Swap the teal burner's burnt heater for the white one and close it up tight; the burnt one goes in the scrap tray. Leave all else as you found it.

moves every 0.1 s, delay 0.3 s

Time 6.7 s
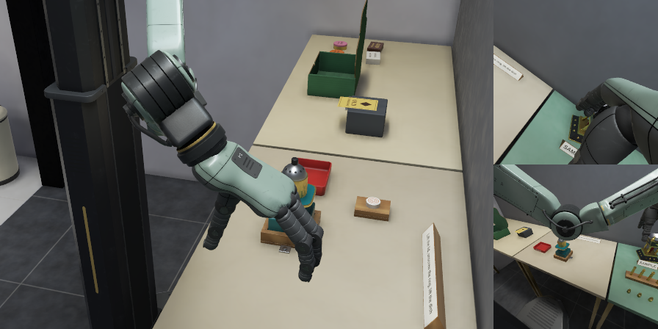C529 R506625414500600500597500476115t519487648i527625649m505626650r484626645e465603494

hold
B497500500
B489500500
B478500500
B467500500
B458500500
B452500500
B447500500
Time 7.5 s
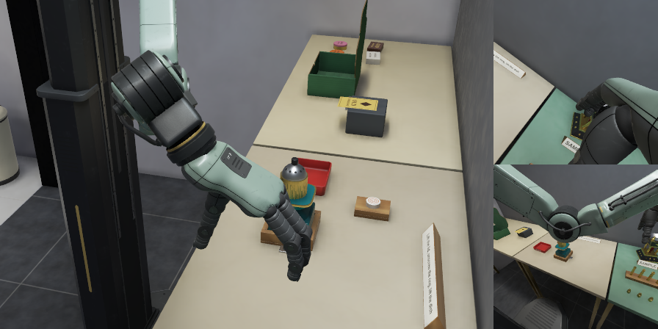C529 R502625415499600500597501476115t519487648i527625649m505626650r484626645e461603495

B444500500
B443500500
B446500500
B449500500
B455500500
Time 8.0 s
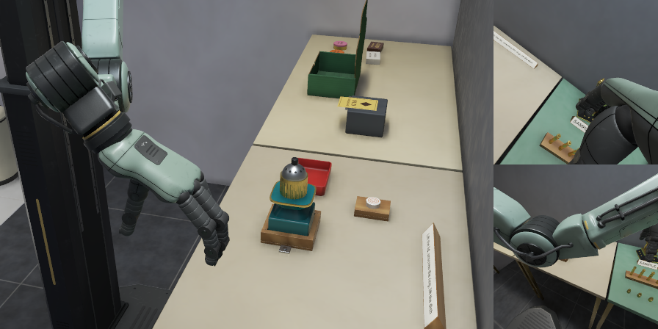C529 R472625423500600500597500476115t519487648i527625649m505626650r484626645e434603502

B464500500
B473500500
B484500500
B494500500
hold
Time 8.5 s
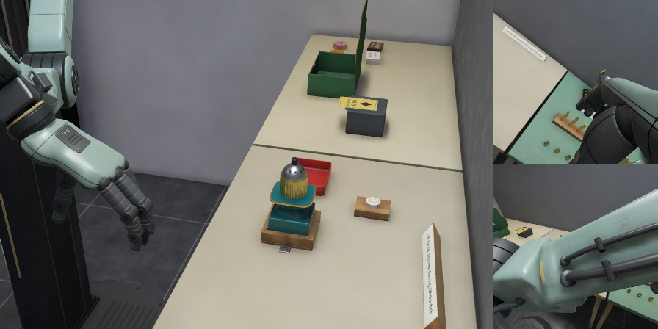C529 R447624429500600500597500476115t519487648i527625649m505626650r484626645e409603508

hold
hold
hold
hold
hold
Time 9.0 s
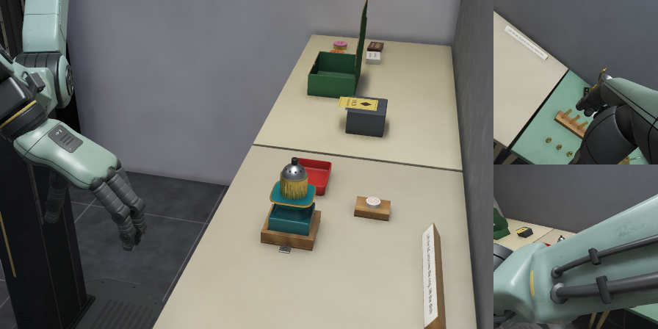C529 R445625430500600500597500476115t519487648i527625649m505626650r484626645e405603509

hold
hold
hold
hold
Ri501500500r500497500
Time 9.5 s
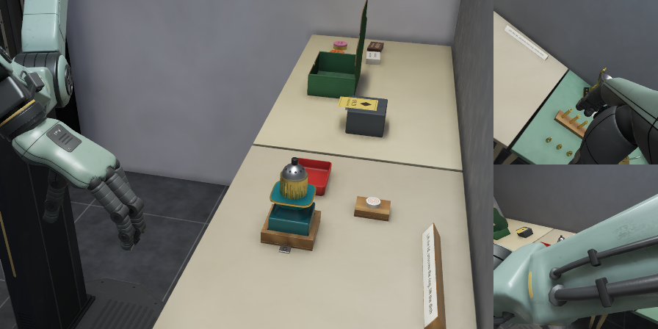C529 R445625430500600500597500476115t519487648i527625649m505626650r484626645e405603509

Ri502500500m501500500r500471500
Ri503500500m502500500r501436480
Rm503500500r502433450
Rr503459443
Rr502488462
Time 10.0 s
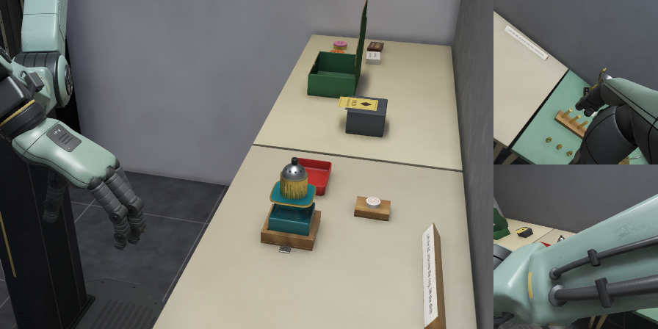C529 R445625430500600500597500476115t519487648i528625649m505626650r484616646e405603509

hold
Rr500500493
R501500502t500502501i500496501m500498500
R506501507t500505501i500492501m500494500
R512502515t500508501i500490500m500491500r500500499
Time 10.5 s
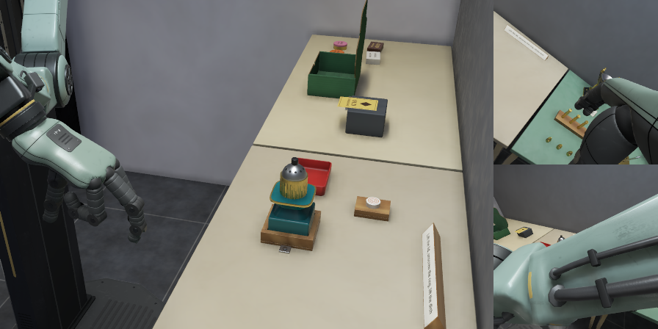C529 R445625430500600500597500476115t519487647i530625649m508626650r487548584e405603509

R521503525t500510501i500490500m500490500
R527505532t500509501i500490500m500490500
R530506536t500506500i500490500m500490500
R532506537t500504498i500490500m500490500
R532506538t500503498i500490500m500490500
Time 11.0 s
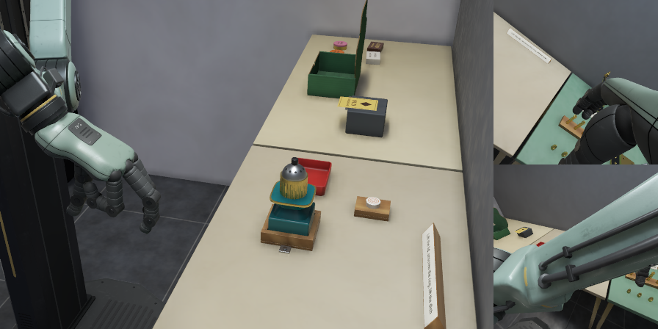C529 R452626438500600500597500476098t520496649i530611650m508615650r487548580e407608514

R531506538t500506500i500490500m500489500
R531506538t500509500i500489500m500489500
R532505538t500511500i500489500m500489500
R532505538t500511500i500489500m500490500
R532506538t500511500i500494500m500490500
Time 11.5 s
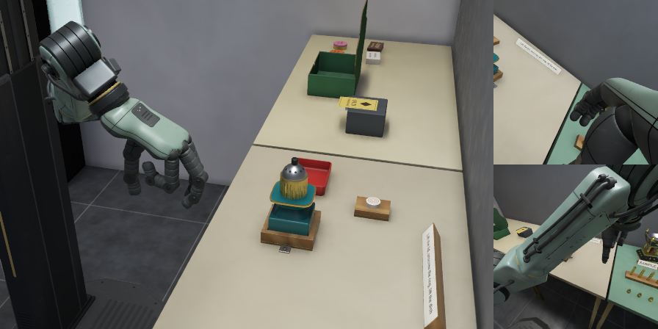C529 R469629459500600499597500476071t520506649i530594650m508597650r487548580e415619527

R532507537t500511500i500494500m500495500
R532506537t500511500m500495500
R531505538t500511500m500496500
R531506538t500504499i500497499m500496499r500500499
R532506538t501514496i499492497m500491497r500500497
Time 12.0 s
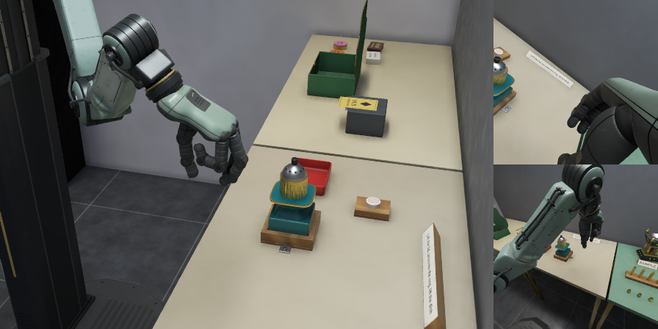C529 R487633480500600500597500476039t520524649i530581650m508583650r487548580e422627541

R532506538t500501500i501500500m500499500r500501500
R532506538t500503500i500500501m500499500r500501500
R531506538t501510498i500496499m500496499r500501498
R531505537t500498501i500502500m500502501r500500501
R531506537
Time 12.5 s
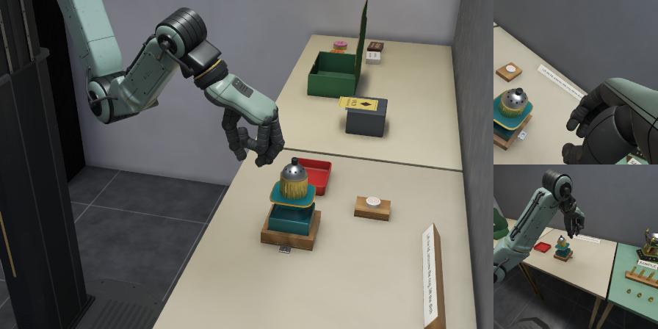C529 R504636501499600500597500476022t520535647i530576649m508576649r487549579e427631553

R529506535
R526505531
R519503523m500501500
R512502514
R505501507
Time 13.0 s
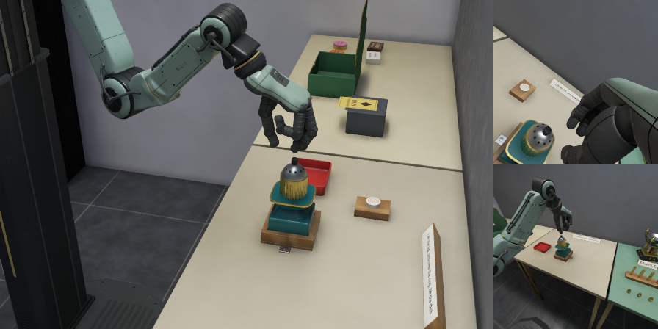C529 R521639522499600500597501476026t520533649i531579650m508579650r487549580e433632563

hold
hold
R500501499
R500509500
R499517500
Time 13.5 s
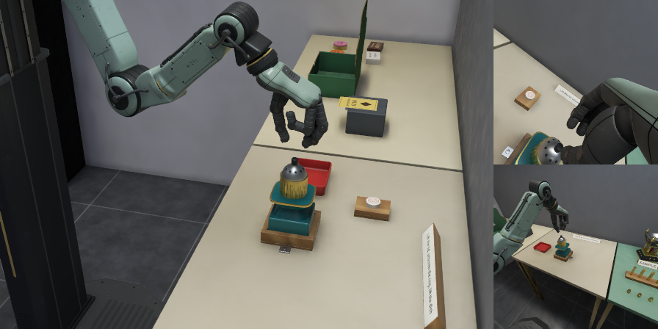C529 R525640527500600500597500476027t520533649i531579650m508579650r487549580e435632566

R498520500
R498520500
R499519500
R500515500
R500508500
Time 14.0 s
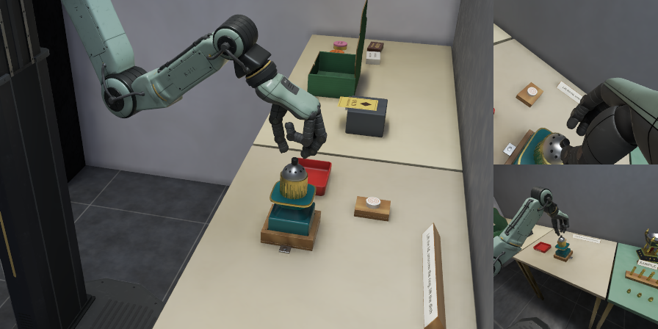C529 R525647527500600500597500476027t520533649i531579650m508579650r487549580e432633567

hold
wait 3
Rt500504500i500498500m500497500
Rt500505500i500496500m500495500
Rt500505500m500495500
Rt500504500i500496500m500495500
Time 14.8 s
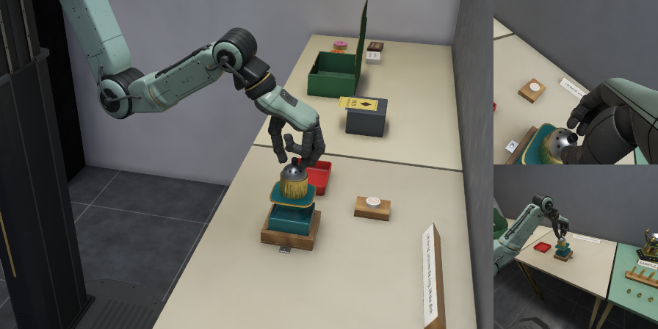C529 R525652527500600500597500476027t520533649i531579650m508579650r487549580e429635569

Rt499504500i500496500m500495500
Rt499504500i500496500m500495500
Rt500504500i500496500m500495500
Rt500505500i500496500m500495500
Rt500500499i500496501m500500499
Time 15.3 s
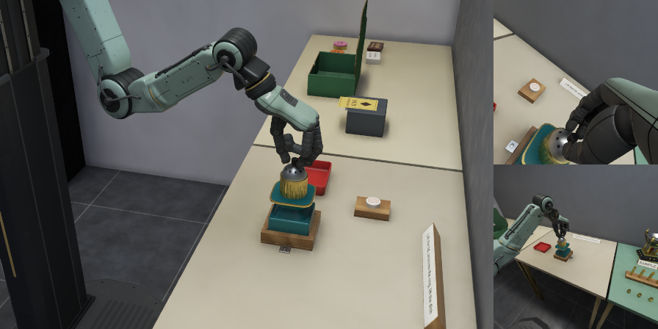C529 R525652527500600500597500476014t520540649i531573650m508572650r487549580e429635569

Rt500500499i500496500m500501499
Rt500505499i500499499m500497499
Rt501511497i499498498m500494498r500500497
Rt502514496i499497498m499493498r500500496
Rt501512497
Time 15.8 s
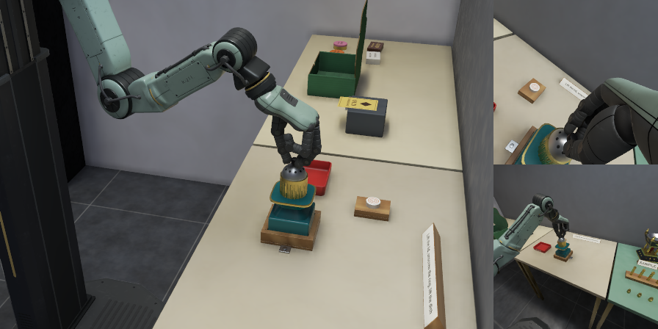C529 R525652527500600500597500476008t519541649i531568651m508569650r487549580e429635569

Ri499495498r500500497
Rt500510497m500495498r500500497
Rr500500497
Rr500501497
hold
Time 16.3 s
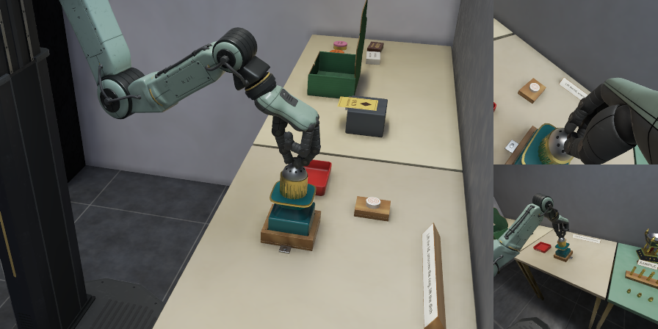C529 R525652527500600500597500476004t520545649i531569650m507566650r487549576e429635569

R500498501r500501497
R500491501e499491500
R500483500r500501497e499482500
R500479500e499478500
R500481500e499480500
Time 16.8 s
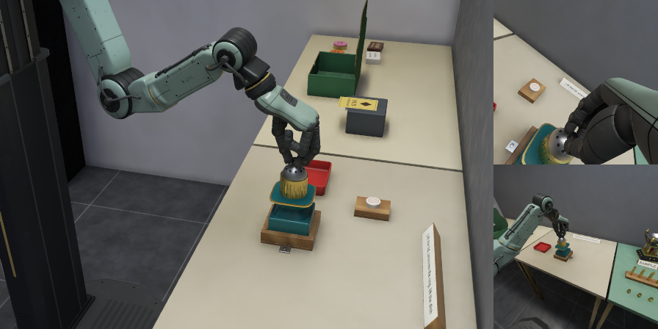C529 R525652527500600500597500476004t520545648i531569650m508566650r487550571e429635569

R500487500e499486500
R500495500
hold
hold
hold
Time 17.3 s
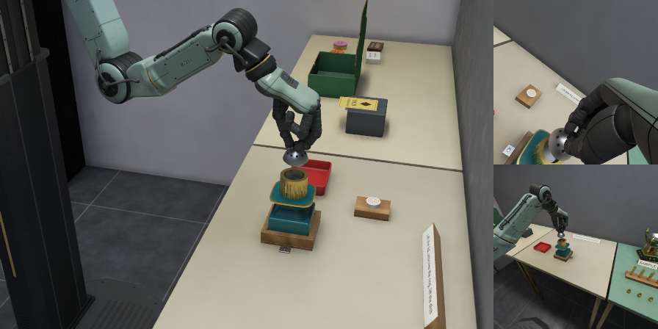C529 R525643527500600500597500476004t520545648i531569650m508566650r487551568e429625569

hold
R498499492500502499500
R496500482500506499500t499509497m500494497r500501499
R494501470500509500500
R492500460500512500500
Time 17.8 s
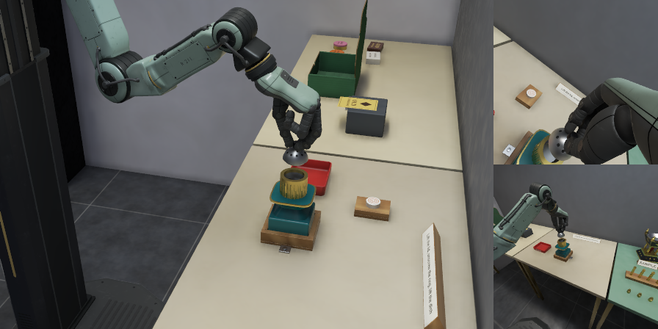C529 R525643527500600500597500475004t520545648i531569650m508566650r487551568e429625569

R490500454500514500500
R490501453500515500500t499510497i499494498
R490502452500515500500t499512496i499493498m500493497
R490505453499515500500t500513496
R492511458499516500500t500514495m500492496
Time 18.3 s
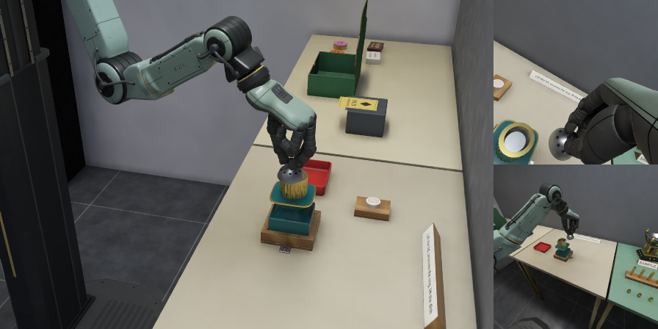C529 R521643510501600500591500458004t520545648i531569649m508566650r486552567e430623564

R493520465499517500500i498493497m499492496
R495531475499517500500
R496542484499517500500
R498548493499515500500
R500549499499514500500
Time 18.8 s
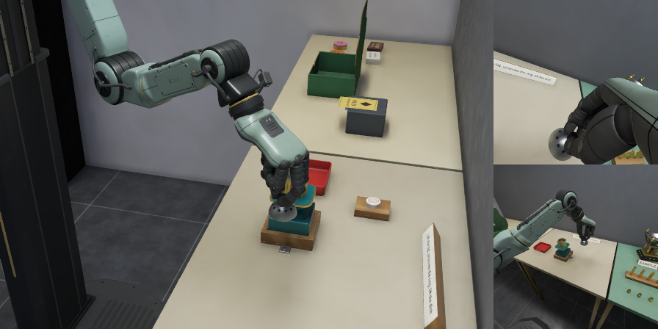C529 R517648485501600501574500433003t520545648i531568650m508566650r486552567e431620556

R501548502499514500500
R501546502499513500500
R501539502499510500500
R501529502499506500500
R500520502499503500500
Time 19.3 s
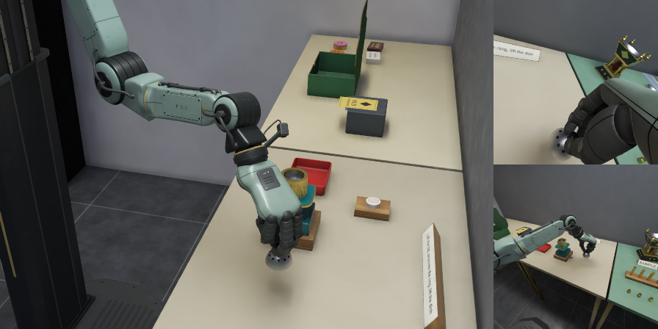C529 R516673480500600501552500414003t520545648i531568649m508566649r486552567e431622559

R500513501
R500507501t499510497i498493498m500494497
Rt499508497i498494498
hold
hold
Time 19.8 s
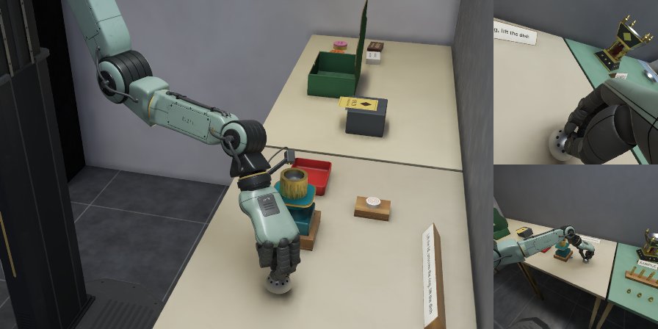C529 R516689481500600500542500409003t520545648i531568649m508566649r486552567e432621560

Rt500505499i500497499m500498499
Rt500501500i501500500m500501500
R500500500500499500500t500499500i500501500
Ri499501500m500501500
R500500500501499500500i499501500m500501500
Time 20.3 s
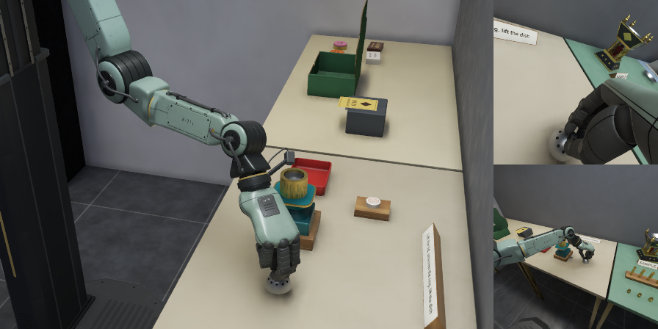C529 R516689481500600500542500409004t519544648i531568649m508566649r486552567e432621560

R500498500t500499500i500501500
R500490500500502500500t500495500i500505500m500506500r500500501
R500480500500505500500t500491500i500510500m500511500r500498505
R500466501500508500500t500489500i500511500m500513500r500499506
R500454501500511500500t500489500i500511500m500512500r500499506
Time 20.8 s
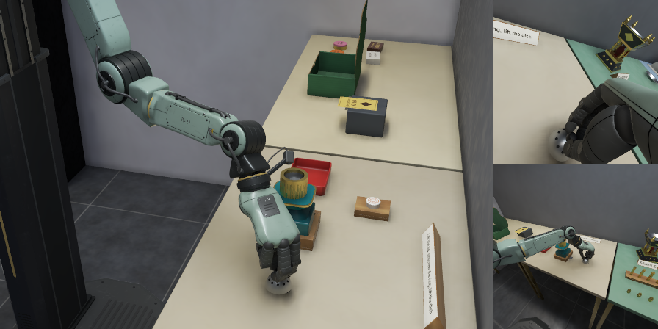C529 R516688481500600500543500410009t519542649i531571650m508568650r486552567e432621560

R500448501500513500500t500490500i500510500m500510500r500499506
R501448504500514500500t500490500i500510500m500510500r500498505
R503452514500516501500t500489500i500510500m500510500r500499504
R505459525501517501500t500489500i500511500m500511500
R509472537501518501500t500492500i500507500
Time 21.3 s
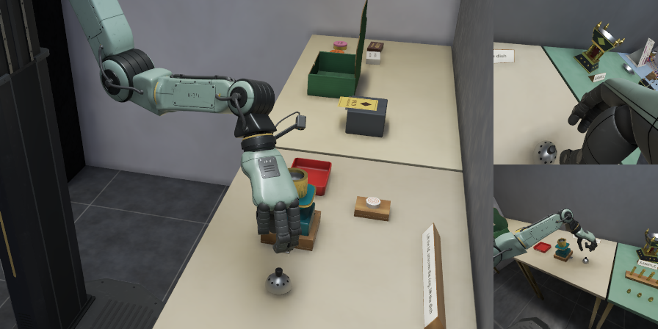C529 R516669481501600500527500404040t519527649i531586650m508585649r487550575e434621560

R511485546500518501500i500503500
R511494552500517501500
R511498553501516501500
R512500553501515501500
R512502551501515501500
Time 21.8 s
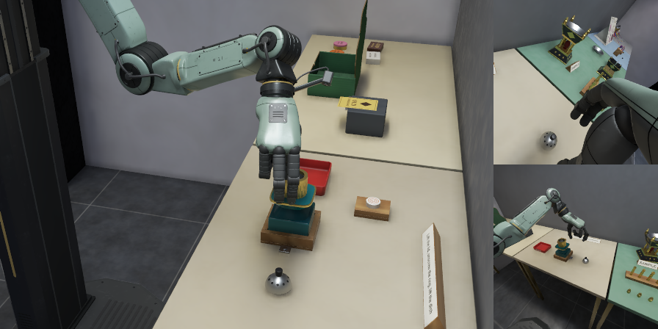C529 R519650500501600499492499400067t519513649i531600650m508599649r487549579e442618565

R509511541501515501500
R506521528501513501500
R503527514501510500500
R501529504501507500500
R500524500501504500500
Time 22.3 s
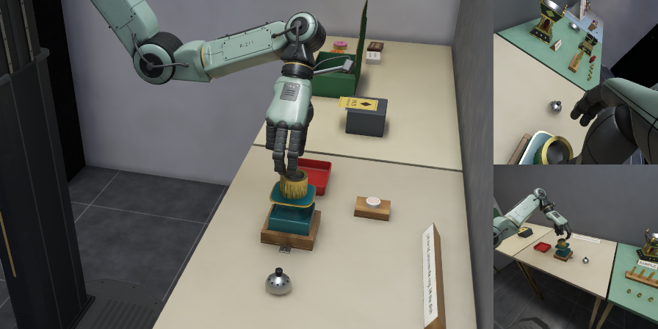C529 R524651524501600499466499406067t519513649i531600650m508599649r487549579e450616575

R500517500
R500509500
hold
hold
Rt500503500i500498500m500499500
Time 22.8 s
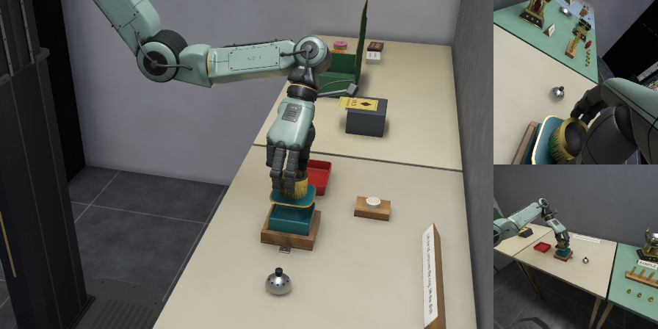C529 R525665527500600500455500411067t519513649i531600650m508599649r487549579e452615576

Rt500506500i500495500m500495500
Ri500495500
Rt500504500i500495500m500495500
Rt500504500i500495500m500495500
Ri500495500
Rt501500500i500499500m501500500
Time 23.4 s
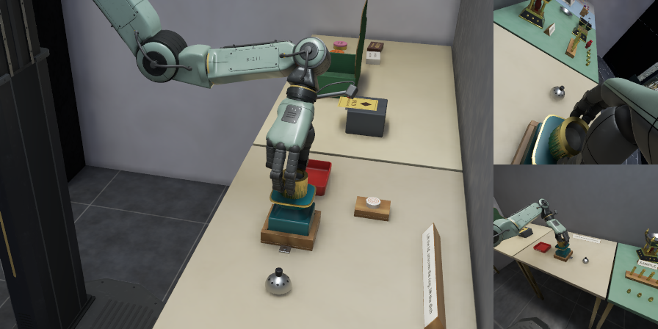C529 R525665527501600500455500411059t519518649i531595650m508595650r487549579e451615576

Rt501511498i499495499m500496499r500500499
Rt502523496i499490499m500490498r500500496
Rt502530493i499485497m499486496
Rr500500497
Rt502530493i498483497m500485496r500500497
R500499500500499500500r500500497
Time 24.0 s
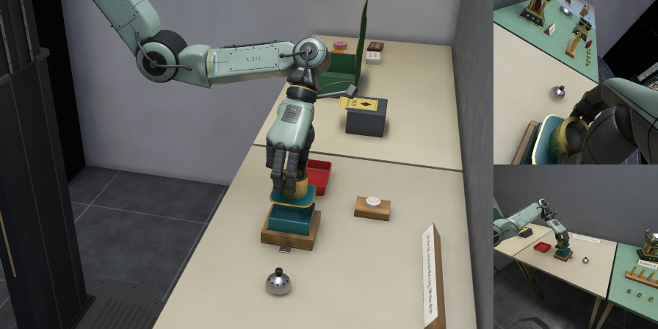C529 R525665527501600500455500411052t519521648i531592650m508592650r487549577e451615576

R500499500500495500500r500501497
R500499500500491500500r500501497
R500499500500485500500
R501499500500479500500r500501497
R501499500500470499500
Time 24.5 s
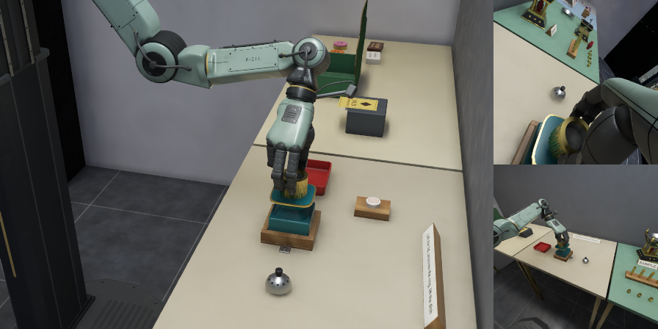C529 R525665527500600500458500409051t520521648i531591650m508591649r487549572e450616577

R501500500500462499500
R500500501499460500500t498531492r500501499
R500500501499461500500
R500500500500463499500
R500499500500466499500
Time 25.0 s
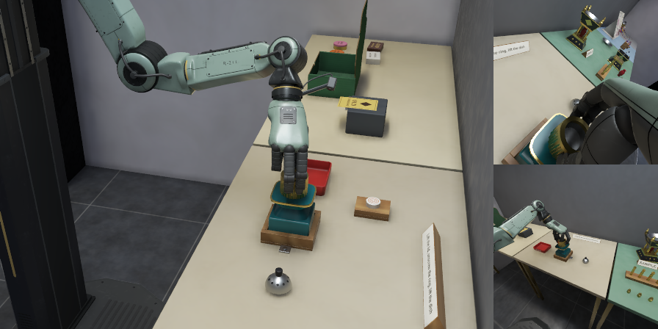C529 R525665527500600501504501400051t521521648i531592650m508590649r487551568e438623578

R500500500500467500500t503531493
R500500500500468500500
R500500500500469499500
R500500500500469499500
R500500500500469500500
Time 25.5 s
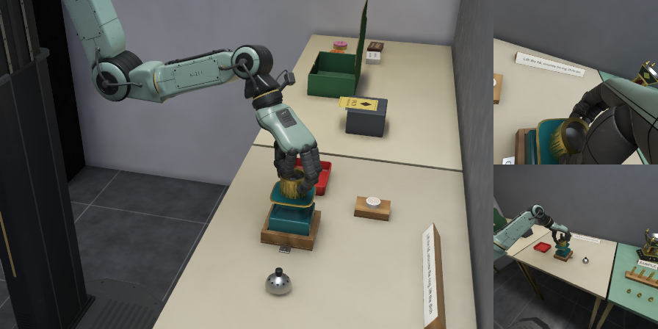C529 R525665527500600500567500426051t517521648i531591650m508591650r486552568e424628578

R500500500500469500500
R500500501500468500500t504531493
R500500501500467500500
R500500501500465500500
R500500501500464500500
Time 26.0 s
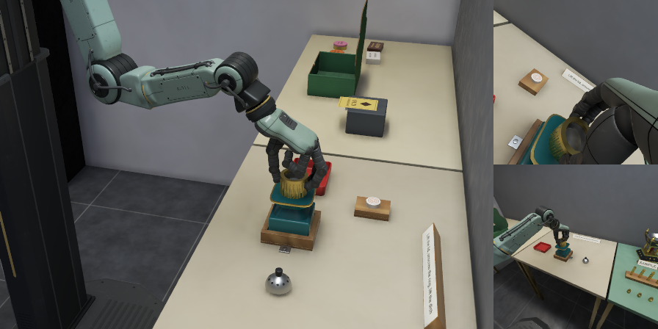C529 R525665527500600500597500477051t518521648i531591650m508591650r486552568e423628573

R500500500501463500500
R500500501501462500500
R500500501500461500500
R500500501500460500500t505531493
R500500501500459500500
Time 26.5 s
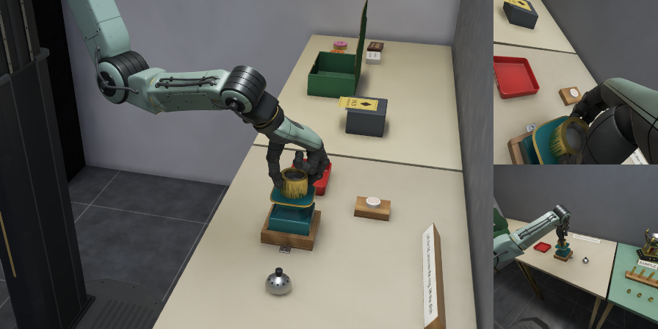C529 R525665527500600500590500543051t518521648i531591650m508591650r486552568e433621561

R500500501500460500500
R500500501500463501500
R499500501500466501500
R499500501500470500500
R499500501500473500500
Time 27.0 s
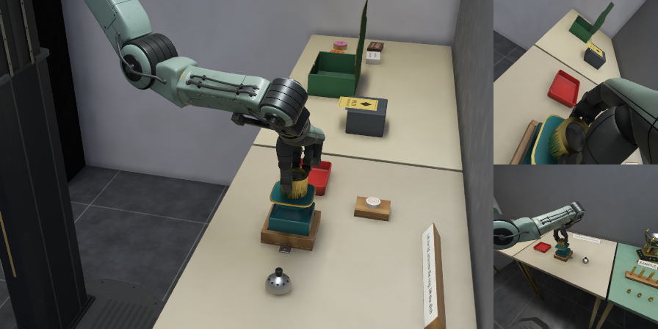C529 R525665527501600500535500594051t519521649i531591650m508590650r486552568e450606548

R500501501500474500500
R500500501500482501500
R499500501499493501500
hold
hold
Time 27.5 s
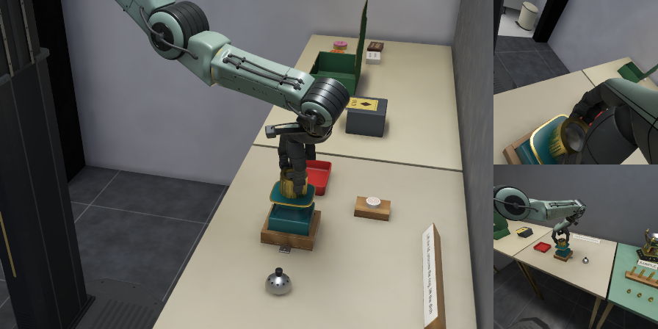C529 R525665527501600500478500597051t520521649i531591650m508590650r486552568e467587543

R499501500500501500500t502529494i499486498m500488497
Rt501513498i499494499m500494499
R500501500500501500500t500499500i499500500m500499500
Ri500501500m500501500
R500501500500502500500i500501500
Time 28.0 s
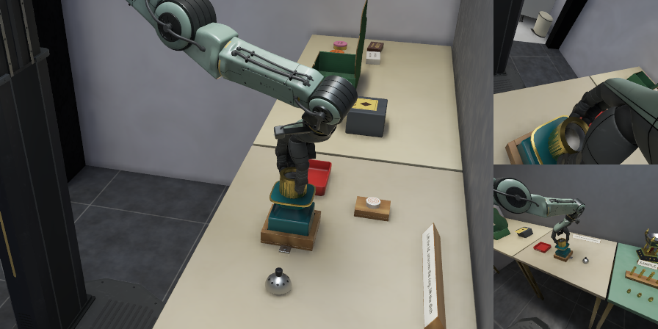C529 R525665527500600500471500596051t520521649i531591650m508590650r486552568e469585543

R501501499500503500500t500501500i500501500m500501500
R501500499500510500500t501499500i500502500m500502500
R500500500500519500500t501495500i500506500m500506500r500499502
R499501500500526500500t500495500i500507500m500506500r500498506
R499500500500531500500t499497500i500504500r500497508
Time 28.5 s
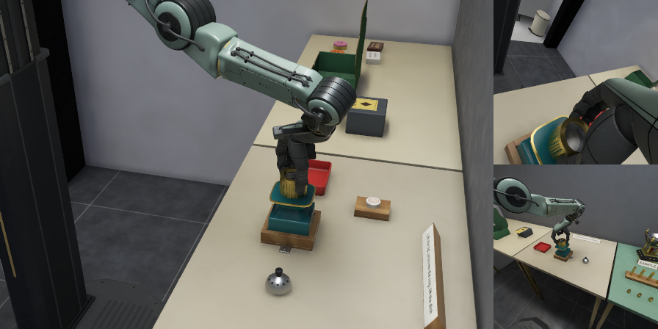C529 R525665527500600500474500596055t520518649i531593650m508592650r486552568e469584543

R500500500500532499500t499500500i500499500m500501500r500498508
R500500500500534499500r500499505
R500501500500537500500r500500503
R500501500500539500500
R499500500500540499500r500500501
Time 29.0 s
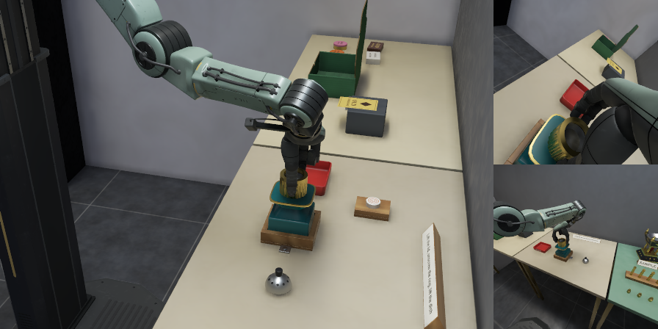C529 R525665527500600500523500597066t520514649i531599650m508598650r487548576e454602547

R499500500500541499500
R500501500500540499500
R500501501499539500500
R500500501499536500500
R501500500499534499500
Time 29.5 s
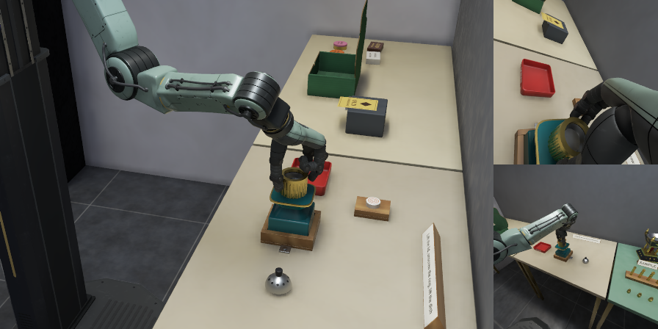C529 R525665527500600500578500562065t520514649i531597650m508598650r487548579e436619558

R500501500500533500500
R500501500500532500500
R501500500499531500500
R500500500499531500500
R500501500499531500500
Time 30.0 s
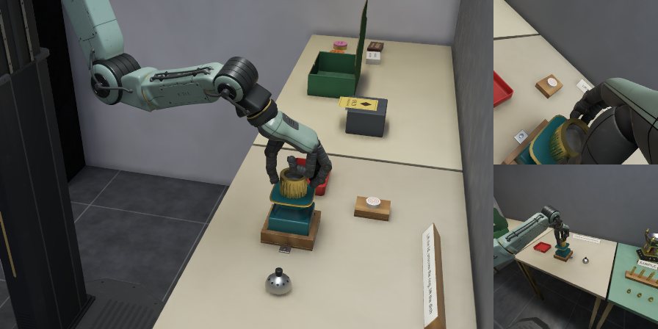C529 R525665527500600501600500496065t520514649i531597650m508598650r487548579e424627571

R500501500500531501500
R501500500500532501500
R501500500499532500500
R501500501499532500500
R501500501500534501500
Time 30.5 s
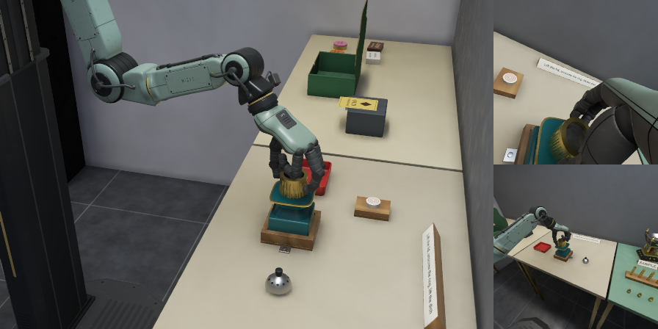C529 R525665527500600501576500435065t520514649i531597650m508598650r487548579e423628577

R501500500500535501500
R500501500500537501500
R500501500501539501500
R501500500501540501500
R501499501500540501500
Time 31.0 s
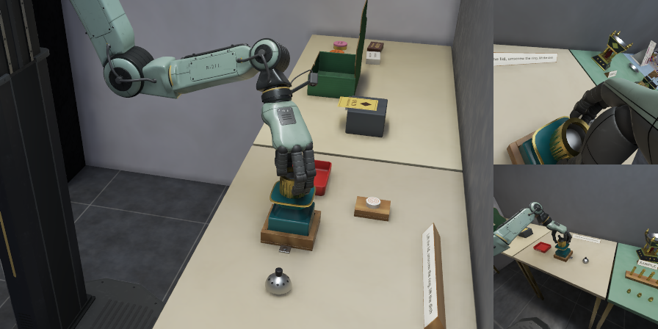C529 R525665527501600500527500404065t520514649i531597650m508598650r487548579e433625579

R500499500500538502500
R500499500501525502500
R500499500501509501500
hold
hold
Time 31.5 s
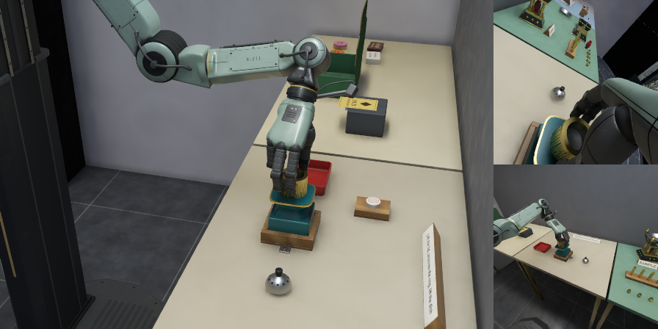C529 R526665527501600499448500414065t520514649i531597650m508598650r487548579e453614576

hold
Rt500501500i500498500m500499500
Rt500505500i500495500m500495500
R500500500500499500500i500495500
Rt500505500i500495500m500495500
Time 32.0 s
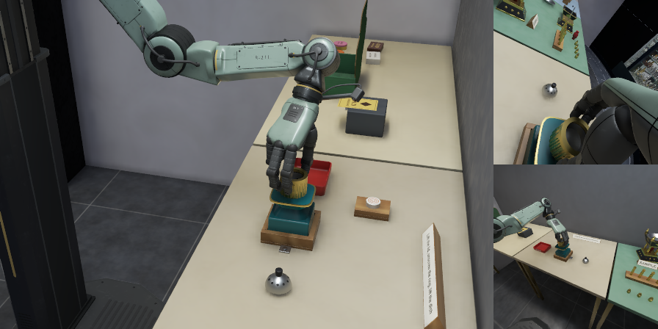C529 R525665527501600500442500419065t520514649i531597650m508598650r487548579e456611575

Rt500504500i500499500m500495500
R500500500500498500500t499500500m500499500
R500500500500490500500t500507499i499496499m500497499r500500499
R500500501500480500500t501515498i499492499m500494498r500500496
R500500501500470500500t501519497i499490499m500491498
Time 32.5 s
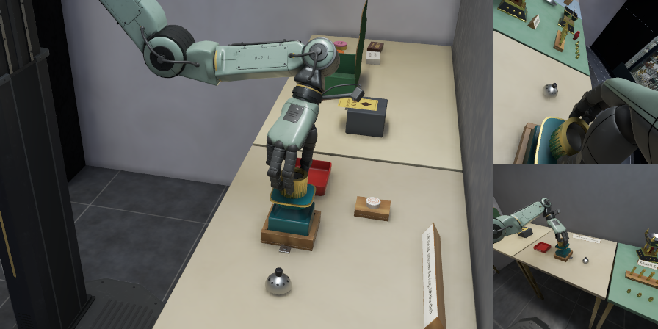C529 R525665527500600500443500418055t520519649i531593650m508593650r487548579e456612575

R500499500500462500500m500491498r500500496
R499500500500459499500t501519497i499489499m500489498r500500497
R500500500500460499500r500500497
R500500500500462499500r500501497
R500500500500464499500i499490498r500501497
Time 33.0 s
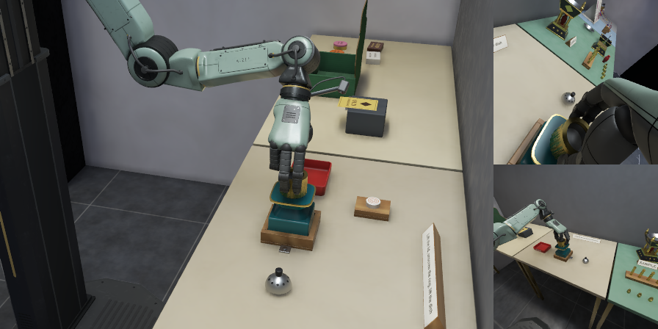C529 R526665527500600501484501401052t520521649i531591650m508592650r487548575e444620578

R500500500500465500500
R500500500500466500500t500520496r500501497
R500500499500468499500
R500500499500469499500
R500500499500469500500i499491499m500491498r500502499
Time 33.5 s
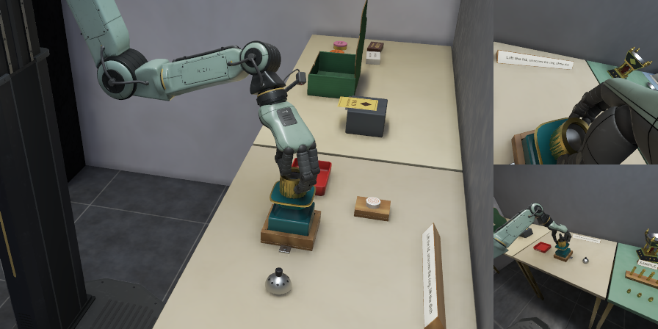C529 R525665527500600500553501415051t520520649i531590650m508591650r487549570e427627578

R500500499500469500500
R500500499501469500500
R500500499501468500500
R501500499501468500500
R501500499501467500500
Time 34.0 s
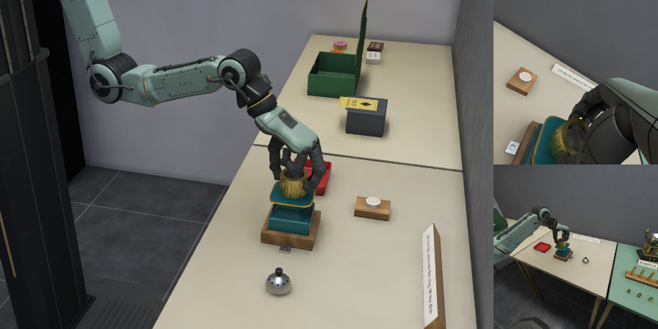C529 R525665527500600500592500462051t520520649i531590650m508591650r487552567e422628575

R501500500500465500500
R501500500500464500500
R501501499501462501500
R501501499501460501500
R501500500500459501500
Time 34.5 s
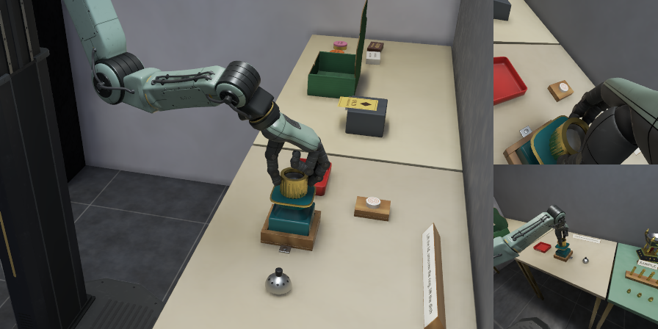C529 R525665527500600500599500517051t520520649i531590650m508591650r487552567e429624565

R501500500500459501500
R501501500501460501500t498520496
R501500500501463502500
R501500500500464502500
R502500500500468501500
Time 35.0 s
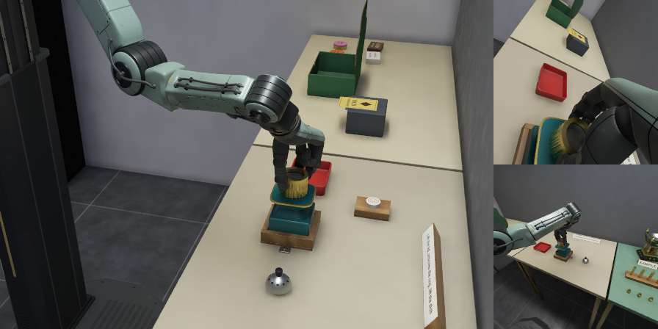C529 R525665527501600499554500584051t521520649i531590650m508591650r487552567e445612551

R502500501500473501500
R501501501499476501500
R501501501499477501500
R501501501499484501500
hold
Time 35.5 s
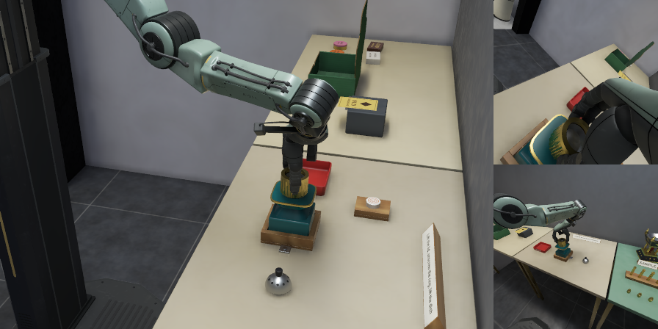C529 R525665527501600500494500600051t521520648i531590650m508591650r487552567e462593544

hold
Rt497518497i499492498m500492497
Rt499508499i499496499m500496499
R501500501t501500500i500500501m500500501
R501500501500501501500t500499500i500500501m500500501
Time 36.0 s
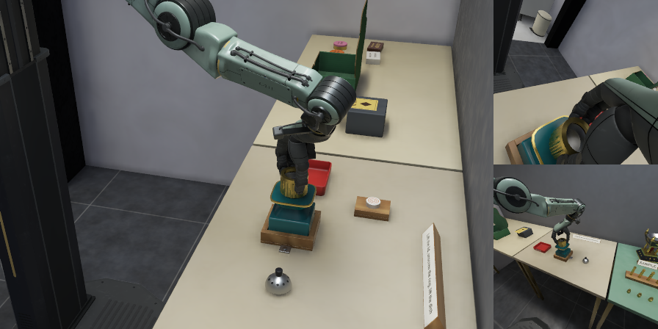C529 R525665527501600500472500596051t521520648i531590650m508591650r487552567e469584543

Ri499500500m500501500
R499500501500502501500t499499500i500500499
R499500501500510500500t500498500i500502500m500502500
R499500501500519500500t500495500i500506500m500505500r500499502
R499500500500526500500t499495500i499506500r500498506
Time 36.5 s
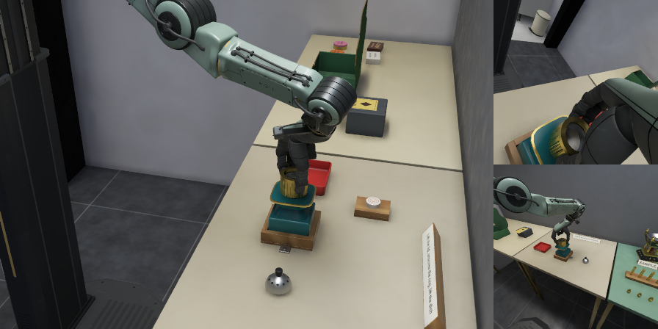C529 R525665527500600500473500596055t521518648i531592651m508592651r487552567e469584543

R499500500500530500500t499497500i499503499r500499506
R499500500500532500500t499501500r500499507
R499501500500535500500r500499506
R500501500501537500500r500498505
R500500500501538499500
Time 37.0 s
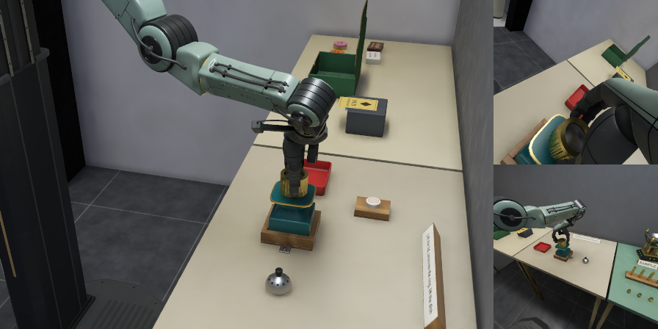C529 R525665527500600499510501599066t520513649i531598650m508597650r487550573e458599546

R499500500500540499500
R499501501500541500500
R500501501500540500500
R500501500499538500500
R500501500499537500500
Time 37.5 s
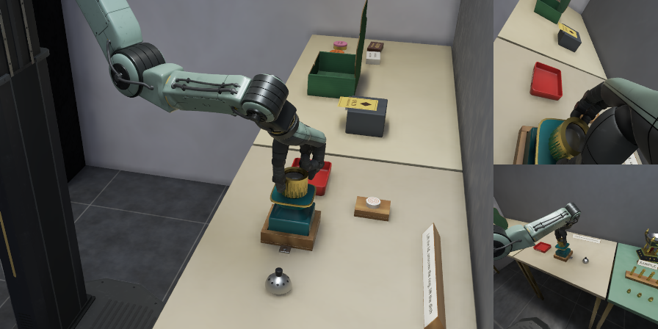C529 R525665527500600500568500573064t520515649i530598650m508598650r487548579e439616555

R500501500499536500500
R500501500499534500500
R500501500499532500500
R501501501500531500500
R501501501500531500500
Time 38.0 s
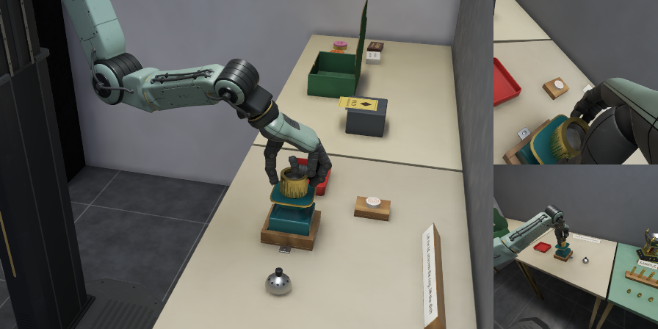C529 R525665527500600501600500507064t520515649i530598650m508598650r487548579e426626569

R500500500499531500500
R500500500499531501500
R501500500500531501500
R501501500500532500500
R501501500499533501500
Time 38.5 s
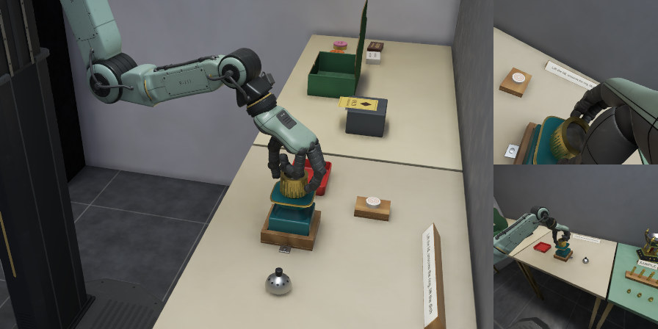C529 R525665527501600501582500443064t520515649i530598650m508598650r487548579e422628577

R500501501500534501500
R501500501500535501500
R500500500500537501500
R501500500500539501500
R501500500500541501500
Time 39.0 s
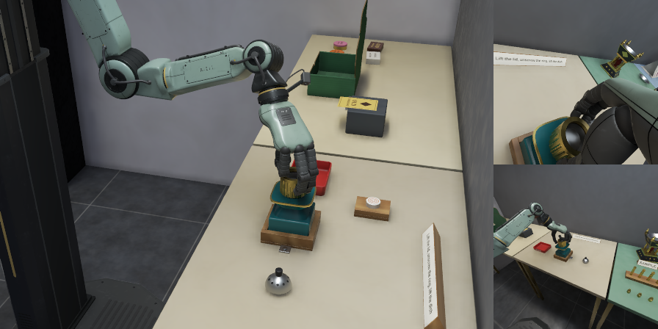C529 R525665527501600501533500406064t520515649i530598650m508598650r487548579e430626579

R501500500500541501500
R500500500501537501500
R499499500501522501500
R499499500
R499499500500501501500
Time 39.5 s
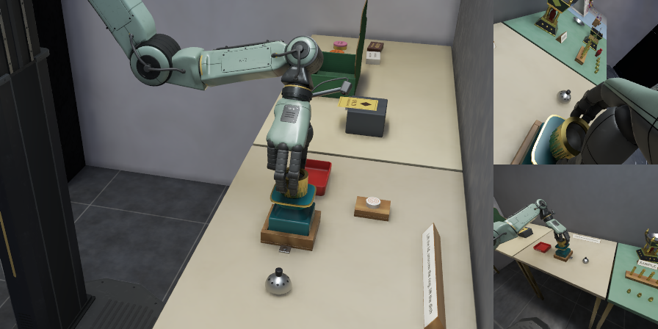C529 R525665527502600499459500409064t520515649i530598650m508598650r487548579e450616577

hold
hold
hold
hold
R500500500t499504500i500496500m500496499
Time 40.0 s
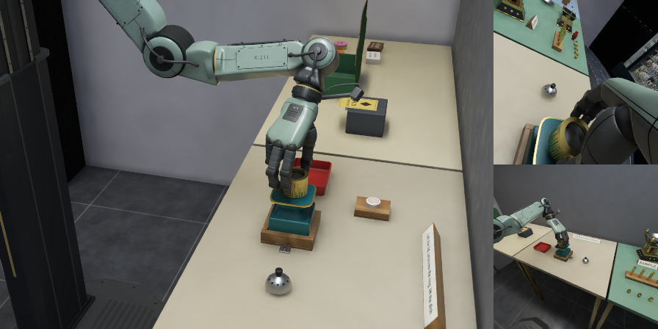C529 R525665527501600499442500419064t520515649i530598649m508598650r487548579e456612575

R500500500501499500500t499505500i500495500m500494499
Rt500505500i500495500
R500500500t500504500i500496500m501495500
Rt500499500i500496500m501500500
R500500500500498500500t501506499i500498500m500498499r500500499
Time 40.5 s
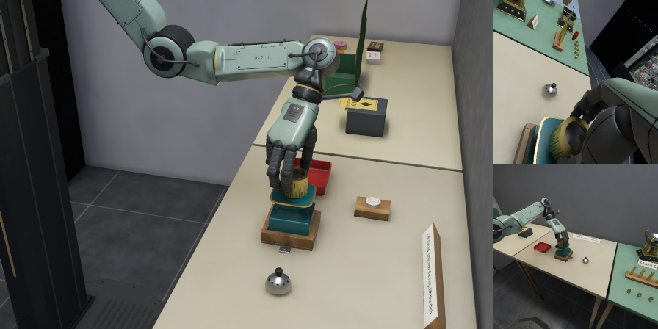C529 R525665527500600500442500418058t519518649i530595650m508594650r487548579e456612575

R500500501500489500500t501514499i500495500m500495499r500500497
R500500501500480500500t501520497i499492499m499492498r500500496
R500500500500470499500t501518497r500500496
R500500500500462499500t501519497i499489499m500489498r500500497
R500500500499460499500r500500497
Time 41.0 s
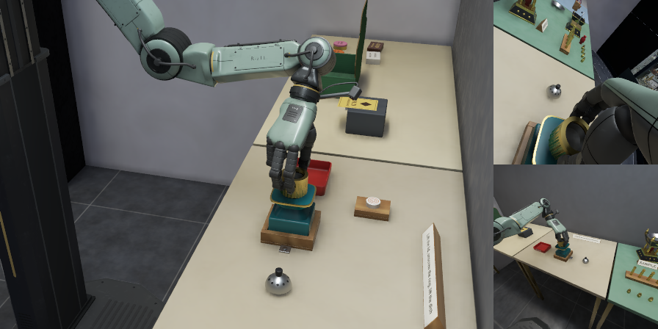C529 R525665527500600500449500414053t520520648i531593650m508592649r487548578e454613576

R500500500499460499500r500501497
R500500500500461500500
R500500500500464500500r500501497
R500500500500465499500
R500500500500467499500r500501497
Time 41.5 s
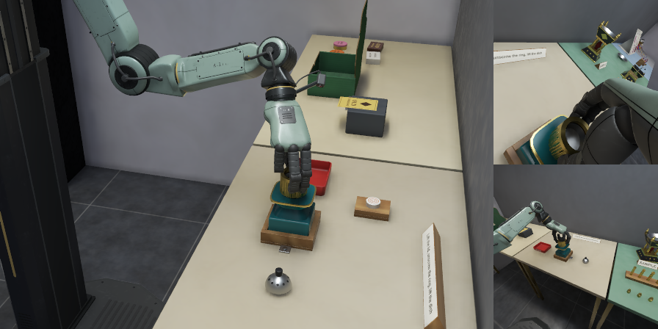C529 R525665527500600500522500402052t520521649i530592650m508591650r487549572e435624579

R500500500500468500500
R500500501500468500500
R500501501500469499500r500502499
R500501500501469500500
R500500501501469500500
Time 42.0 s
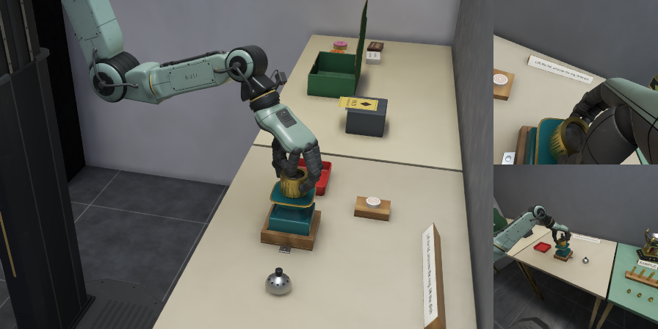C529 R525665527500600500573500431052t520521649i530592650m508591650r487550568e423628577

R500501501500468500500
R500501501500468500500
R500501501500467500500
R500501501500465500500
R500501500501464500500
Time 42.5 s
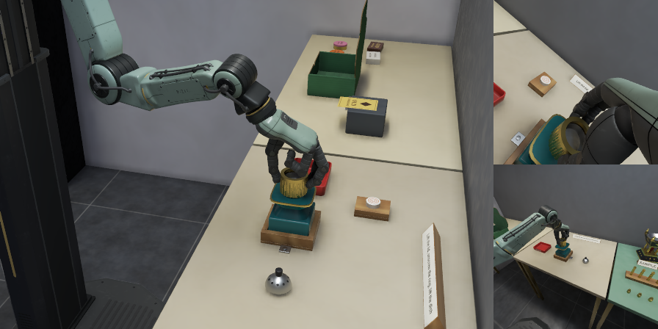C529 R525665527500600500600500491052t519521649i530592650m508591650r487552567e424627571

R500501501501462500500
R500501501500460500500
R500501501500460500500
R500501501500460501500
R500501501500461501500
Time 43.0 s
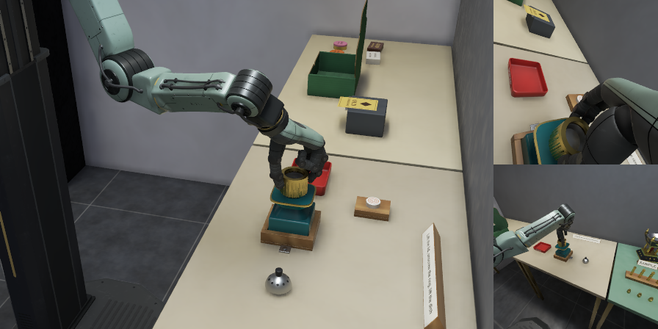C529 R525665527500600501582499557052t519520649i530592650m508591650r487552567e434620559

R500501501500463500500
R500501501500465500500
R499501501500469500500
R499501501500474501500
R500501500500478501500
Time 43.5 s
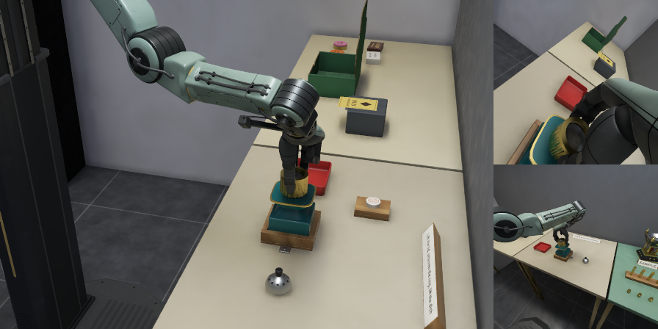C529 R525665527500600500521500598052t519520649i530591650m508591650r487552567e453604547

R500501500500479500500
R499501500499484500500
R499501500499493500500
hold
hold
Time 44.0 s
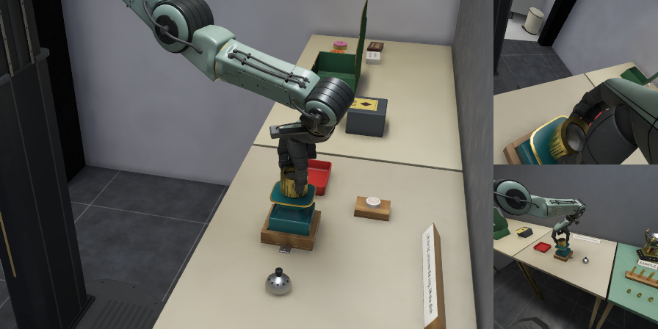C529 R525664527500600501475499597052t519520649i530591650m508591650r487552567e468586543

Rt501514498i500493499m500494499
R500501500500501500500t500504500i500498500m500498500
Rt500499500i500501500m500501500
R501501500500501500500
R501501500500502500500i500501500m500501500
R502500500500503500500t501500500i500501500m500501500
R501500500500510500500t500497500i500504500m500504500
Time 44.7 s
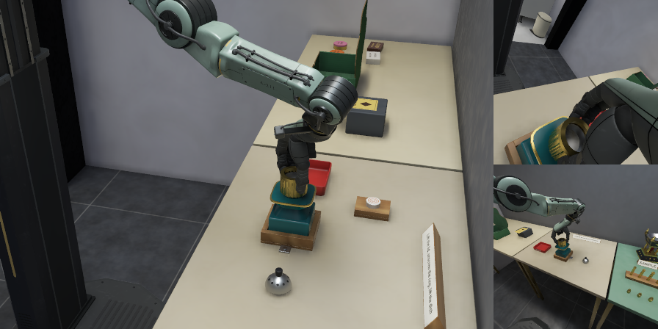C529 R525664527500600500472500596054t519518649i531592650m508591650r487552567e469584543

R501500500500518500500t500495500i500505500m500505500r500498504
R500500500500524500500t500497500m500504500r500498506
R499500499500528500500r500499506
R499501500500529500500r500499507
R500500500500532500500t500501500r500499506
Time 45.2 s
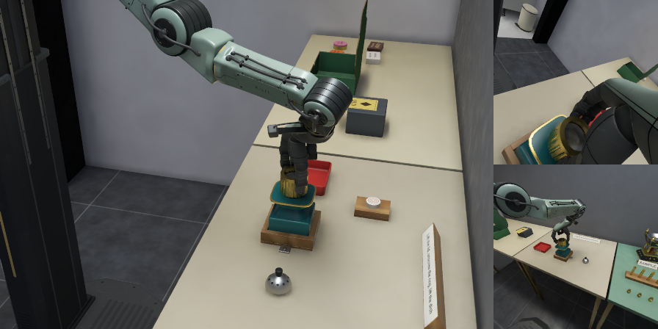C529 R526665527499600500487499599062t519515649i531596650m508596650r487551568e465589543

R500500500500535499500r500499504
R499501500500537499500r500499502
R499501500500539500500
R500500500500540500500
R500500500500540500500
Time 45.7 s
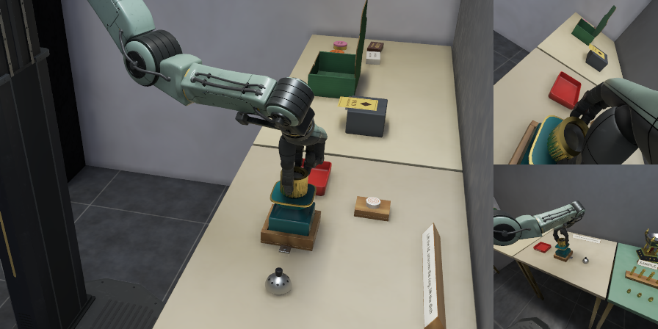C529 R526665527499600500545500589064t519514649i531598650m508597650r487549578e449608549

R500501501500539499500
R500501501499537499500
R500500500499536500500
R500500500500535500500
R501501500500533500500
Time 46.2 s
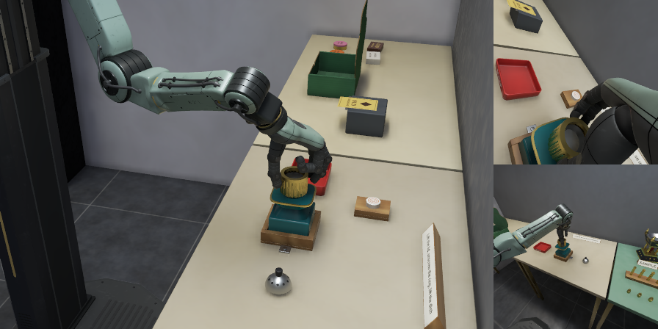C529 R526665527500600501594500534064t519515649i531598650m508597650r487548579e431622562

R501501500499531500500
R500501500499531501500
R500501500499531501500
R500501501499531501500
R501500501499531500500
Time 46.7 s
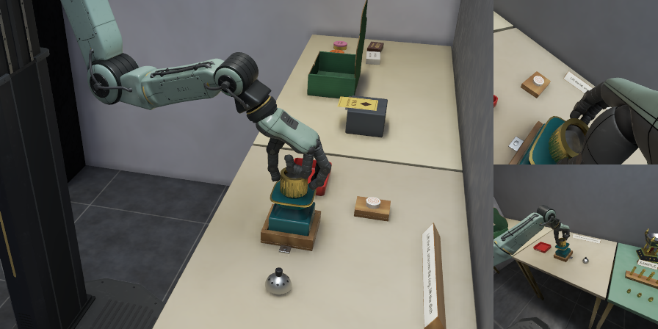C529 R526664527501600502595500469064t519515649i531598650m508597650r487548579e423628573

R501500500500532500500
R500501500500532501500
R500501500500533501500
R501500500500535501500
R501500500500537501500
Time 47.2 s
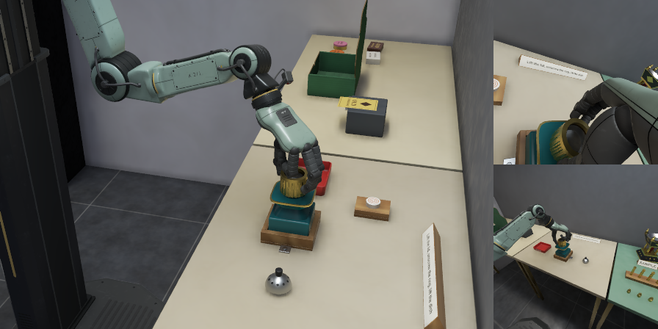C529 R526664527501600501560500420064t519515649i531598650m508597650r487548579e425628578

R501500500500539501500
R501500501500540502500
R501500501500540502500
R500500500500540501500
R500499500501529501500
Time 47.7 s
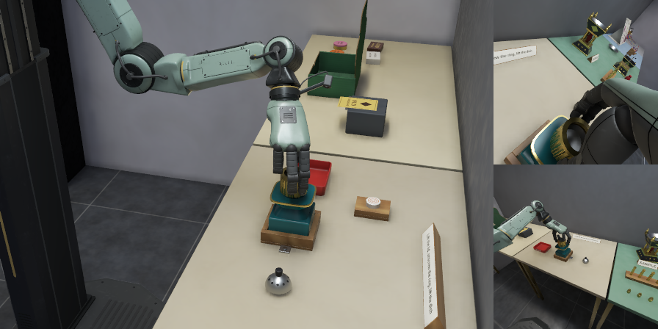C529 R526665527502600500495500400064t519515649i531598650m508597650r487548579e440622578

R500499500501513501500
hold
hold
Rm500499500
R500500500t500504500i500496500m500496500
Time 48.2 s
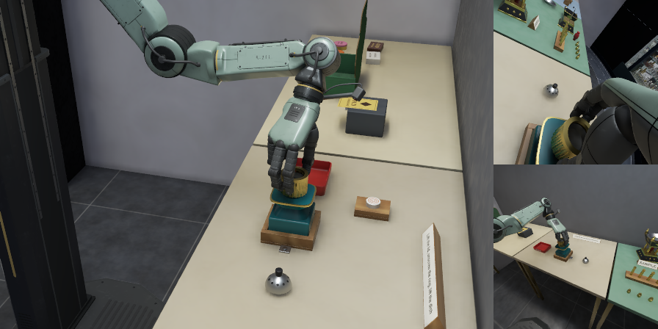C529 R526665527501600499442500419064t519515649i531598650m508597650r487548579e456611575

R500500500500499500500t500505500i500495500m500495500
Rt500505500i500495500m500495500
R500500500500499500500t500504500i500495500m500500499
Rt500504500i500498500m500501500
R500500500500498500500i500498499m500497499
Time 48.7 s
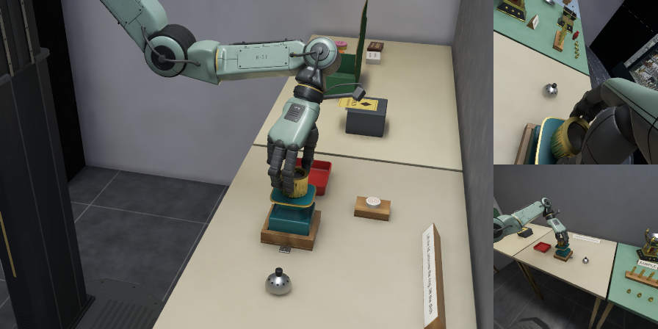C529 R526665527501600500442500419058t519518649i531594650m508595650r487548579e456611575

R500499500500490500500t501511498i499494499m500493499r500501497
R500500500500480500500t501517497i499490498m500490498r500500496
R500500500500470500500t501518497i499490499m500490498
R500499501500462500500t501519497i499489499m500489498r500500497
R500499500500459499500r500500497
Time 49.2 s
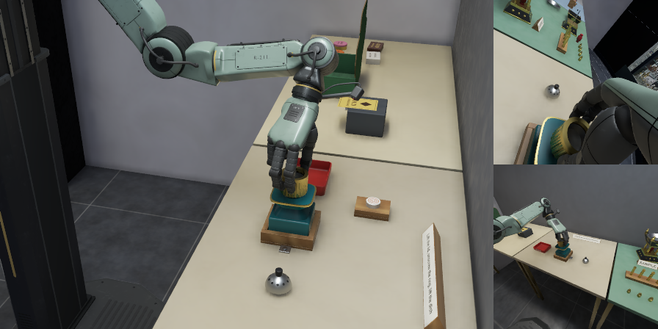C529 R526665527500600500448500414053t520521649i531592650m508593650r487549578e454613576

R500500500500460499500r500500497
R500500500500462499500m500491498r500501497
R500500500500464499500t501520496r500501497
R500500500500465500500
R500500500500466500500r500501497
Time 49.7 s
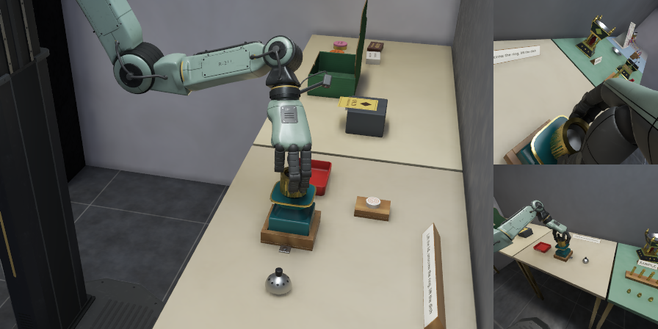C529 R526665527500600501515501401052t519521649i530590650m508592650r487549573e436624579

R500500499500468499500
R500500499501469499500
R500500499501469500500r500501499
R501500499500469500500
R501500499500469500500
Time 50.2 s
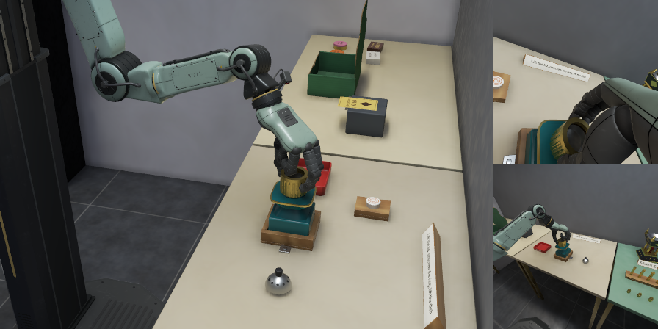C529 R526664527500600500573500432052t519520649i530590650m508591650r487550568e424628577

R501500499501468500500
R501500499501468500500
R501500499501467500500
R501501499501465500500
R501501499501463500500
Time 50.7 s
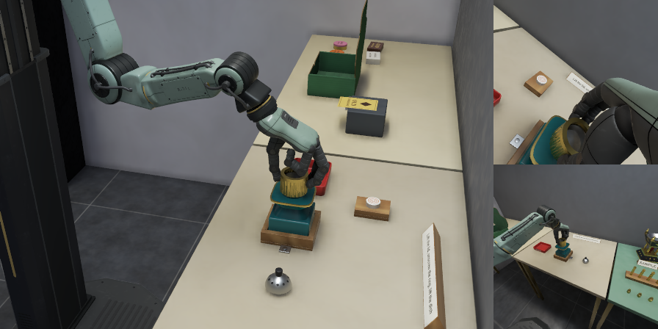C529 R526664528500600500599500485052t520520649i531590650m508591650r487551567e424627571

R501501499501462501500
R502501499500460501500
R502501499500459500500t499520497
R501501499501459501500
R501501499501461501500
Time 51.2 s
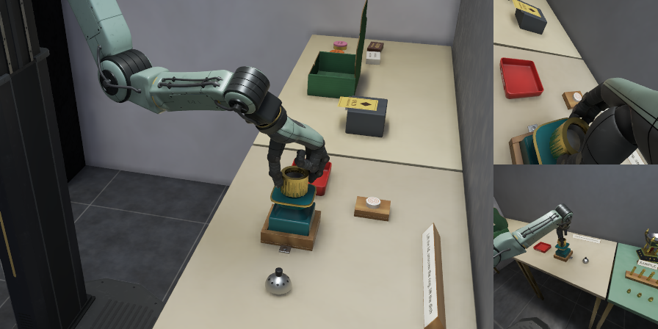C529 R525664527500600500586500550052t521520649i531590650m508591650r487551567e435620559

R501501500501463501500t498521496i499491498
R501501500500465501500t497520496
R501501500500470501500
R502501501500475501500
R501501501500478501500
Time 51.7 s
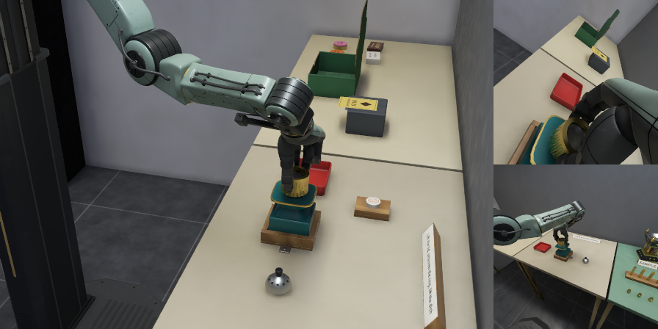C529 R526664527501600500535500594052t521520649i531590650m508591650r487551567e453604547

R501501501500479501500
R502501501499482501500
R502501501499489501500
hold
hold
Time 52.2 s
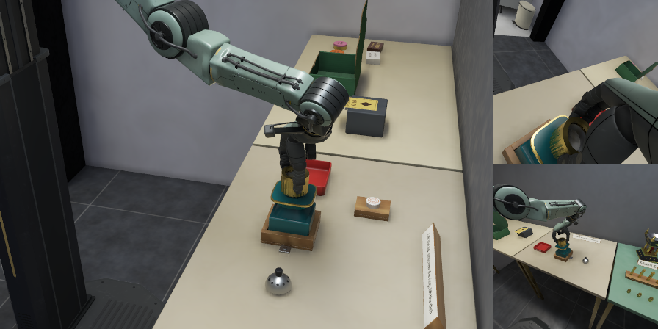C529 R525664527501600501481499598052t520521648i531591650m508592650r487551567e467587543

R501501501t498517497i499491499
R501501502500501501500t499508499i500496500m500496499
Rt500499500i500501500m500500501
R500500501m500501500
R500500501499501501500
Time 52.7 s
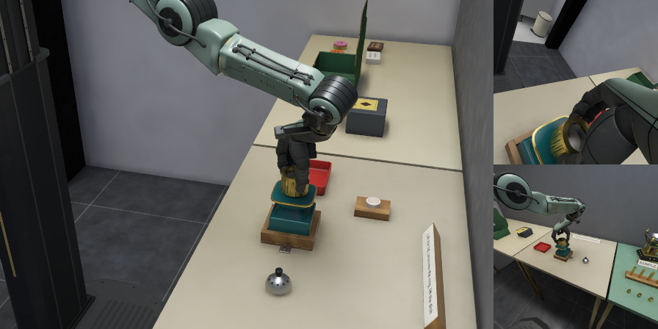C529 R526664527501600500471500596052t520521648i531591650m508592650r487551567e470582542

R499500501499503501500t499500500i499500500m500501499
R499499501500510501500t499498500i500501500m500502500
R499499501501519500500t499495500i500505500m500505500r500499502
R499500500500526500500t500495500i500505500m500503500r500498506
R498501500500530500500t500497500i500503500r500499506
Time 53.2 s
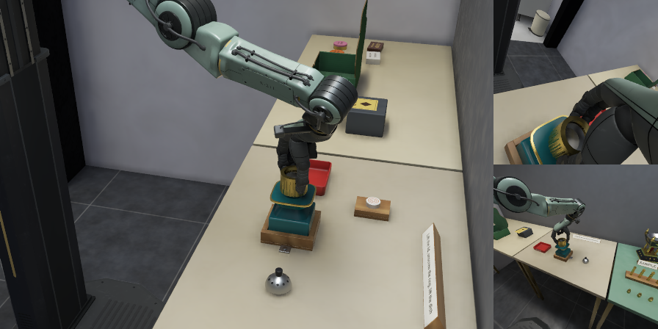C529 R526664527500600500474500597056t521519649i531593650m509594650r487551567e469585543

R499500500500532500500t499500500r500499507
R500500500500534500500t500501500r500499506
R500501501501536500500r500499505
R499501500501539500500
R499501500500540500500
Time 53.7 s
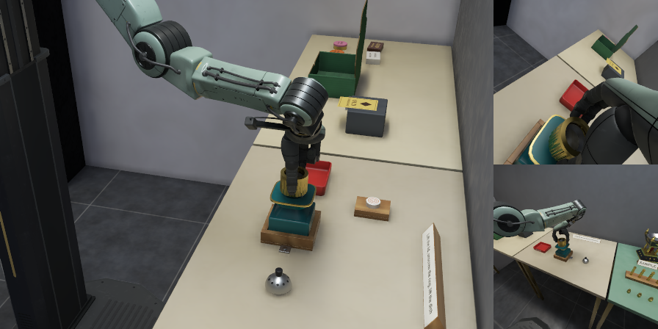C529 R525664527499600500523500597065t520514649i531598650m509597650r487549574e454602547

R500500501500540499500
R500501500499540500500
R500501500499539500500
R500501501500537500500
R500501500500536500500
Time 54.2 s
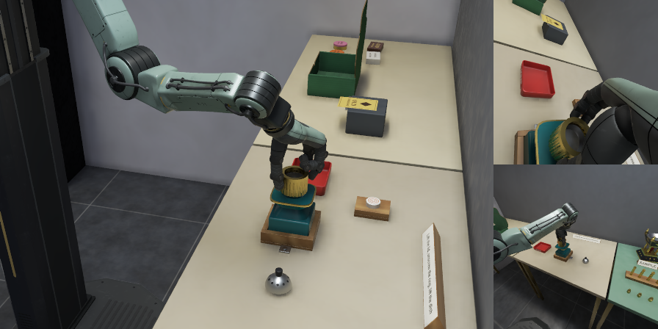C529 R525664527499600501583500556064t520515649i531598650m509597650r487548579e436619558

R500501500499534500500
R500500500499532500500
R500500500499531500500
R501501500499531500500
R501501500499531501500
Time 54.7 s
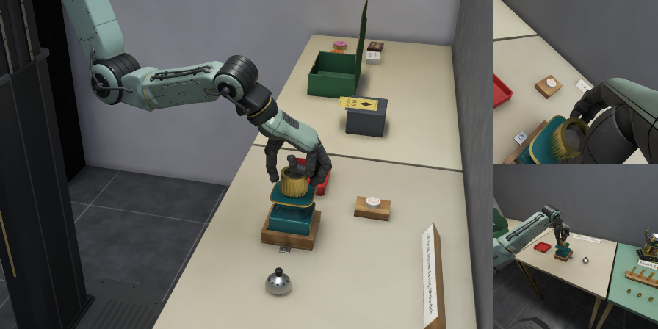C529 R525664527500600502599500488064t520515649i531598650m509597650r487548579e425627570

R500501500499531501500
R500500501500532500500
R501501501500532500500
R501501500500532501500
R500501500500534502500
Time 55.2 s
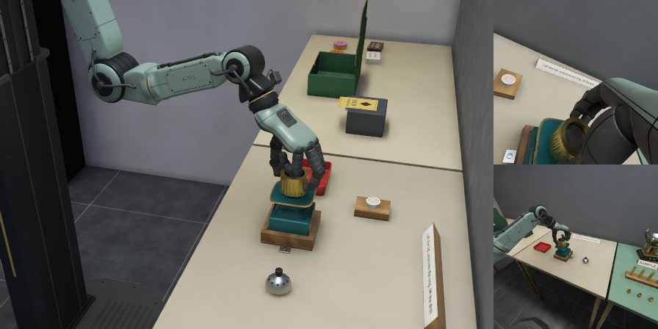C529 R525664527501600501575500434064t520515649i531598650m509597650r487548579e423628577

R501500500500536501500
R501500500500537501500
R500500501500539501500
R500500501500540501500
R501500500500540502500
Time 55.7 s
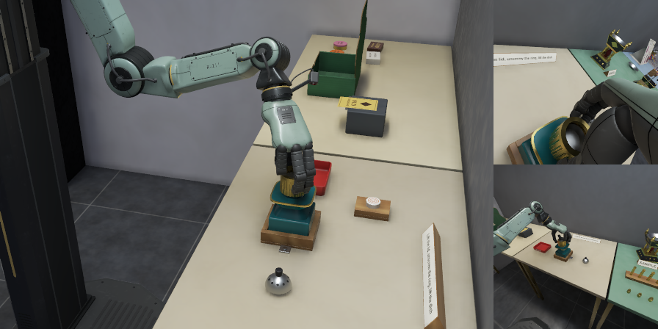C529 R525664527502600501519501402064t520515649i531598650m509597650r487548579e433625579

R501500500501537502500
R500499500501523501500
hold
hold
hold
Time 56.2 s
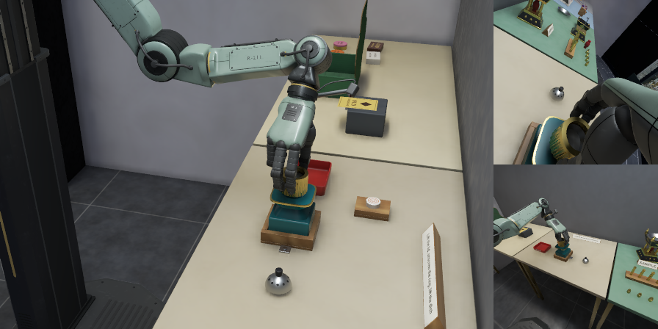C529 R526664527501600500448500415064t520515649i531598650m509597650r487548579e454613576

Rt500502500i500498500m500498500
R501501500t500505500i500495500m500495500
hold
R500500500500499500500t500505500i500495500m500495500
Rt500504500i500495500m499500500
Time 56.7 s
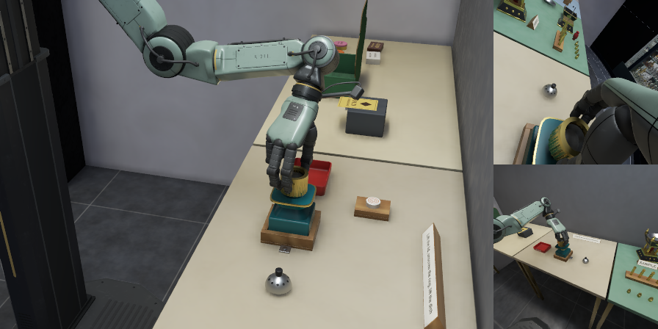C529 R525664527501600500442500418063t520515649i531597650m509597650r487548579e456612575

R500499501500498500500t500499500i500495500
R500499500500490500500t500504500i499498500m500497500
R500500500500480500500t500511498i499495499m500493498r500500497
R500500501500470500500t501519497i499492499m500491498r500500496
R499500501500462500500t501519497i499491499m500491498
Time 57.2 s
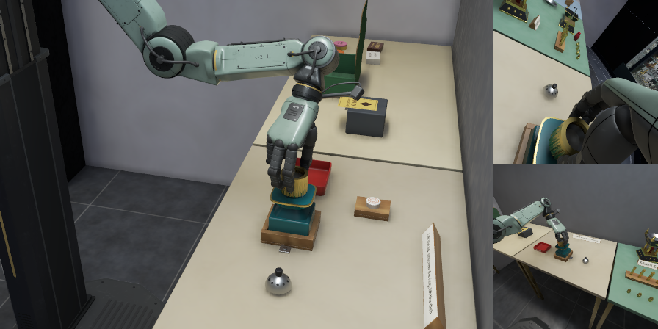C529 R525664527501600500443500418055t520519649i531592650m508594650r487548579e455612575

R499500500500460499500t500519497i499489499m500489498r500500497
R500500500500461499500i499489498r500500497
R500500500500462499500i499490498r500500497
R499500500500463499500r500501497
R499500500500465499500
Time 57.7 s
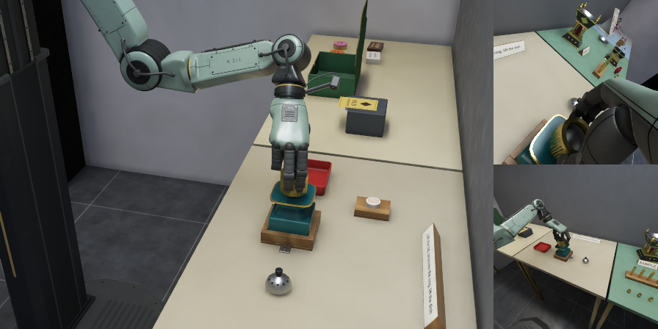C529 R525664527500600501499501400052t521521649i531591650m508592650r487549575e439622578

R500500500500466499500r500501497
R500500500500467500500
R500500500500468500500r500501497
R500500499501469499500
R500500499501469499500
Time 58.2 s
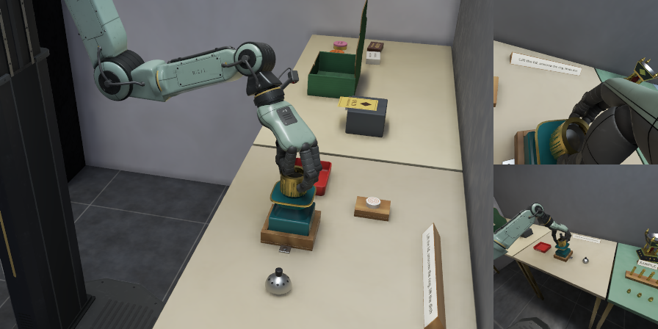C529 R526664527500600500564500423052t520520649i531590650m508592650r487550570e425628578

R500500499501468500500
R500500499501468500500
R500500499501467500500
R500500499501465500500
R500500499501464500500
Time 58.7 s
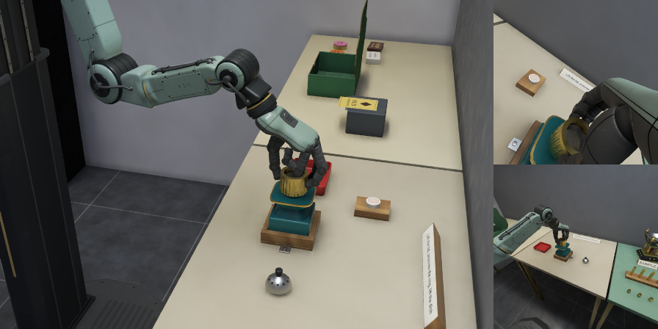C529 R525664527499600500597501474052t520520649i531590650m508592650r487551567e424627573

R500500499501463500500
R501501499501461500500
R501500499501459501500
R501500500501458501500
R501500500501459501500
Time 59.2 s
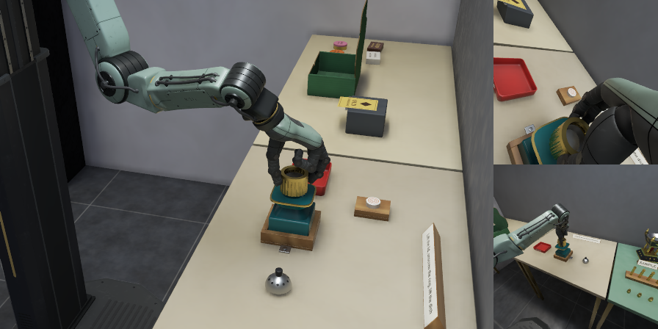C529 R525664527500600500592500540052t520520649i531590650m508591650r487551567e432622562

R500498500501472501500
R500494500501488501500
R499494501
R499496501
hold
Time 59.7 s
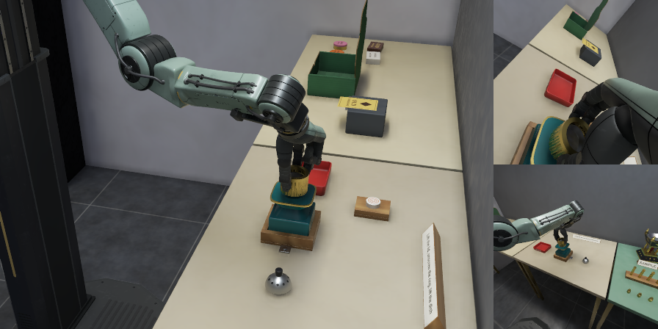C529 R525664527500600500544500590052t520520649i531590650m508591650r487551567e448608549

hold
R500492500500501500500
R500482500500502500500
R500476500500503500500
R499474500500503500500
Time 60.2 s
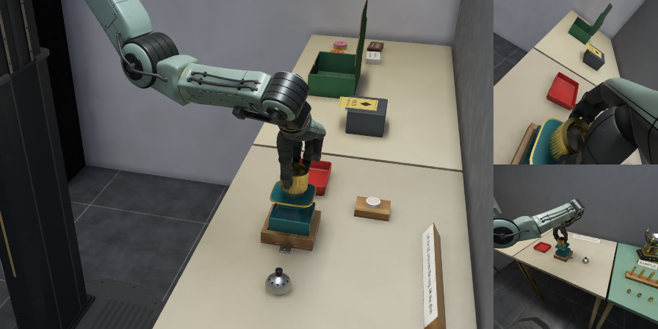C529 R525662527499600500542500591051t520520649i531590650m508592650r487551567e449607549

R496475497500504500500
R491478492500505500500
R480487482501507500500
R470495472501509500500
R463499467500510500500
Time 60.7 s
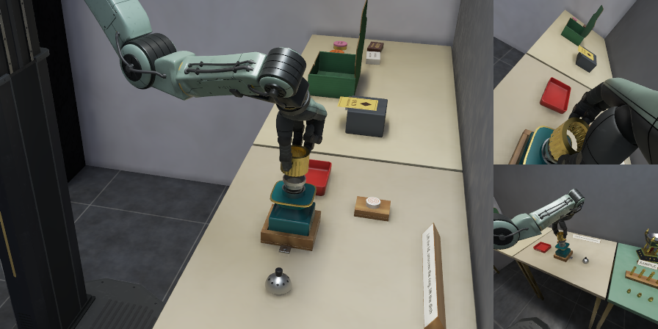C529 R525651527500600500546500589051t520520649i531590650m508592650r487551567e448608549

R462500465500510500500
R462506466500511501500
R464514468500512501500
R471528474500513501500
R480541482499513500500
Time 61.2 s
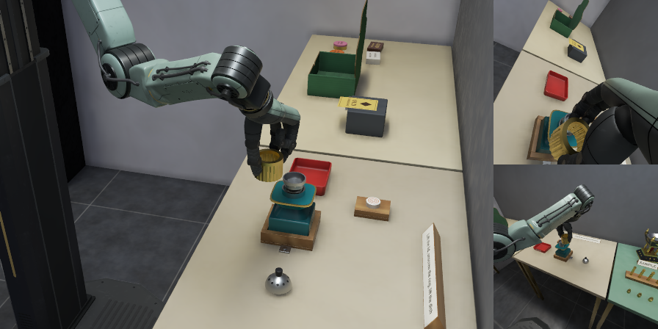C529 R511646514500600500560500580051t520520649i531590650m508592650r487551567e437612545

R490548491499511500500
R497551498499510500500
R500552500499510500500
R501551501499509500500
R501541501499507500500
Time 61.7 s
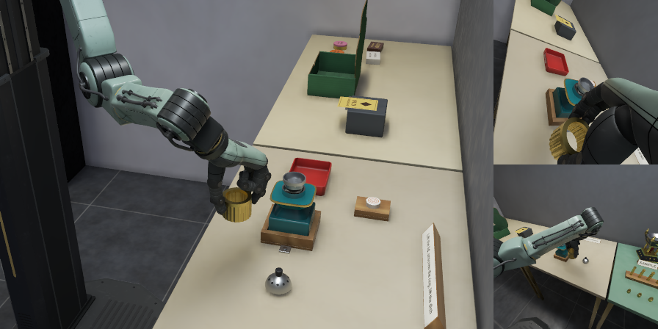C529 R495664499500600501578499563051t520520649i531590650m508592650r487551567e426618545

R500531501499505500500
R501523501499503499500
R501516501
R500507501
hold
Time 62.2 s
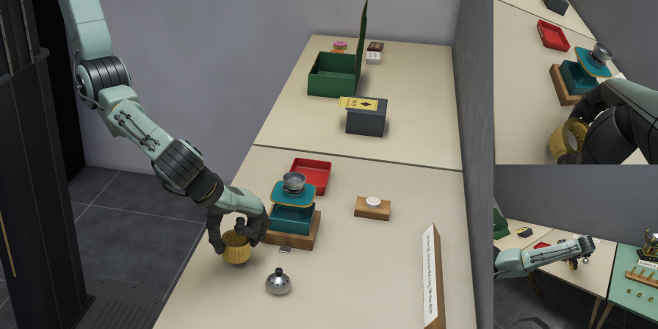C529 R494688499499600501587500550051t520520649i531590650m508592650r487551567e423620549

hold
hold
R501501500t500510499i500495500m500495499r500501500
R501501500500499500500t499500500i500499500m500499500r500501500
Rt500499500i500501500m500501500r500499500
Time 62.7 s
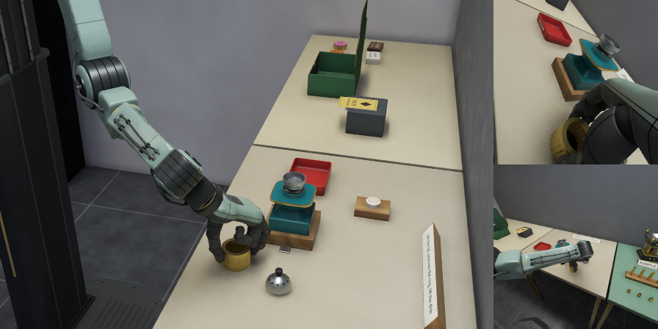C529 R495692499500600500587500549051t520520649i531590650m508592650r487551567e423621550

R499501500500499500500r500499500
Rt501500500i500501500m500501500
R500498500t500499500i500501500m500501500
R500490500500502500500t500495500i500506500m500505500r500500501
R500481500500505500500r500499506
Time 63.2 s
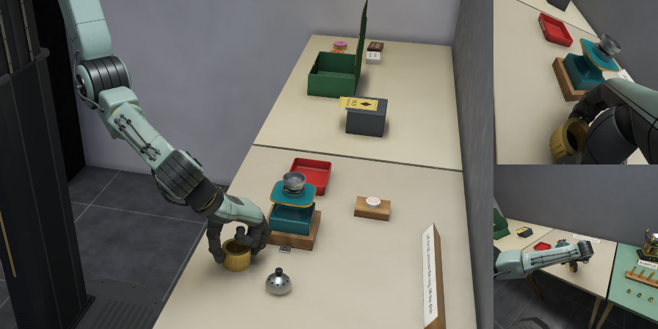C529 R495692499500600500587500550055t519518649i531591650m508593650r487551567e423620549

R500468500500509500500t500498500i499503500m500502500r500499506
R500457500500512500500r500499507
R500452501500514501500t500501500r500499506
R502450502501515501500r500499505
R507452506501516500500
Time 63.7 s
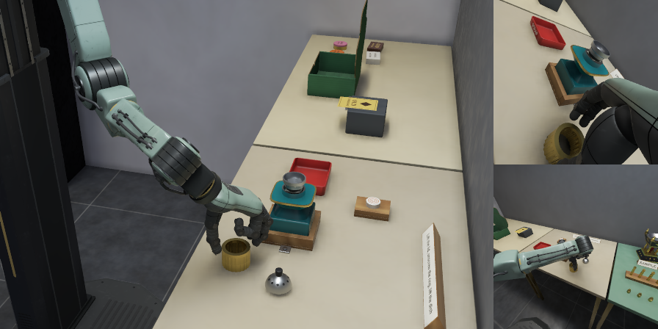C529 R495686499500600500589500546064t519514649i531597650m508598650r487549571e421622552

R513457510500517500500
R519468517500518500500r500500501
R525478522501518500500
R531488528501518500500
R536496532500517500500
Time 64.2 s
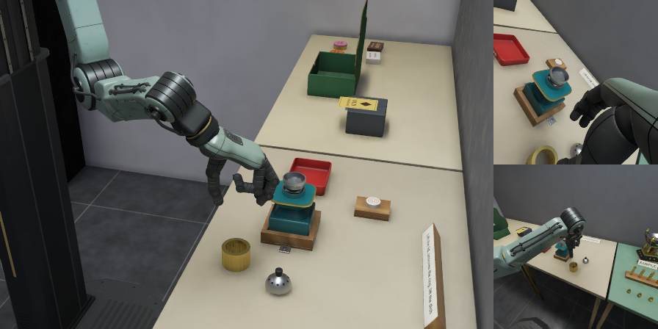C529 R497658502500600500599500515063t519515649i530597650m508597650r487548579e419625558

R538499534499517500500
R537500533500517500500
R532505529500516499500
R525511522500514499500
R513520512500511499500
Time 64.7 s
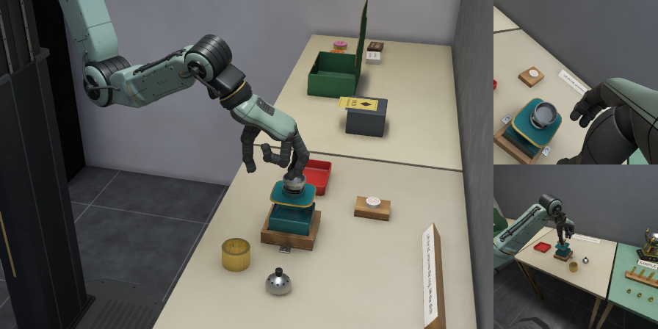C529 R515652517499600500598501481063t519515649i530597650m508597650r487548580e422627568

R504525504500507499500
R500523501500504499500
R500516500
R499509500500500500500
hold
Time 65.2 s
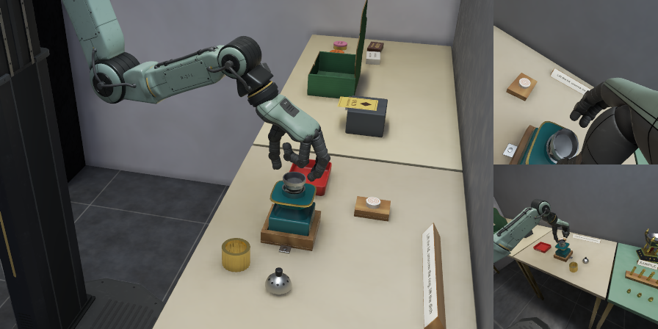C529 R526660527499600500591501458063t519515649i530597650m508597650r487548580e424627574

hold
R500500500
Rt500502500i500498500m500498500
Rt500505500i500495500m500494500
Rt500505500
Rt500504500i500495500m500494500
Rt500504500i500495500m500494500
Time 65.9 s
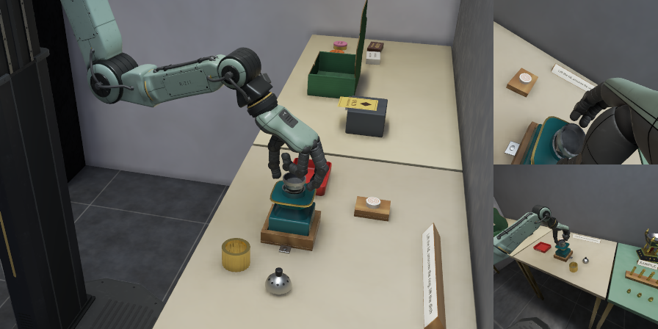C529 R526664527500600500590500457062t519515649i530596650m508597650r487548580e423628575

Rt500504500i500495500m500494500
Rt500504500i500495500m500494500
Rt500499500i500495500m500499500
Rt500499500i500495500m500500499
Ri500494500
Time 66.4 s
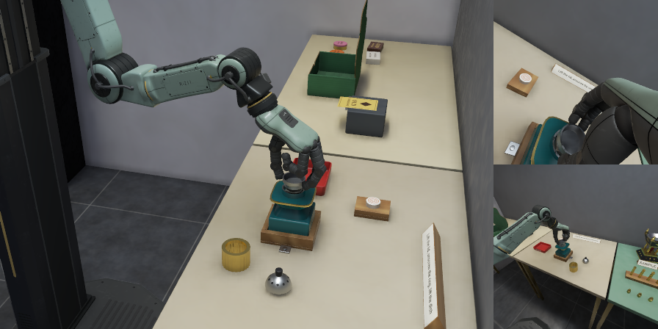C529 R526664527500600500590500457047t520522649i530588650m508587650r487548580e423628575

Rt500506499i500499499m500496499
Rt501510499i500499499m500495499r500501497
R500499500t501513498i500497499m500494499r500500496
R500491500
R500483501i499495499r500500497
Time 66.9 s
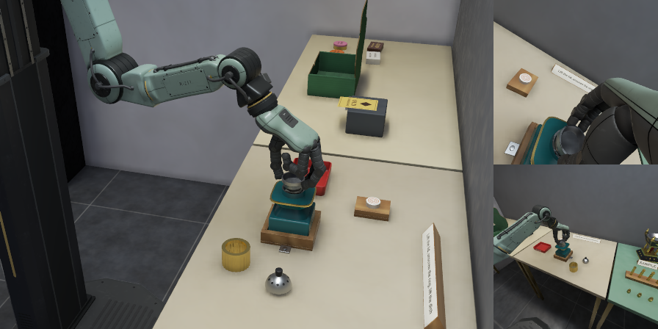C529 R526664527500600500590500457044t519521649i531583650m508585650r487548580e423628575

R496480507m500493498r500500497
R492482516r500500497
R486489530r500501497
R480497541r500501497
R477501547
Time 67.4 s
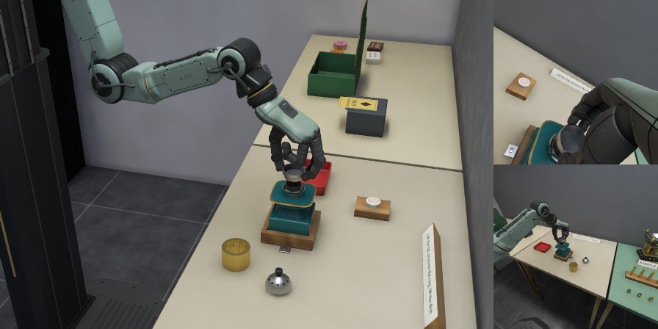C529 R525658529500600500590500457042t520523649i531584650m508585650r487549574e423628575

R477504547r500501497
R479515544
R482527538
R488539525r500502499
R493548514
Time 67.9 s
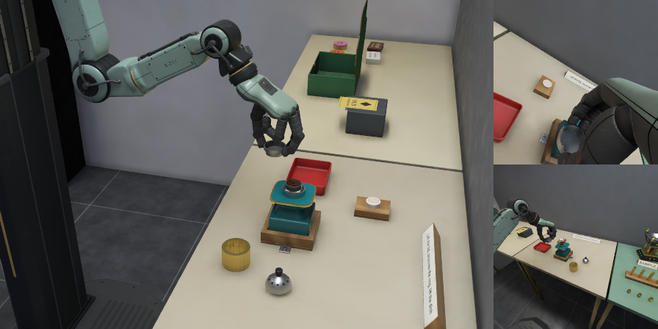C529 R514656550500600500590500457042t520523649i531584650m508585650r487550570e410632585

R497552506
R500551501
R501542499
R500532500
R499523500
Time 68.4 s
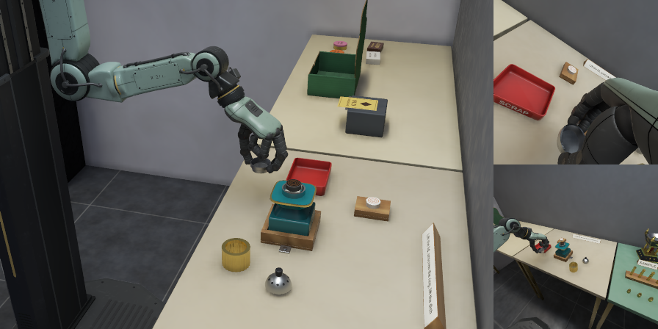C529 R508678563499600500590500457042t520523649i531584650m508585650r487552568e396633589

R499516500
R500508500
hold
hold
Rt500508499i500496499m500495498
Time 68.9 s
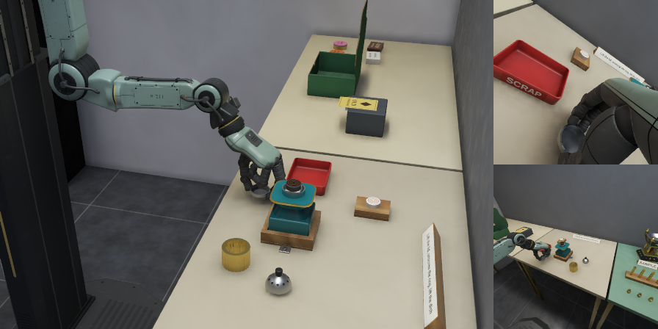C529 R508695562500600500590501457042t520523649i531584650m508585650r487552568e395633590

R500500500500499500500t500503500i500499500m500498500
Rt500499500i500501500m500501500
R500500500500499500500
Ri500501500m500501500
R500499499500499500500t500499500i500501500m500501500
R500491499t500497500i500503500m500503500
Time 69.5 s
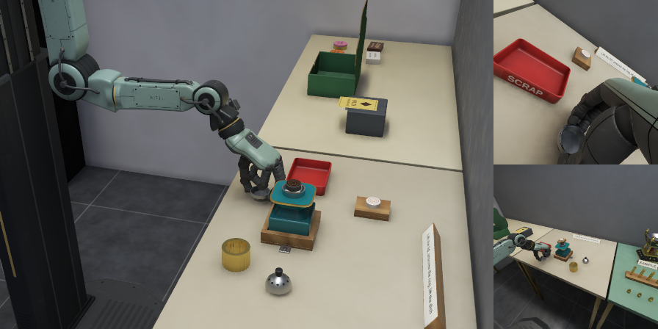C529 R508695563500600500591500458044t520522649i531584650m508585650r487552568e395633590

R500480500t500495500i500507500m500507500r500498503
R500467500t500498500m500505500r500497507
R500456500m500503500r500497508
R500450499500500499500t500502500r500499507
R501449498r500500505
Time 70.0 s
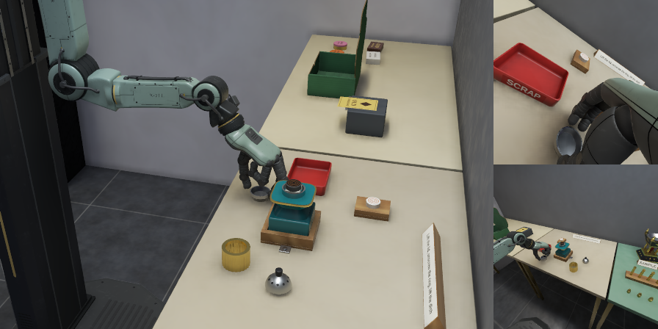C529 R508691562500600500591500459052t520518649i531589650m508590650r487551568e395633590

R505451490500501500500r500500503
R511456480
R517468467
R521481458499500500500
R522492453499501500500
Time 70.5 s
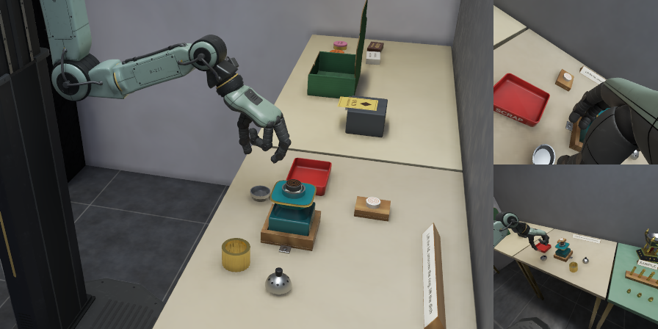C529 R509665561502600500591498458054t520519649i531592650m508593650r487549579e399633589

R522498453
R521502457
R518507463
R511517477
R504525491499501498500
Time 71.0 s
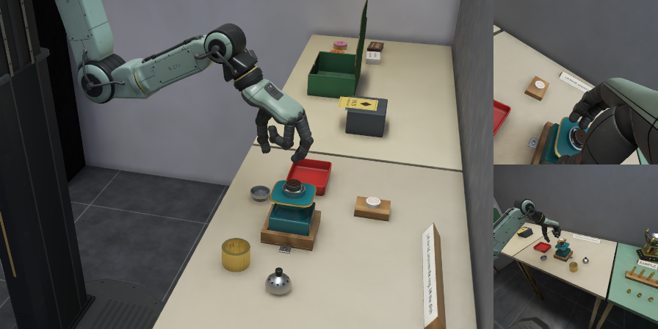C529 R519655541501600500590499457054t520519649i531592650m508593650r487549579e417630580

R500523499
R499517502
R500509502
R500504501
R500501500
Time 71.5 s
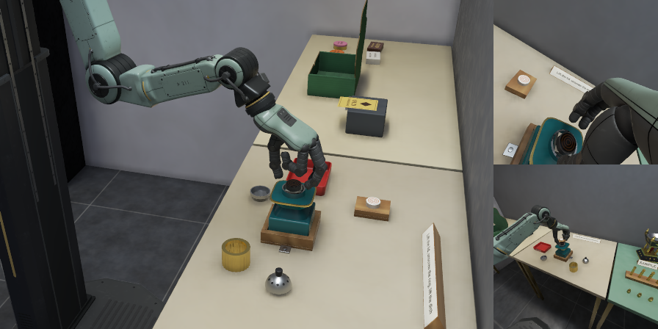C529 R525663527502600499590498457054t520519649i531592650m508593650r487549579e421628576

hold
Rt500502500i500498500m500498500
Rt500505500i500495500m500495500
Ri500495500m500495500
Rt500505500i500495500m500495500
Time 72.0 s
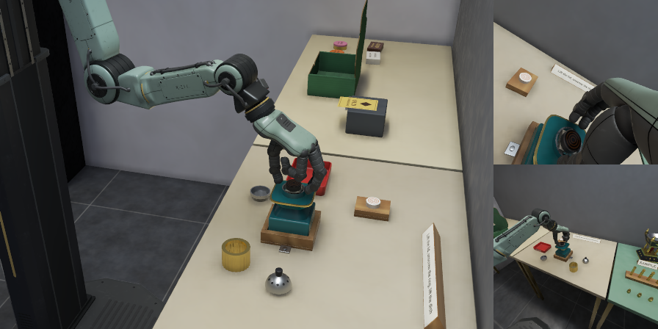C529 R525667527503600499590497457054t520519649i531592650m508593650r487549579e420629576

Rt500504500i500495500m500495500
Rt499504500i500495500m500495500
Rt499504500i500495500m500495500
Rt500504500i500495500m500495500
Rt500505500i500495500m500495500
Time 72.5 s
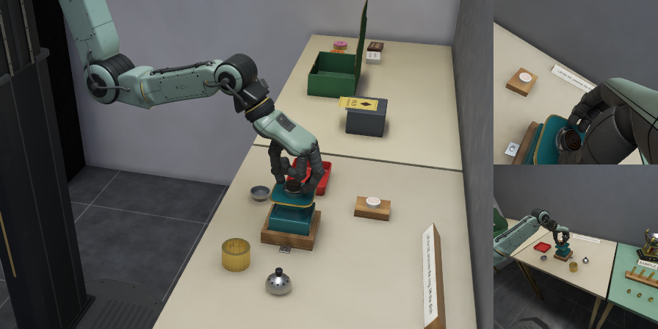C529 R525667527503600499590497457041t520526649i531585650m508586650r487549579e420629576

Rt500505500i500495500m500495500
Rt500505500i500495500m500495500
Rt500500499i500495500m500500499
Rt500506498i499498499m500498498
Rt501511498i499497499m500495498r500500497
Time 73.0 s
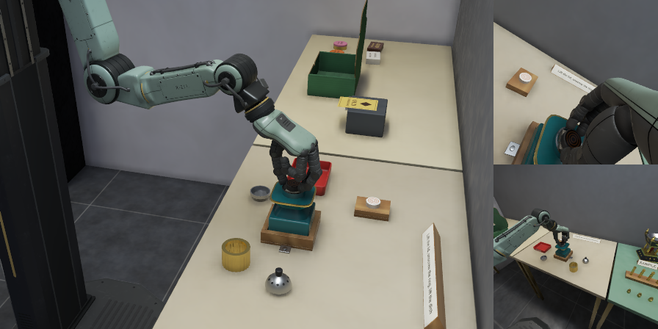C529 R525667527503600499590497457028t520531649i531578650m508578650r487549579e420629576

R500499500t501511498
R500492500i499496499r500500496
R500484500500501500500r500500497
R501480504500502500500t500509498r500500497
R502480510500503501500r500500497
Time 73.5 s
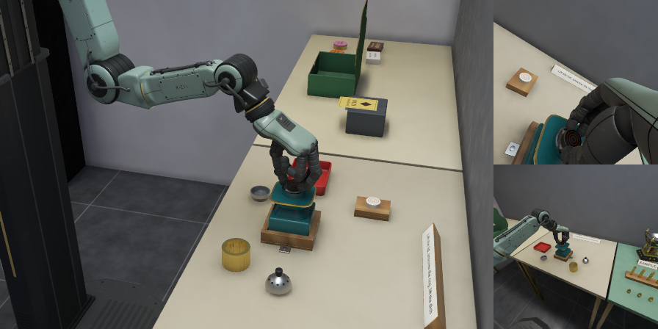C529 R525667527503600499590497457025t520533649i531576650m508577650r487549578e420629576

R505486523500505501500r500501497
R509493536500508500500r500501497
R511498545500509500500t501511497i499495498m500494498r500501497
R512500548500509500500t501512497i499494498m500493498r500501497
R512501548500510500500
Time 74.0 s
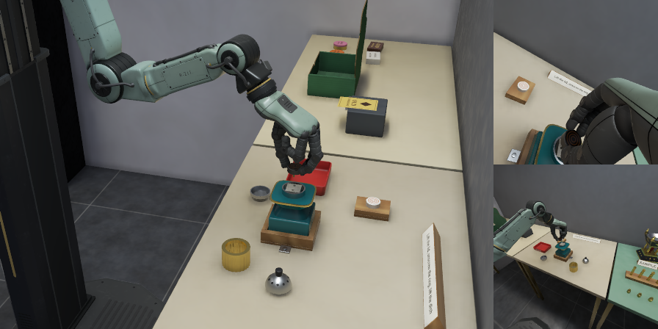C529 R526658533502600499588497452025t520533649i531576650m508577650r487549572e422628577

R511501548501510500500r499501498
R512500548501509500500
R512502548500510501500
R511509545500511501500
R510518540501511500500
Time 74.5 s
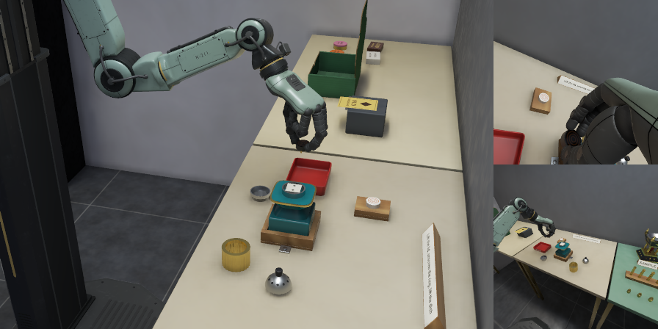C529 R532657559502600498577497436024t520533649i530576650m508577650r486551568e424629586

R507528530501511500500
R504534519501510500500
R503537509501508500500
R501536503500507500500
R500529500500505500500
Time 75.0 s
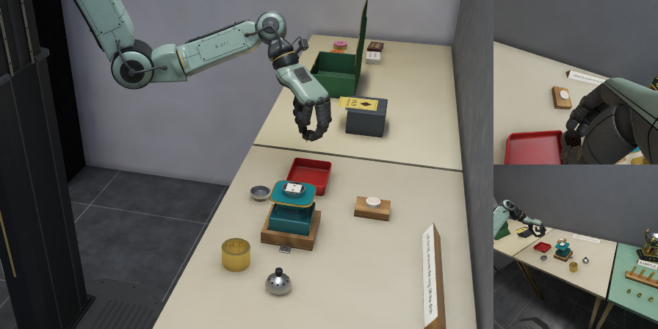C529 R538663580502600498564497423024t520533649i530576650m508577650r486551567e431626594

R500519500500503499500
R500509500
R499502500
hold
hold
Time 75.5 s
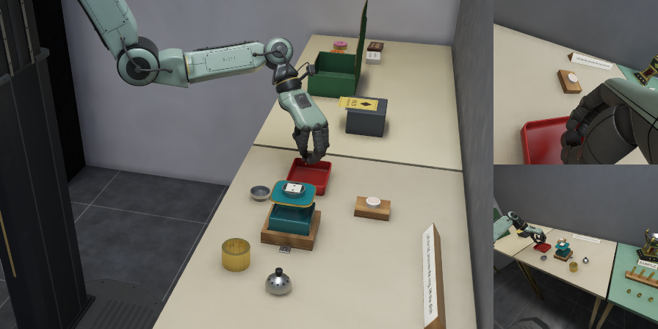C529 R539682584501600498552498415024t520533649i530576650m508577650r486551567e433625595

R500503499500503500500
R500506499500507500500
R500510499500511500500
R500513498500513500500
R500513497500513500500
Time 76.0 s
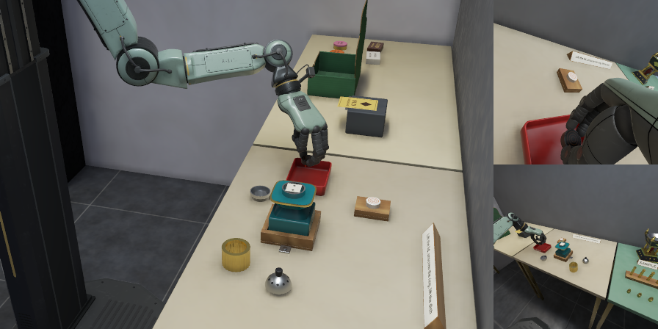C529 R538683584502600498550497414024t520533649i530576650m508577650r486551567e433625596

R501511498500511500500
R500511499500507501500t499512497m499493497r500501500
R500510500
R499507500
hold
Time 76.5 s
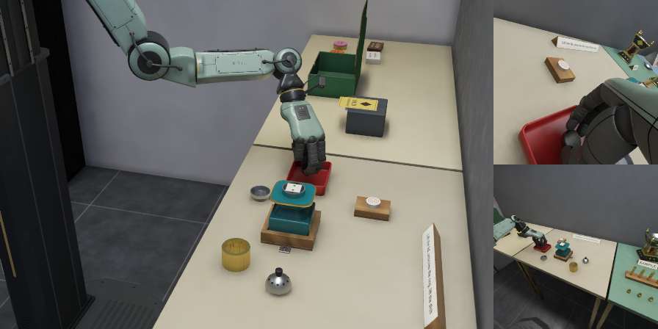C529 R538690583501600498530497405024t520533649i530576650m508577650r486551567e440622597

hold
Rt500506499i500497499m500497499
Rt501500500i500499500m500499500
R500500500500499500500t500499500i500501500m500501500
hold
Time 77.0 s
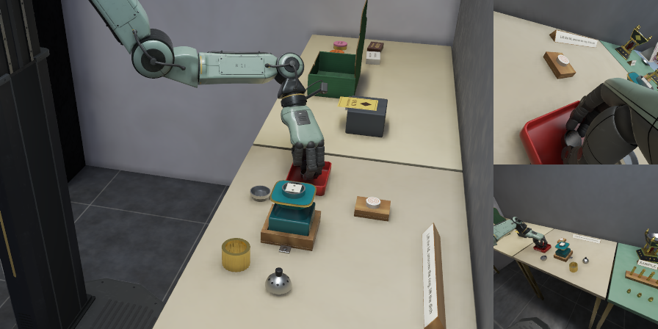C529 R538693583500600498528498404024t519533648i530576650m507577650r486552567e442621598

R500500500500499500500t500500499i500502500m500501500
R500499500t500499500m500501500
R500491499500497500500t500495500i500505500m500506500r500500501
R500482500500495500500t500494500i500508500m500507500r500498505
R500475500500493500500t500496500r500499506
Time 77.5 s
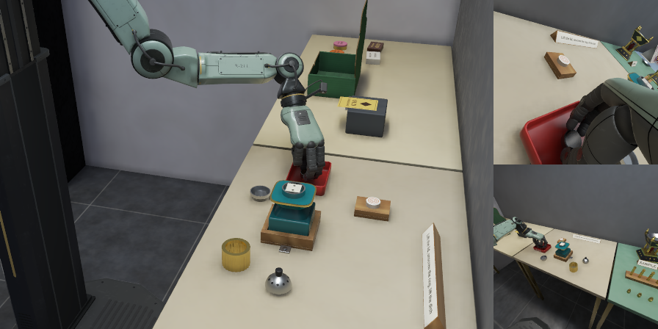C529 R538693583500600498529498404028t519531649i531577650m507578650r486552567e442621598

R501471499500492500500t500499500m501502500r501499506
R504473496500491500500t500501500r501499506
R509477491500490500500r500498505
R518485482500487500500r500498504
R525493475500484500500
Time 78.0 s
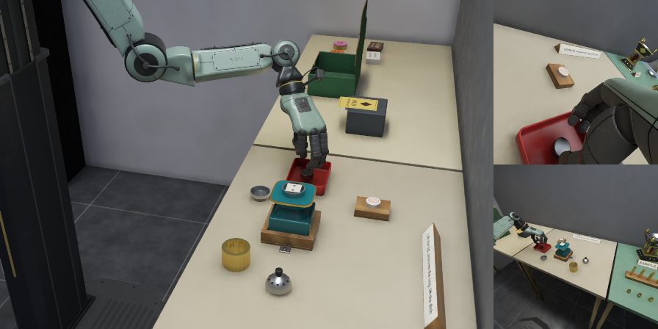C529 R539682582501600498539497408041t519526648i531586650m508586650r486551573e437623596

R529498471500483500500
R532499469500482499500r500500501
R533499468500482499500
R532500467500482499500
R532500467500482499500
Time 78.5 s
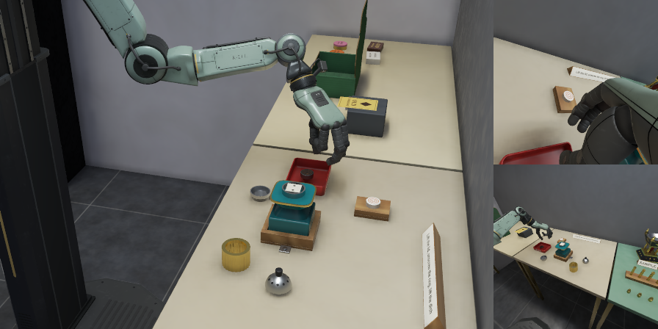C529 R549675572501600498562498421040t519527648i531586650m508586650r487548579e441622591

R531501468500482499500
R528505472500483499500
R523510478500485499500
R514514487500489499500
R505516494501493499500
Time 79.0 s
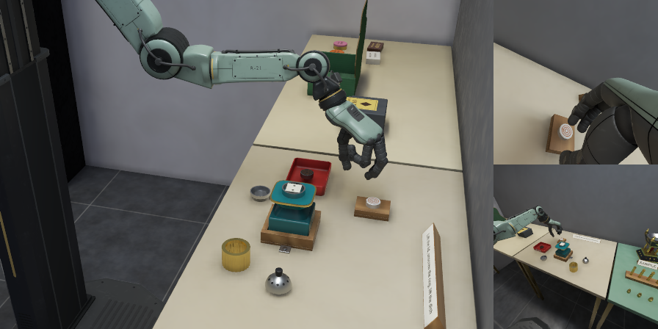C529 R567675555501600498585498448040t519527648i531586650m508586650r487548580e453614580

R500511499
hold
hold
hold
R501506500
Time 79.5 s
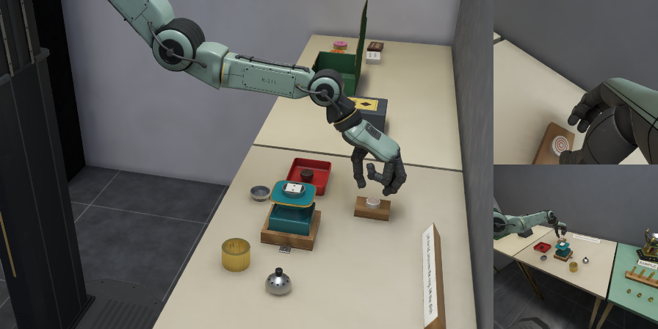C529 R574681548502600499593498464040t519527648i531586650m508586650r487548580e461607574

R502513500
R501516501
R501516501499500499500
R500514500
R499511500500500500500
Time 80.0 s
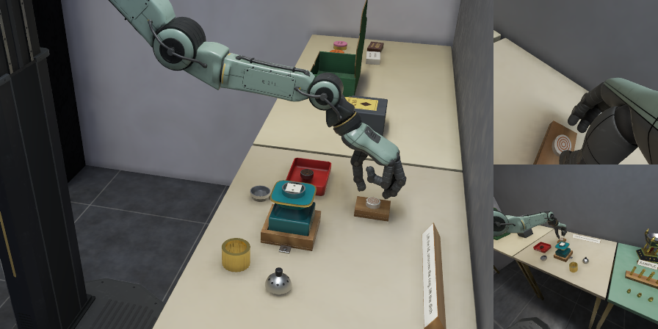C529 R574684548502600500593498464040t519527648i531586650m508586650r487548580e462606574

R500506500
hold
R500500500
hold
Rt500501500i500498500m500498500
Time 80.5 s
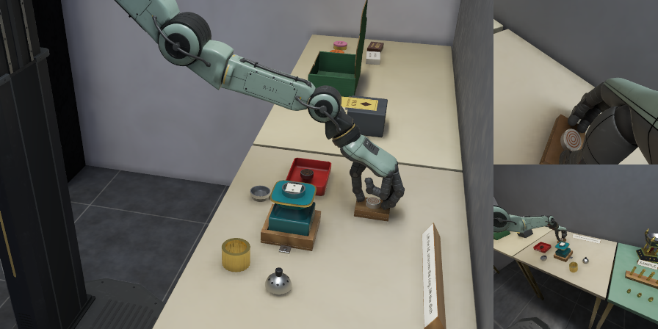C529 R574691548502600499593497464040t519527648i531586650m508586650r487548580e465604573

Rt500504500i500495500m500494500
Rt500504500i500495500
Rt500504500i500495500m500494500
Rt500504500i500495500m500494500
Ri500495500m500494500
Rt500499500i500495500m500500499
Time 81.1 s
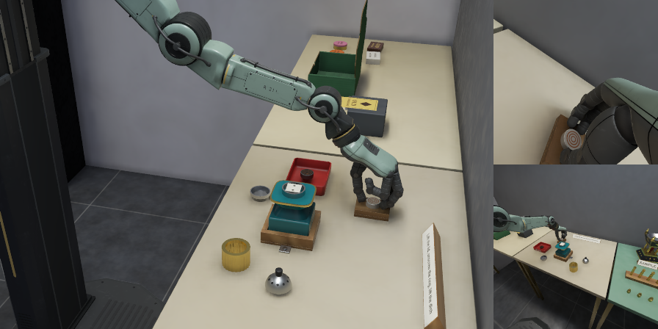C529 R574691548502600499593497464032t519530648i531581650m508581650r487548580e465604573

Ri500495500
Rt500503500i500499500m500497499
Rt501508499i499498499m500494499r500500498
R500499500t501509498r500500496
R500493500500503500500t501509498i499497499
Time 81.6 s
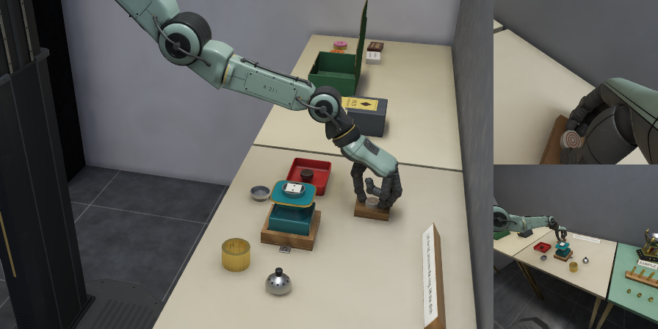C529 R574691548503600499593497464027t519530649i531575650m508577650r487548580e465604573

R500485500500507500500t500509498m499495498r500500496
R500475500500511500500i500496499r500500497
R500468500500514500500t500509498r500500497
R500463500500517500500t500510498m500494498r500501497
R498463500500518500500t500512498i499495499r500501497
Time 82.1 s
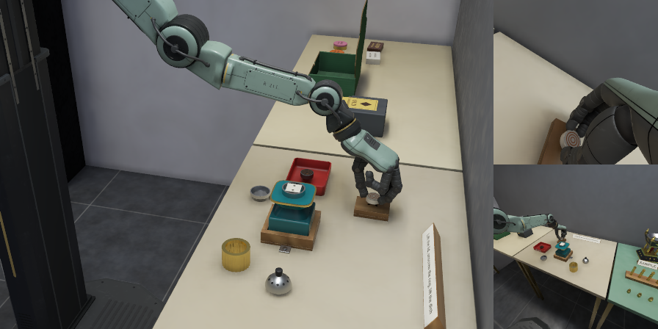C529 R574686548502600499590497457025t520532649i530575650m508576650r487548575e463605574

R495466499500517501500t500512497i499495498r500501497
R491470497500518501500m500493497r500501497
R488475495500518500500r500501498
R485481494500518501500r500502498
R481486492500518501500
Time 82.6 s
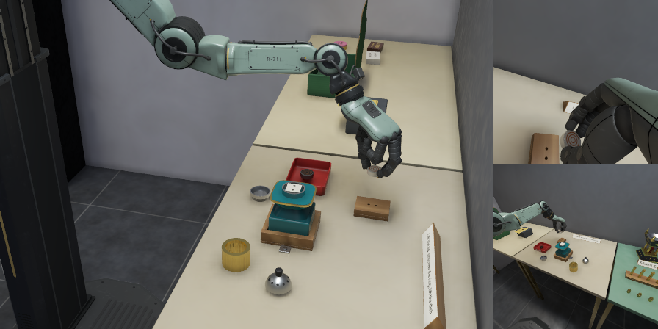C529 R573667547502600499572497431024t520532649i531574650m508576650r487549570e461608579

R479490491499518501500
R476494490500518501500
R474497489500517501500
R472499488500517501500
R470500488500518501500
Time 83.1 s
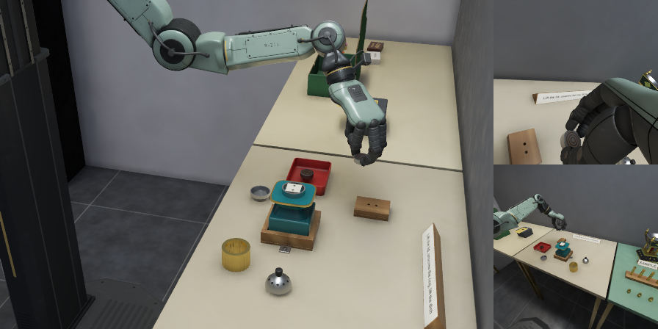C529 R563659543502600498544497410024t520532649i531574649m508576650r487552567e460610581

R470501488500518501500
R470501487500518501500
R470501487500518501500
R470500487500518501500
R470500488500518501500
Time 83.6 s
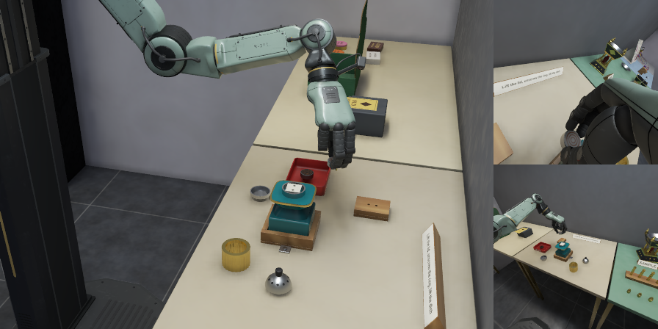C529 R547658537501600498512497401024t520532649i531574649m508576650r487552567e454613581

R471501488500518501500
R474502489500517501500
R477504490500515501500
R485509493500511501500
R492512496500506501500
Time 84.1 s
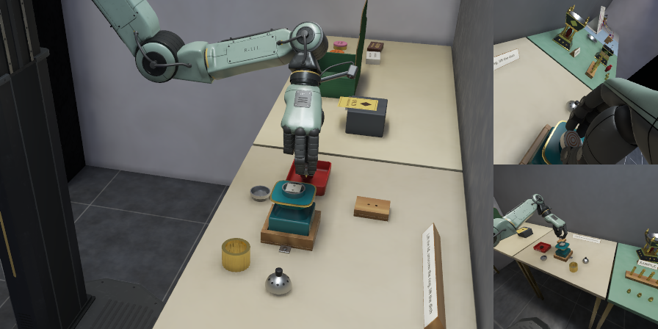C529 R531658530500600497478498403024t520532649i531574649m508576650r487552567e450616579

R497508499
hold
hold
R500500500
hold
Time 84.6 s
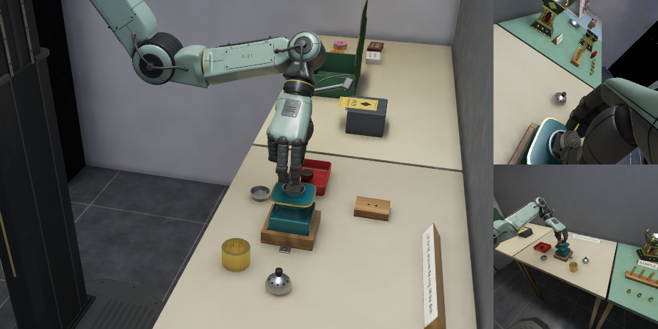C529 R525662527499600497465497407024t520532649i531574649m508576650r487552567e449617578

R501501499501501501500
R502502498502501503500
R502503498
R501504499
R500504500i499497499
R500503501
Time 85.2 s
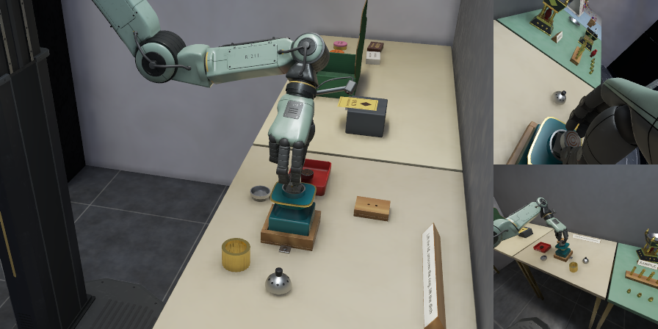C529 R525663527497600499464498407024t520532649i531574649m508576650r487552567e451616577

R500503501
R500503500
hold
hold
hold
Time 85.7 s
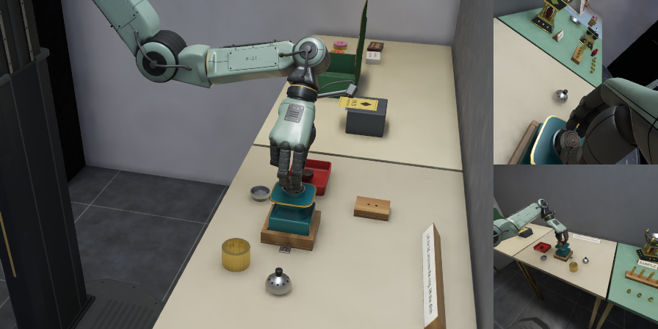C529 R525665527497600499464498407024t520532649i530575650m508576650r487552567e451615577

R500502500
R500504500
R500504500
R500503500
hold
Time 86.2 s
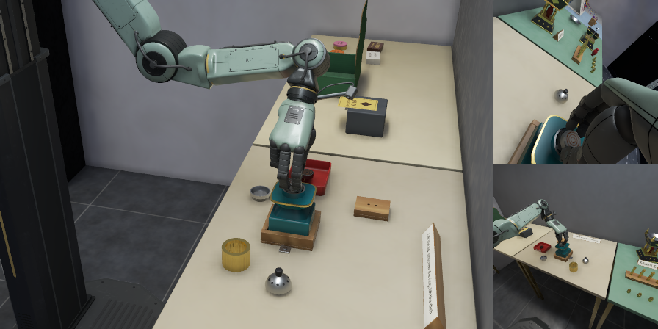C529 R525666527496600499464498407024t520532648i530575650m508576650r487552567e451615577

hold
R500501500500499500500t500506499i500498500m500496499
Rt499500500i500499500m500499500
R500501500500499500500t500499500i500501500m500501500
hold
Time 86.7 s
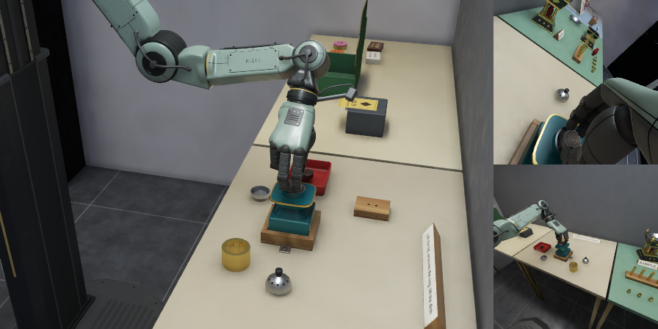C529 R526667527497600499464498407024t520532648i530575650m508576650r487552567e451615577

R500501500500499500500t500500499i500502500m500501500
R500499500t500499500m500501500
R500492500500497500500t500495500i500506500m500506500r500500501
R499483501500495500500t500492500i500510500m500511500r500498506
R498478503500493500500t500491500i500512500m500512500r500497508
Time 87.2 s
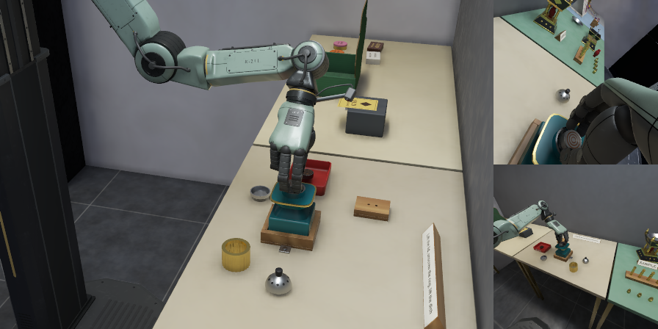C529 R525667527497600499466498406028t519530648i531576650m508577650r487552567e450616577

R497478506500491500500t500491500i500512500m500511500r500497508
R494484513500489500500t500495500r500499506
R491492519501486500500t500498500
R488498523501484500500r500500502
R487500526500483500500r500500501
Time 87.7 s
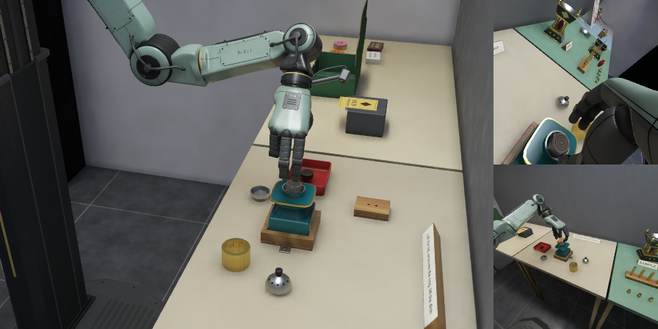C529 R524657529497600498478498402055t519519649i531592650m508593650r487548576e447618578

R487501527500483500500
R488501526501483500500
R488501526501483500500
R488501525501483500500
R489503524501483500500
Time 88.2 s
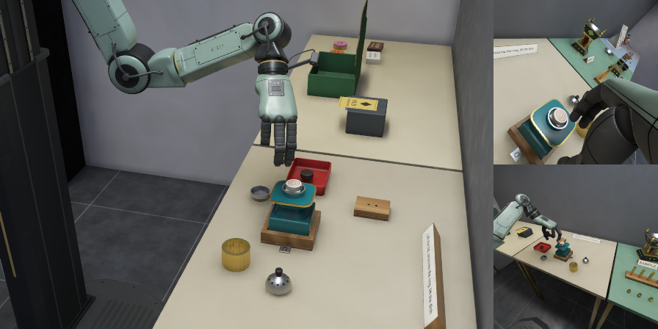C529 R518656541498600498506498400058t519518648i531594650m508594650r487548579e433626584

R489506522501483499500
R491509519501483499500
R492511516501483500500
R493515514501483500500
R494518512501483500500
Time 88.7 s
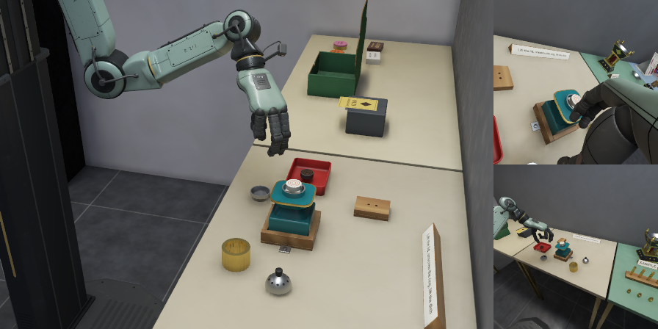C529 R511658556499600499542499409058t519518648i531594650m508594650r487548579e417631588

R495522509501483499500
R497525506501483499500
R498528503501483499500
R499530501500483499500
R500530500500484499500
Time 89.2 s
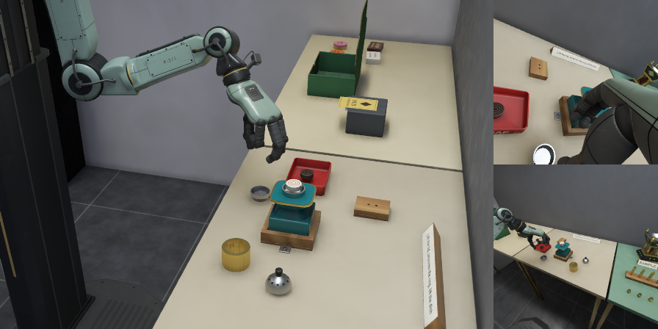C529 R508668562499600499569500428058t519518648i531594650m508595650r487548579e403633589

R500528500501485500500
R500521499501489500500
R499513499500494499500
R499506500500497499500
hold
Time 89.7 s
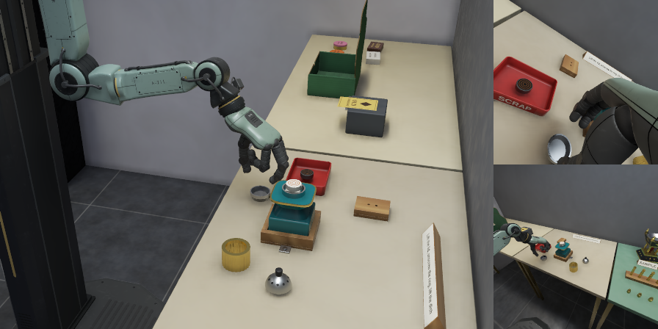C529 R508683563499600500588501453058t519518648i531594650m508595650r487548579e396633589

hold
R501506500
R501513500
R500516500
R499517500
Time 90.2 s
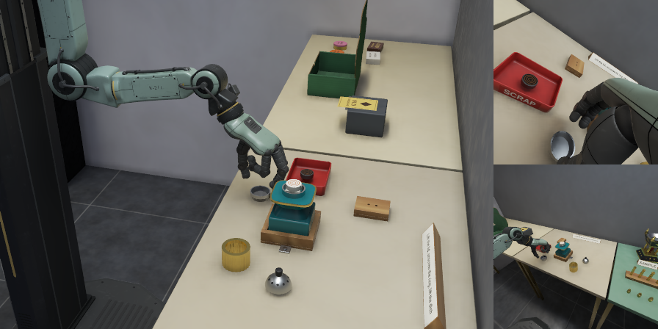C529 R508686563500600500590500456058t519518648i531594650m508595650r487548579e394633590

R499515500
R500511500
R500506500
hold
hold
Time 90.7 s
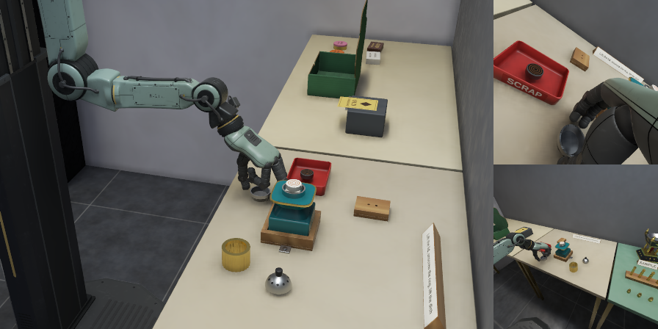C529 R508694563500600500590500456058t519518648i531594650m508595650r487548579e394633590

hold
Rt500504500i500497500m500496500
Rt500505500i500495500m500495500
Rt500505500m500495500
Rt500504500i500495500m500495500
Rt500504500i500496500m500495500
Rt500499500i500496500m500499500
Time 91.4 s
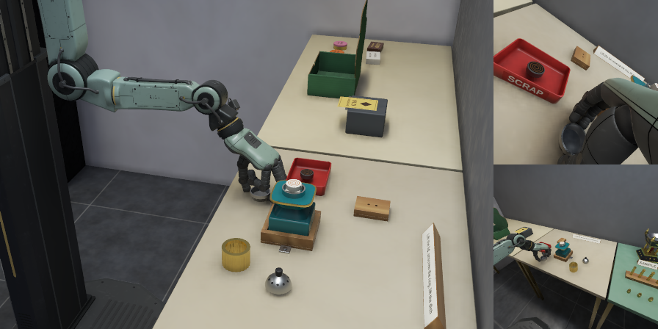C529 R508696563500600500590500456052t519521649i531591650m508591650r487548579e394633590

Ri500496500
Ri500496500
Rt500501500i500501500m500499500
Rt501506499i500500499m500497499
Rt501510499i500498500m500495499r500500497
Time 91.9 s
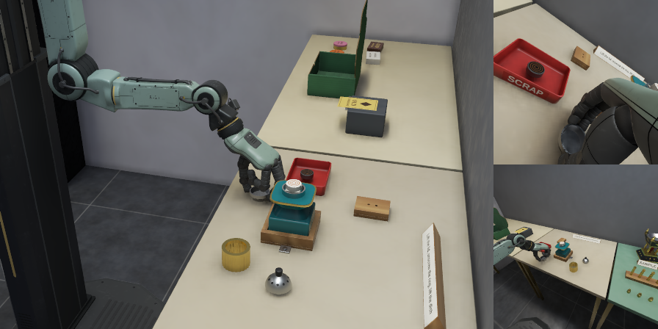C529 R508695563500600500590500456046t519522649i531585650m508588650r487548579e394633590

Rt501511498i499495499r500500496
R500495500t500509499m500495499
R500486500500500501500t500510499i499494499m500494498r500500497
R501474500501500502500r500500497
R501461499502500503500i500495499r500500497
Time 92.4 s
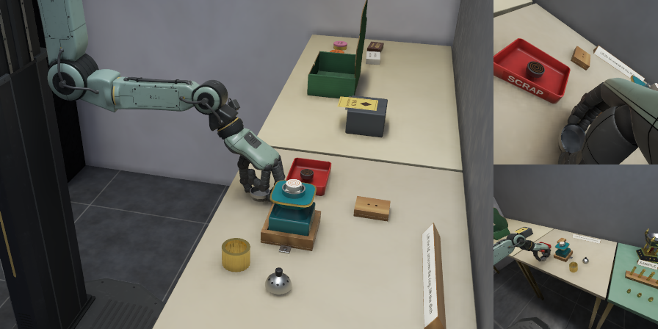C529 R508696563500600500590500456043t520524648i531585650m508587650r487548577e394633590

R501452499502500504500r500501497
R502449498502500504500
R505450492502500504500r500501497
R510454483502499505500
R517464472502500506500
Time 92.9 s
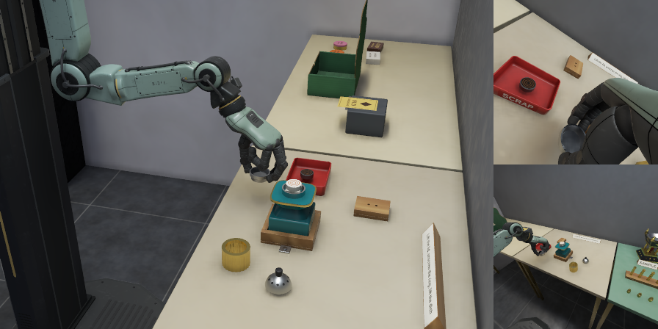C529 R508679563496600502590504456042t519524649i531584650m508586650r487549572e398633589

R522477461503500506500r500501498
R525489455503500505500
R526496453502500504500
R525499455501500504500r500501500
R523501457501500503500
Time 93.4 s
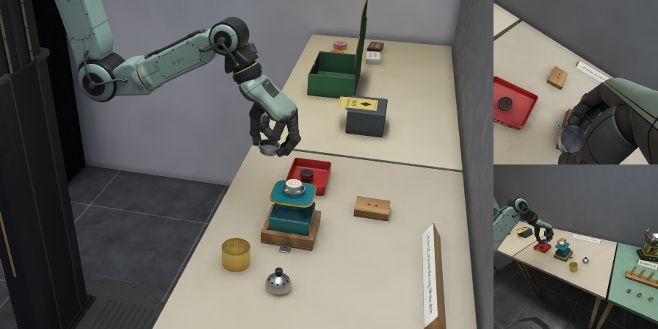C529 R514658551488599506589514457042t519524649i531583650m509586650r487550568e417630582

R518505467501500502500
R510511482500500501500
R504511494
R500505499
hold
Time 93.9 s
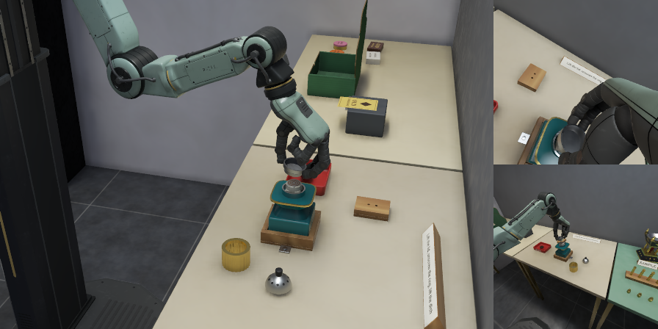C529 R527658528480597510588522458042t519524649i531584650m509586650r487551568e437621568

R500500500
hold
R500502500
R499504501501500501500
R499505501
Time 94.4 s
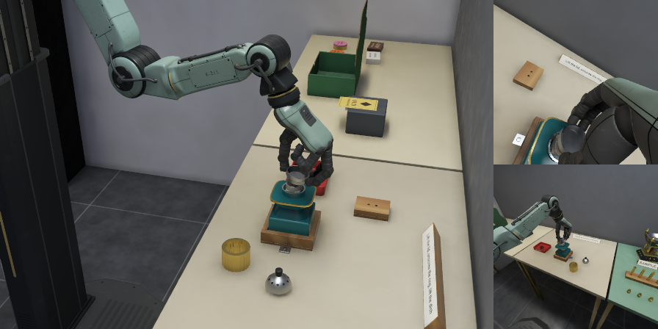C529 R528660526480598510588522458042t519524649i531583650m509586650r487551568e437621567

R500505500
R499504501
R496502502
R494501503498500496500
R493502503495500490500
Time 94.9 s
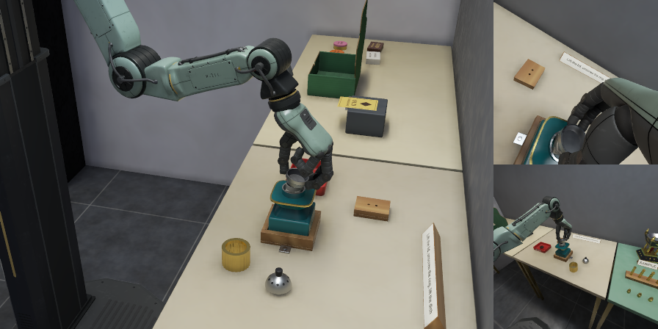C529 R528663526479597510588523458042t519524649i531584650m509586650r487551568e437621567

R494502503494500487500
R496503502494500488500
R499503501496500491500
hold
hold
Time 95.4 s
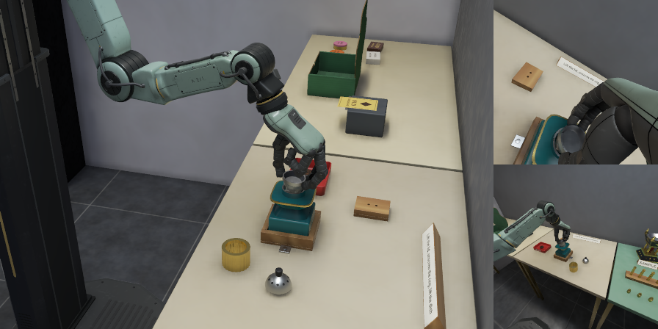C529 R526664527491600505590510457042t519524649i531584650m509586650r487551568e428626572

hold
hold
Rt500505499i500498500m500498500
Rt500499500i500499500m500499500
R500501500500499500500i500501500m500501500
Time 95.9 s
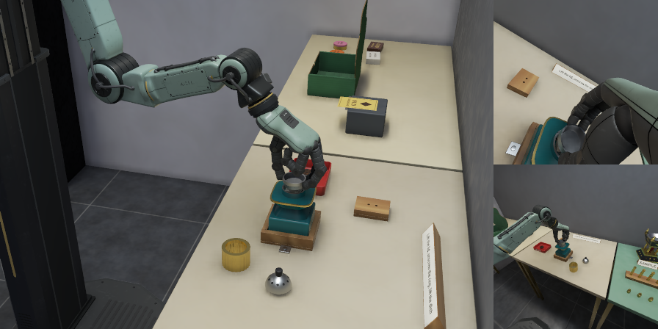C529 R526664527499600501590501457042t519524649i531583649m508586649r487551568e423628575

hold
Rt500499500i500501500m500501500
R500499500500499500500i500502500m500501500
R500491500500497500500t500495500i500505500m500505500r500500501
R500483499500495500500t500493500i500510500m500508500r500498505
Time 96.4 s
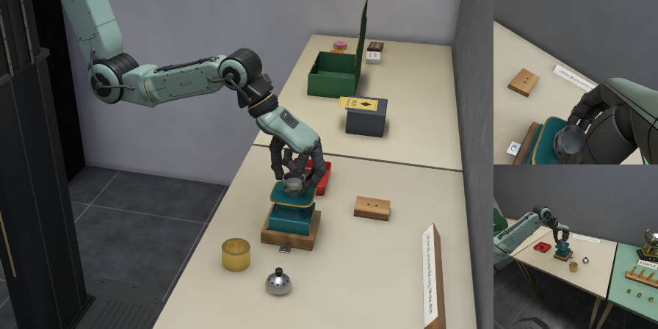C529 R526665528499600501591501458045t519522649i531585650m509587650r487551568e423628575

R498477498500494500500t500491500i500512500m500510500r500499506
R496474496500492500500t500495500r500499507
R491480492500489500500r500499506
R485490487500486500500i499502500r500499505
R480497482500485500500r500499503
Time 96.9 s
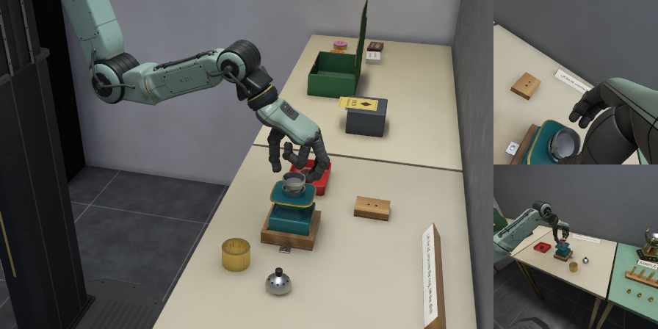C529 R525658527499600501593501464062t519515649i531595650m509596650r487550572e424627573

R477499478500484500500
R475500478500483500500
R475500478500483500500
R476501478501483501500
R476501479501483501500
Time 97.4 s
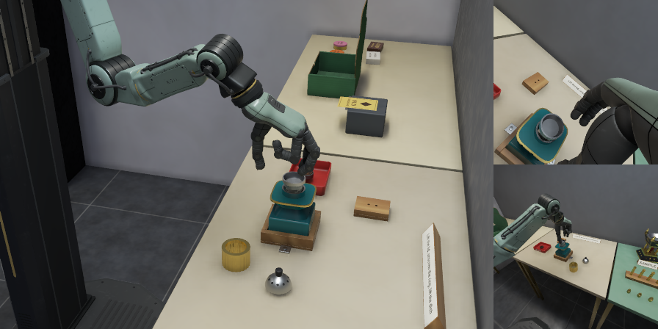C529 R518653521500600500599500486068t519512649i530600650m509599650r487548579e423626567

R478503481500483500500
R480507482500483500500
R483510484500483501500
R485513487500483501500
R488518490500483500500
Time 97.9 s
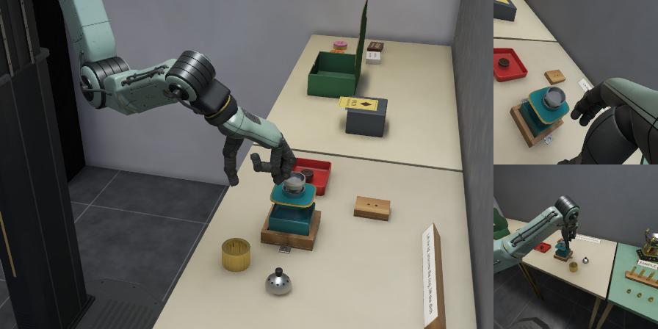C529 R505653508500600501598500520068t519512649i530600650m509599650r487548579e422624557

R490523492500483500500
R494527494499483500500
R496530496499483500500
R498531498500484501500
R499530500500486501500
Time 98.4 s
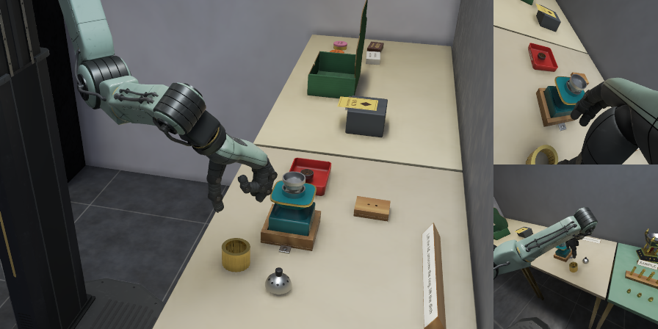C529 R496662501500600501584500554068t519512649i530600650m509599650r487548579e424620549

R500522500499490500500
R500513500499493499500
R500506501
hold
hold
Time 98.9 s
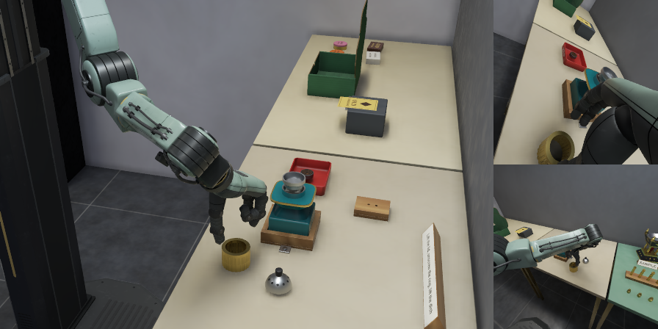C529 R494678499500600500566500575068t519512649i530600650m509599650r487548579e429615543

hold
R500508499
R500517499
R500522499
R500522499500500500500
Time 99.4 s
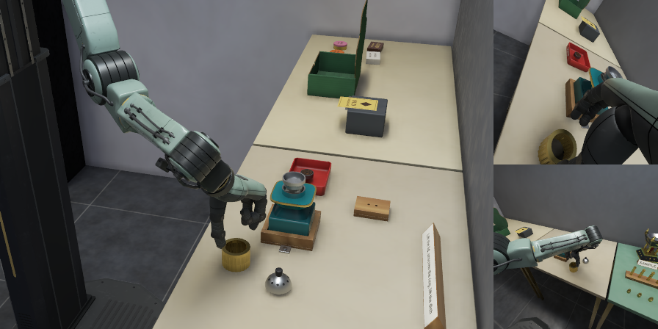C529 R495680499500600500564500577068t519512649i530600650m509599650r487548579e429615542

R500519500
R500514501
R500508500
hold
hold
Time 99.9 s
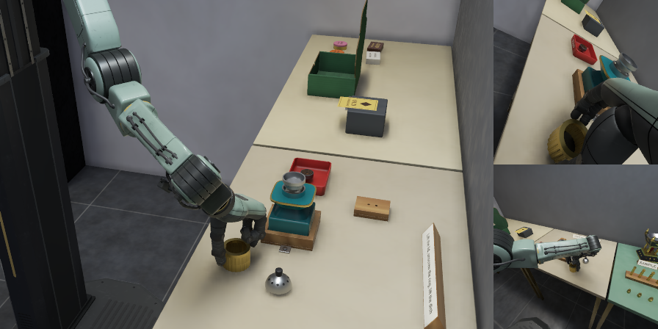C529 R495691499500600500564500577068t519512649i530600650m509599650r487548579e431613540

hold
Rt500502500i500498500m500498500
Rt500505500i500495500m500495500
hold
Rt500504500i500495500m500495500
Rt500504500i500495500m500495500
Rt500504500i500495500m500495500
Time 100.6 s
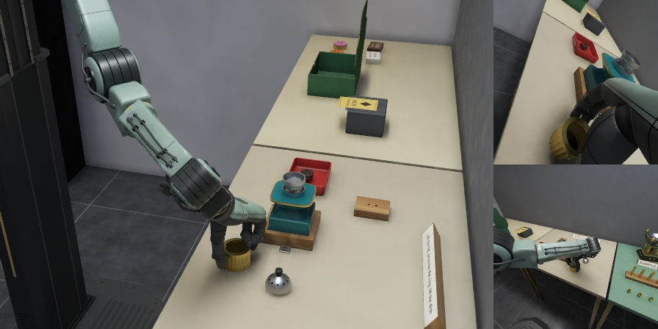C529 R495693499500600500564500577064t519514649i530597650m509597650r487548579e431612539

Rt500499500i500495500m499500500
Rt500503500i500499500m500498500
Rt501511499i500497500m500495499r500500498
Rt501519497i500494499m500492498r500500496
R500498500t501520497i499492499m499491498
R500492500t501520496i499489498m499489497r500500496
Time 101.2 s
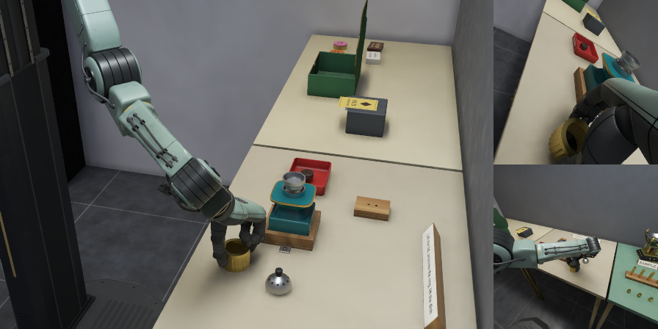C529 R495693499500600500564500577055t519517649i530590650m508592650r487548579e431612539

R500483500m500488497r500500497
R500470500r500500497
R500460501r500501497
R500455501
R501452501r500501497
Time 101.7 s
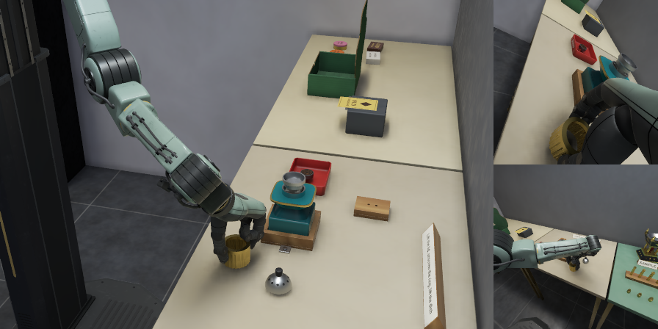C529 R495689499500600500564500577051t519520648i531590650m508591650r487548574e430613540

R503452503
R508454507500499501500
R517461515499496502500t502521497r500502498
R525470524498493502500
R531482530497492502500
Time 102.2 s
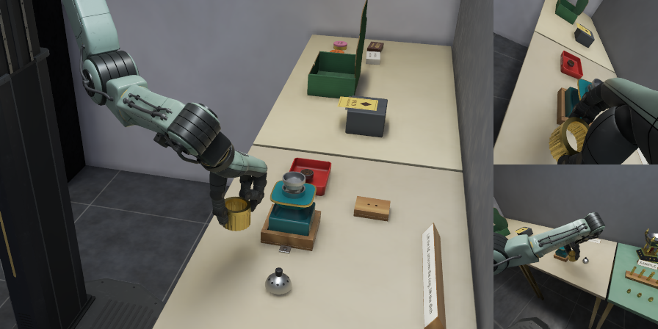C529 R495667499501600499564500577051t519520648i531590650m508590650r487550570e429615542

R535492534496491503500
R536497535496491503500
R535499535497491502500
R534502534497490501500
R532503532496490501500
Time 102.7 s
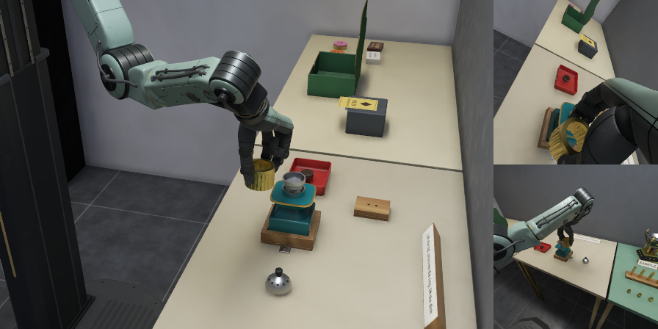C529 R509650513497600494554507584051t520520649i531590650m508590650r487552567e439612546

R522505522495490502500
R510508510495489502500
R502507503496491502500
R499505501498494501500
R499502500499497500500
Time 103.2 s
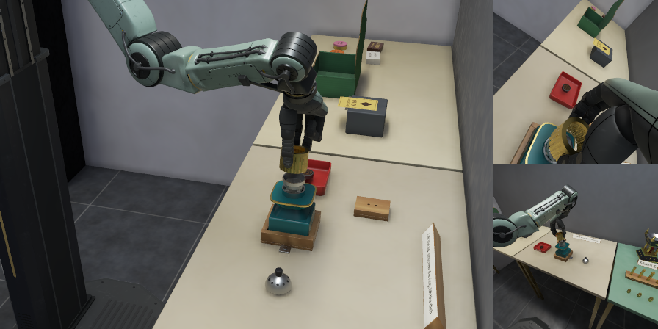C529 R526652530494599485536516592051t520520649i531590650m508590650r487552567e452608553

hold
hold
R500502499
R499504499
R499504499
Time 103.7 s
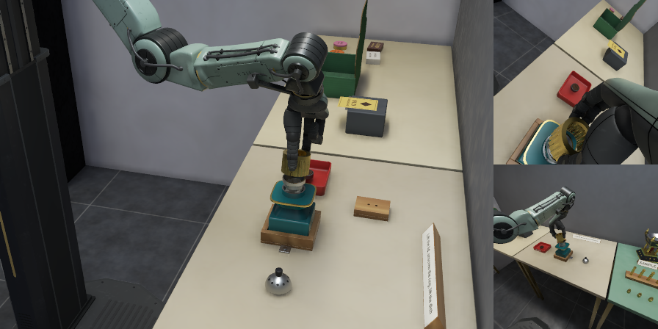C529 R526654530494598480526521594051t520520649i531590650m508590650r487552567e454607555

R499504499
R499503497
R498502495501500499500
R498502494506500497500
R498503494512500496500
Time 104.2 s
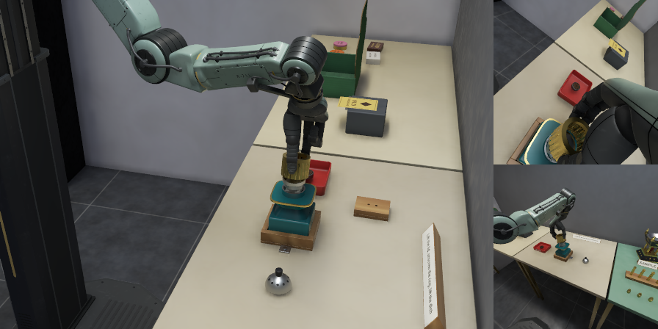C529 R526656530494598480526521594051t520520649i531590650m508590650r487552567e453607555

R499503494513500496500
R499502495511500497500
R499501499506500498500
R500500501
R500500501500500500500
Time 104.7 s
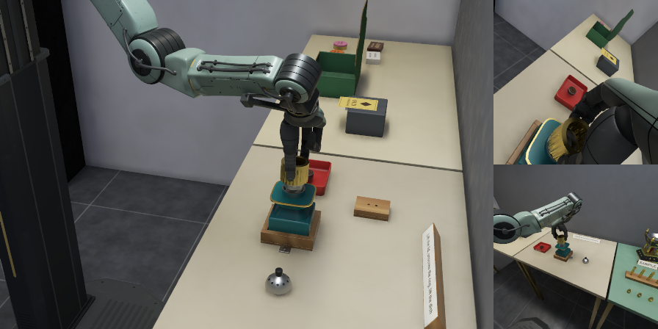C529 R525658527499600494527506596051t520520649i531590650m508590650r487552567e453605549

hold
hold
R500505500
R500510500
R500511501
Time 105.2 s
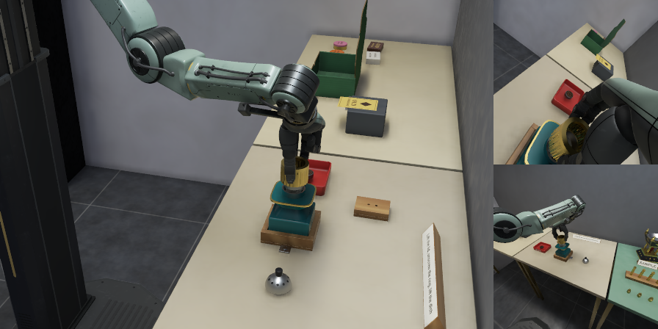C529 R525658527500600500527500596051t520520649i531590650m508590650r487552567e453604547

R500508501
R500507500
R500506500
hold
R500501500
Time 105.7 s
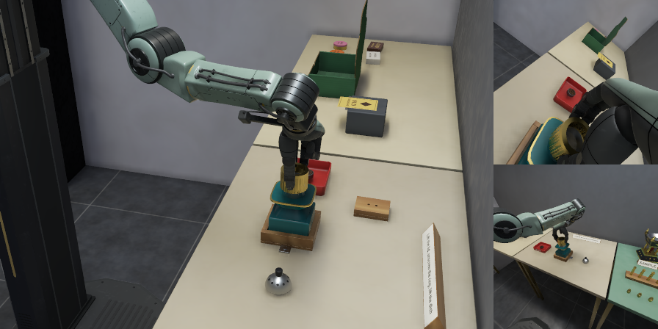C529 R525663528500600500527500596051t520520649i531590650m508590650r487552567e452604547

R500501500
hold
R500501500500501500500
R500501500500508500500
R500501500500516500500
R500501500500523500500
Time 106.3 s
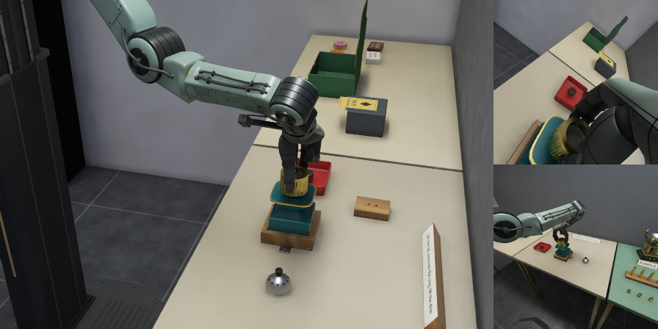C529 R525664527501600500527500596051t520520649i531590650m508590650r487552567e453604547

R500501500500530500500
R500501500499537500500
R499501500499541500500
R499501500500541500500
R499501500500540500500
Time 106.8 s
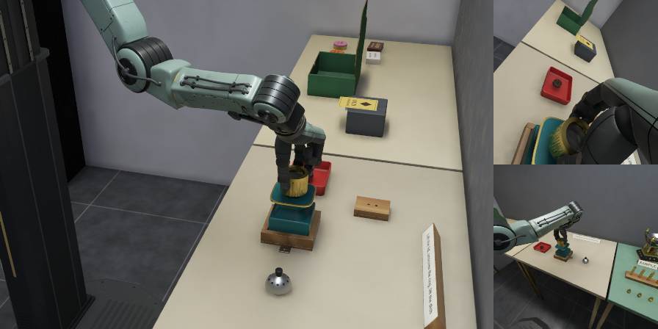C529 R525664527500600500558500581051t520520649i531590650m508590650r487552567e444612552

R500501501500538499500
R500501501499537499500
R499500501499535500500
R500500500500534500500
R500501500500533500500
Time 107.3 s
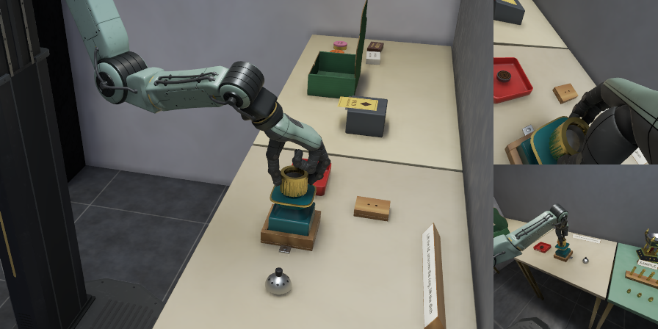C529 R525664527500600500598500520051t519520649i531590650m508590650r487552567e428624566

R500500501499532500500
R500500501499532500500
R500500501500532500500
R500500501500533500500
R500500501500533501500
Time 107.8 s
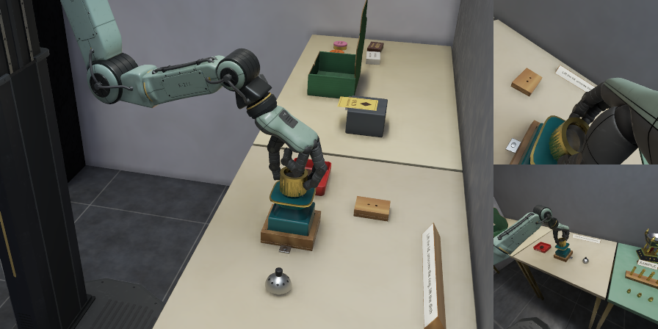C529 R525664527500600500593500462051t519520649i531590650m508590650r487552567e423628575

R500500501500533501500
R500500501499535501500
R500500501499537501500
R500500501500538501500
R500500501500539500500
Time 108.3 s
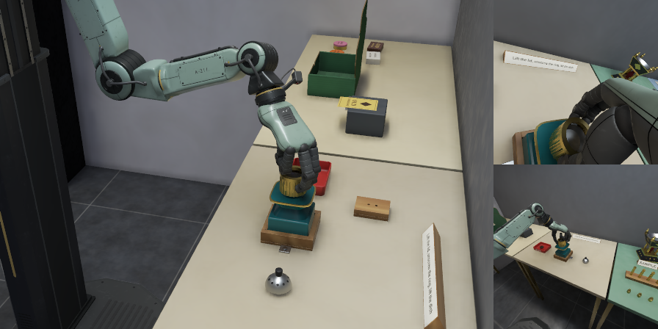C529 R525664527500600501548501412051t519520649i531590650m508590650r487552567e428627578

R500500501500540500500
R500500501500541501500
R501500501501540501500
R501500501501526501500
hold
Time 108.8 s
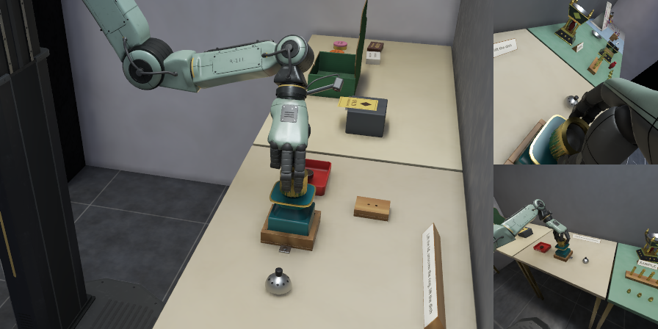C529 R525664527500600500477500403051t519520649i531590650m508590650r487552567e445619578

hold
R499499502500500500500t503517498i498492499m500492498
R500500501t501506499i499497499m500497499
Rt499500500i500499500m500501500
R500500500500499500500t499499500i501500500
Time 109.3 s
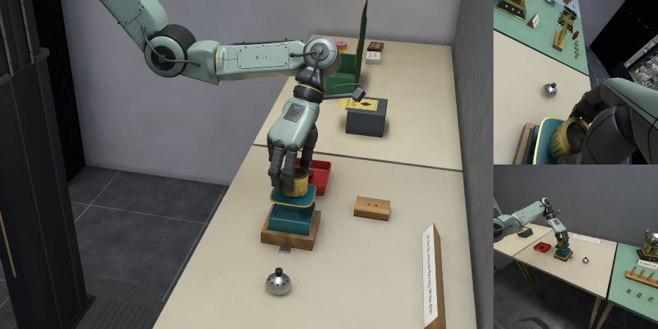C529 R525664527500600501442500418051t520520649i531590650m508590650r487552567e456611575

Rt499499500
R499499499500498500500t499499500i500501500m500501500
R499499499501490500500t499498500i499502500m500503500
R500500500500480500500t499495500i499506500m500506500r500499503
R500500500500470500500r500497507
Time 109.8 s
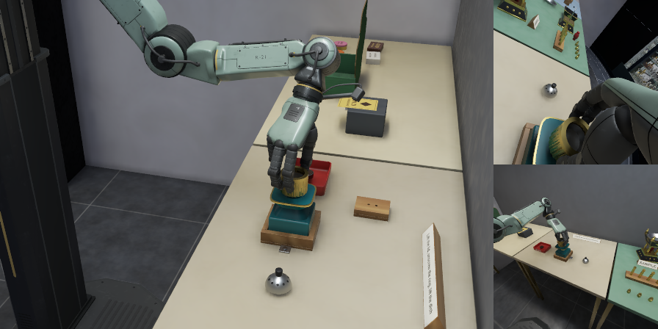C529 R525664527500600500443500418055t520518649i532592650m508592650r487552567e456611575

R499500500500462500500t500499500m500502500r500497508
R499500500500460500500r500499507
R500500500500460499500r500500505
R500500500500462499500
R500500500500464499500r500500502
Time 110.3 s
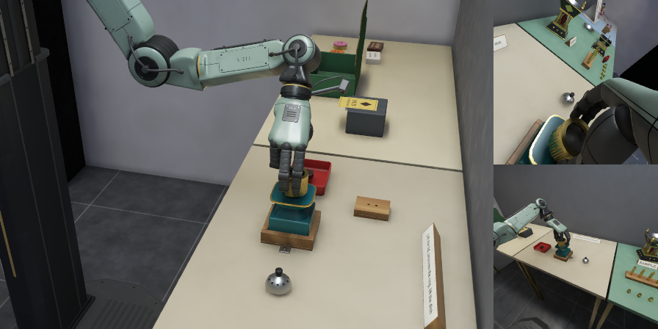C529 R525664527499600501484501401065t519513649i531597650m508598650r487549574e444620578

R500500500500465499500
R500500500500466499500
R500501500500468499500
R500500500500469499500
R499501500501469500500
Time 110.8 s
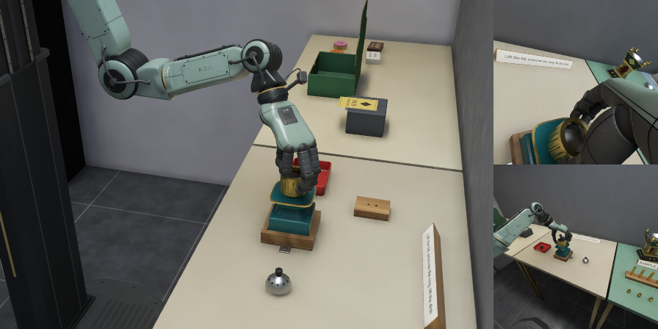C529 R525664527498600500547501412064t519514649i531597650m508598650r487549579e427627578

R500500499501469500500
R500500499501469499500
R500500500501468500500
R500500500500468500500
R500500499500467500500
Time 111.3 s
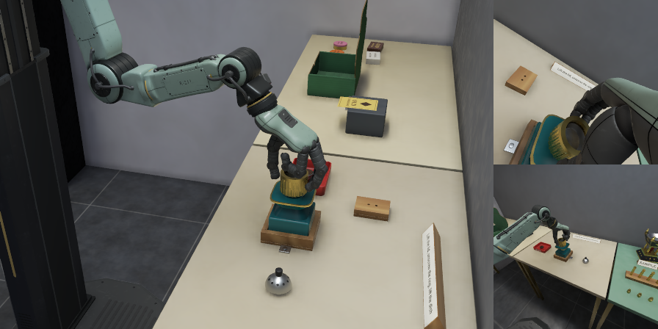C529 R525664527499600499592501462064t519514649i531597650m508598650r487549579e423628574

R500501500501466500500
R500500500501464500500
R500500500501462501500
R500499499501460501500
R500499499500459501500
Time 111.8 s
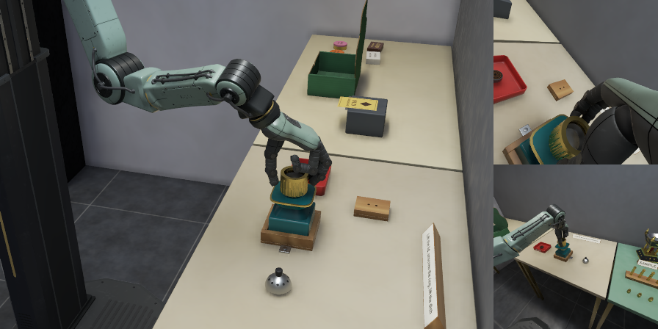C529 R525664527500600499597500524064t519514649i531597650m508598650r487549579e429624565

R500500500500459501500
R500500501501459501500
R500499500501461501500
R500499500500464500500
R500499500500468500500
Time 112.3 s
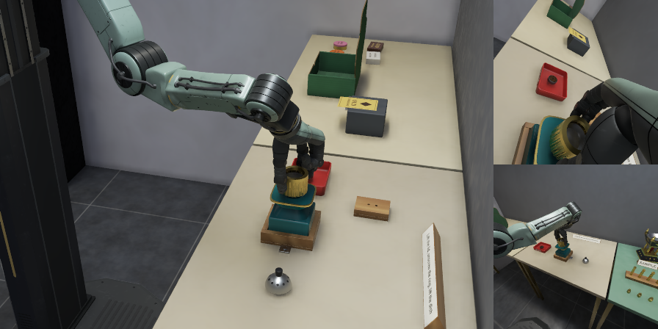C529 R525664527501600499554501584064t519514649i531597650m508598650r487549579e445612551

R500499501500471501500
R500499500500472501500
R500499500500480500500
R500499500499492500500
hold
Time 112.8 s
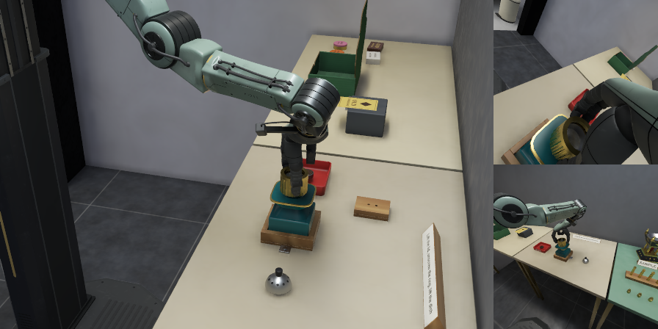C529 R525664527501600500490500599064t519514649i531597650m508598650r487549579e463593544

R500500501500500500500
hold
R500500500
R500500500
Rm500499500
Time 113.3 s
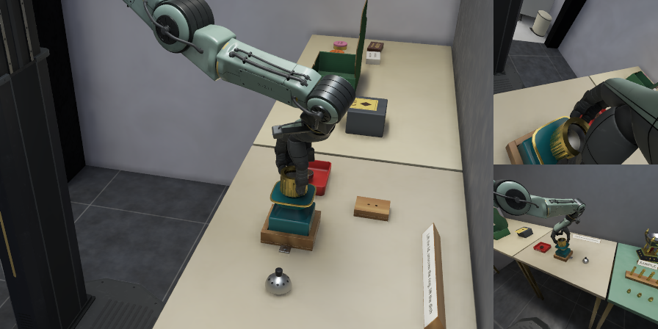C529 R525664527501600500472500596064t519514649i531598650m508598650r487549579e468586543

Rt500504500i500496500m500496500
Rt500505500i500495500m500495500
R500501500500501500500t500505500i500495500m500495500
Rt500504500i500495500m500495500
Rt500499500i500495500m500500499
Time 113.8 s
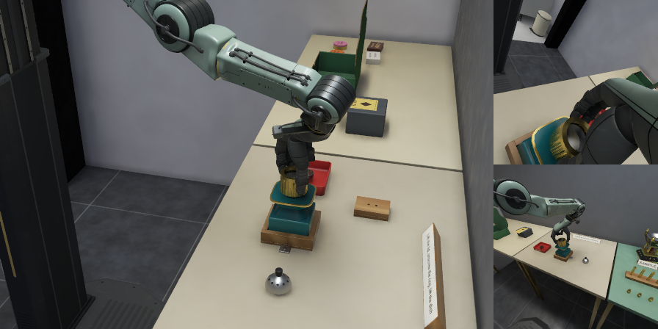C529 R525664527501600500472500596060t519516649i531595650m508595650r487549579e468586543

R500501499500501500500t500504499i500499500m500498499
R500501499500507500500t501512498i499496499m500494498r500500497
R500500499500516500500t501519497i499492499m500490498
R500500500500524500500t501518497i499491499r500500496
R500500500500529500500t501519497i499490499m499488498r500500497
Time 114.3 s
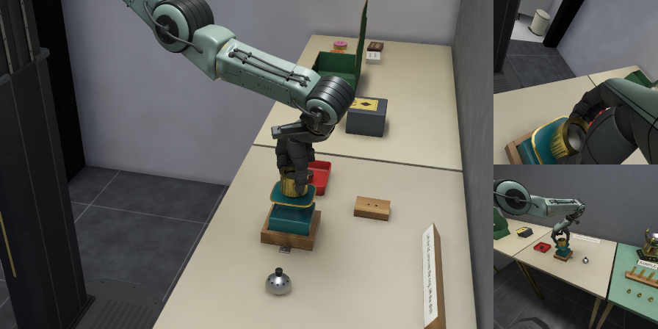C529 R525665527501600500473500596055t519518649i531592650m508593650r487549579e468586543

R500500500500531500500r500500497
R500500500500534499500r500500497
R500500500499537499500m500489498r500501497
R500500500500538500500r500501497
R500500499500540500500
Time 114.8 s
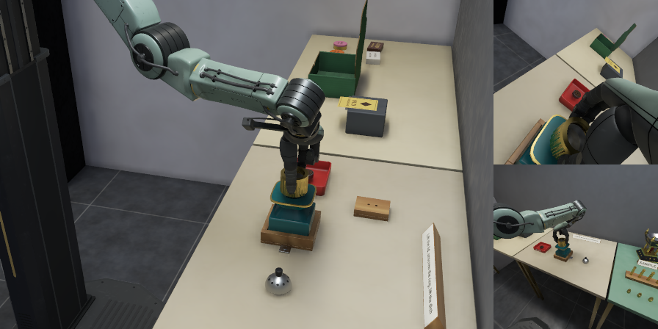C529 R525665527500600500525500597052t520521649i531591650m508592650r487549574e455601546

R500501499500541500500r500501497
R500500500499540500500
R500500500499539500500
R500500500500537500500r500501499
R500500500500535500500
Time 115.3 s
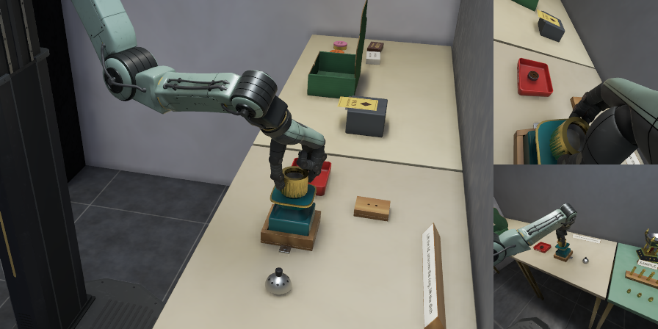C529 R525665527500600500585500553052t520521649i531591650m508592650r487550569e436618557

R500500500499533500500
R500500500499532500500
R500500500500531500500
R499500500500531500500
R499500500500531500500
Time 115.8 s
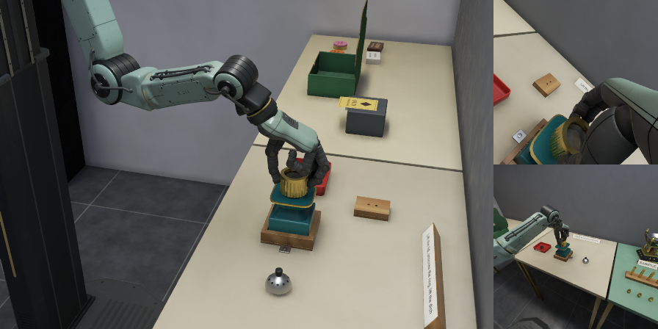C529 R525665527500600499599500487052t520520649i531591650m508592650r487551568e425627570

R500500500500531501500
R500500500500532501500
R500500499499532500500
R500500499499532500500
R499500500500534501500
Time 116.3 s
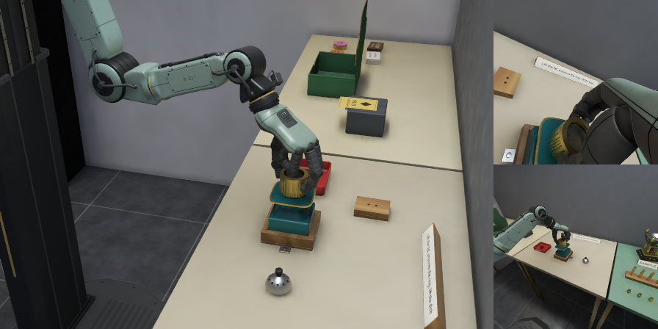C529 R525665527499600500574500433052t520520649i531591650m508592650r487551568e423628577

R500500500501536501500
R500500500500538500500
R500500500500540500500
R500500500500541501500
R500500500501540501500
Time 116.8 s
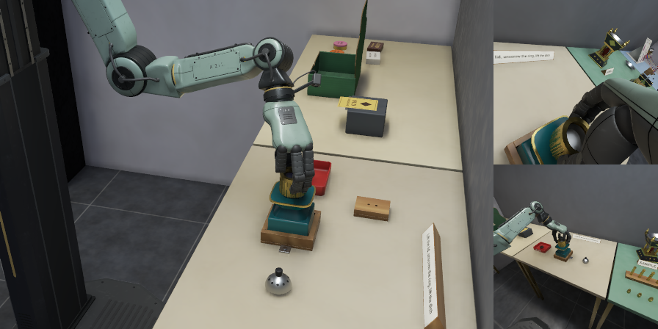C529 R525665527499600500517500401052t520520649i531591650m508591650r487551568e433625579

R500499500501539500500
R500499500500527500500
R500499500500511501500
hold
hold
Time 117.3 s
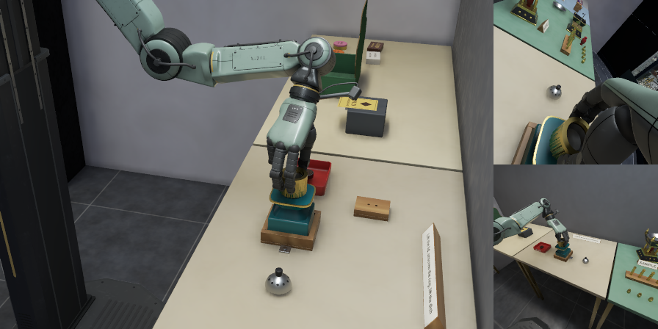C529 R525665527500600500445500416052t520520649i531591650m508592650r487551568e454613576

Rt500513498i499494499m500493498
R500499500500499499500t500503500i500499500m500498500
Rt500499500i500501500m500501500
R500499500500499500500
Ri500501500m500501500
R500500500500498500500t500499500i500501500m500501500
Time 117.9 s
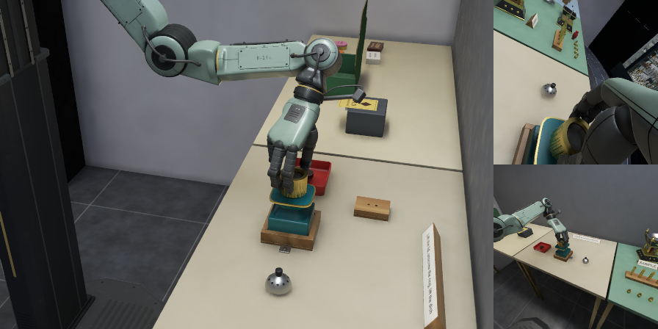C529 R525665527499600500442500419053t520520649i531591650m508592650r487551568e456611575

R500500500500490500500t500497500i500504500m500504500
R500500500500480500500t500495500i500505500m500505500r500498504
R499500500500470500500t500497500r500497507
R499500500500462500500m500501500r500497508
R499500500500460499500r500499507
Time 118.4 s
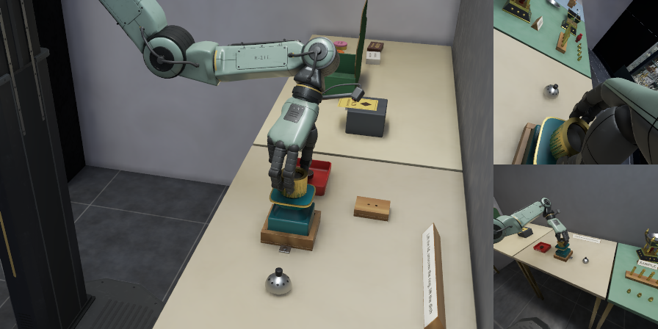C529 R525665527499600500448500414058t520517649i531594650m508595650r487551568e455613575

R500500500500460499500r500500505
R500500500500461500500
R500500500500463500500
R500501500500465499500
R500501500501467499500
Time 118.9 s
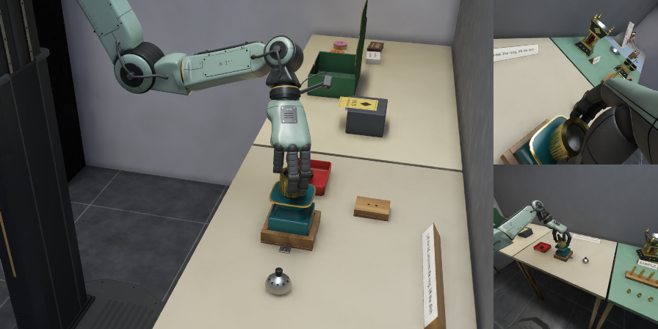C529 R525664527499600500514500401065t520514649i531598650m508598650r487548578e436624578

R500500500501468499500
R500500500500469499500
R500500500500469499500
R500500500501469500500
R500500499501469500500
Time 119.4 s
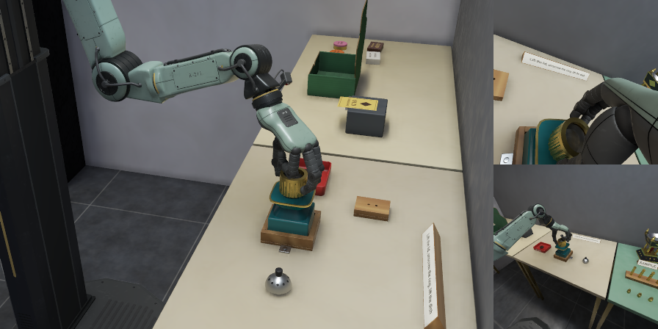C529 R525664527498600499573501431065t520514649i531598650m508598650r487548579e424628577

R500500499501469500500
R500500500501468500500
R500500500501467500500
R500500500501465500500
R500500500501464500500
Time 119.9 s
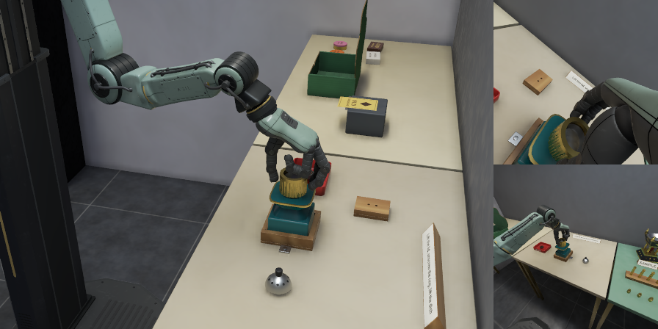C529 R525665527499600499599501485065t520514649i531598650m508598650r487548579e424627572

R500500499501462500500
R500500499500460501500
R500500500500459501500
R500500500501459501500
R500499500501460501500
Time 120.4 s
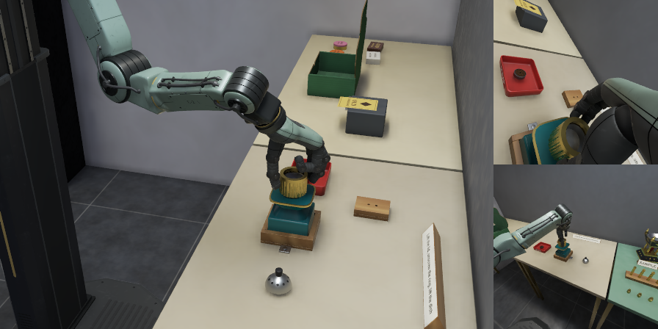C529 R525665527501600499586500551065t520514649i531598650m508598650r487548579e434620559

R500499500500463501500
R500499500500465501500
R500499501500468501500
R500499501500472500500
R500499500500474500500
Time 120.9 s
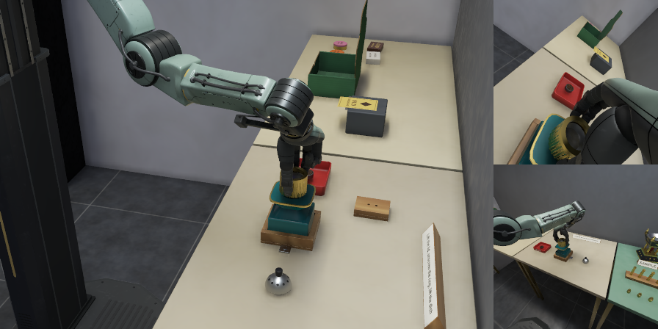C529 R525665527501600499527500596065t520514649i531598650m508598650r487548579e452604547

R500499500500478500500
R500499500500489501500
hold
R500499500500500500500
hold
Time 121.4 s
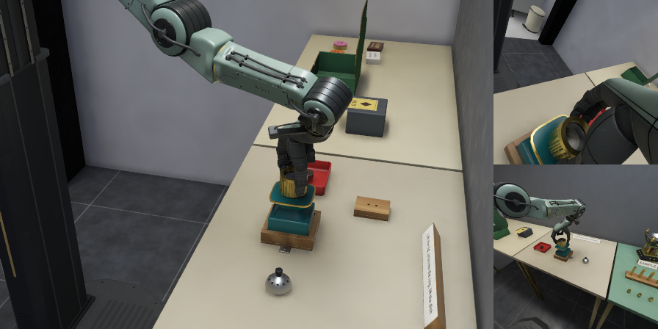C529 R525665527501600500474500597065t520514649i531598650m508598650r487548579e467586543

Rt500503500i500497500m500496500
Rt500505500i500495500m500494500
R500501500t500505500i500495500m500494500
R500501500500501500500t499504500i500495500m500494500
Rt499504500i500499500m500499499
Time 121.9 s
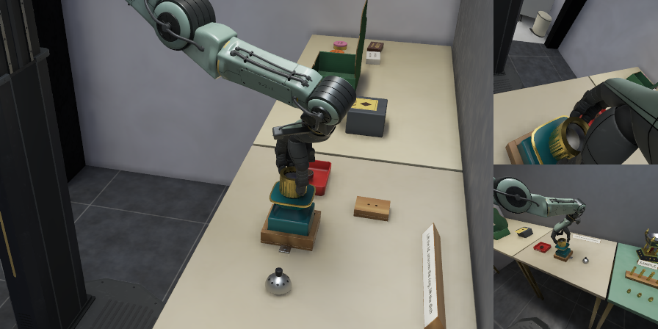C529 R525664527501600500472500596063t520515649i531597650m508597650r487548579e468584543

R500501500499501500500t500505499i500497499m500496498
R500501500499504500500t501512498i499494499m500493498r500500497
R500501500500513500500t502518497i499490498m499489497r500500496
R500500499501522500500m499490498
R500500499500527499500t501519497i499489499m500489498r500500497
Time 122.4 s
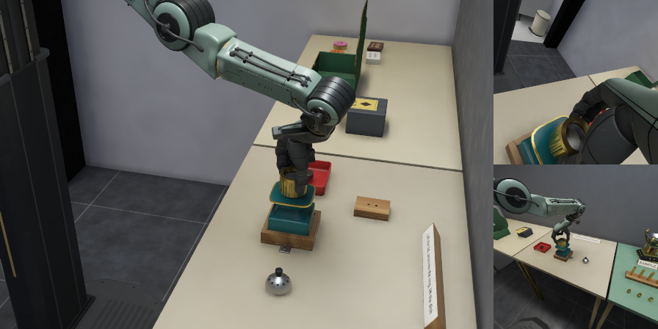C529 R525665527501600500473500596054t519519649i531593650m508592650r487548579e468585543

R500500500500530499500r500500497
R500500500500533500500r500500497
R500501499500536500500r500501497
R500501499500538499500
R500500500500539499500r500501497
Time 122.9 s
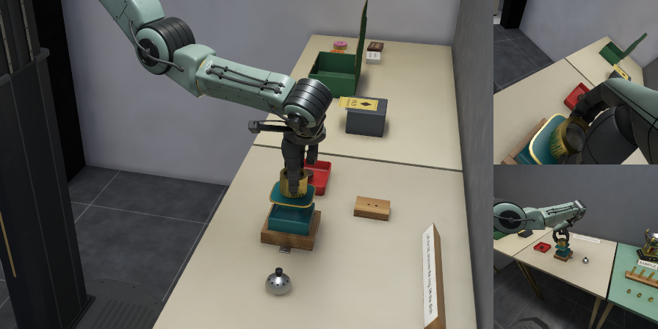C529 R525665527501600499508501600052t520520648i531591650m508591650r487548574e456600546

R500500500500541500500
R500501500500540500500
R500500500499538499500t502519497r500501498
R500500500499537499500
R500500500500535500500
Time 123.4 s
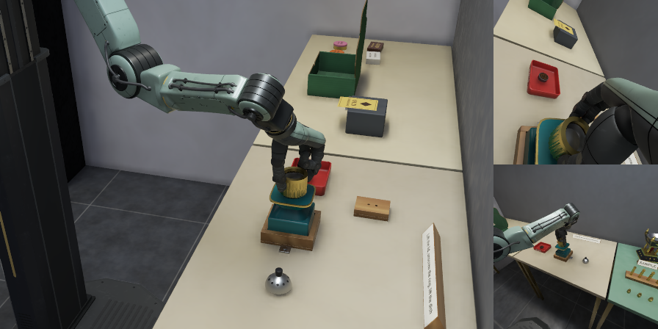C529 R525665527500600500571500570052t520520648i531591650m509591650r487550570e438617556

R500500500500534500500
R500500500500533500500
R500500501500532500500
R500500501499531500500
R501500500499531500500
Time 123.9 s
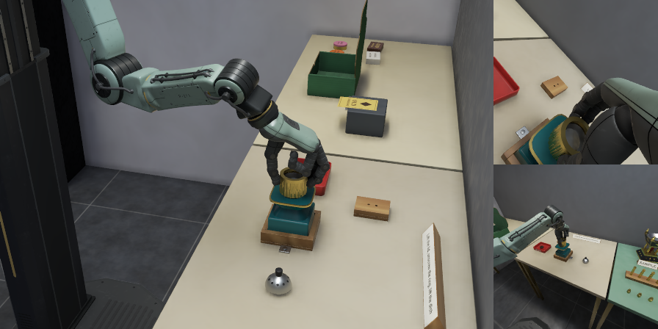C529 R525665527500600500600500499052t520520649i531591650m509590650r487551567e425626569

R501500500500531500500
R501500500500531500500
R501500500500532500500
R500500500500532500500
R500500500500533500500
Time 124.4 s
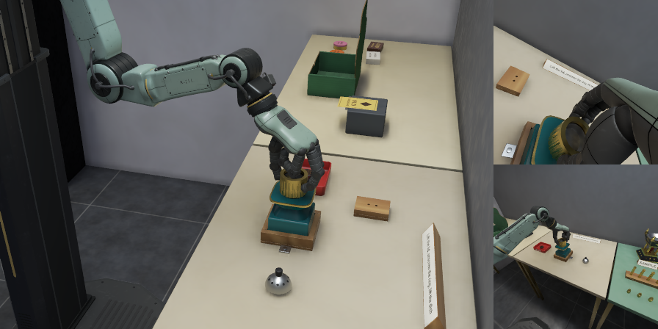C529 R525665527500600500582500442052t520520649i531591650m509590650r487551567e423628576

R501500500500535501500
R501500500500537501500
R501500500500539501500
R501500500500540501500
R501500500500541500500
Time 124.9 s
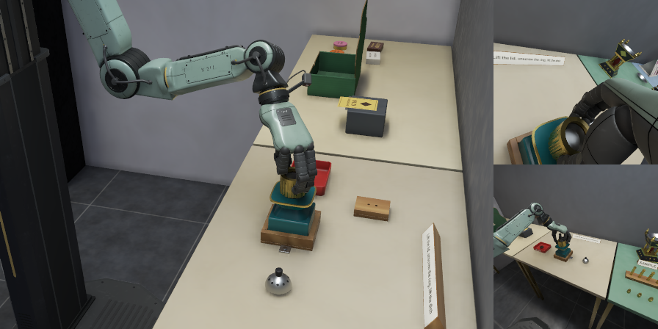C529 R525665527500600500538500407052t520519649i531591650m509590650r487551567e431626579

R501500500501541500500
R500499500501535501500
R500499500501519501500
R500499499501506501500
R500499500
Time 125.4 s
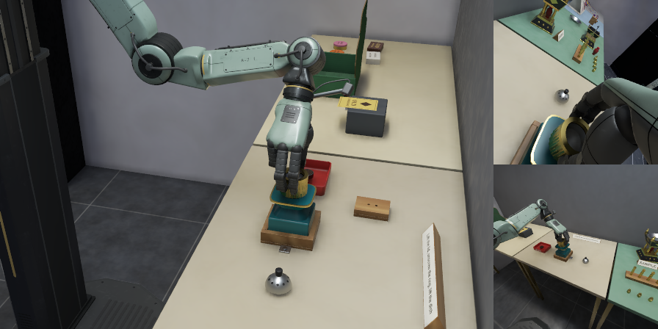C529 R525665527501600500456500410052t519519649i531591650m508590650r487551567e451615576

hold
Rt502513498i499494499m499494498r500501500
Rt500503500i500499500m500498500r500501500
R500500500500499500500t500499500i500501500m501500500r500499500
Rm501501500r500499500
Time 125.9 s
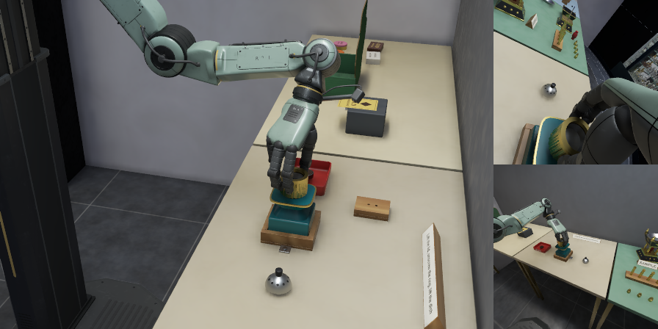C529 R525665527500600500442500419052t519519649i531591650m508590650r487551567e456611575

R499500500t500499500i500501500
R499500499500499500500m500501500
R499500499500496500500t500497500i500503500m500504500
R499500500500488500500t500495500i500506500m499506500r500499504
R499500500500478500500i500505500r500499506
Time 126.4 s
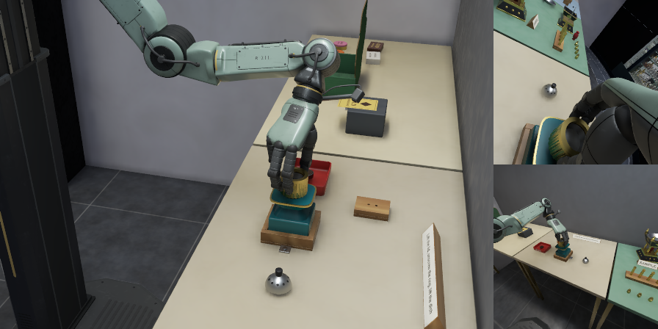C529 R525665527500600500442500418056t519517649i531592650m509592650r487550567e456612575

R499500500500468500500t500499500i500502500r500499507
R500500501500462500500t500502500r500499507
R500500501500460500500r500499506
R500500500500460500500
R500500500500462499500
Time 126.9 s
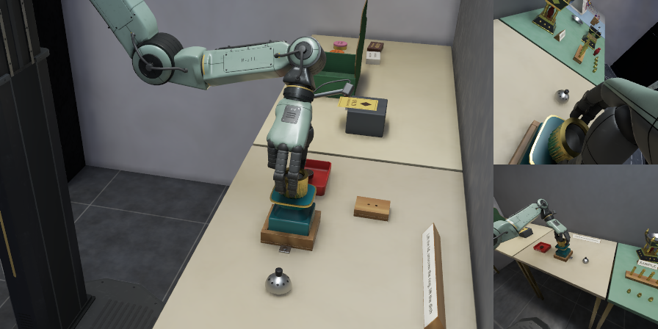C529 R525665526500600500465500406066t519512649i531598650m508598650r487549572e447618577

R499500500500464499500
R499500500500465499500
R500500500500467499500
R500501500500468499500
R500501500500469500500
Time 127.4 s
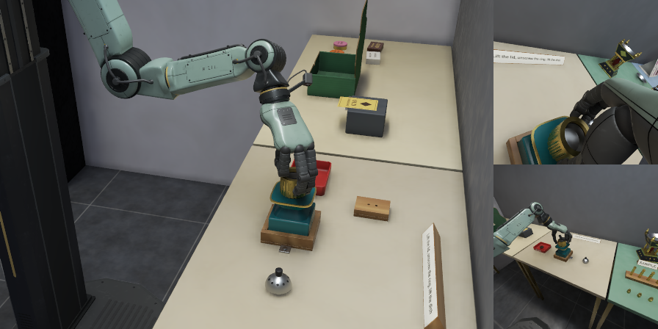C529 R525665527499600500544500410065t519514649i531598650m508598650r487548579e429627579

R500500500501469500500
R501500499501469499500
R501500499501469499500
R500500500500468500500
R500500500500468500500
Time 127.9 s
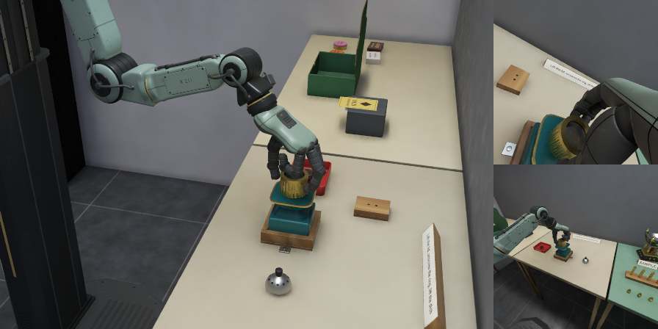C529 R525665527499600499588500453065t519514649i531598650m508598650r487548579e422628576

R500500500501467500500
R499500500501465501500
R500500499500464501500
R500500500501462501500
R500500500501459501500
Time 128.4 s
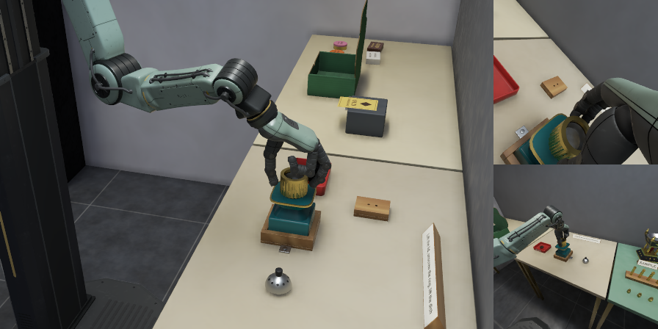C529 R525665527501600499599499513065t519514649i531598650m508598650r487548579e427625567

R500500500500459501500
R500500500500459501500
R500500500501460501500
R500499500501463501500
R500499500500465501500
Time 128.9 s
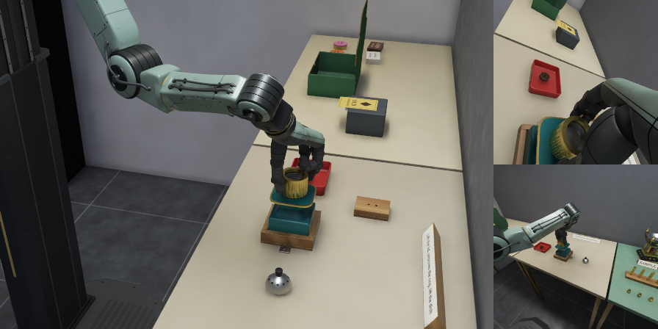C529 R525665526501600499570500572065t519514649i531598650m508598650r487548579e441614553

R500499501500469501500
R500499501500472500500
R500499500499473500500
R499499500499481501500
R500499500500492501500
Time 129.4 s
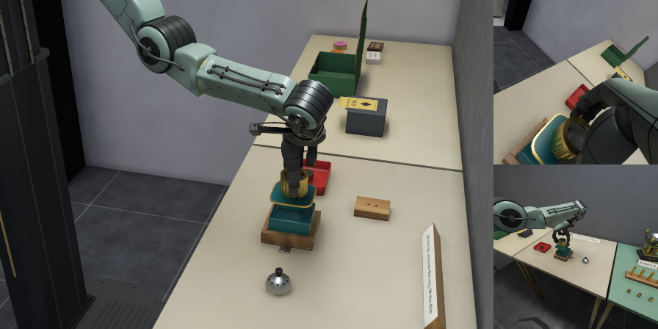C529 R525665527501600500500500600064t519514649i531598650m508598650r487548579e460596544

hold
hold
Rm500499500
Rt500504500i500496500m500495500
Rt500505500i500495500m500494500
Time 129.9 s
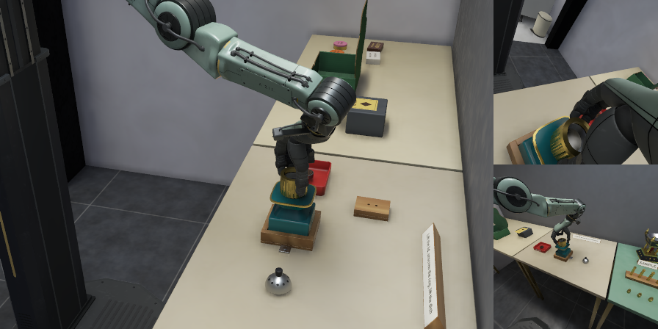C529 R525665527500600500471500596064t519514649i531598650m508598650r487548579e469584543

R500501500500501500500t500505500i500495500m500494500
Rt500504500i500494500m500499500
R500501500500501499500t500499500i500494500m500500499
R500501500500502499500t501500500i500499500m500498499
R500501500500510500500t501508499i499496499m500494499r500500499
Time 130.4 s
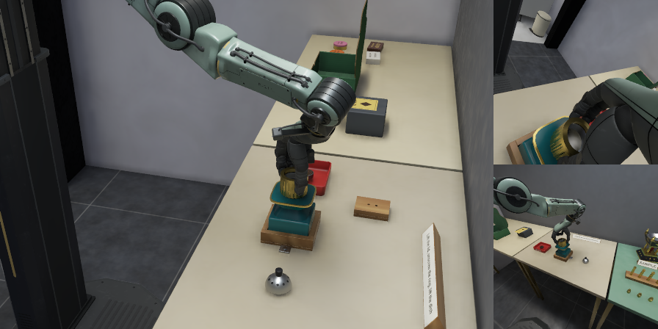C529 R525665527500600500472500596055t519519649i531592650m508593651r487548579e468584543

R500500500500519500500t501516498i499493498m500491498r500500497
R500500499500526500500t501520497i499490498m500490498r500500496
R500500499500530500500r500500496
R500500499500532500500t501519497i498489499m500489498r500500497
R500500499500535499500r500500497
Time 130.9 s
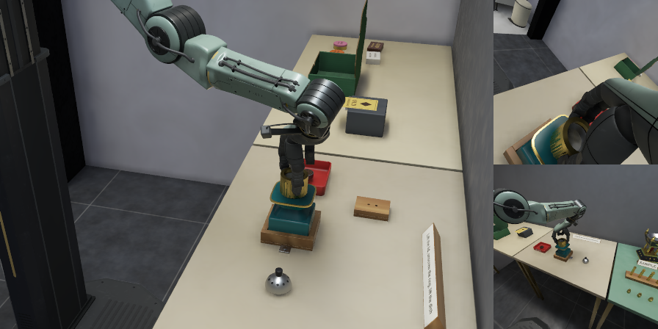C529 R525665527501600500493500600052t519520649i531591650m508592650r487548577e463592544

R500500499500537499500r500501497
R500500499500539499500
R500500499500541500500i499489498r500501497
R500500499500541500500
R500500499499540499500r500501497
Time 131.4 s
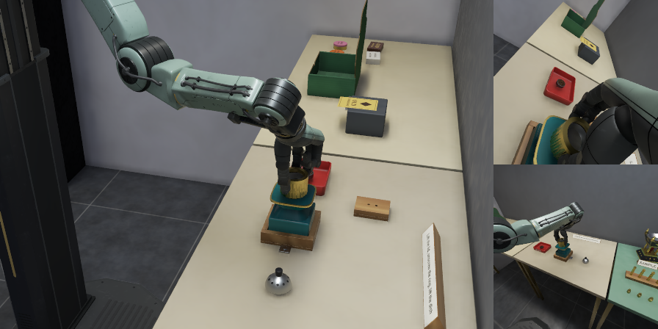C529 R525665527501600500555500583051t519521649i531591650m508592650r487549572e446610550

R499500499499539499500
R499500499500537500500
R500501499500535500500r500502499
R500500499499533500500
R499500499499532500500
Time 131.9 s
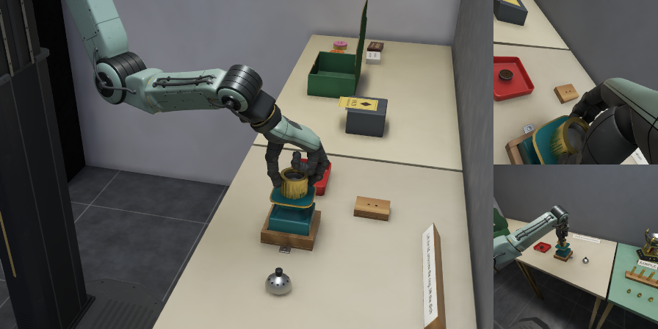C529 R525665527501600500598499522051t519521649i532590650m508592650r487550568e429624564

R500501499499532500500
R500501500500531500500
R499500500500531500500
R500500499500531500500
R500500499499532500500
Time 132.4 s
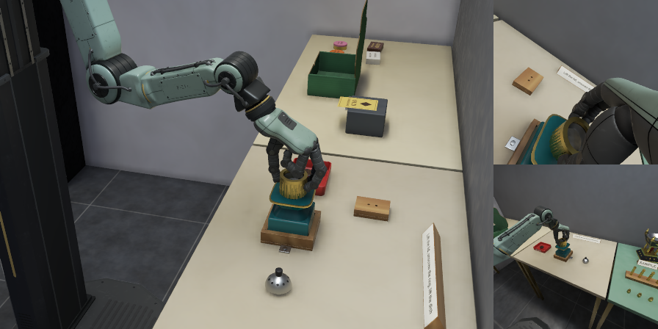C529 R525665527500600499592500460051t520521649i532590650m508591650r487552567e422628574

R499500499499532500500
R500500499500532500500
R500500499500534500500
R499500499500536500500
R499500499500537500500
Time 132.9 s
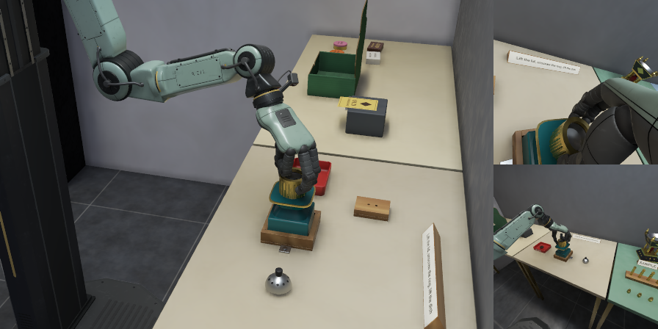C529 R525665527500600500552500415051t520520649i532590650m508591650r487552567e425628578

R499500499500539501500
R500500500500540501500
R500500500500540500500
R499499499500538500500
R499499499500524501500
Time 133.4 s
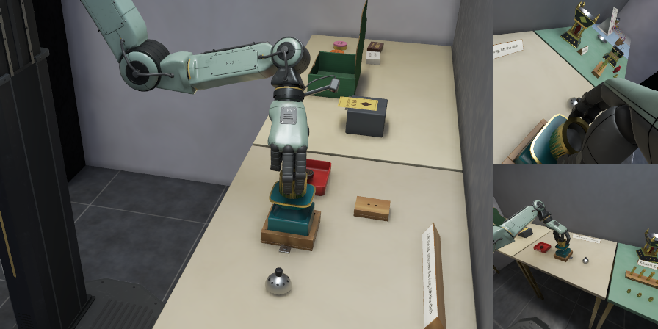C529 R525665527500600500483500401051t520520649i532590650m508591650r487552567e441621578

R499499499500509501500
hold
hold
Rt500516497i499492498m500493498
R500499500500498500500t500506499i499497499m500497499
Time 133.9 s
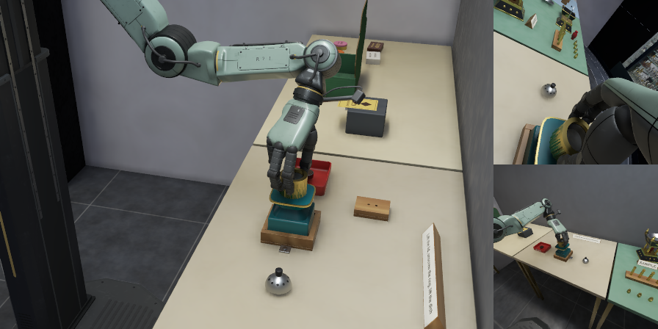C529 R525665527499600500441499419051t520520649i531589650m508591650r487552567e456611575

Rt501500500i500501500m500501500
R500499500t500499500
Ri500501500m500501500
R501500500500497499500t499500500i500501500m500501500
R501500500500489500500t499498500i500503500m500503500
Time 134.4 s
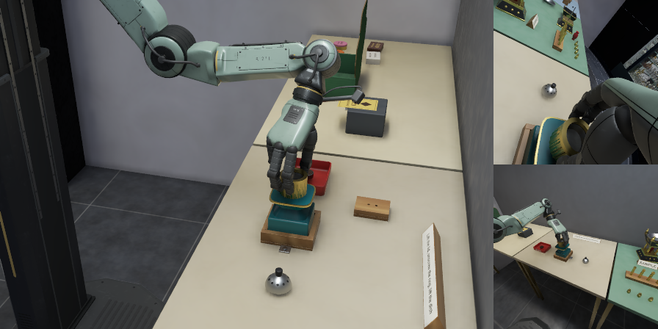C529 R525665527499600500442499418054t520518649i532591650m508592650r487552567e456611575

R500500500500480500500t500495500i500507500m500506500r500499503
R500500500500470500500t500496500r500498506
R499500500500462500500t500499500i499503500r500499506
R499500500500460500500t500501500r500499507
R500500500500461499500r500499506
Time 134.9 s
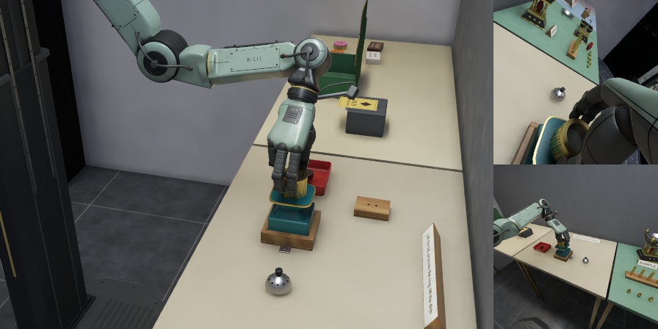C529 R525665526499600500456500410061t520515649i532595650m508595650r487552568e452615576

R500500500500462499500m500499500r500498505
R500500500500463499500
R500500501500464499500
R500500500500466499500
R500500500500468499500
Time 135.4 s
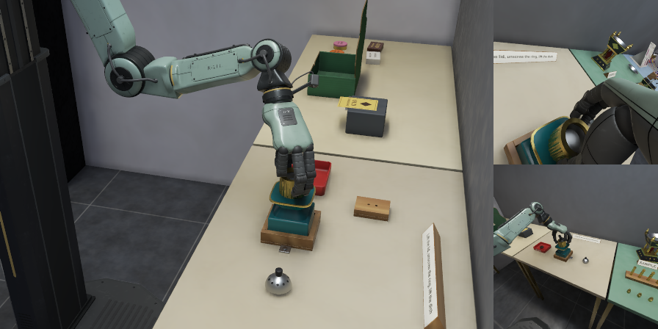C529 R525665526499600500535500406065t520514649i531598650m508598650r487549579e432625579

R500500500500469500500
R500501500500469500500
R500500499501469499500
R500500499501469500500
R500500500500469500500
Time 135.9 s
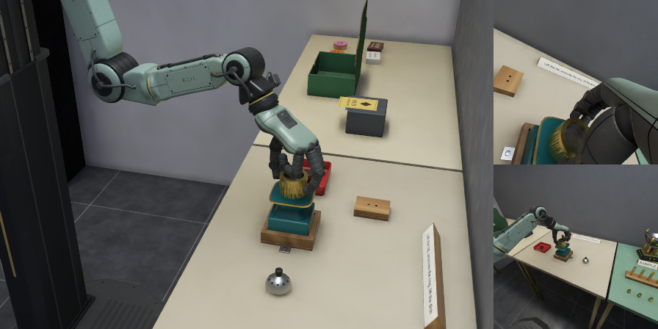C529 R525665527499600498584500446064t520514649i531598650m508597650r487548579e423628577

R500500500500468500500
R500500499501467500500
R500500499501466500500
R500500500501464500500
R500500500501462501500
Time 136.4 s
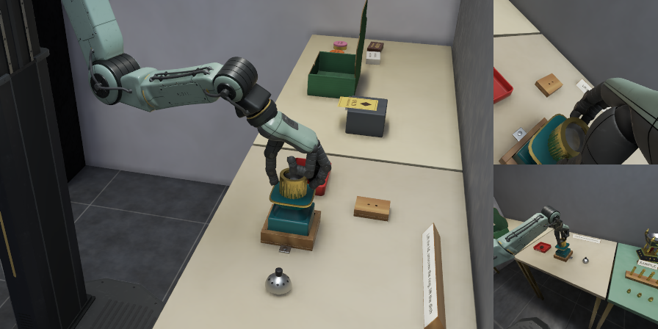C529 R525665527500600498600500504064t520514649i531598650m508597650r487548579e425626570

R500500500500460501500
R500500500500459501500
R500500500500460501500
R500499500500461501500
R500499500500463501500
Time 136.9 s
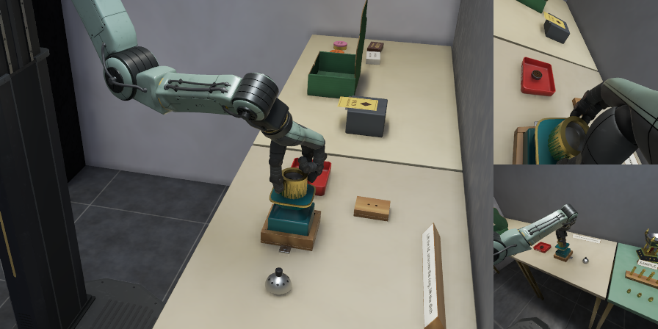C529 R525665527501600499572500569064t520514649i531598650m508597650r487548579e437618557

R500499500500465501500
R500499500500469501500
R500499501500474501500
R500499501500477501500
R500499500500478500500
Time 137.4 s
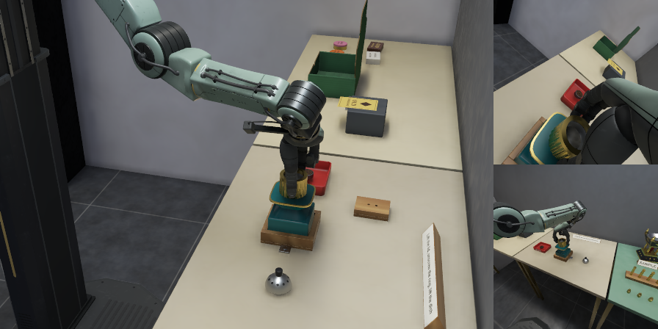C529 R525665526501600500509500600064t520514649i531598650m508597650r487548579e456601546

R500499500500484500500
hold
hold
hold
Rt500501500i500499500m500499500
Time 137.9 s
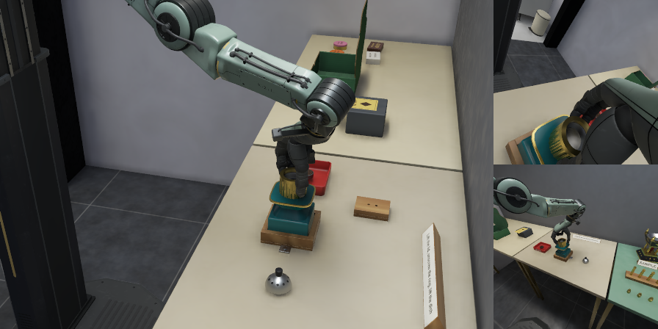C529 R525665527501600501472500596064t520514649i531598650m508597650r487548579e468585543

Rt500504500i500496500m500495500
Rt500505500i500495500m500494500
Rt500505500i500495500m500494500
Rt500504500i500495500m500499500
Rt500499500i500500499m500500499
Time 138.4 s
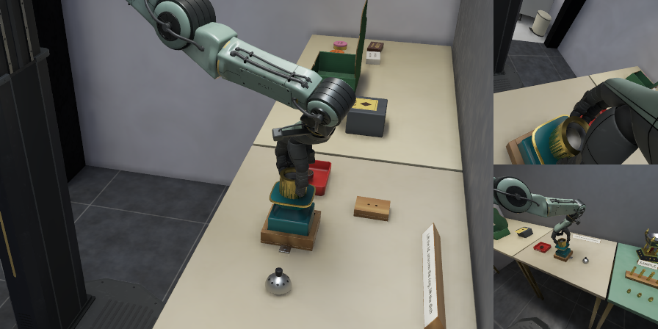C529 R525665527501600500472500596059t520516649i531595650m508594650r487548579e469584543

Rt500508499i500496499m500494498r500500499
Rt501521497i499490499m500488497r500500497
Rt502532492i498483497m500483495r500500496
R500501500t502531492m500483495r500500496
R500502500t502532492i498482497m500481495r500500497
R500503500500507500500r500500497
R500503500500517500500t502532492r500501497
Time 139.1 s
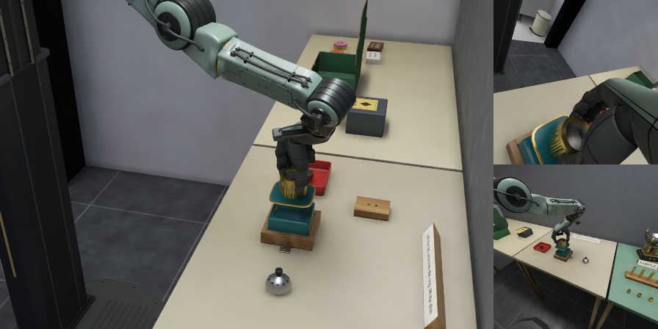C529 R525665527501600500472500596051t520521649i531592650m508592650r487548576e469584543

R500503499500524500500
R500503499500528500500m499482495r500501497
R500503500500530500500
R500503500500532500500r500501497
R500503500500535499500
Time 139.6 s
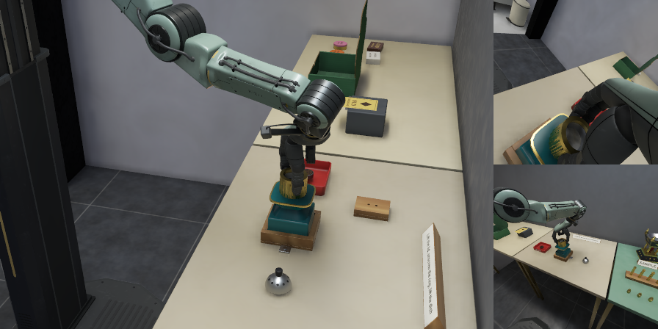C529 R525665527501600500494500600051t520522649i531591650m508591650r487549571e462593544

R500503500500538499500
R500503500500541500500r500502499
R501503500500542500500
R501503500500541500500
R500503500499539499500
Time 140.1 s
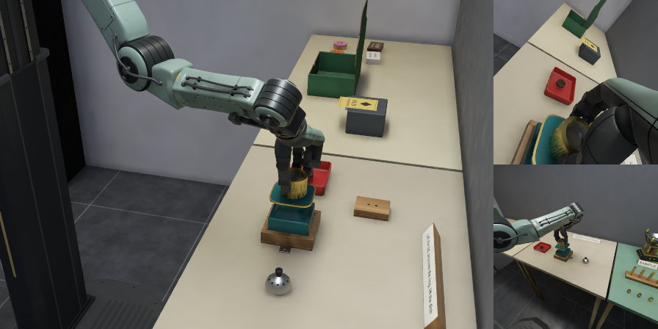C529 R525665527501600500554500584051t520521649i531591650m508591650r487550568e445611551

R500502500499538499500
R501502500500536500500
R501502499500534500500
R500502499499533499500
R500502500499533500500
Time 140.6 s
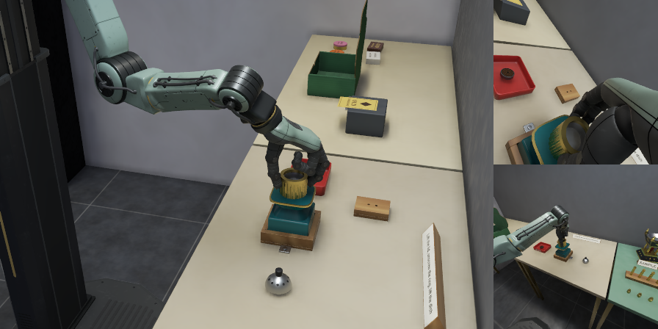C529 R525665527500600499597500523051t520521649i531591650m508590650r487552567e429624565

R500502500500532500500
R500502499500531500500
R500502499499531500500
R500502499499532500500
R500502499499532500500
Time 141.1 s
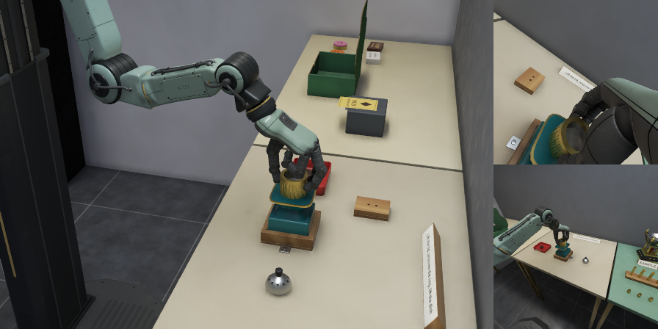C529 R525666527500600500592500461051t520521649i531590650m508590650r487552567e422628575

R501502499500532500500
R501502499500533500500
R500502499499535501500
R500502499499533501500
R500502499500526500500t506534492i498485497m500484496
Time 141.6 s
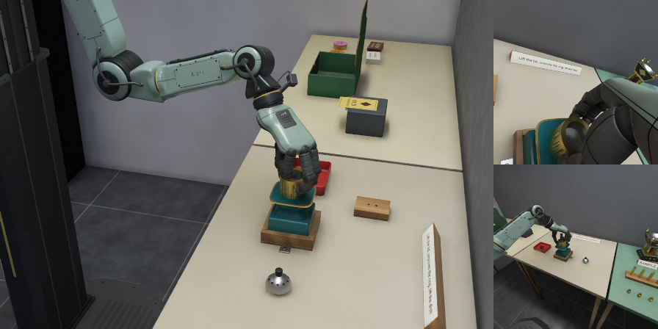C529 R525666527500600500554500416051t519520649i531590650m508590650r487552567e426627578

R500502499500521500500
R500501499500518501500
R501502499500516501500t510534492m499483495
R501502499500515501500t512535492
R500501499500512501500t516534492
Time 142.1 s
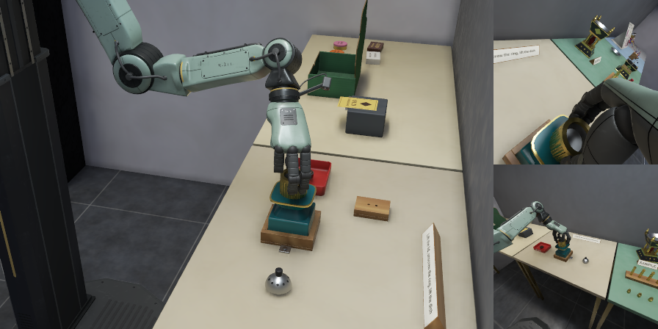C529 R526666527500600499503499400050t515520648i531589650m508590650r487552567e438623579

hold
Rt519534492
R499501499500503500500
Rt521535492
hold
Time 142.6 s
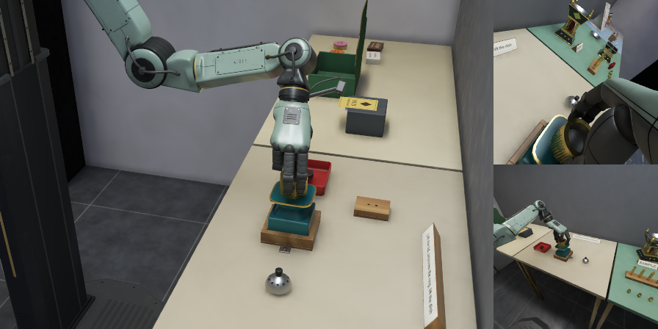C529 R526666527499600499484499401049t510521648i532588650m508591650r487552567e444620578

R499501498501503500500t512522497i497492498m499489497
Rt501504500i500499500m500498500
R499501499500502500500t498500500i500501500m500501500
hold
R500501500500501500500t499501499i500501500m500501500
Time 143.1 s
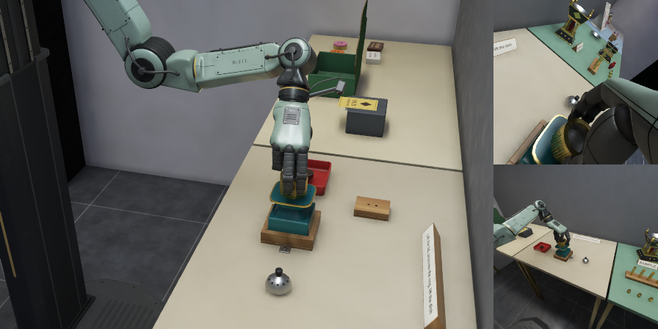C529 R526666527499600500484499401051t512520648i532588650m508591650r487552567e444620578

R500501500500500500500t500501499i500501500m500501500
R500497500500499500500t500498499i500504500m500504500
R500489500500498500500t504495500i499508500m500507500r500498505
R500481499500498500500t508495501m500505500r500498506
R500475500500497500500t507499501m500501499r500499506
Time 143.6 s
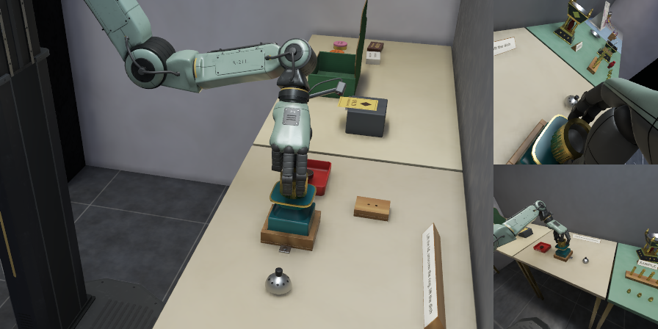C529 R526666527499600499483499401055t511517648i533590650m508593650r487552567e444620578

R499473498500496500500r500499506
R498476490500495500500i499500500m500499500r500499506
R495482479500493500500t501501500r500499505
R493491466500491500500
R490498456500491500500r500499501
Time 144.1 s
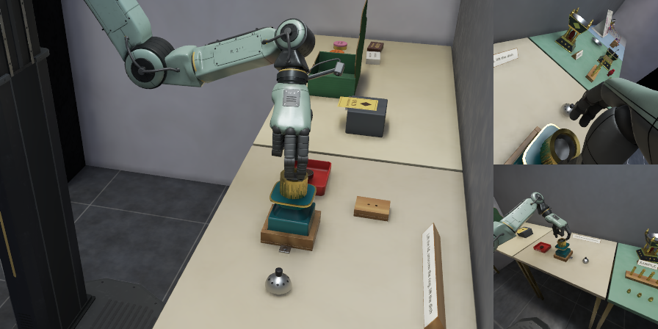C529 R526655526500600499488499401065t518514648i532597650m508597650r487550575e444619577

R489500452500490500500
R489501451500490500500
R489502452500489500500
R490507455500489499500
R491517460499488499500
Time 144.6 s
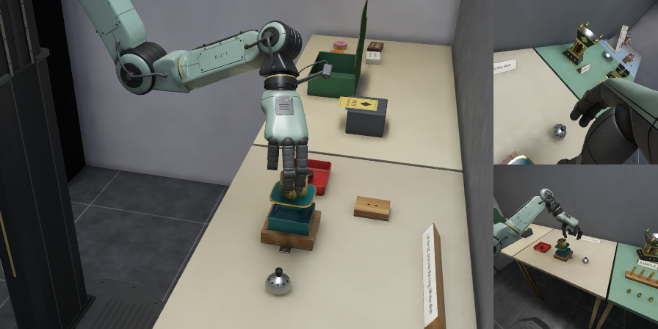C529 R521651504499600500507500400064t519514648i531597650m508597650r487548580e441620570

R493527468499488499500
R495535480499489499500
R498539490499491499500
R499540497499492500500
R500537500500493500500
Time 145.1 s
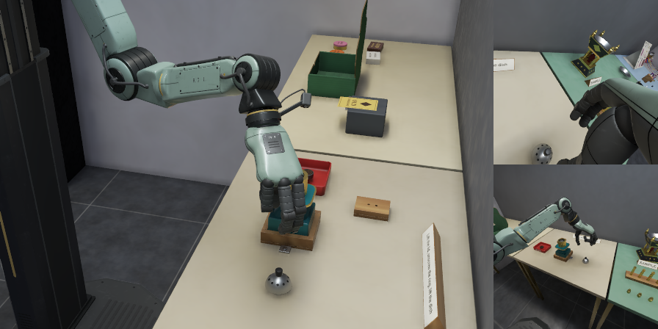C529 R517658484499600500527500404064t519514648i531597650m508597650r487548580e436619560

R500528501500495499500
R500517501499497499500
R500508501
hold
hold
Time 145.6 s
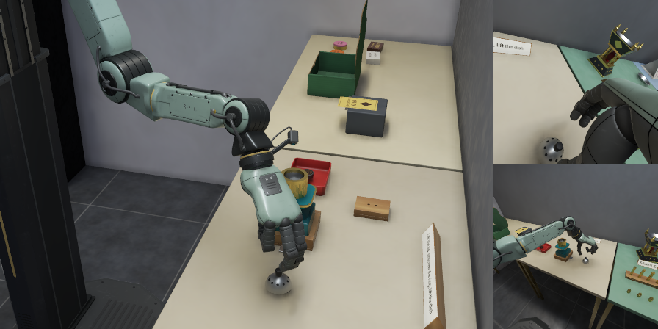C529 R516678480500600500541500409064t519514648i531597650m508597650r487548580e433621560

hold
R500506501t500503500i500497500m500497500
R500513501501500500500t500507500i500494500m500493500
R500517501t500509500i500491500m500491500
R501517501t500511500i500490500m500490500
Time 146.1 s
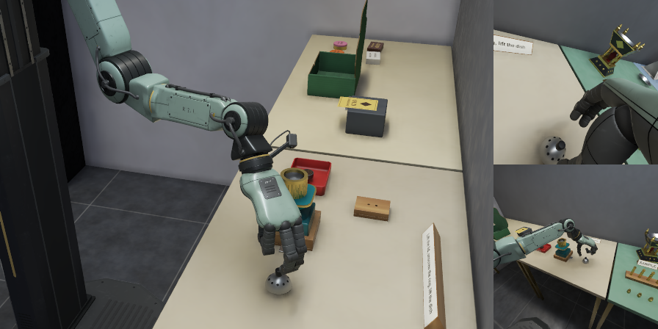C529 R516679481500600499542499409064t519515648i531597650m508597650r487548580e432621560

R501515501t500510500i500489500m500490500
R500511500t500509500i500496500m500494500
R499506500t500502500i500496500m500495500
Rt500502500i500497500
R500500500i500499500m500498499
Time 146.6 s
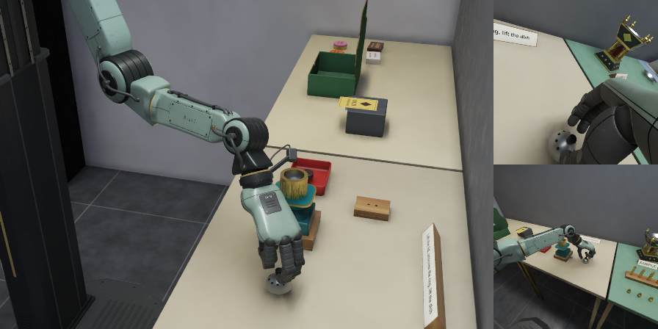C529 R517688481500600500542500409035t519529648i531583650m508583650r487548580e433621560

Rt501512498i499495499m499494498r500501497
Rt500501500i500498500m500498500r500501500
Rt500502501i500496501m500497501r500500501
Rt500500501i501497501m500497501
Rt500503500i500495500m500495500
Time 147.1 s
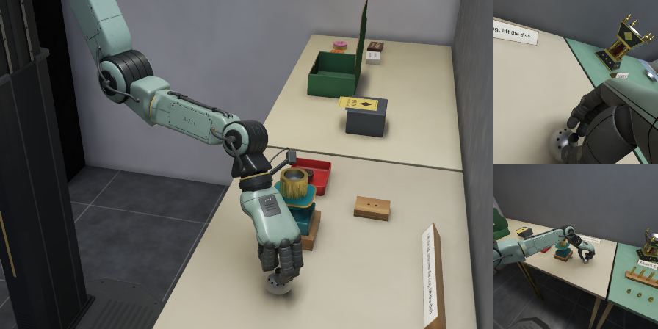C529 R516689481500600500542500409021t520537648i530578649m508576649r487549578e433621560

Rt500505500i500493500m500495500
Ri500494500m500495500
Rt500504500i500494500m500495500
Rt500505500i500493500m500495500
Rt499500500i500493500m500499500
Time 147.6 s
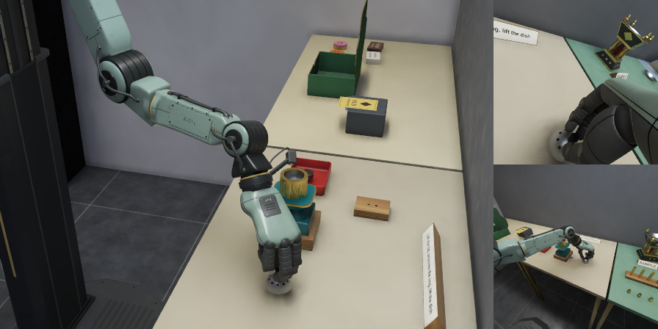C529 R516689481500600500542500409015t520538649i531572650m508571650r487548580e433621560

Rt500506498i499497498m500497498r500500499
Rt501512496i498497497m500495497r500500496
Ri499498498
R500498500i499496499m499494498r500500496
R500491500500497500500r500500497
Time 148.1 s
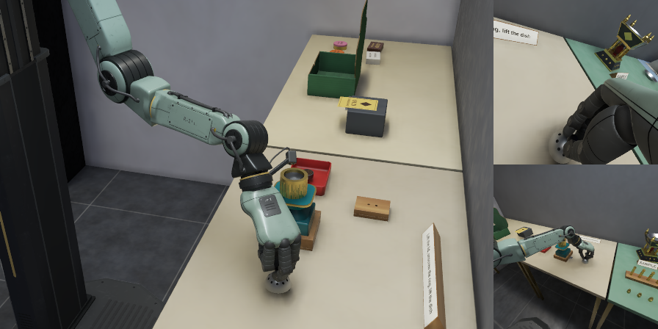C529 R516689481500600500542500409005t519542649i531564650m508567650r487548579e433621560

R500480500501495501500i499495498r500500497
R500466500501492501500r500500497
R500456499501489502500m500493497r500501497
R500450500502487502500t501512496i499495498r500501497
R501447501503486502500t501514496m500492496r500501497
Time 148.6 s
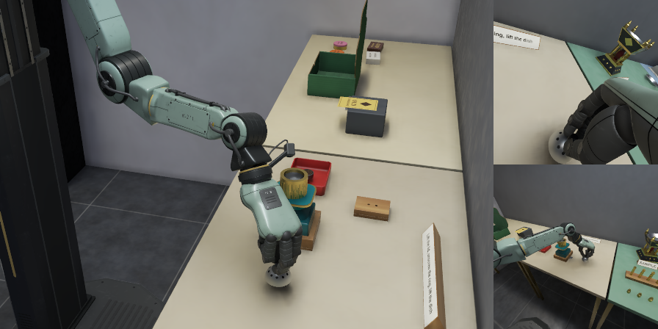C529 R516682481499600501546501411004t520543648i531565650m507567650r487549573e432621560

R502448505503485503500i499494498
R504451512503484503500m500491496r500501498
R506461523503483503500r499502499
R508472534503482503500
R510484543503482503500
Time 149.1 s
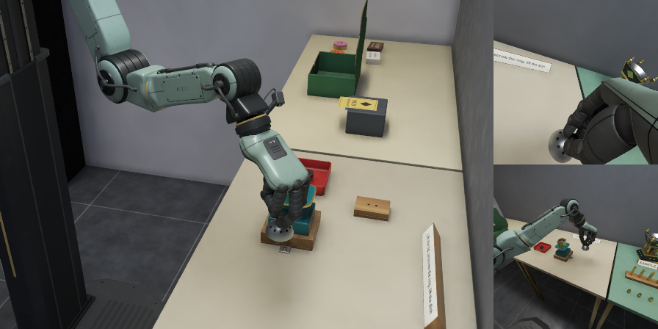C529 R517655483495600503568506427003t520544648i531564649m508567650r487550569e433619556

R512493549503483503500
R512499552503484504500
R512501552503484503500
R512502550503484503500
R510503544503486503500
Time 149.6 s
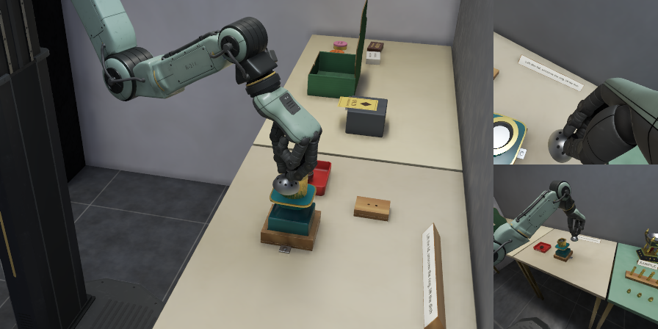C529 R521644501489599504586511450003t520543648i531564649m509567650r486552568e436619558

R506508529502491502500
R503513514502495501500
R501509504t500512496i498497499m499492496
R500503500t500509497i499498499m499493496
hold
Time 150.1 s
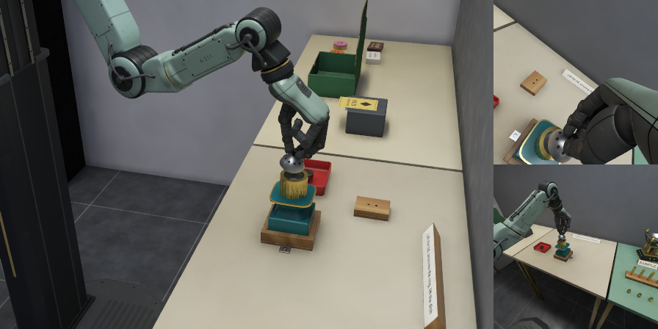C529 R526647526482598503595518475003t520543648i531564649m509567650r486552568e438620565

hold
R502502502499500501500
R504505503497499502500
R503505502
R502504501
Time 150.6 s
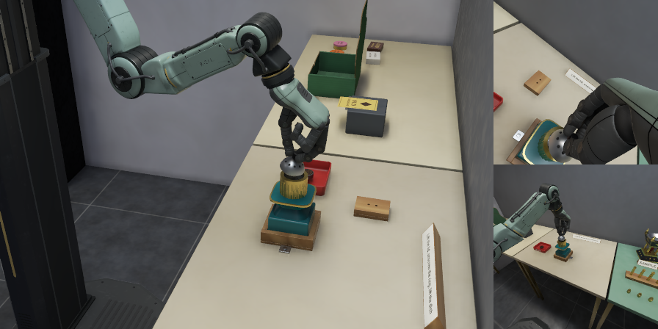C529 R526648526482598504595518476004t520543648i531565650m508567650r486552568e437620565

R503503499
R503501499500500498500
R499502500498500492500
R493503502496500486500
R490503503496500486500t499511497
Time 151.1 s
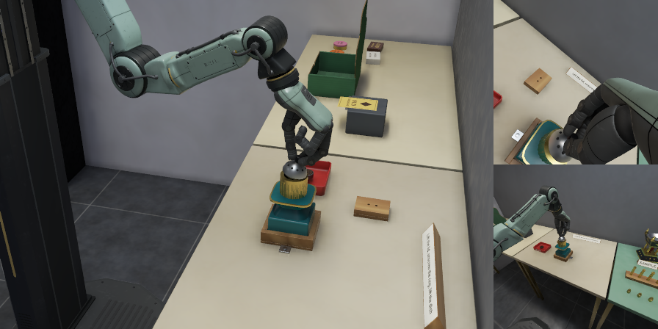C529 R528651527481598502595519476004t520543648i531565650m508567650r486552568e438620566

R491504502497500488500t499512496i499497499m499492496
R496503501t499510497
R499501500500501498500
Ri499497499m500493497
R500500500500500500500
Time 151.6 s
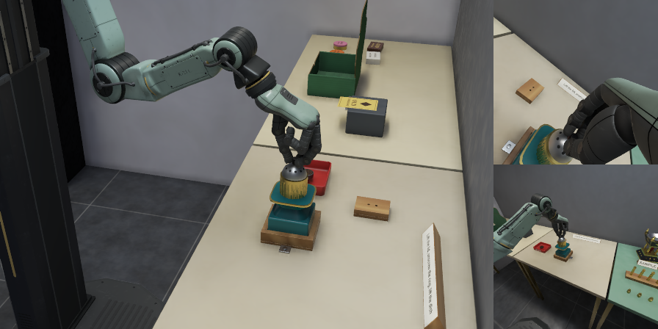C529 R525652527501600497597499476003t520543648i531565649m508567650r486552568e425627572

Rt499507498i499498500m500495498
Rt500502499i500499500m500498499
R500500500500499500500t500499500i500500499m499500500
Ri500501500m500501500
R500500500500499500500
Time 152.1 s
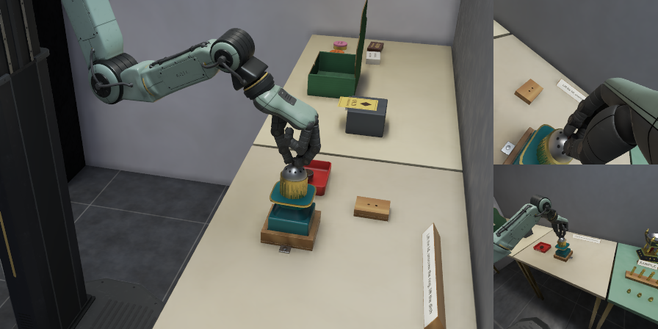C529 R525652527503600497597497475004t520543648i531565650m508567650r486552568e424627573

Rt500499500i500502500m500501500
R500499500500499500500t500497500i500503500m500503500
R500493500t500493500i500511500m500508499r500499503
R500485500t500491500i500513500m500511499r500499506
R500478500t500489500i500512500m501511500r500499506
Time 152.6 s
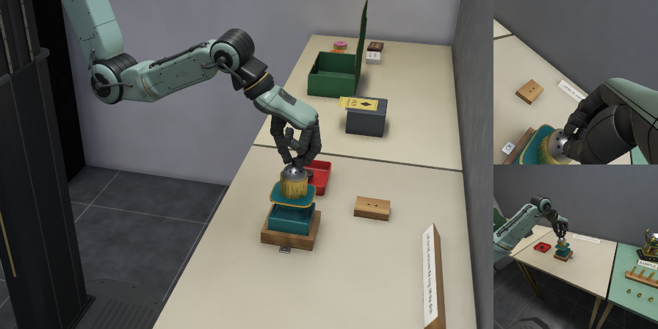C529 R525652527503600497597497477008t520541648i531567650m507569650r486552568e424627572

R498473501t500489500i500510500m501510500r501499506
R494471503t500489500i500510500m501510500r501498505
R489472505t500489500i500511500m500511500r500498504
R481476509t500489500i500511500m500511500r500499503
R477480512t500489500i500511500m500511500
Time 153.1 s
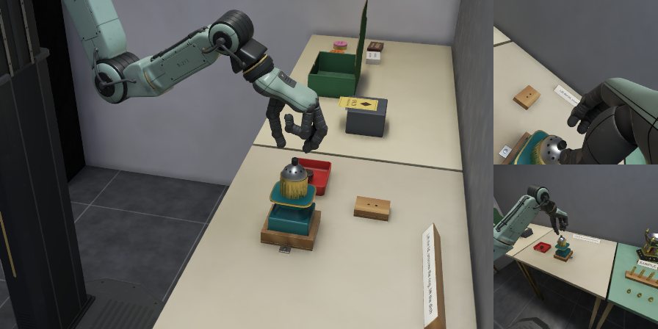C529 R524642528503600497597496477039t520526648i531584650m508585649r486550576e427626571

R480486510t500493500i500507500
R487492506t500497500
R494497503
hold
hold
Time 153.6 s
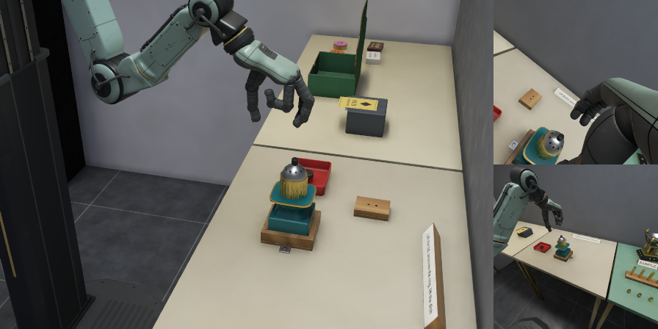C529 R515631532503600496597496477069t520512649i531600650m508600649r487548580e425627572

hold
hold
hold
hold
hold
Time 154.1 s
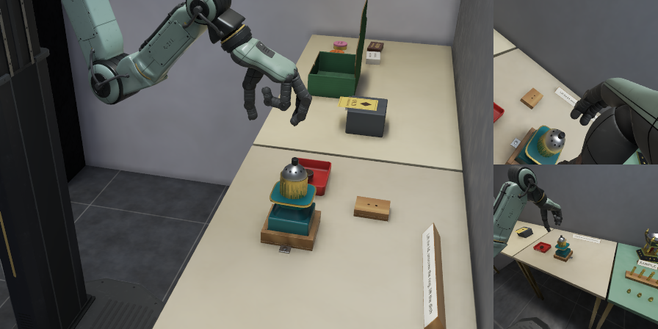C529 R514630533503600497597497477071t519511649i531600650m508601649r487548580e424627572

hold
hold
hold
hold
hold
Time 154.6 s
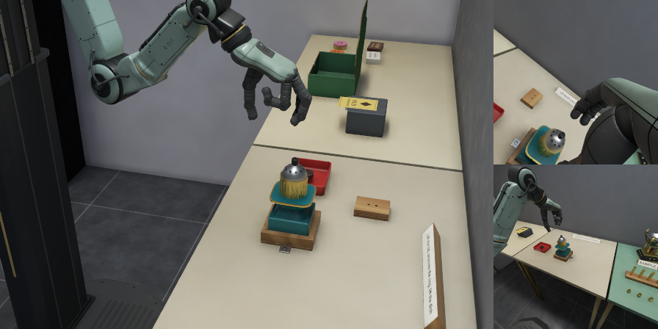C529 R514630533503600497597497477071t519511649i531600650m508601649r487548580e424627572

hold
hold
hold
hold
hold
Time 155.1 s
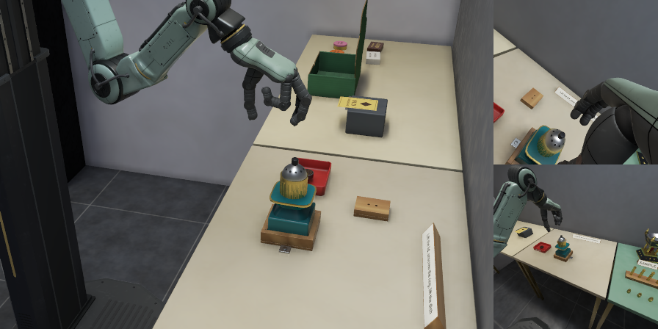C529 R514630533503600497597497477071t519511649i531600650m508601649r487548580e424627572

done
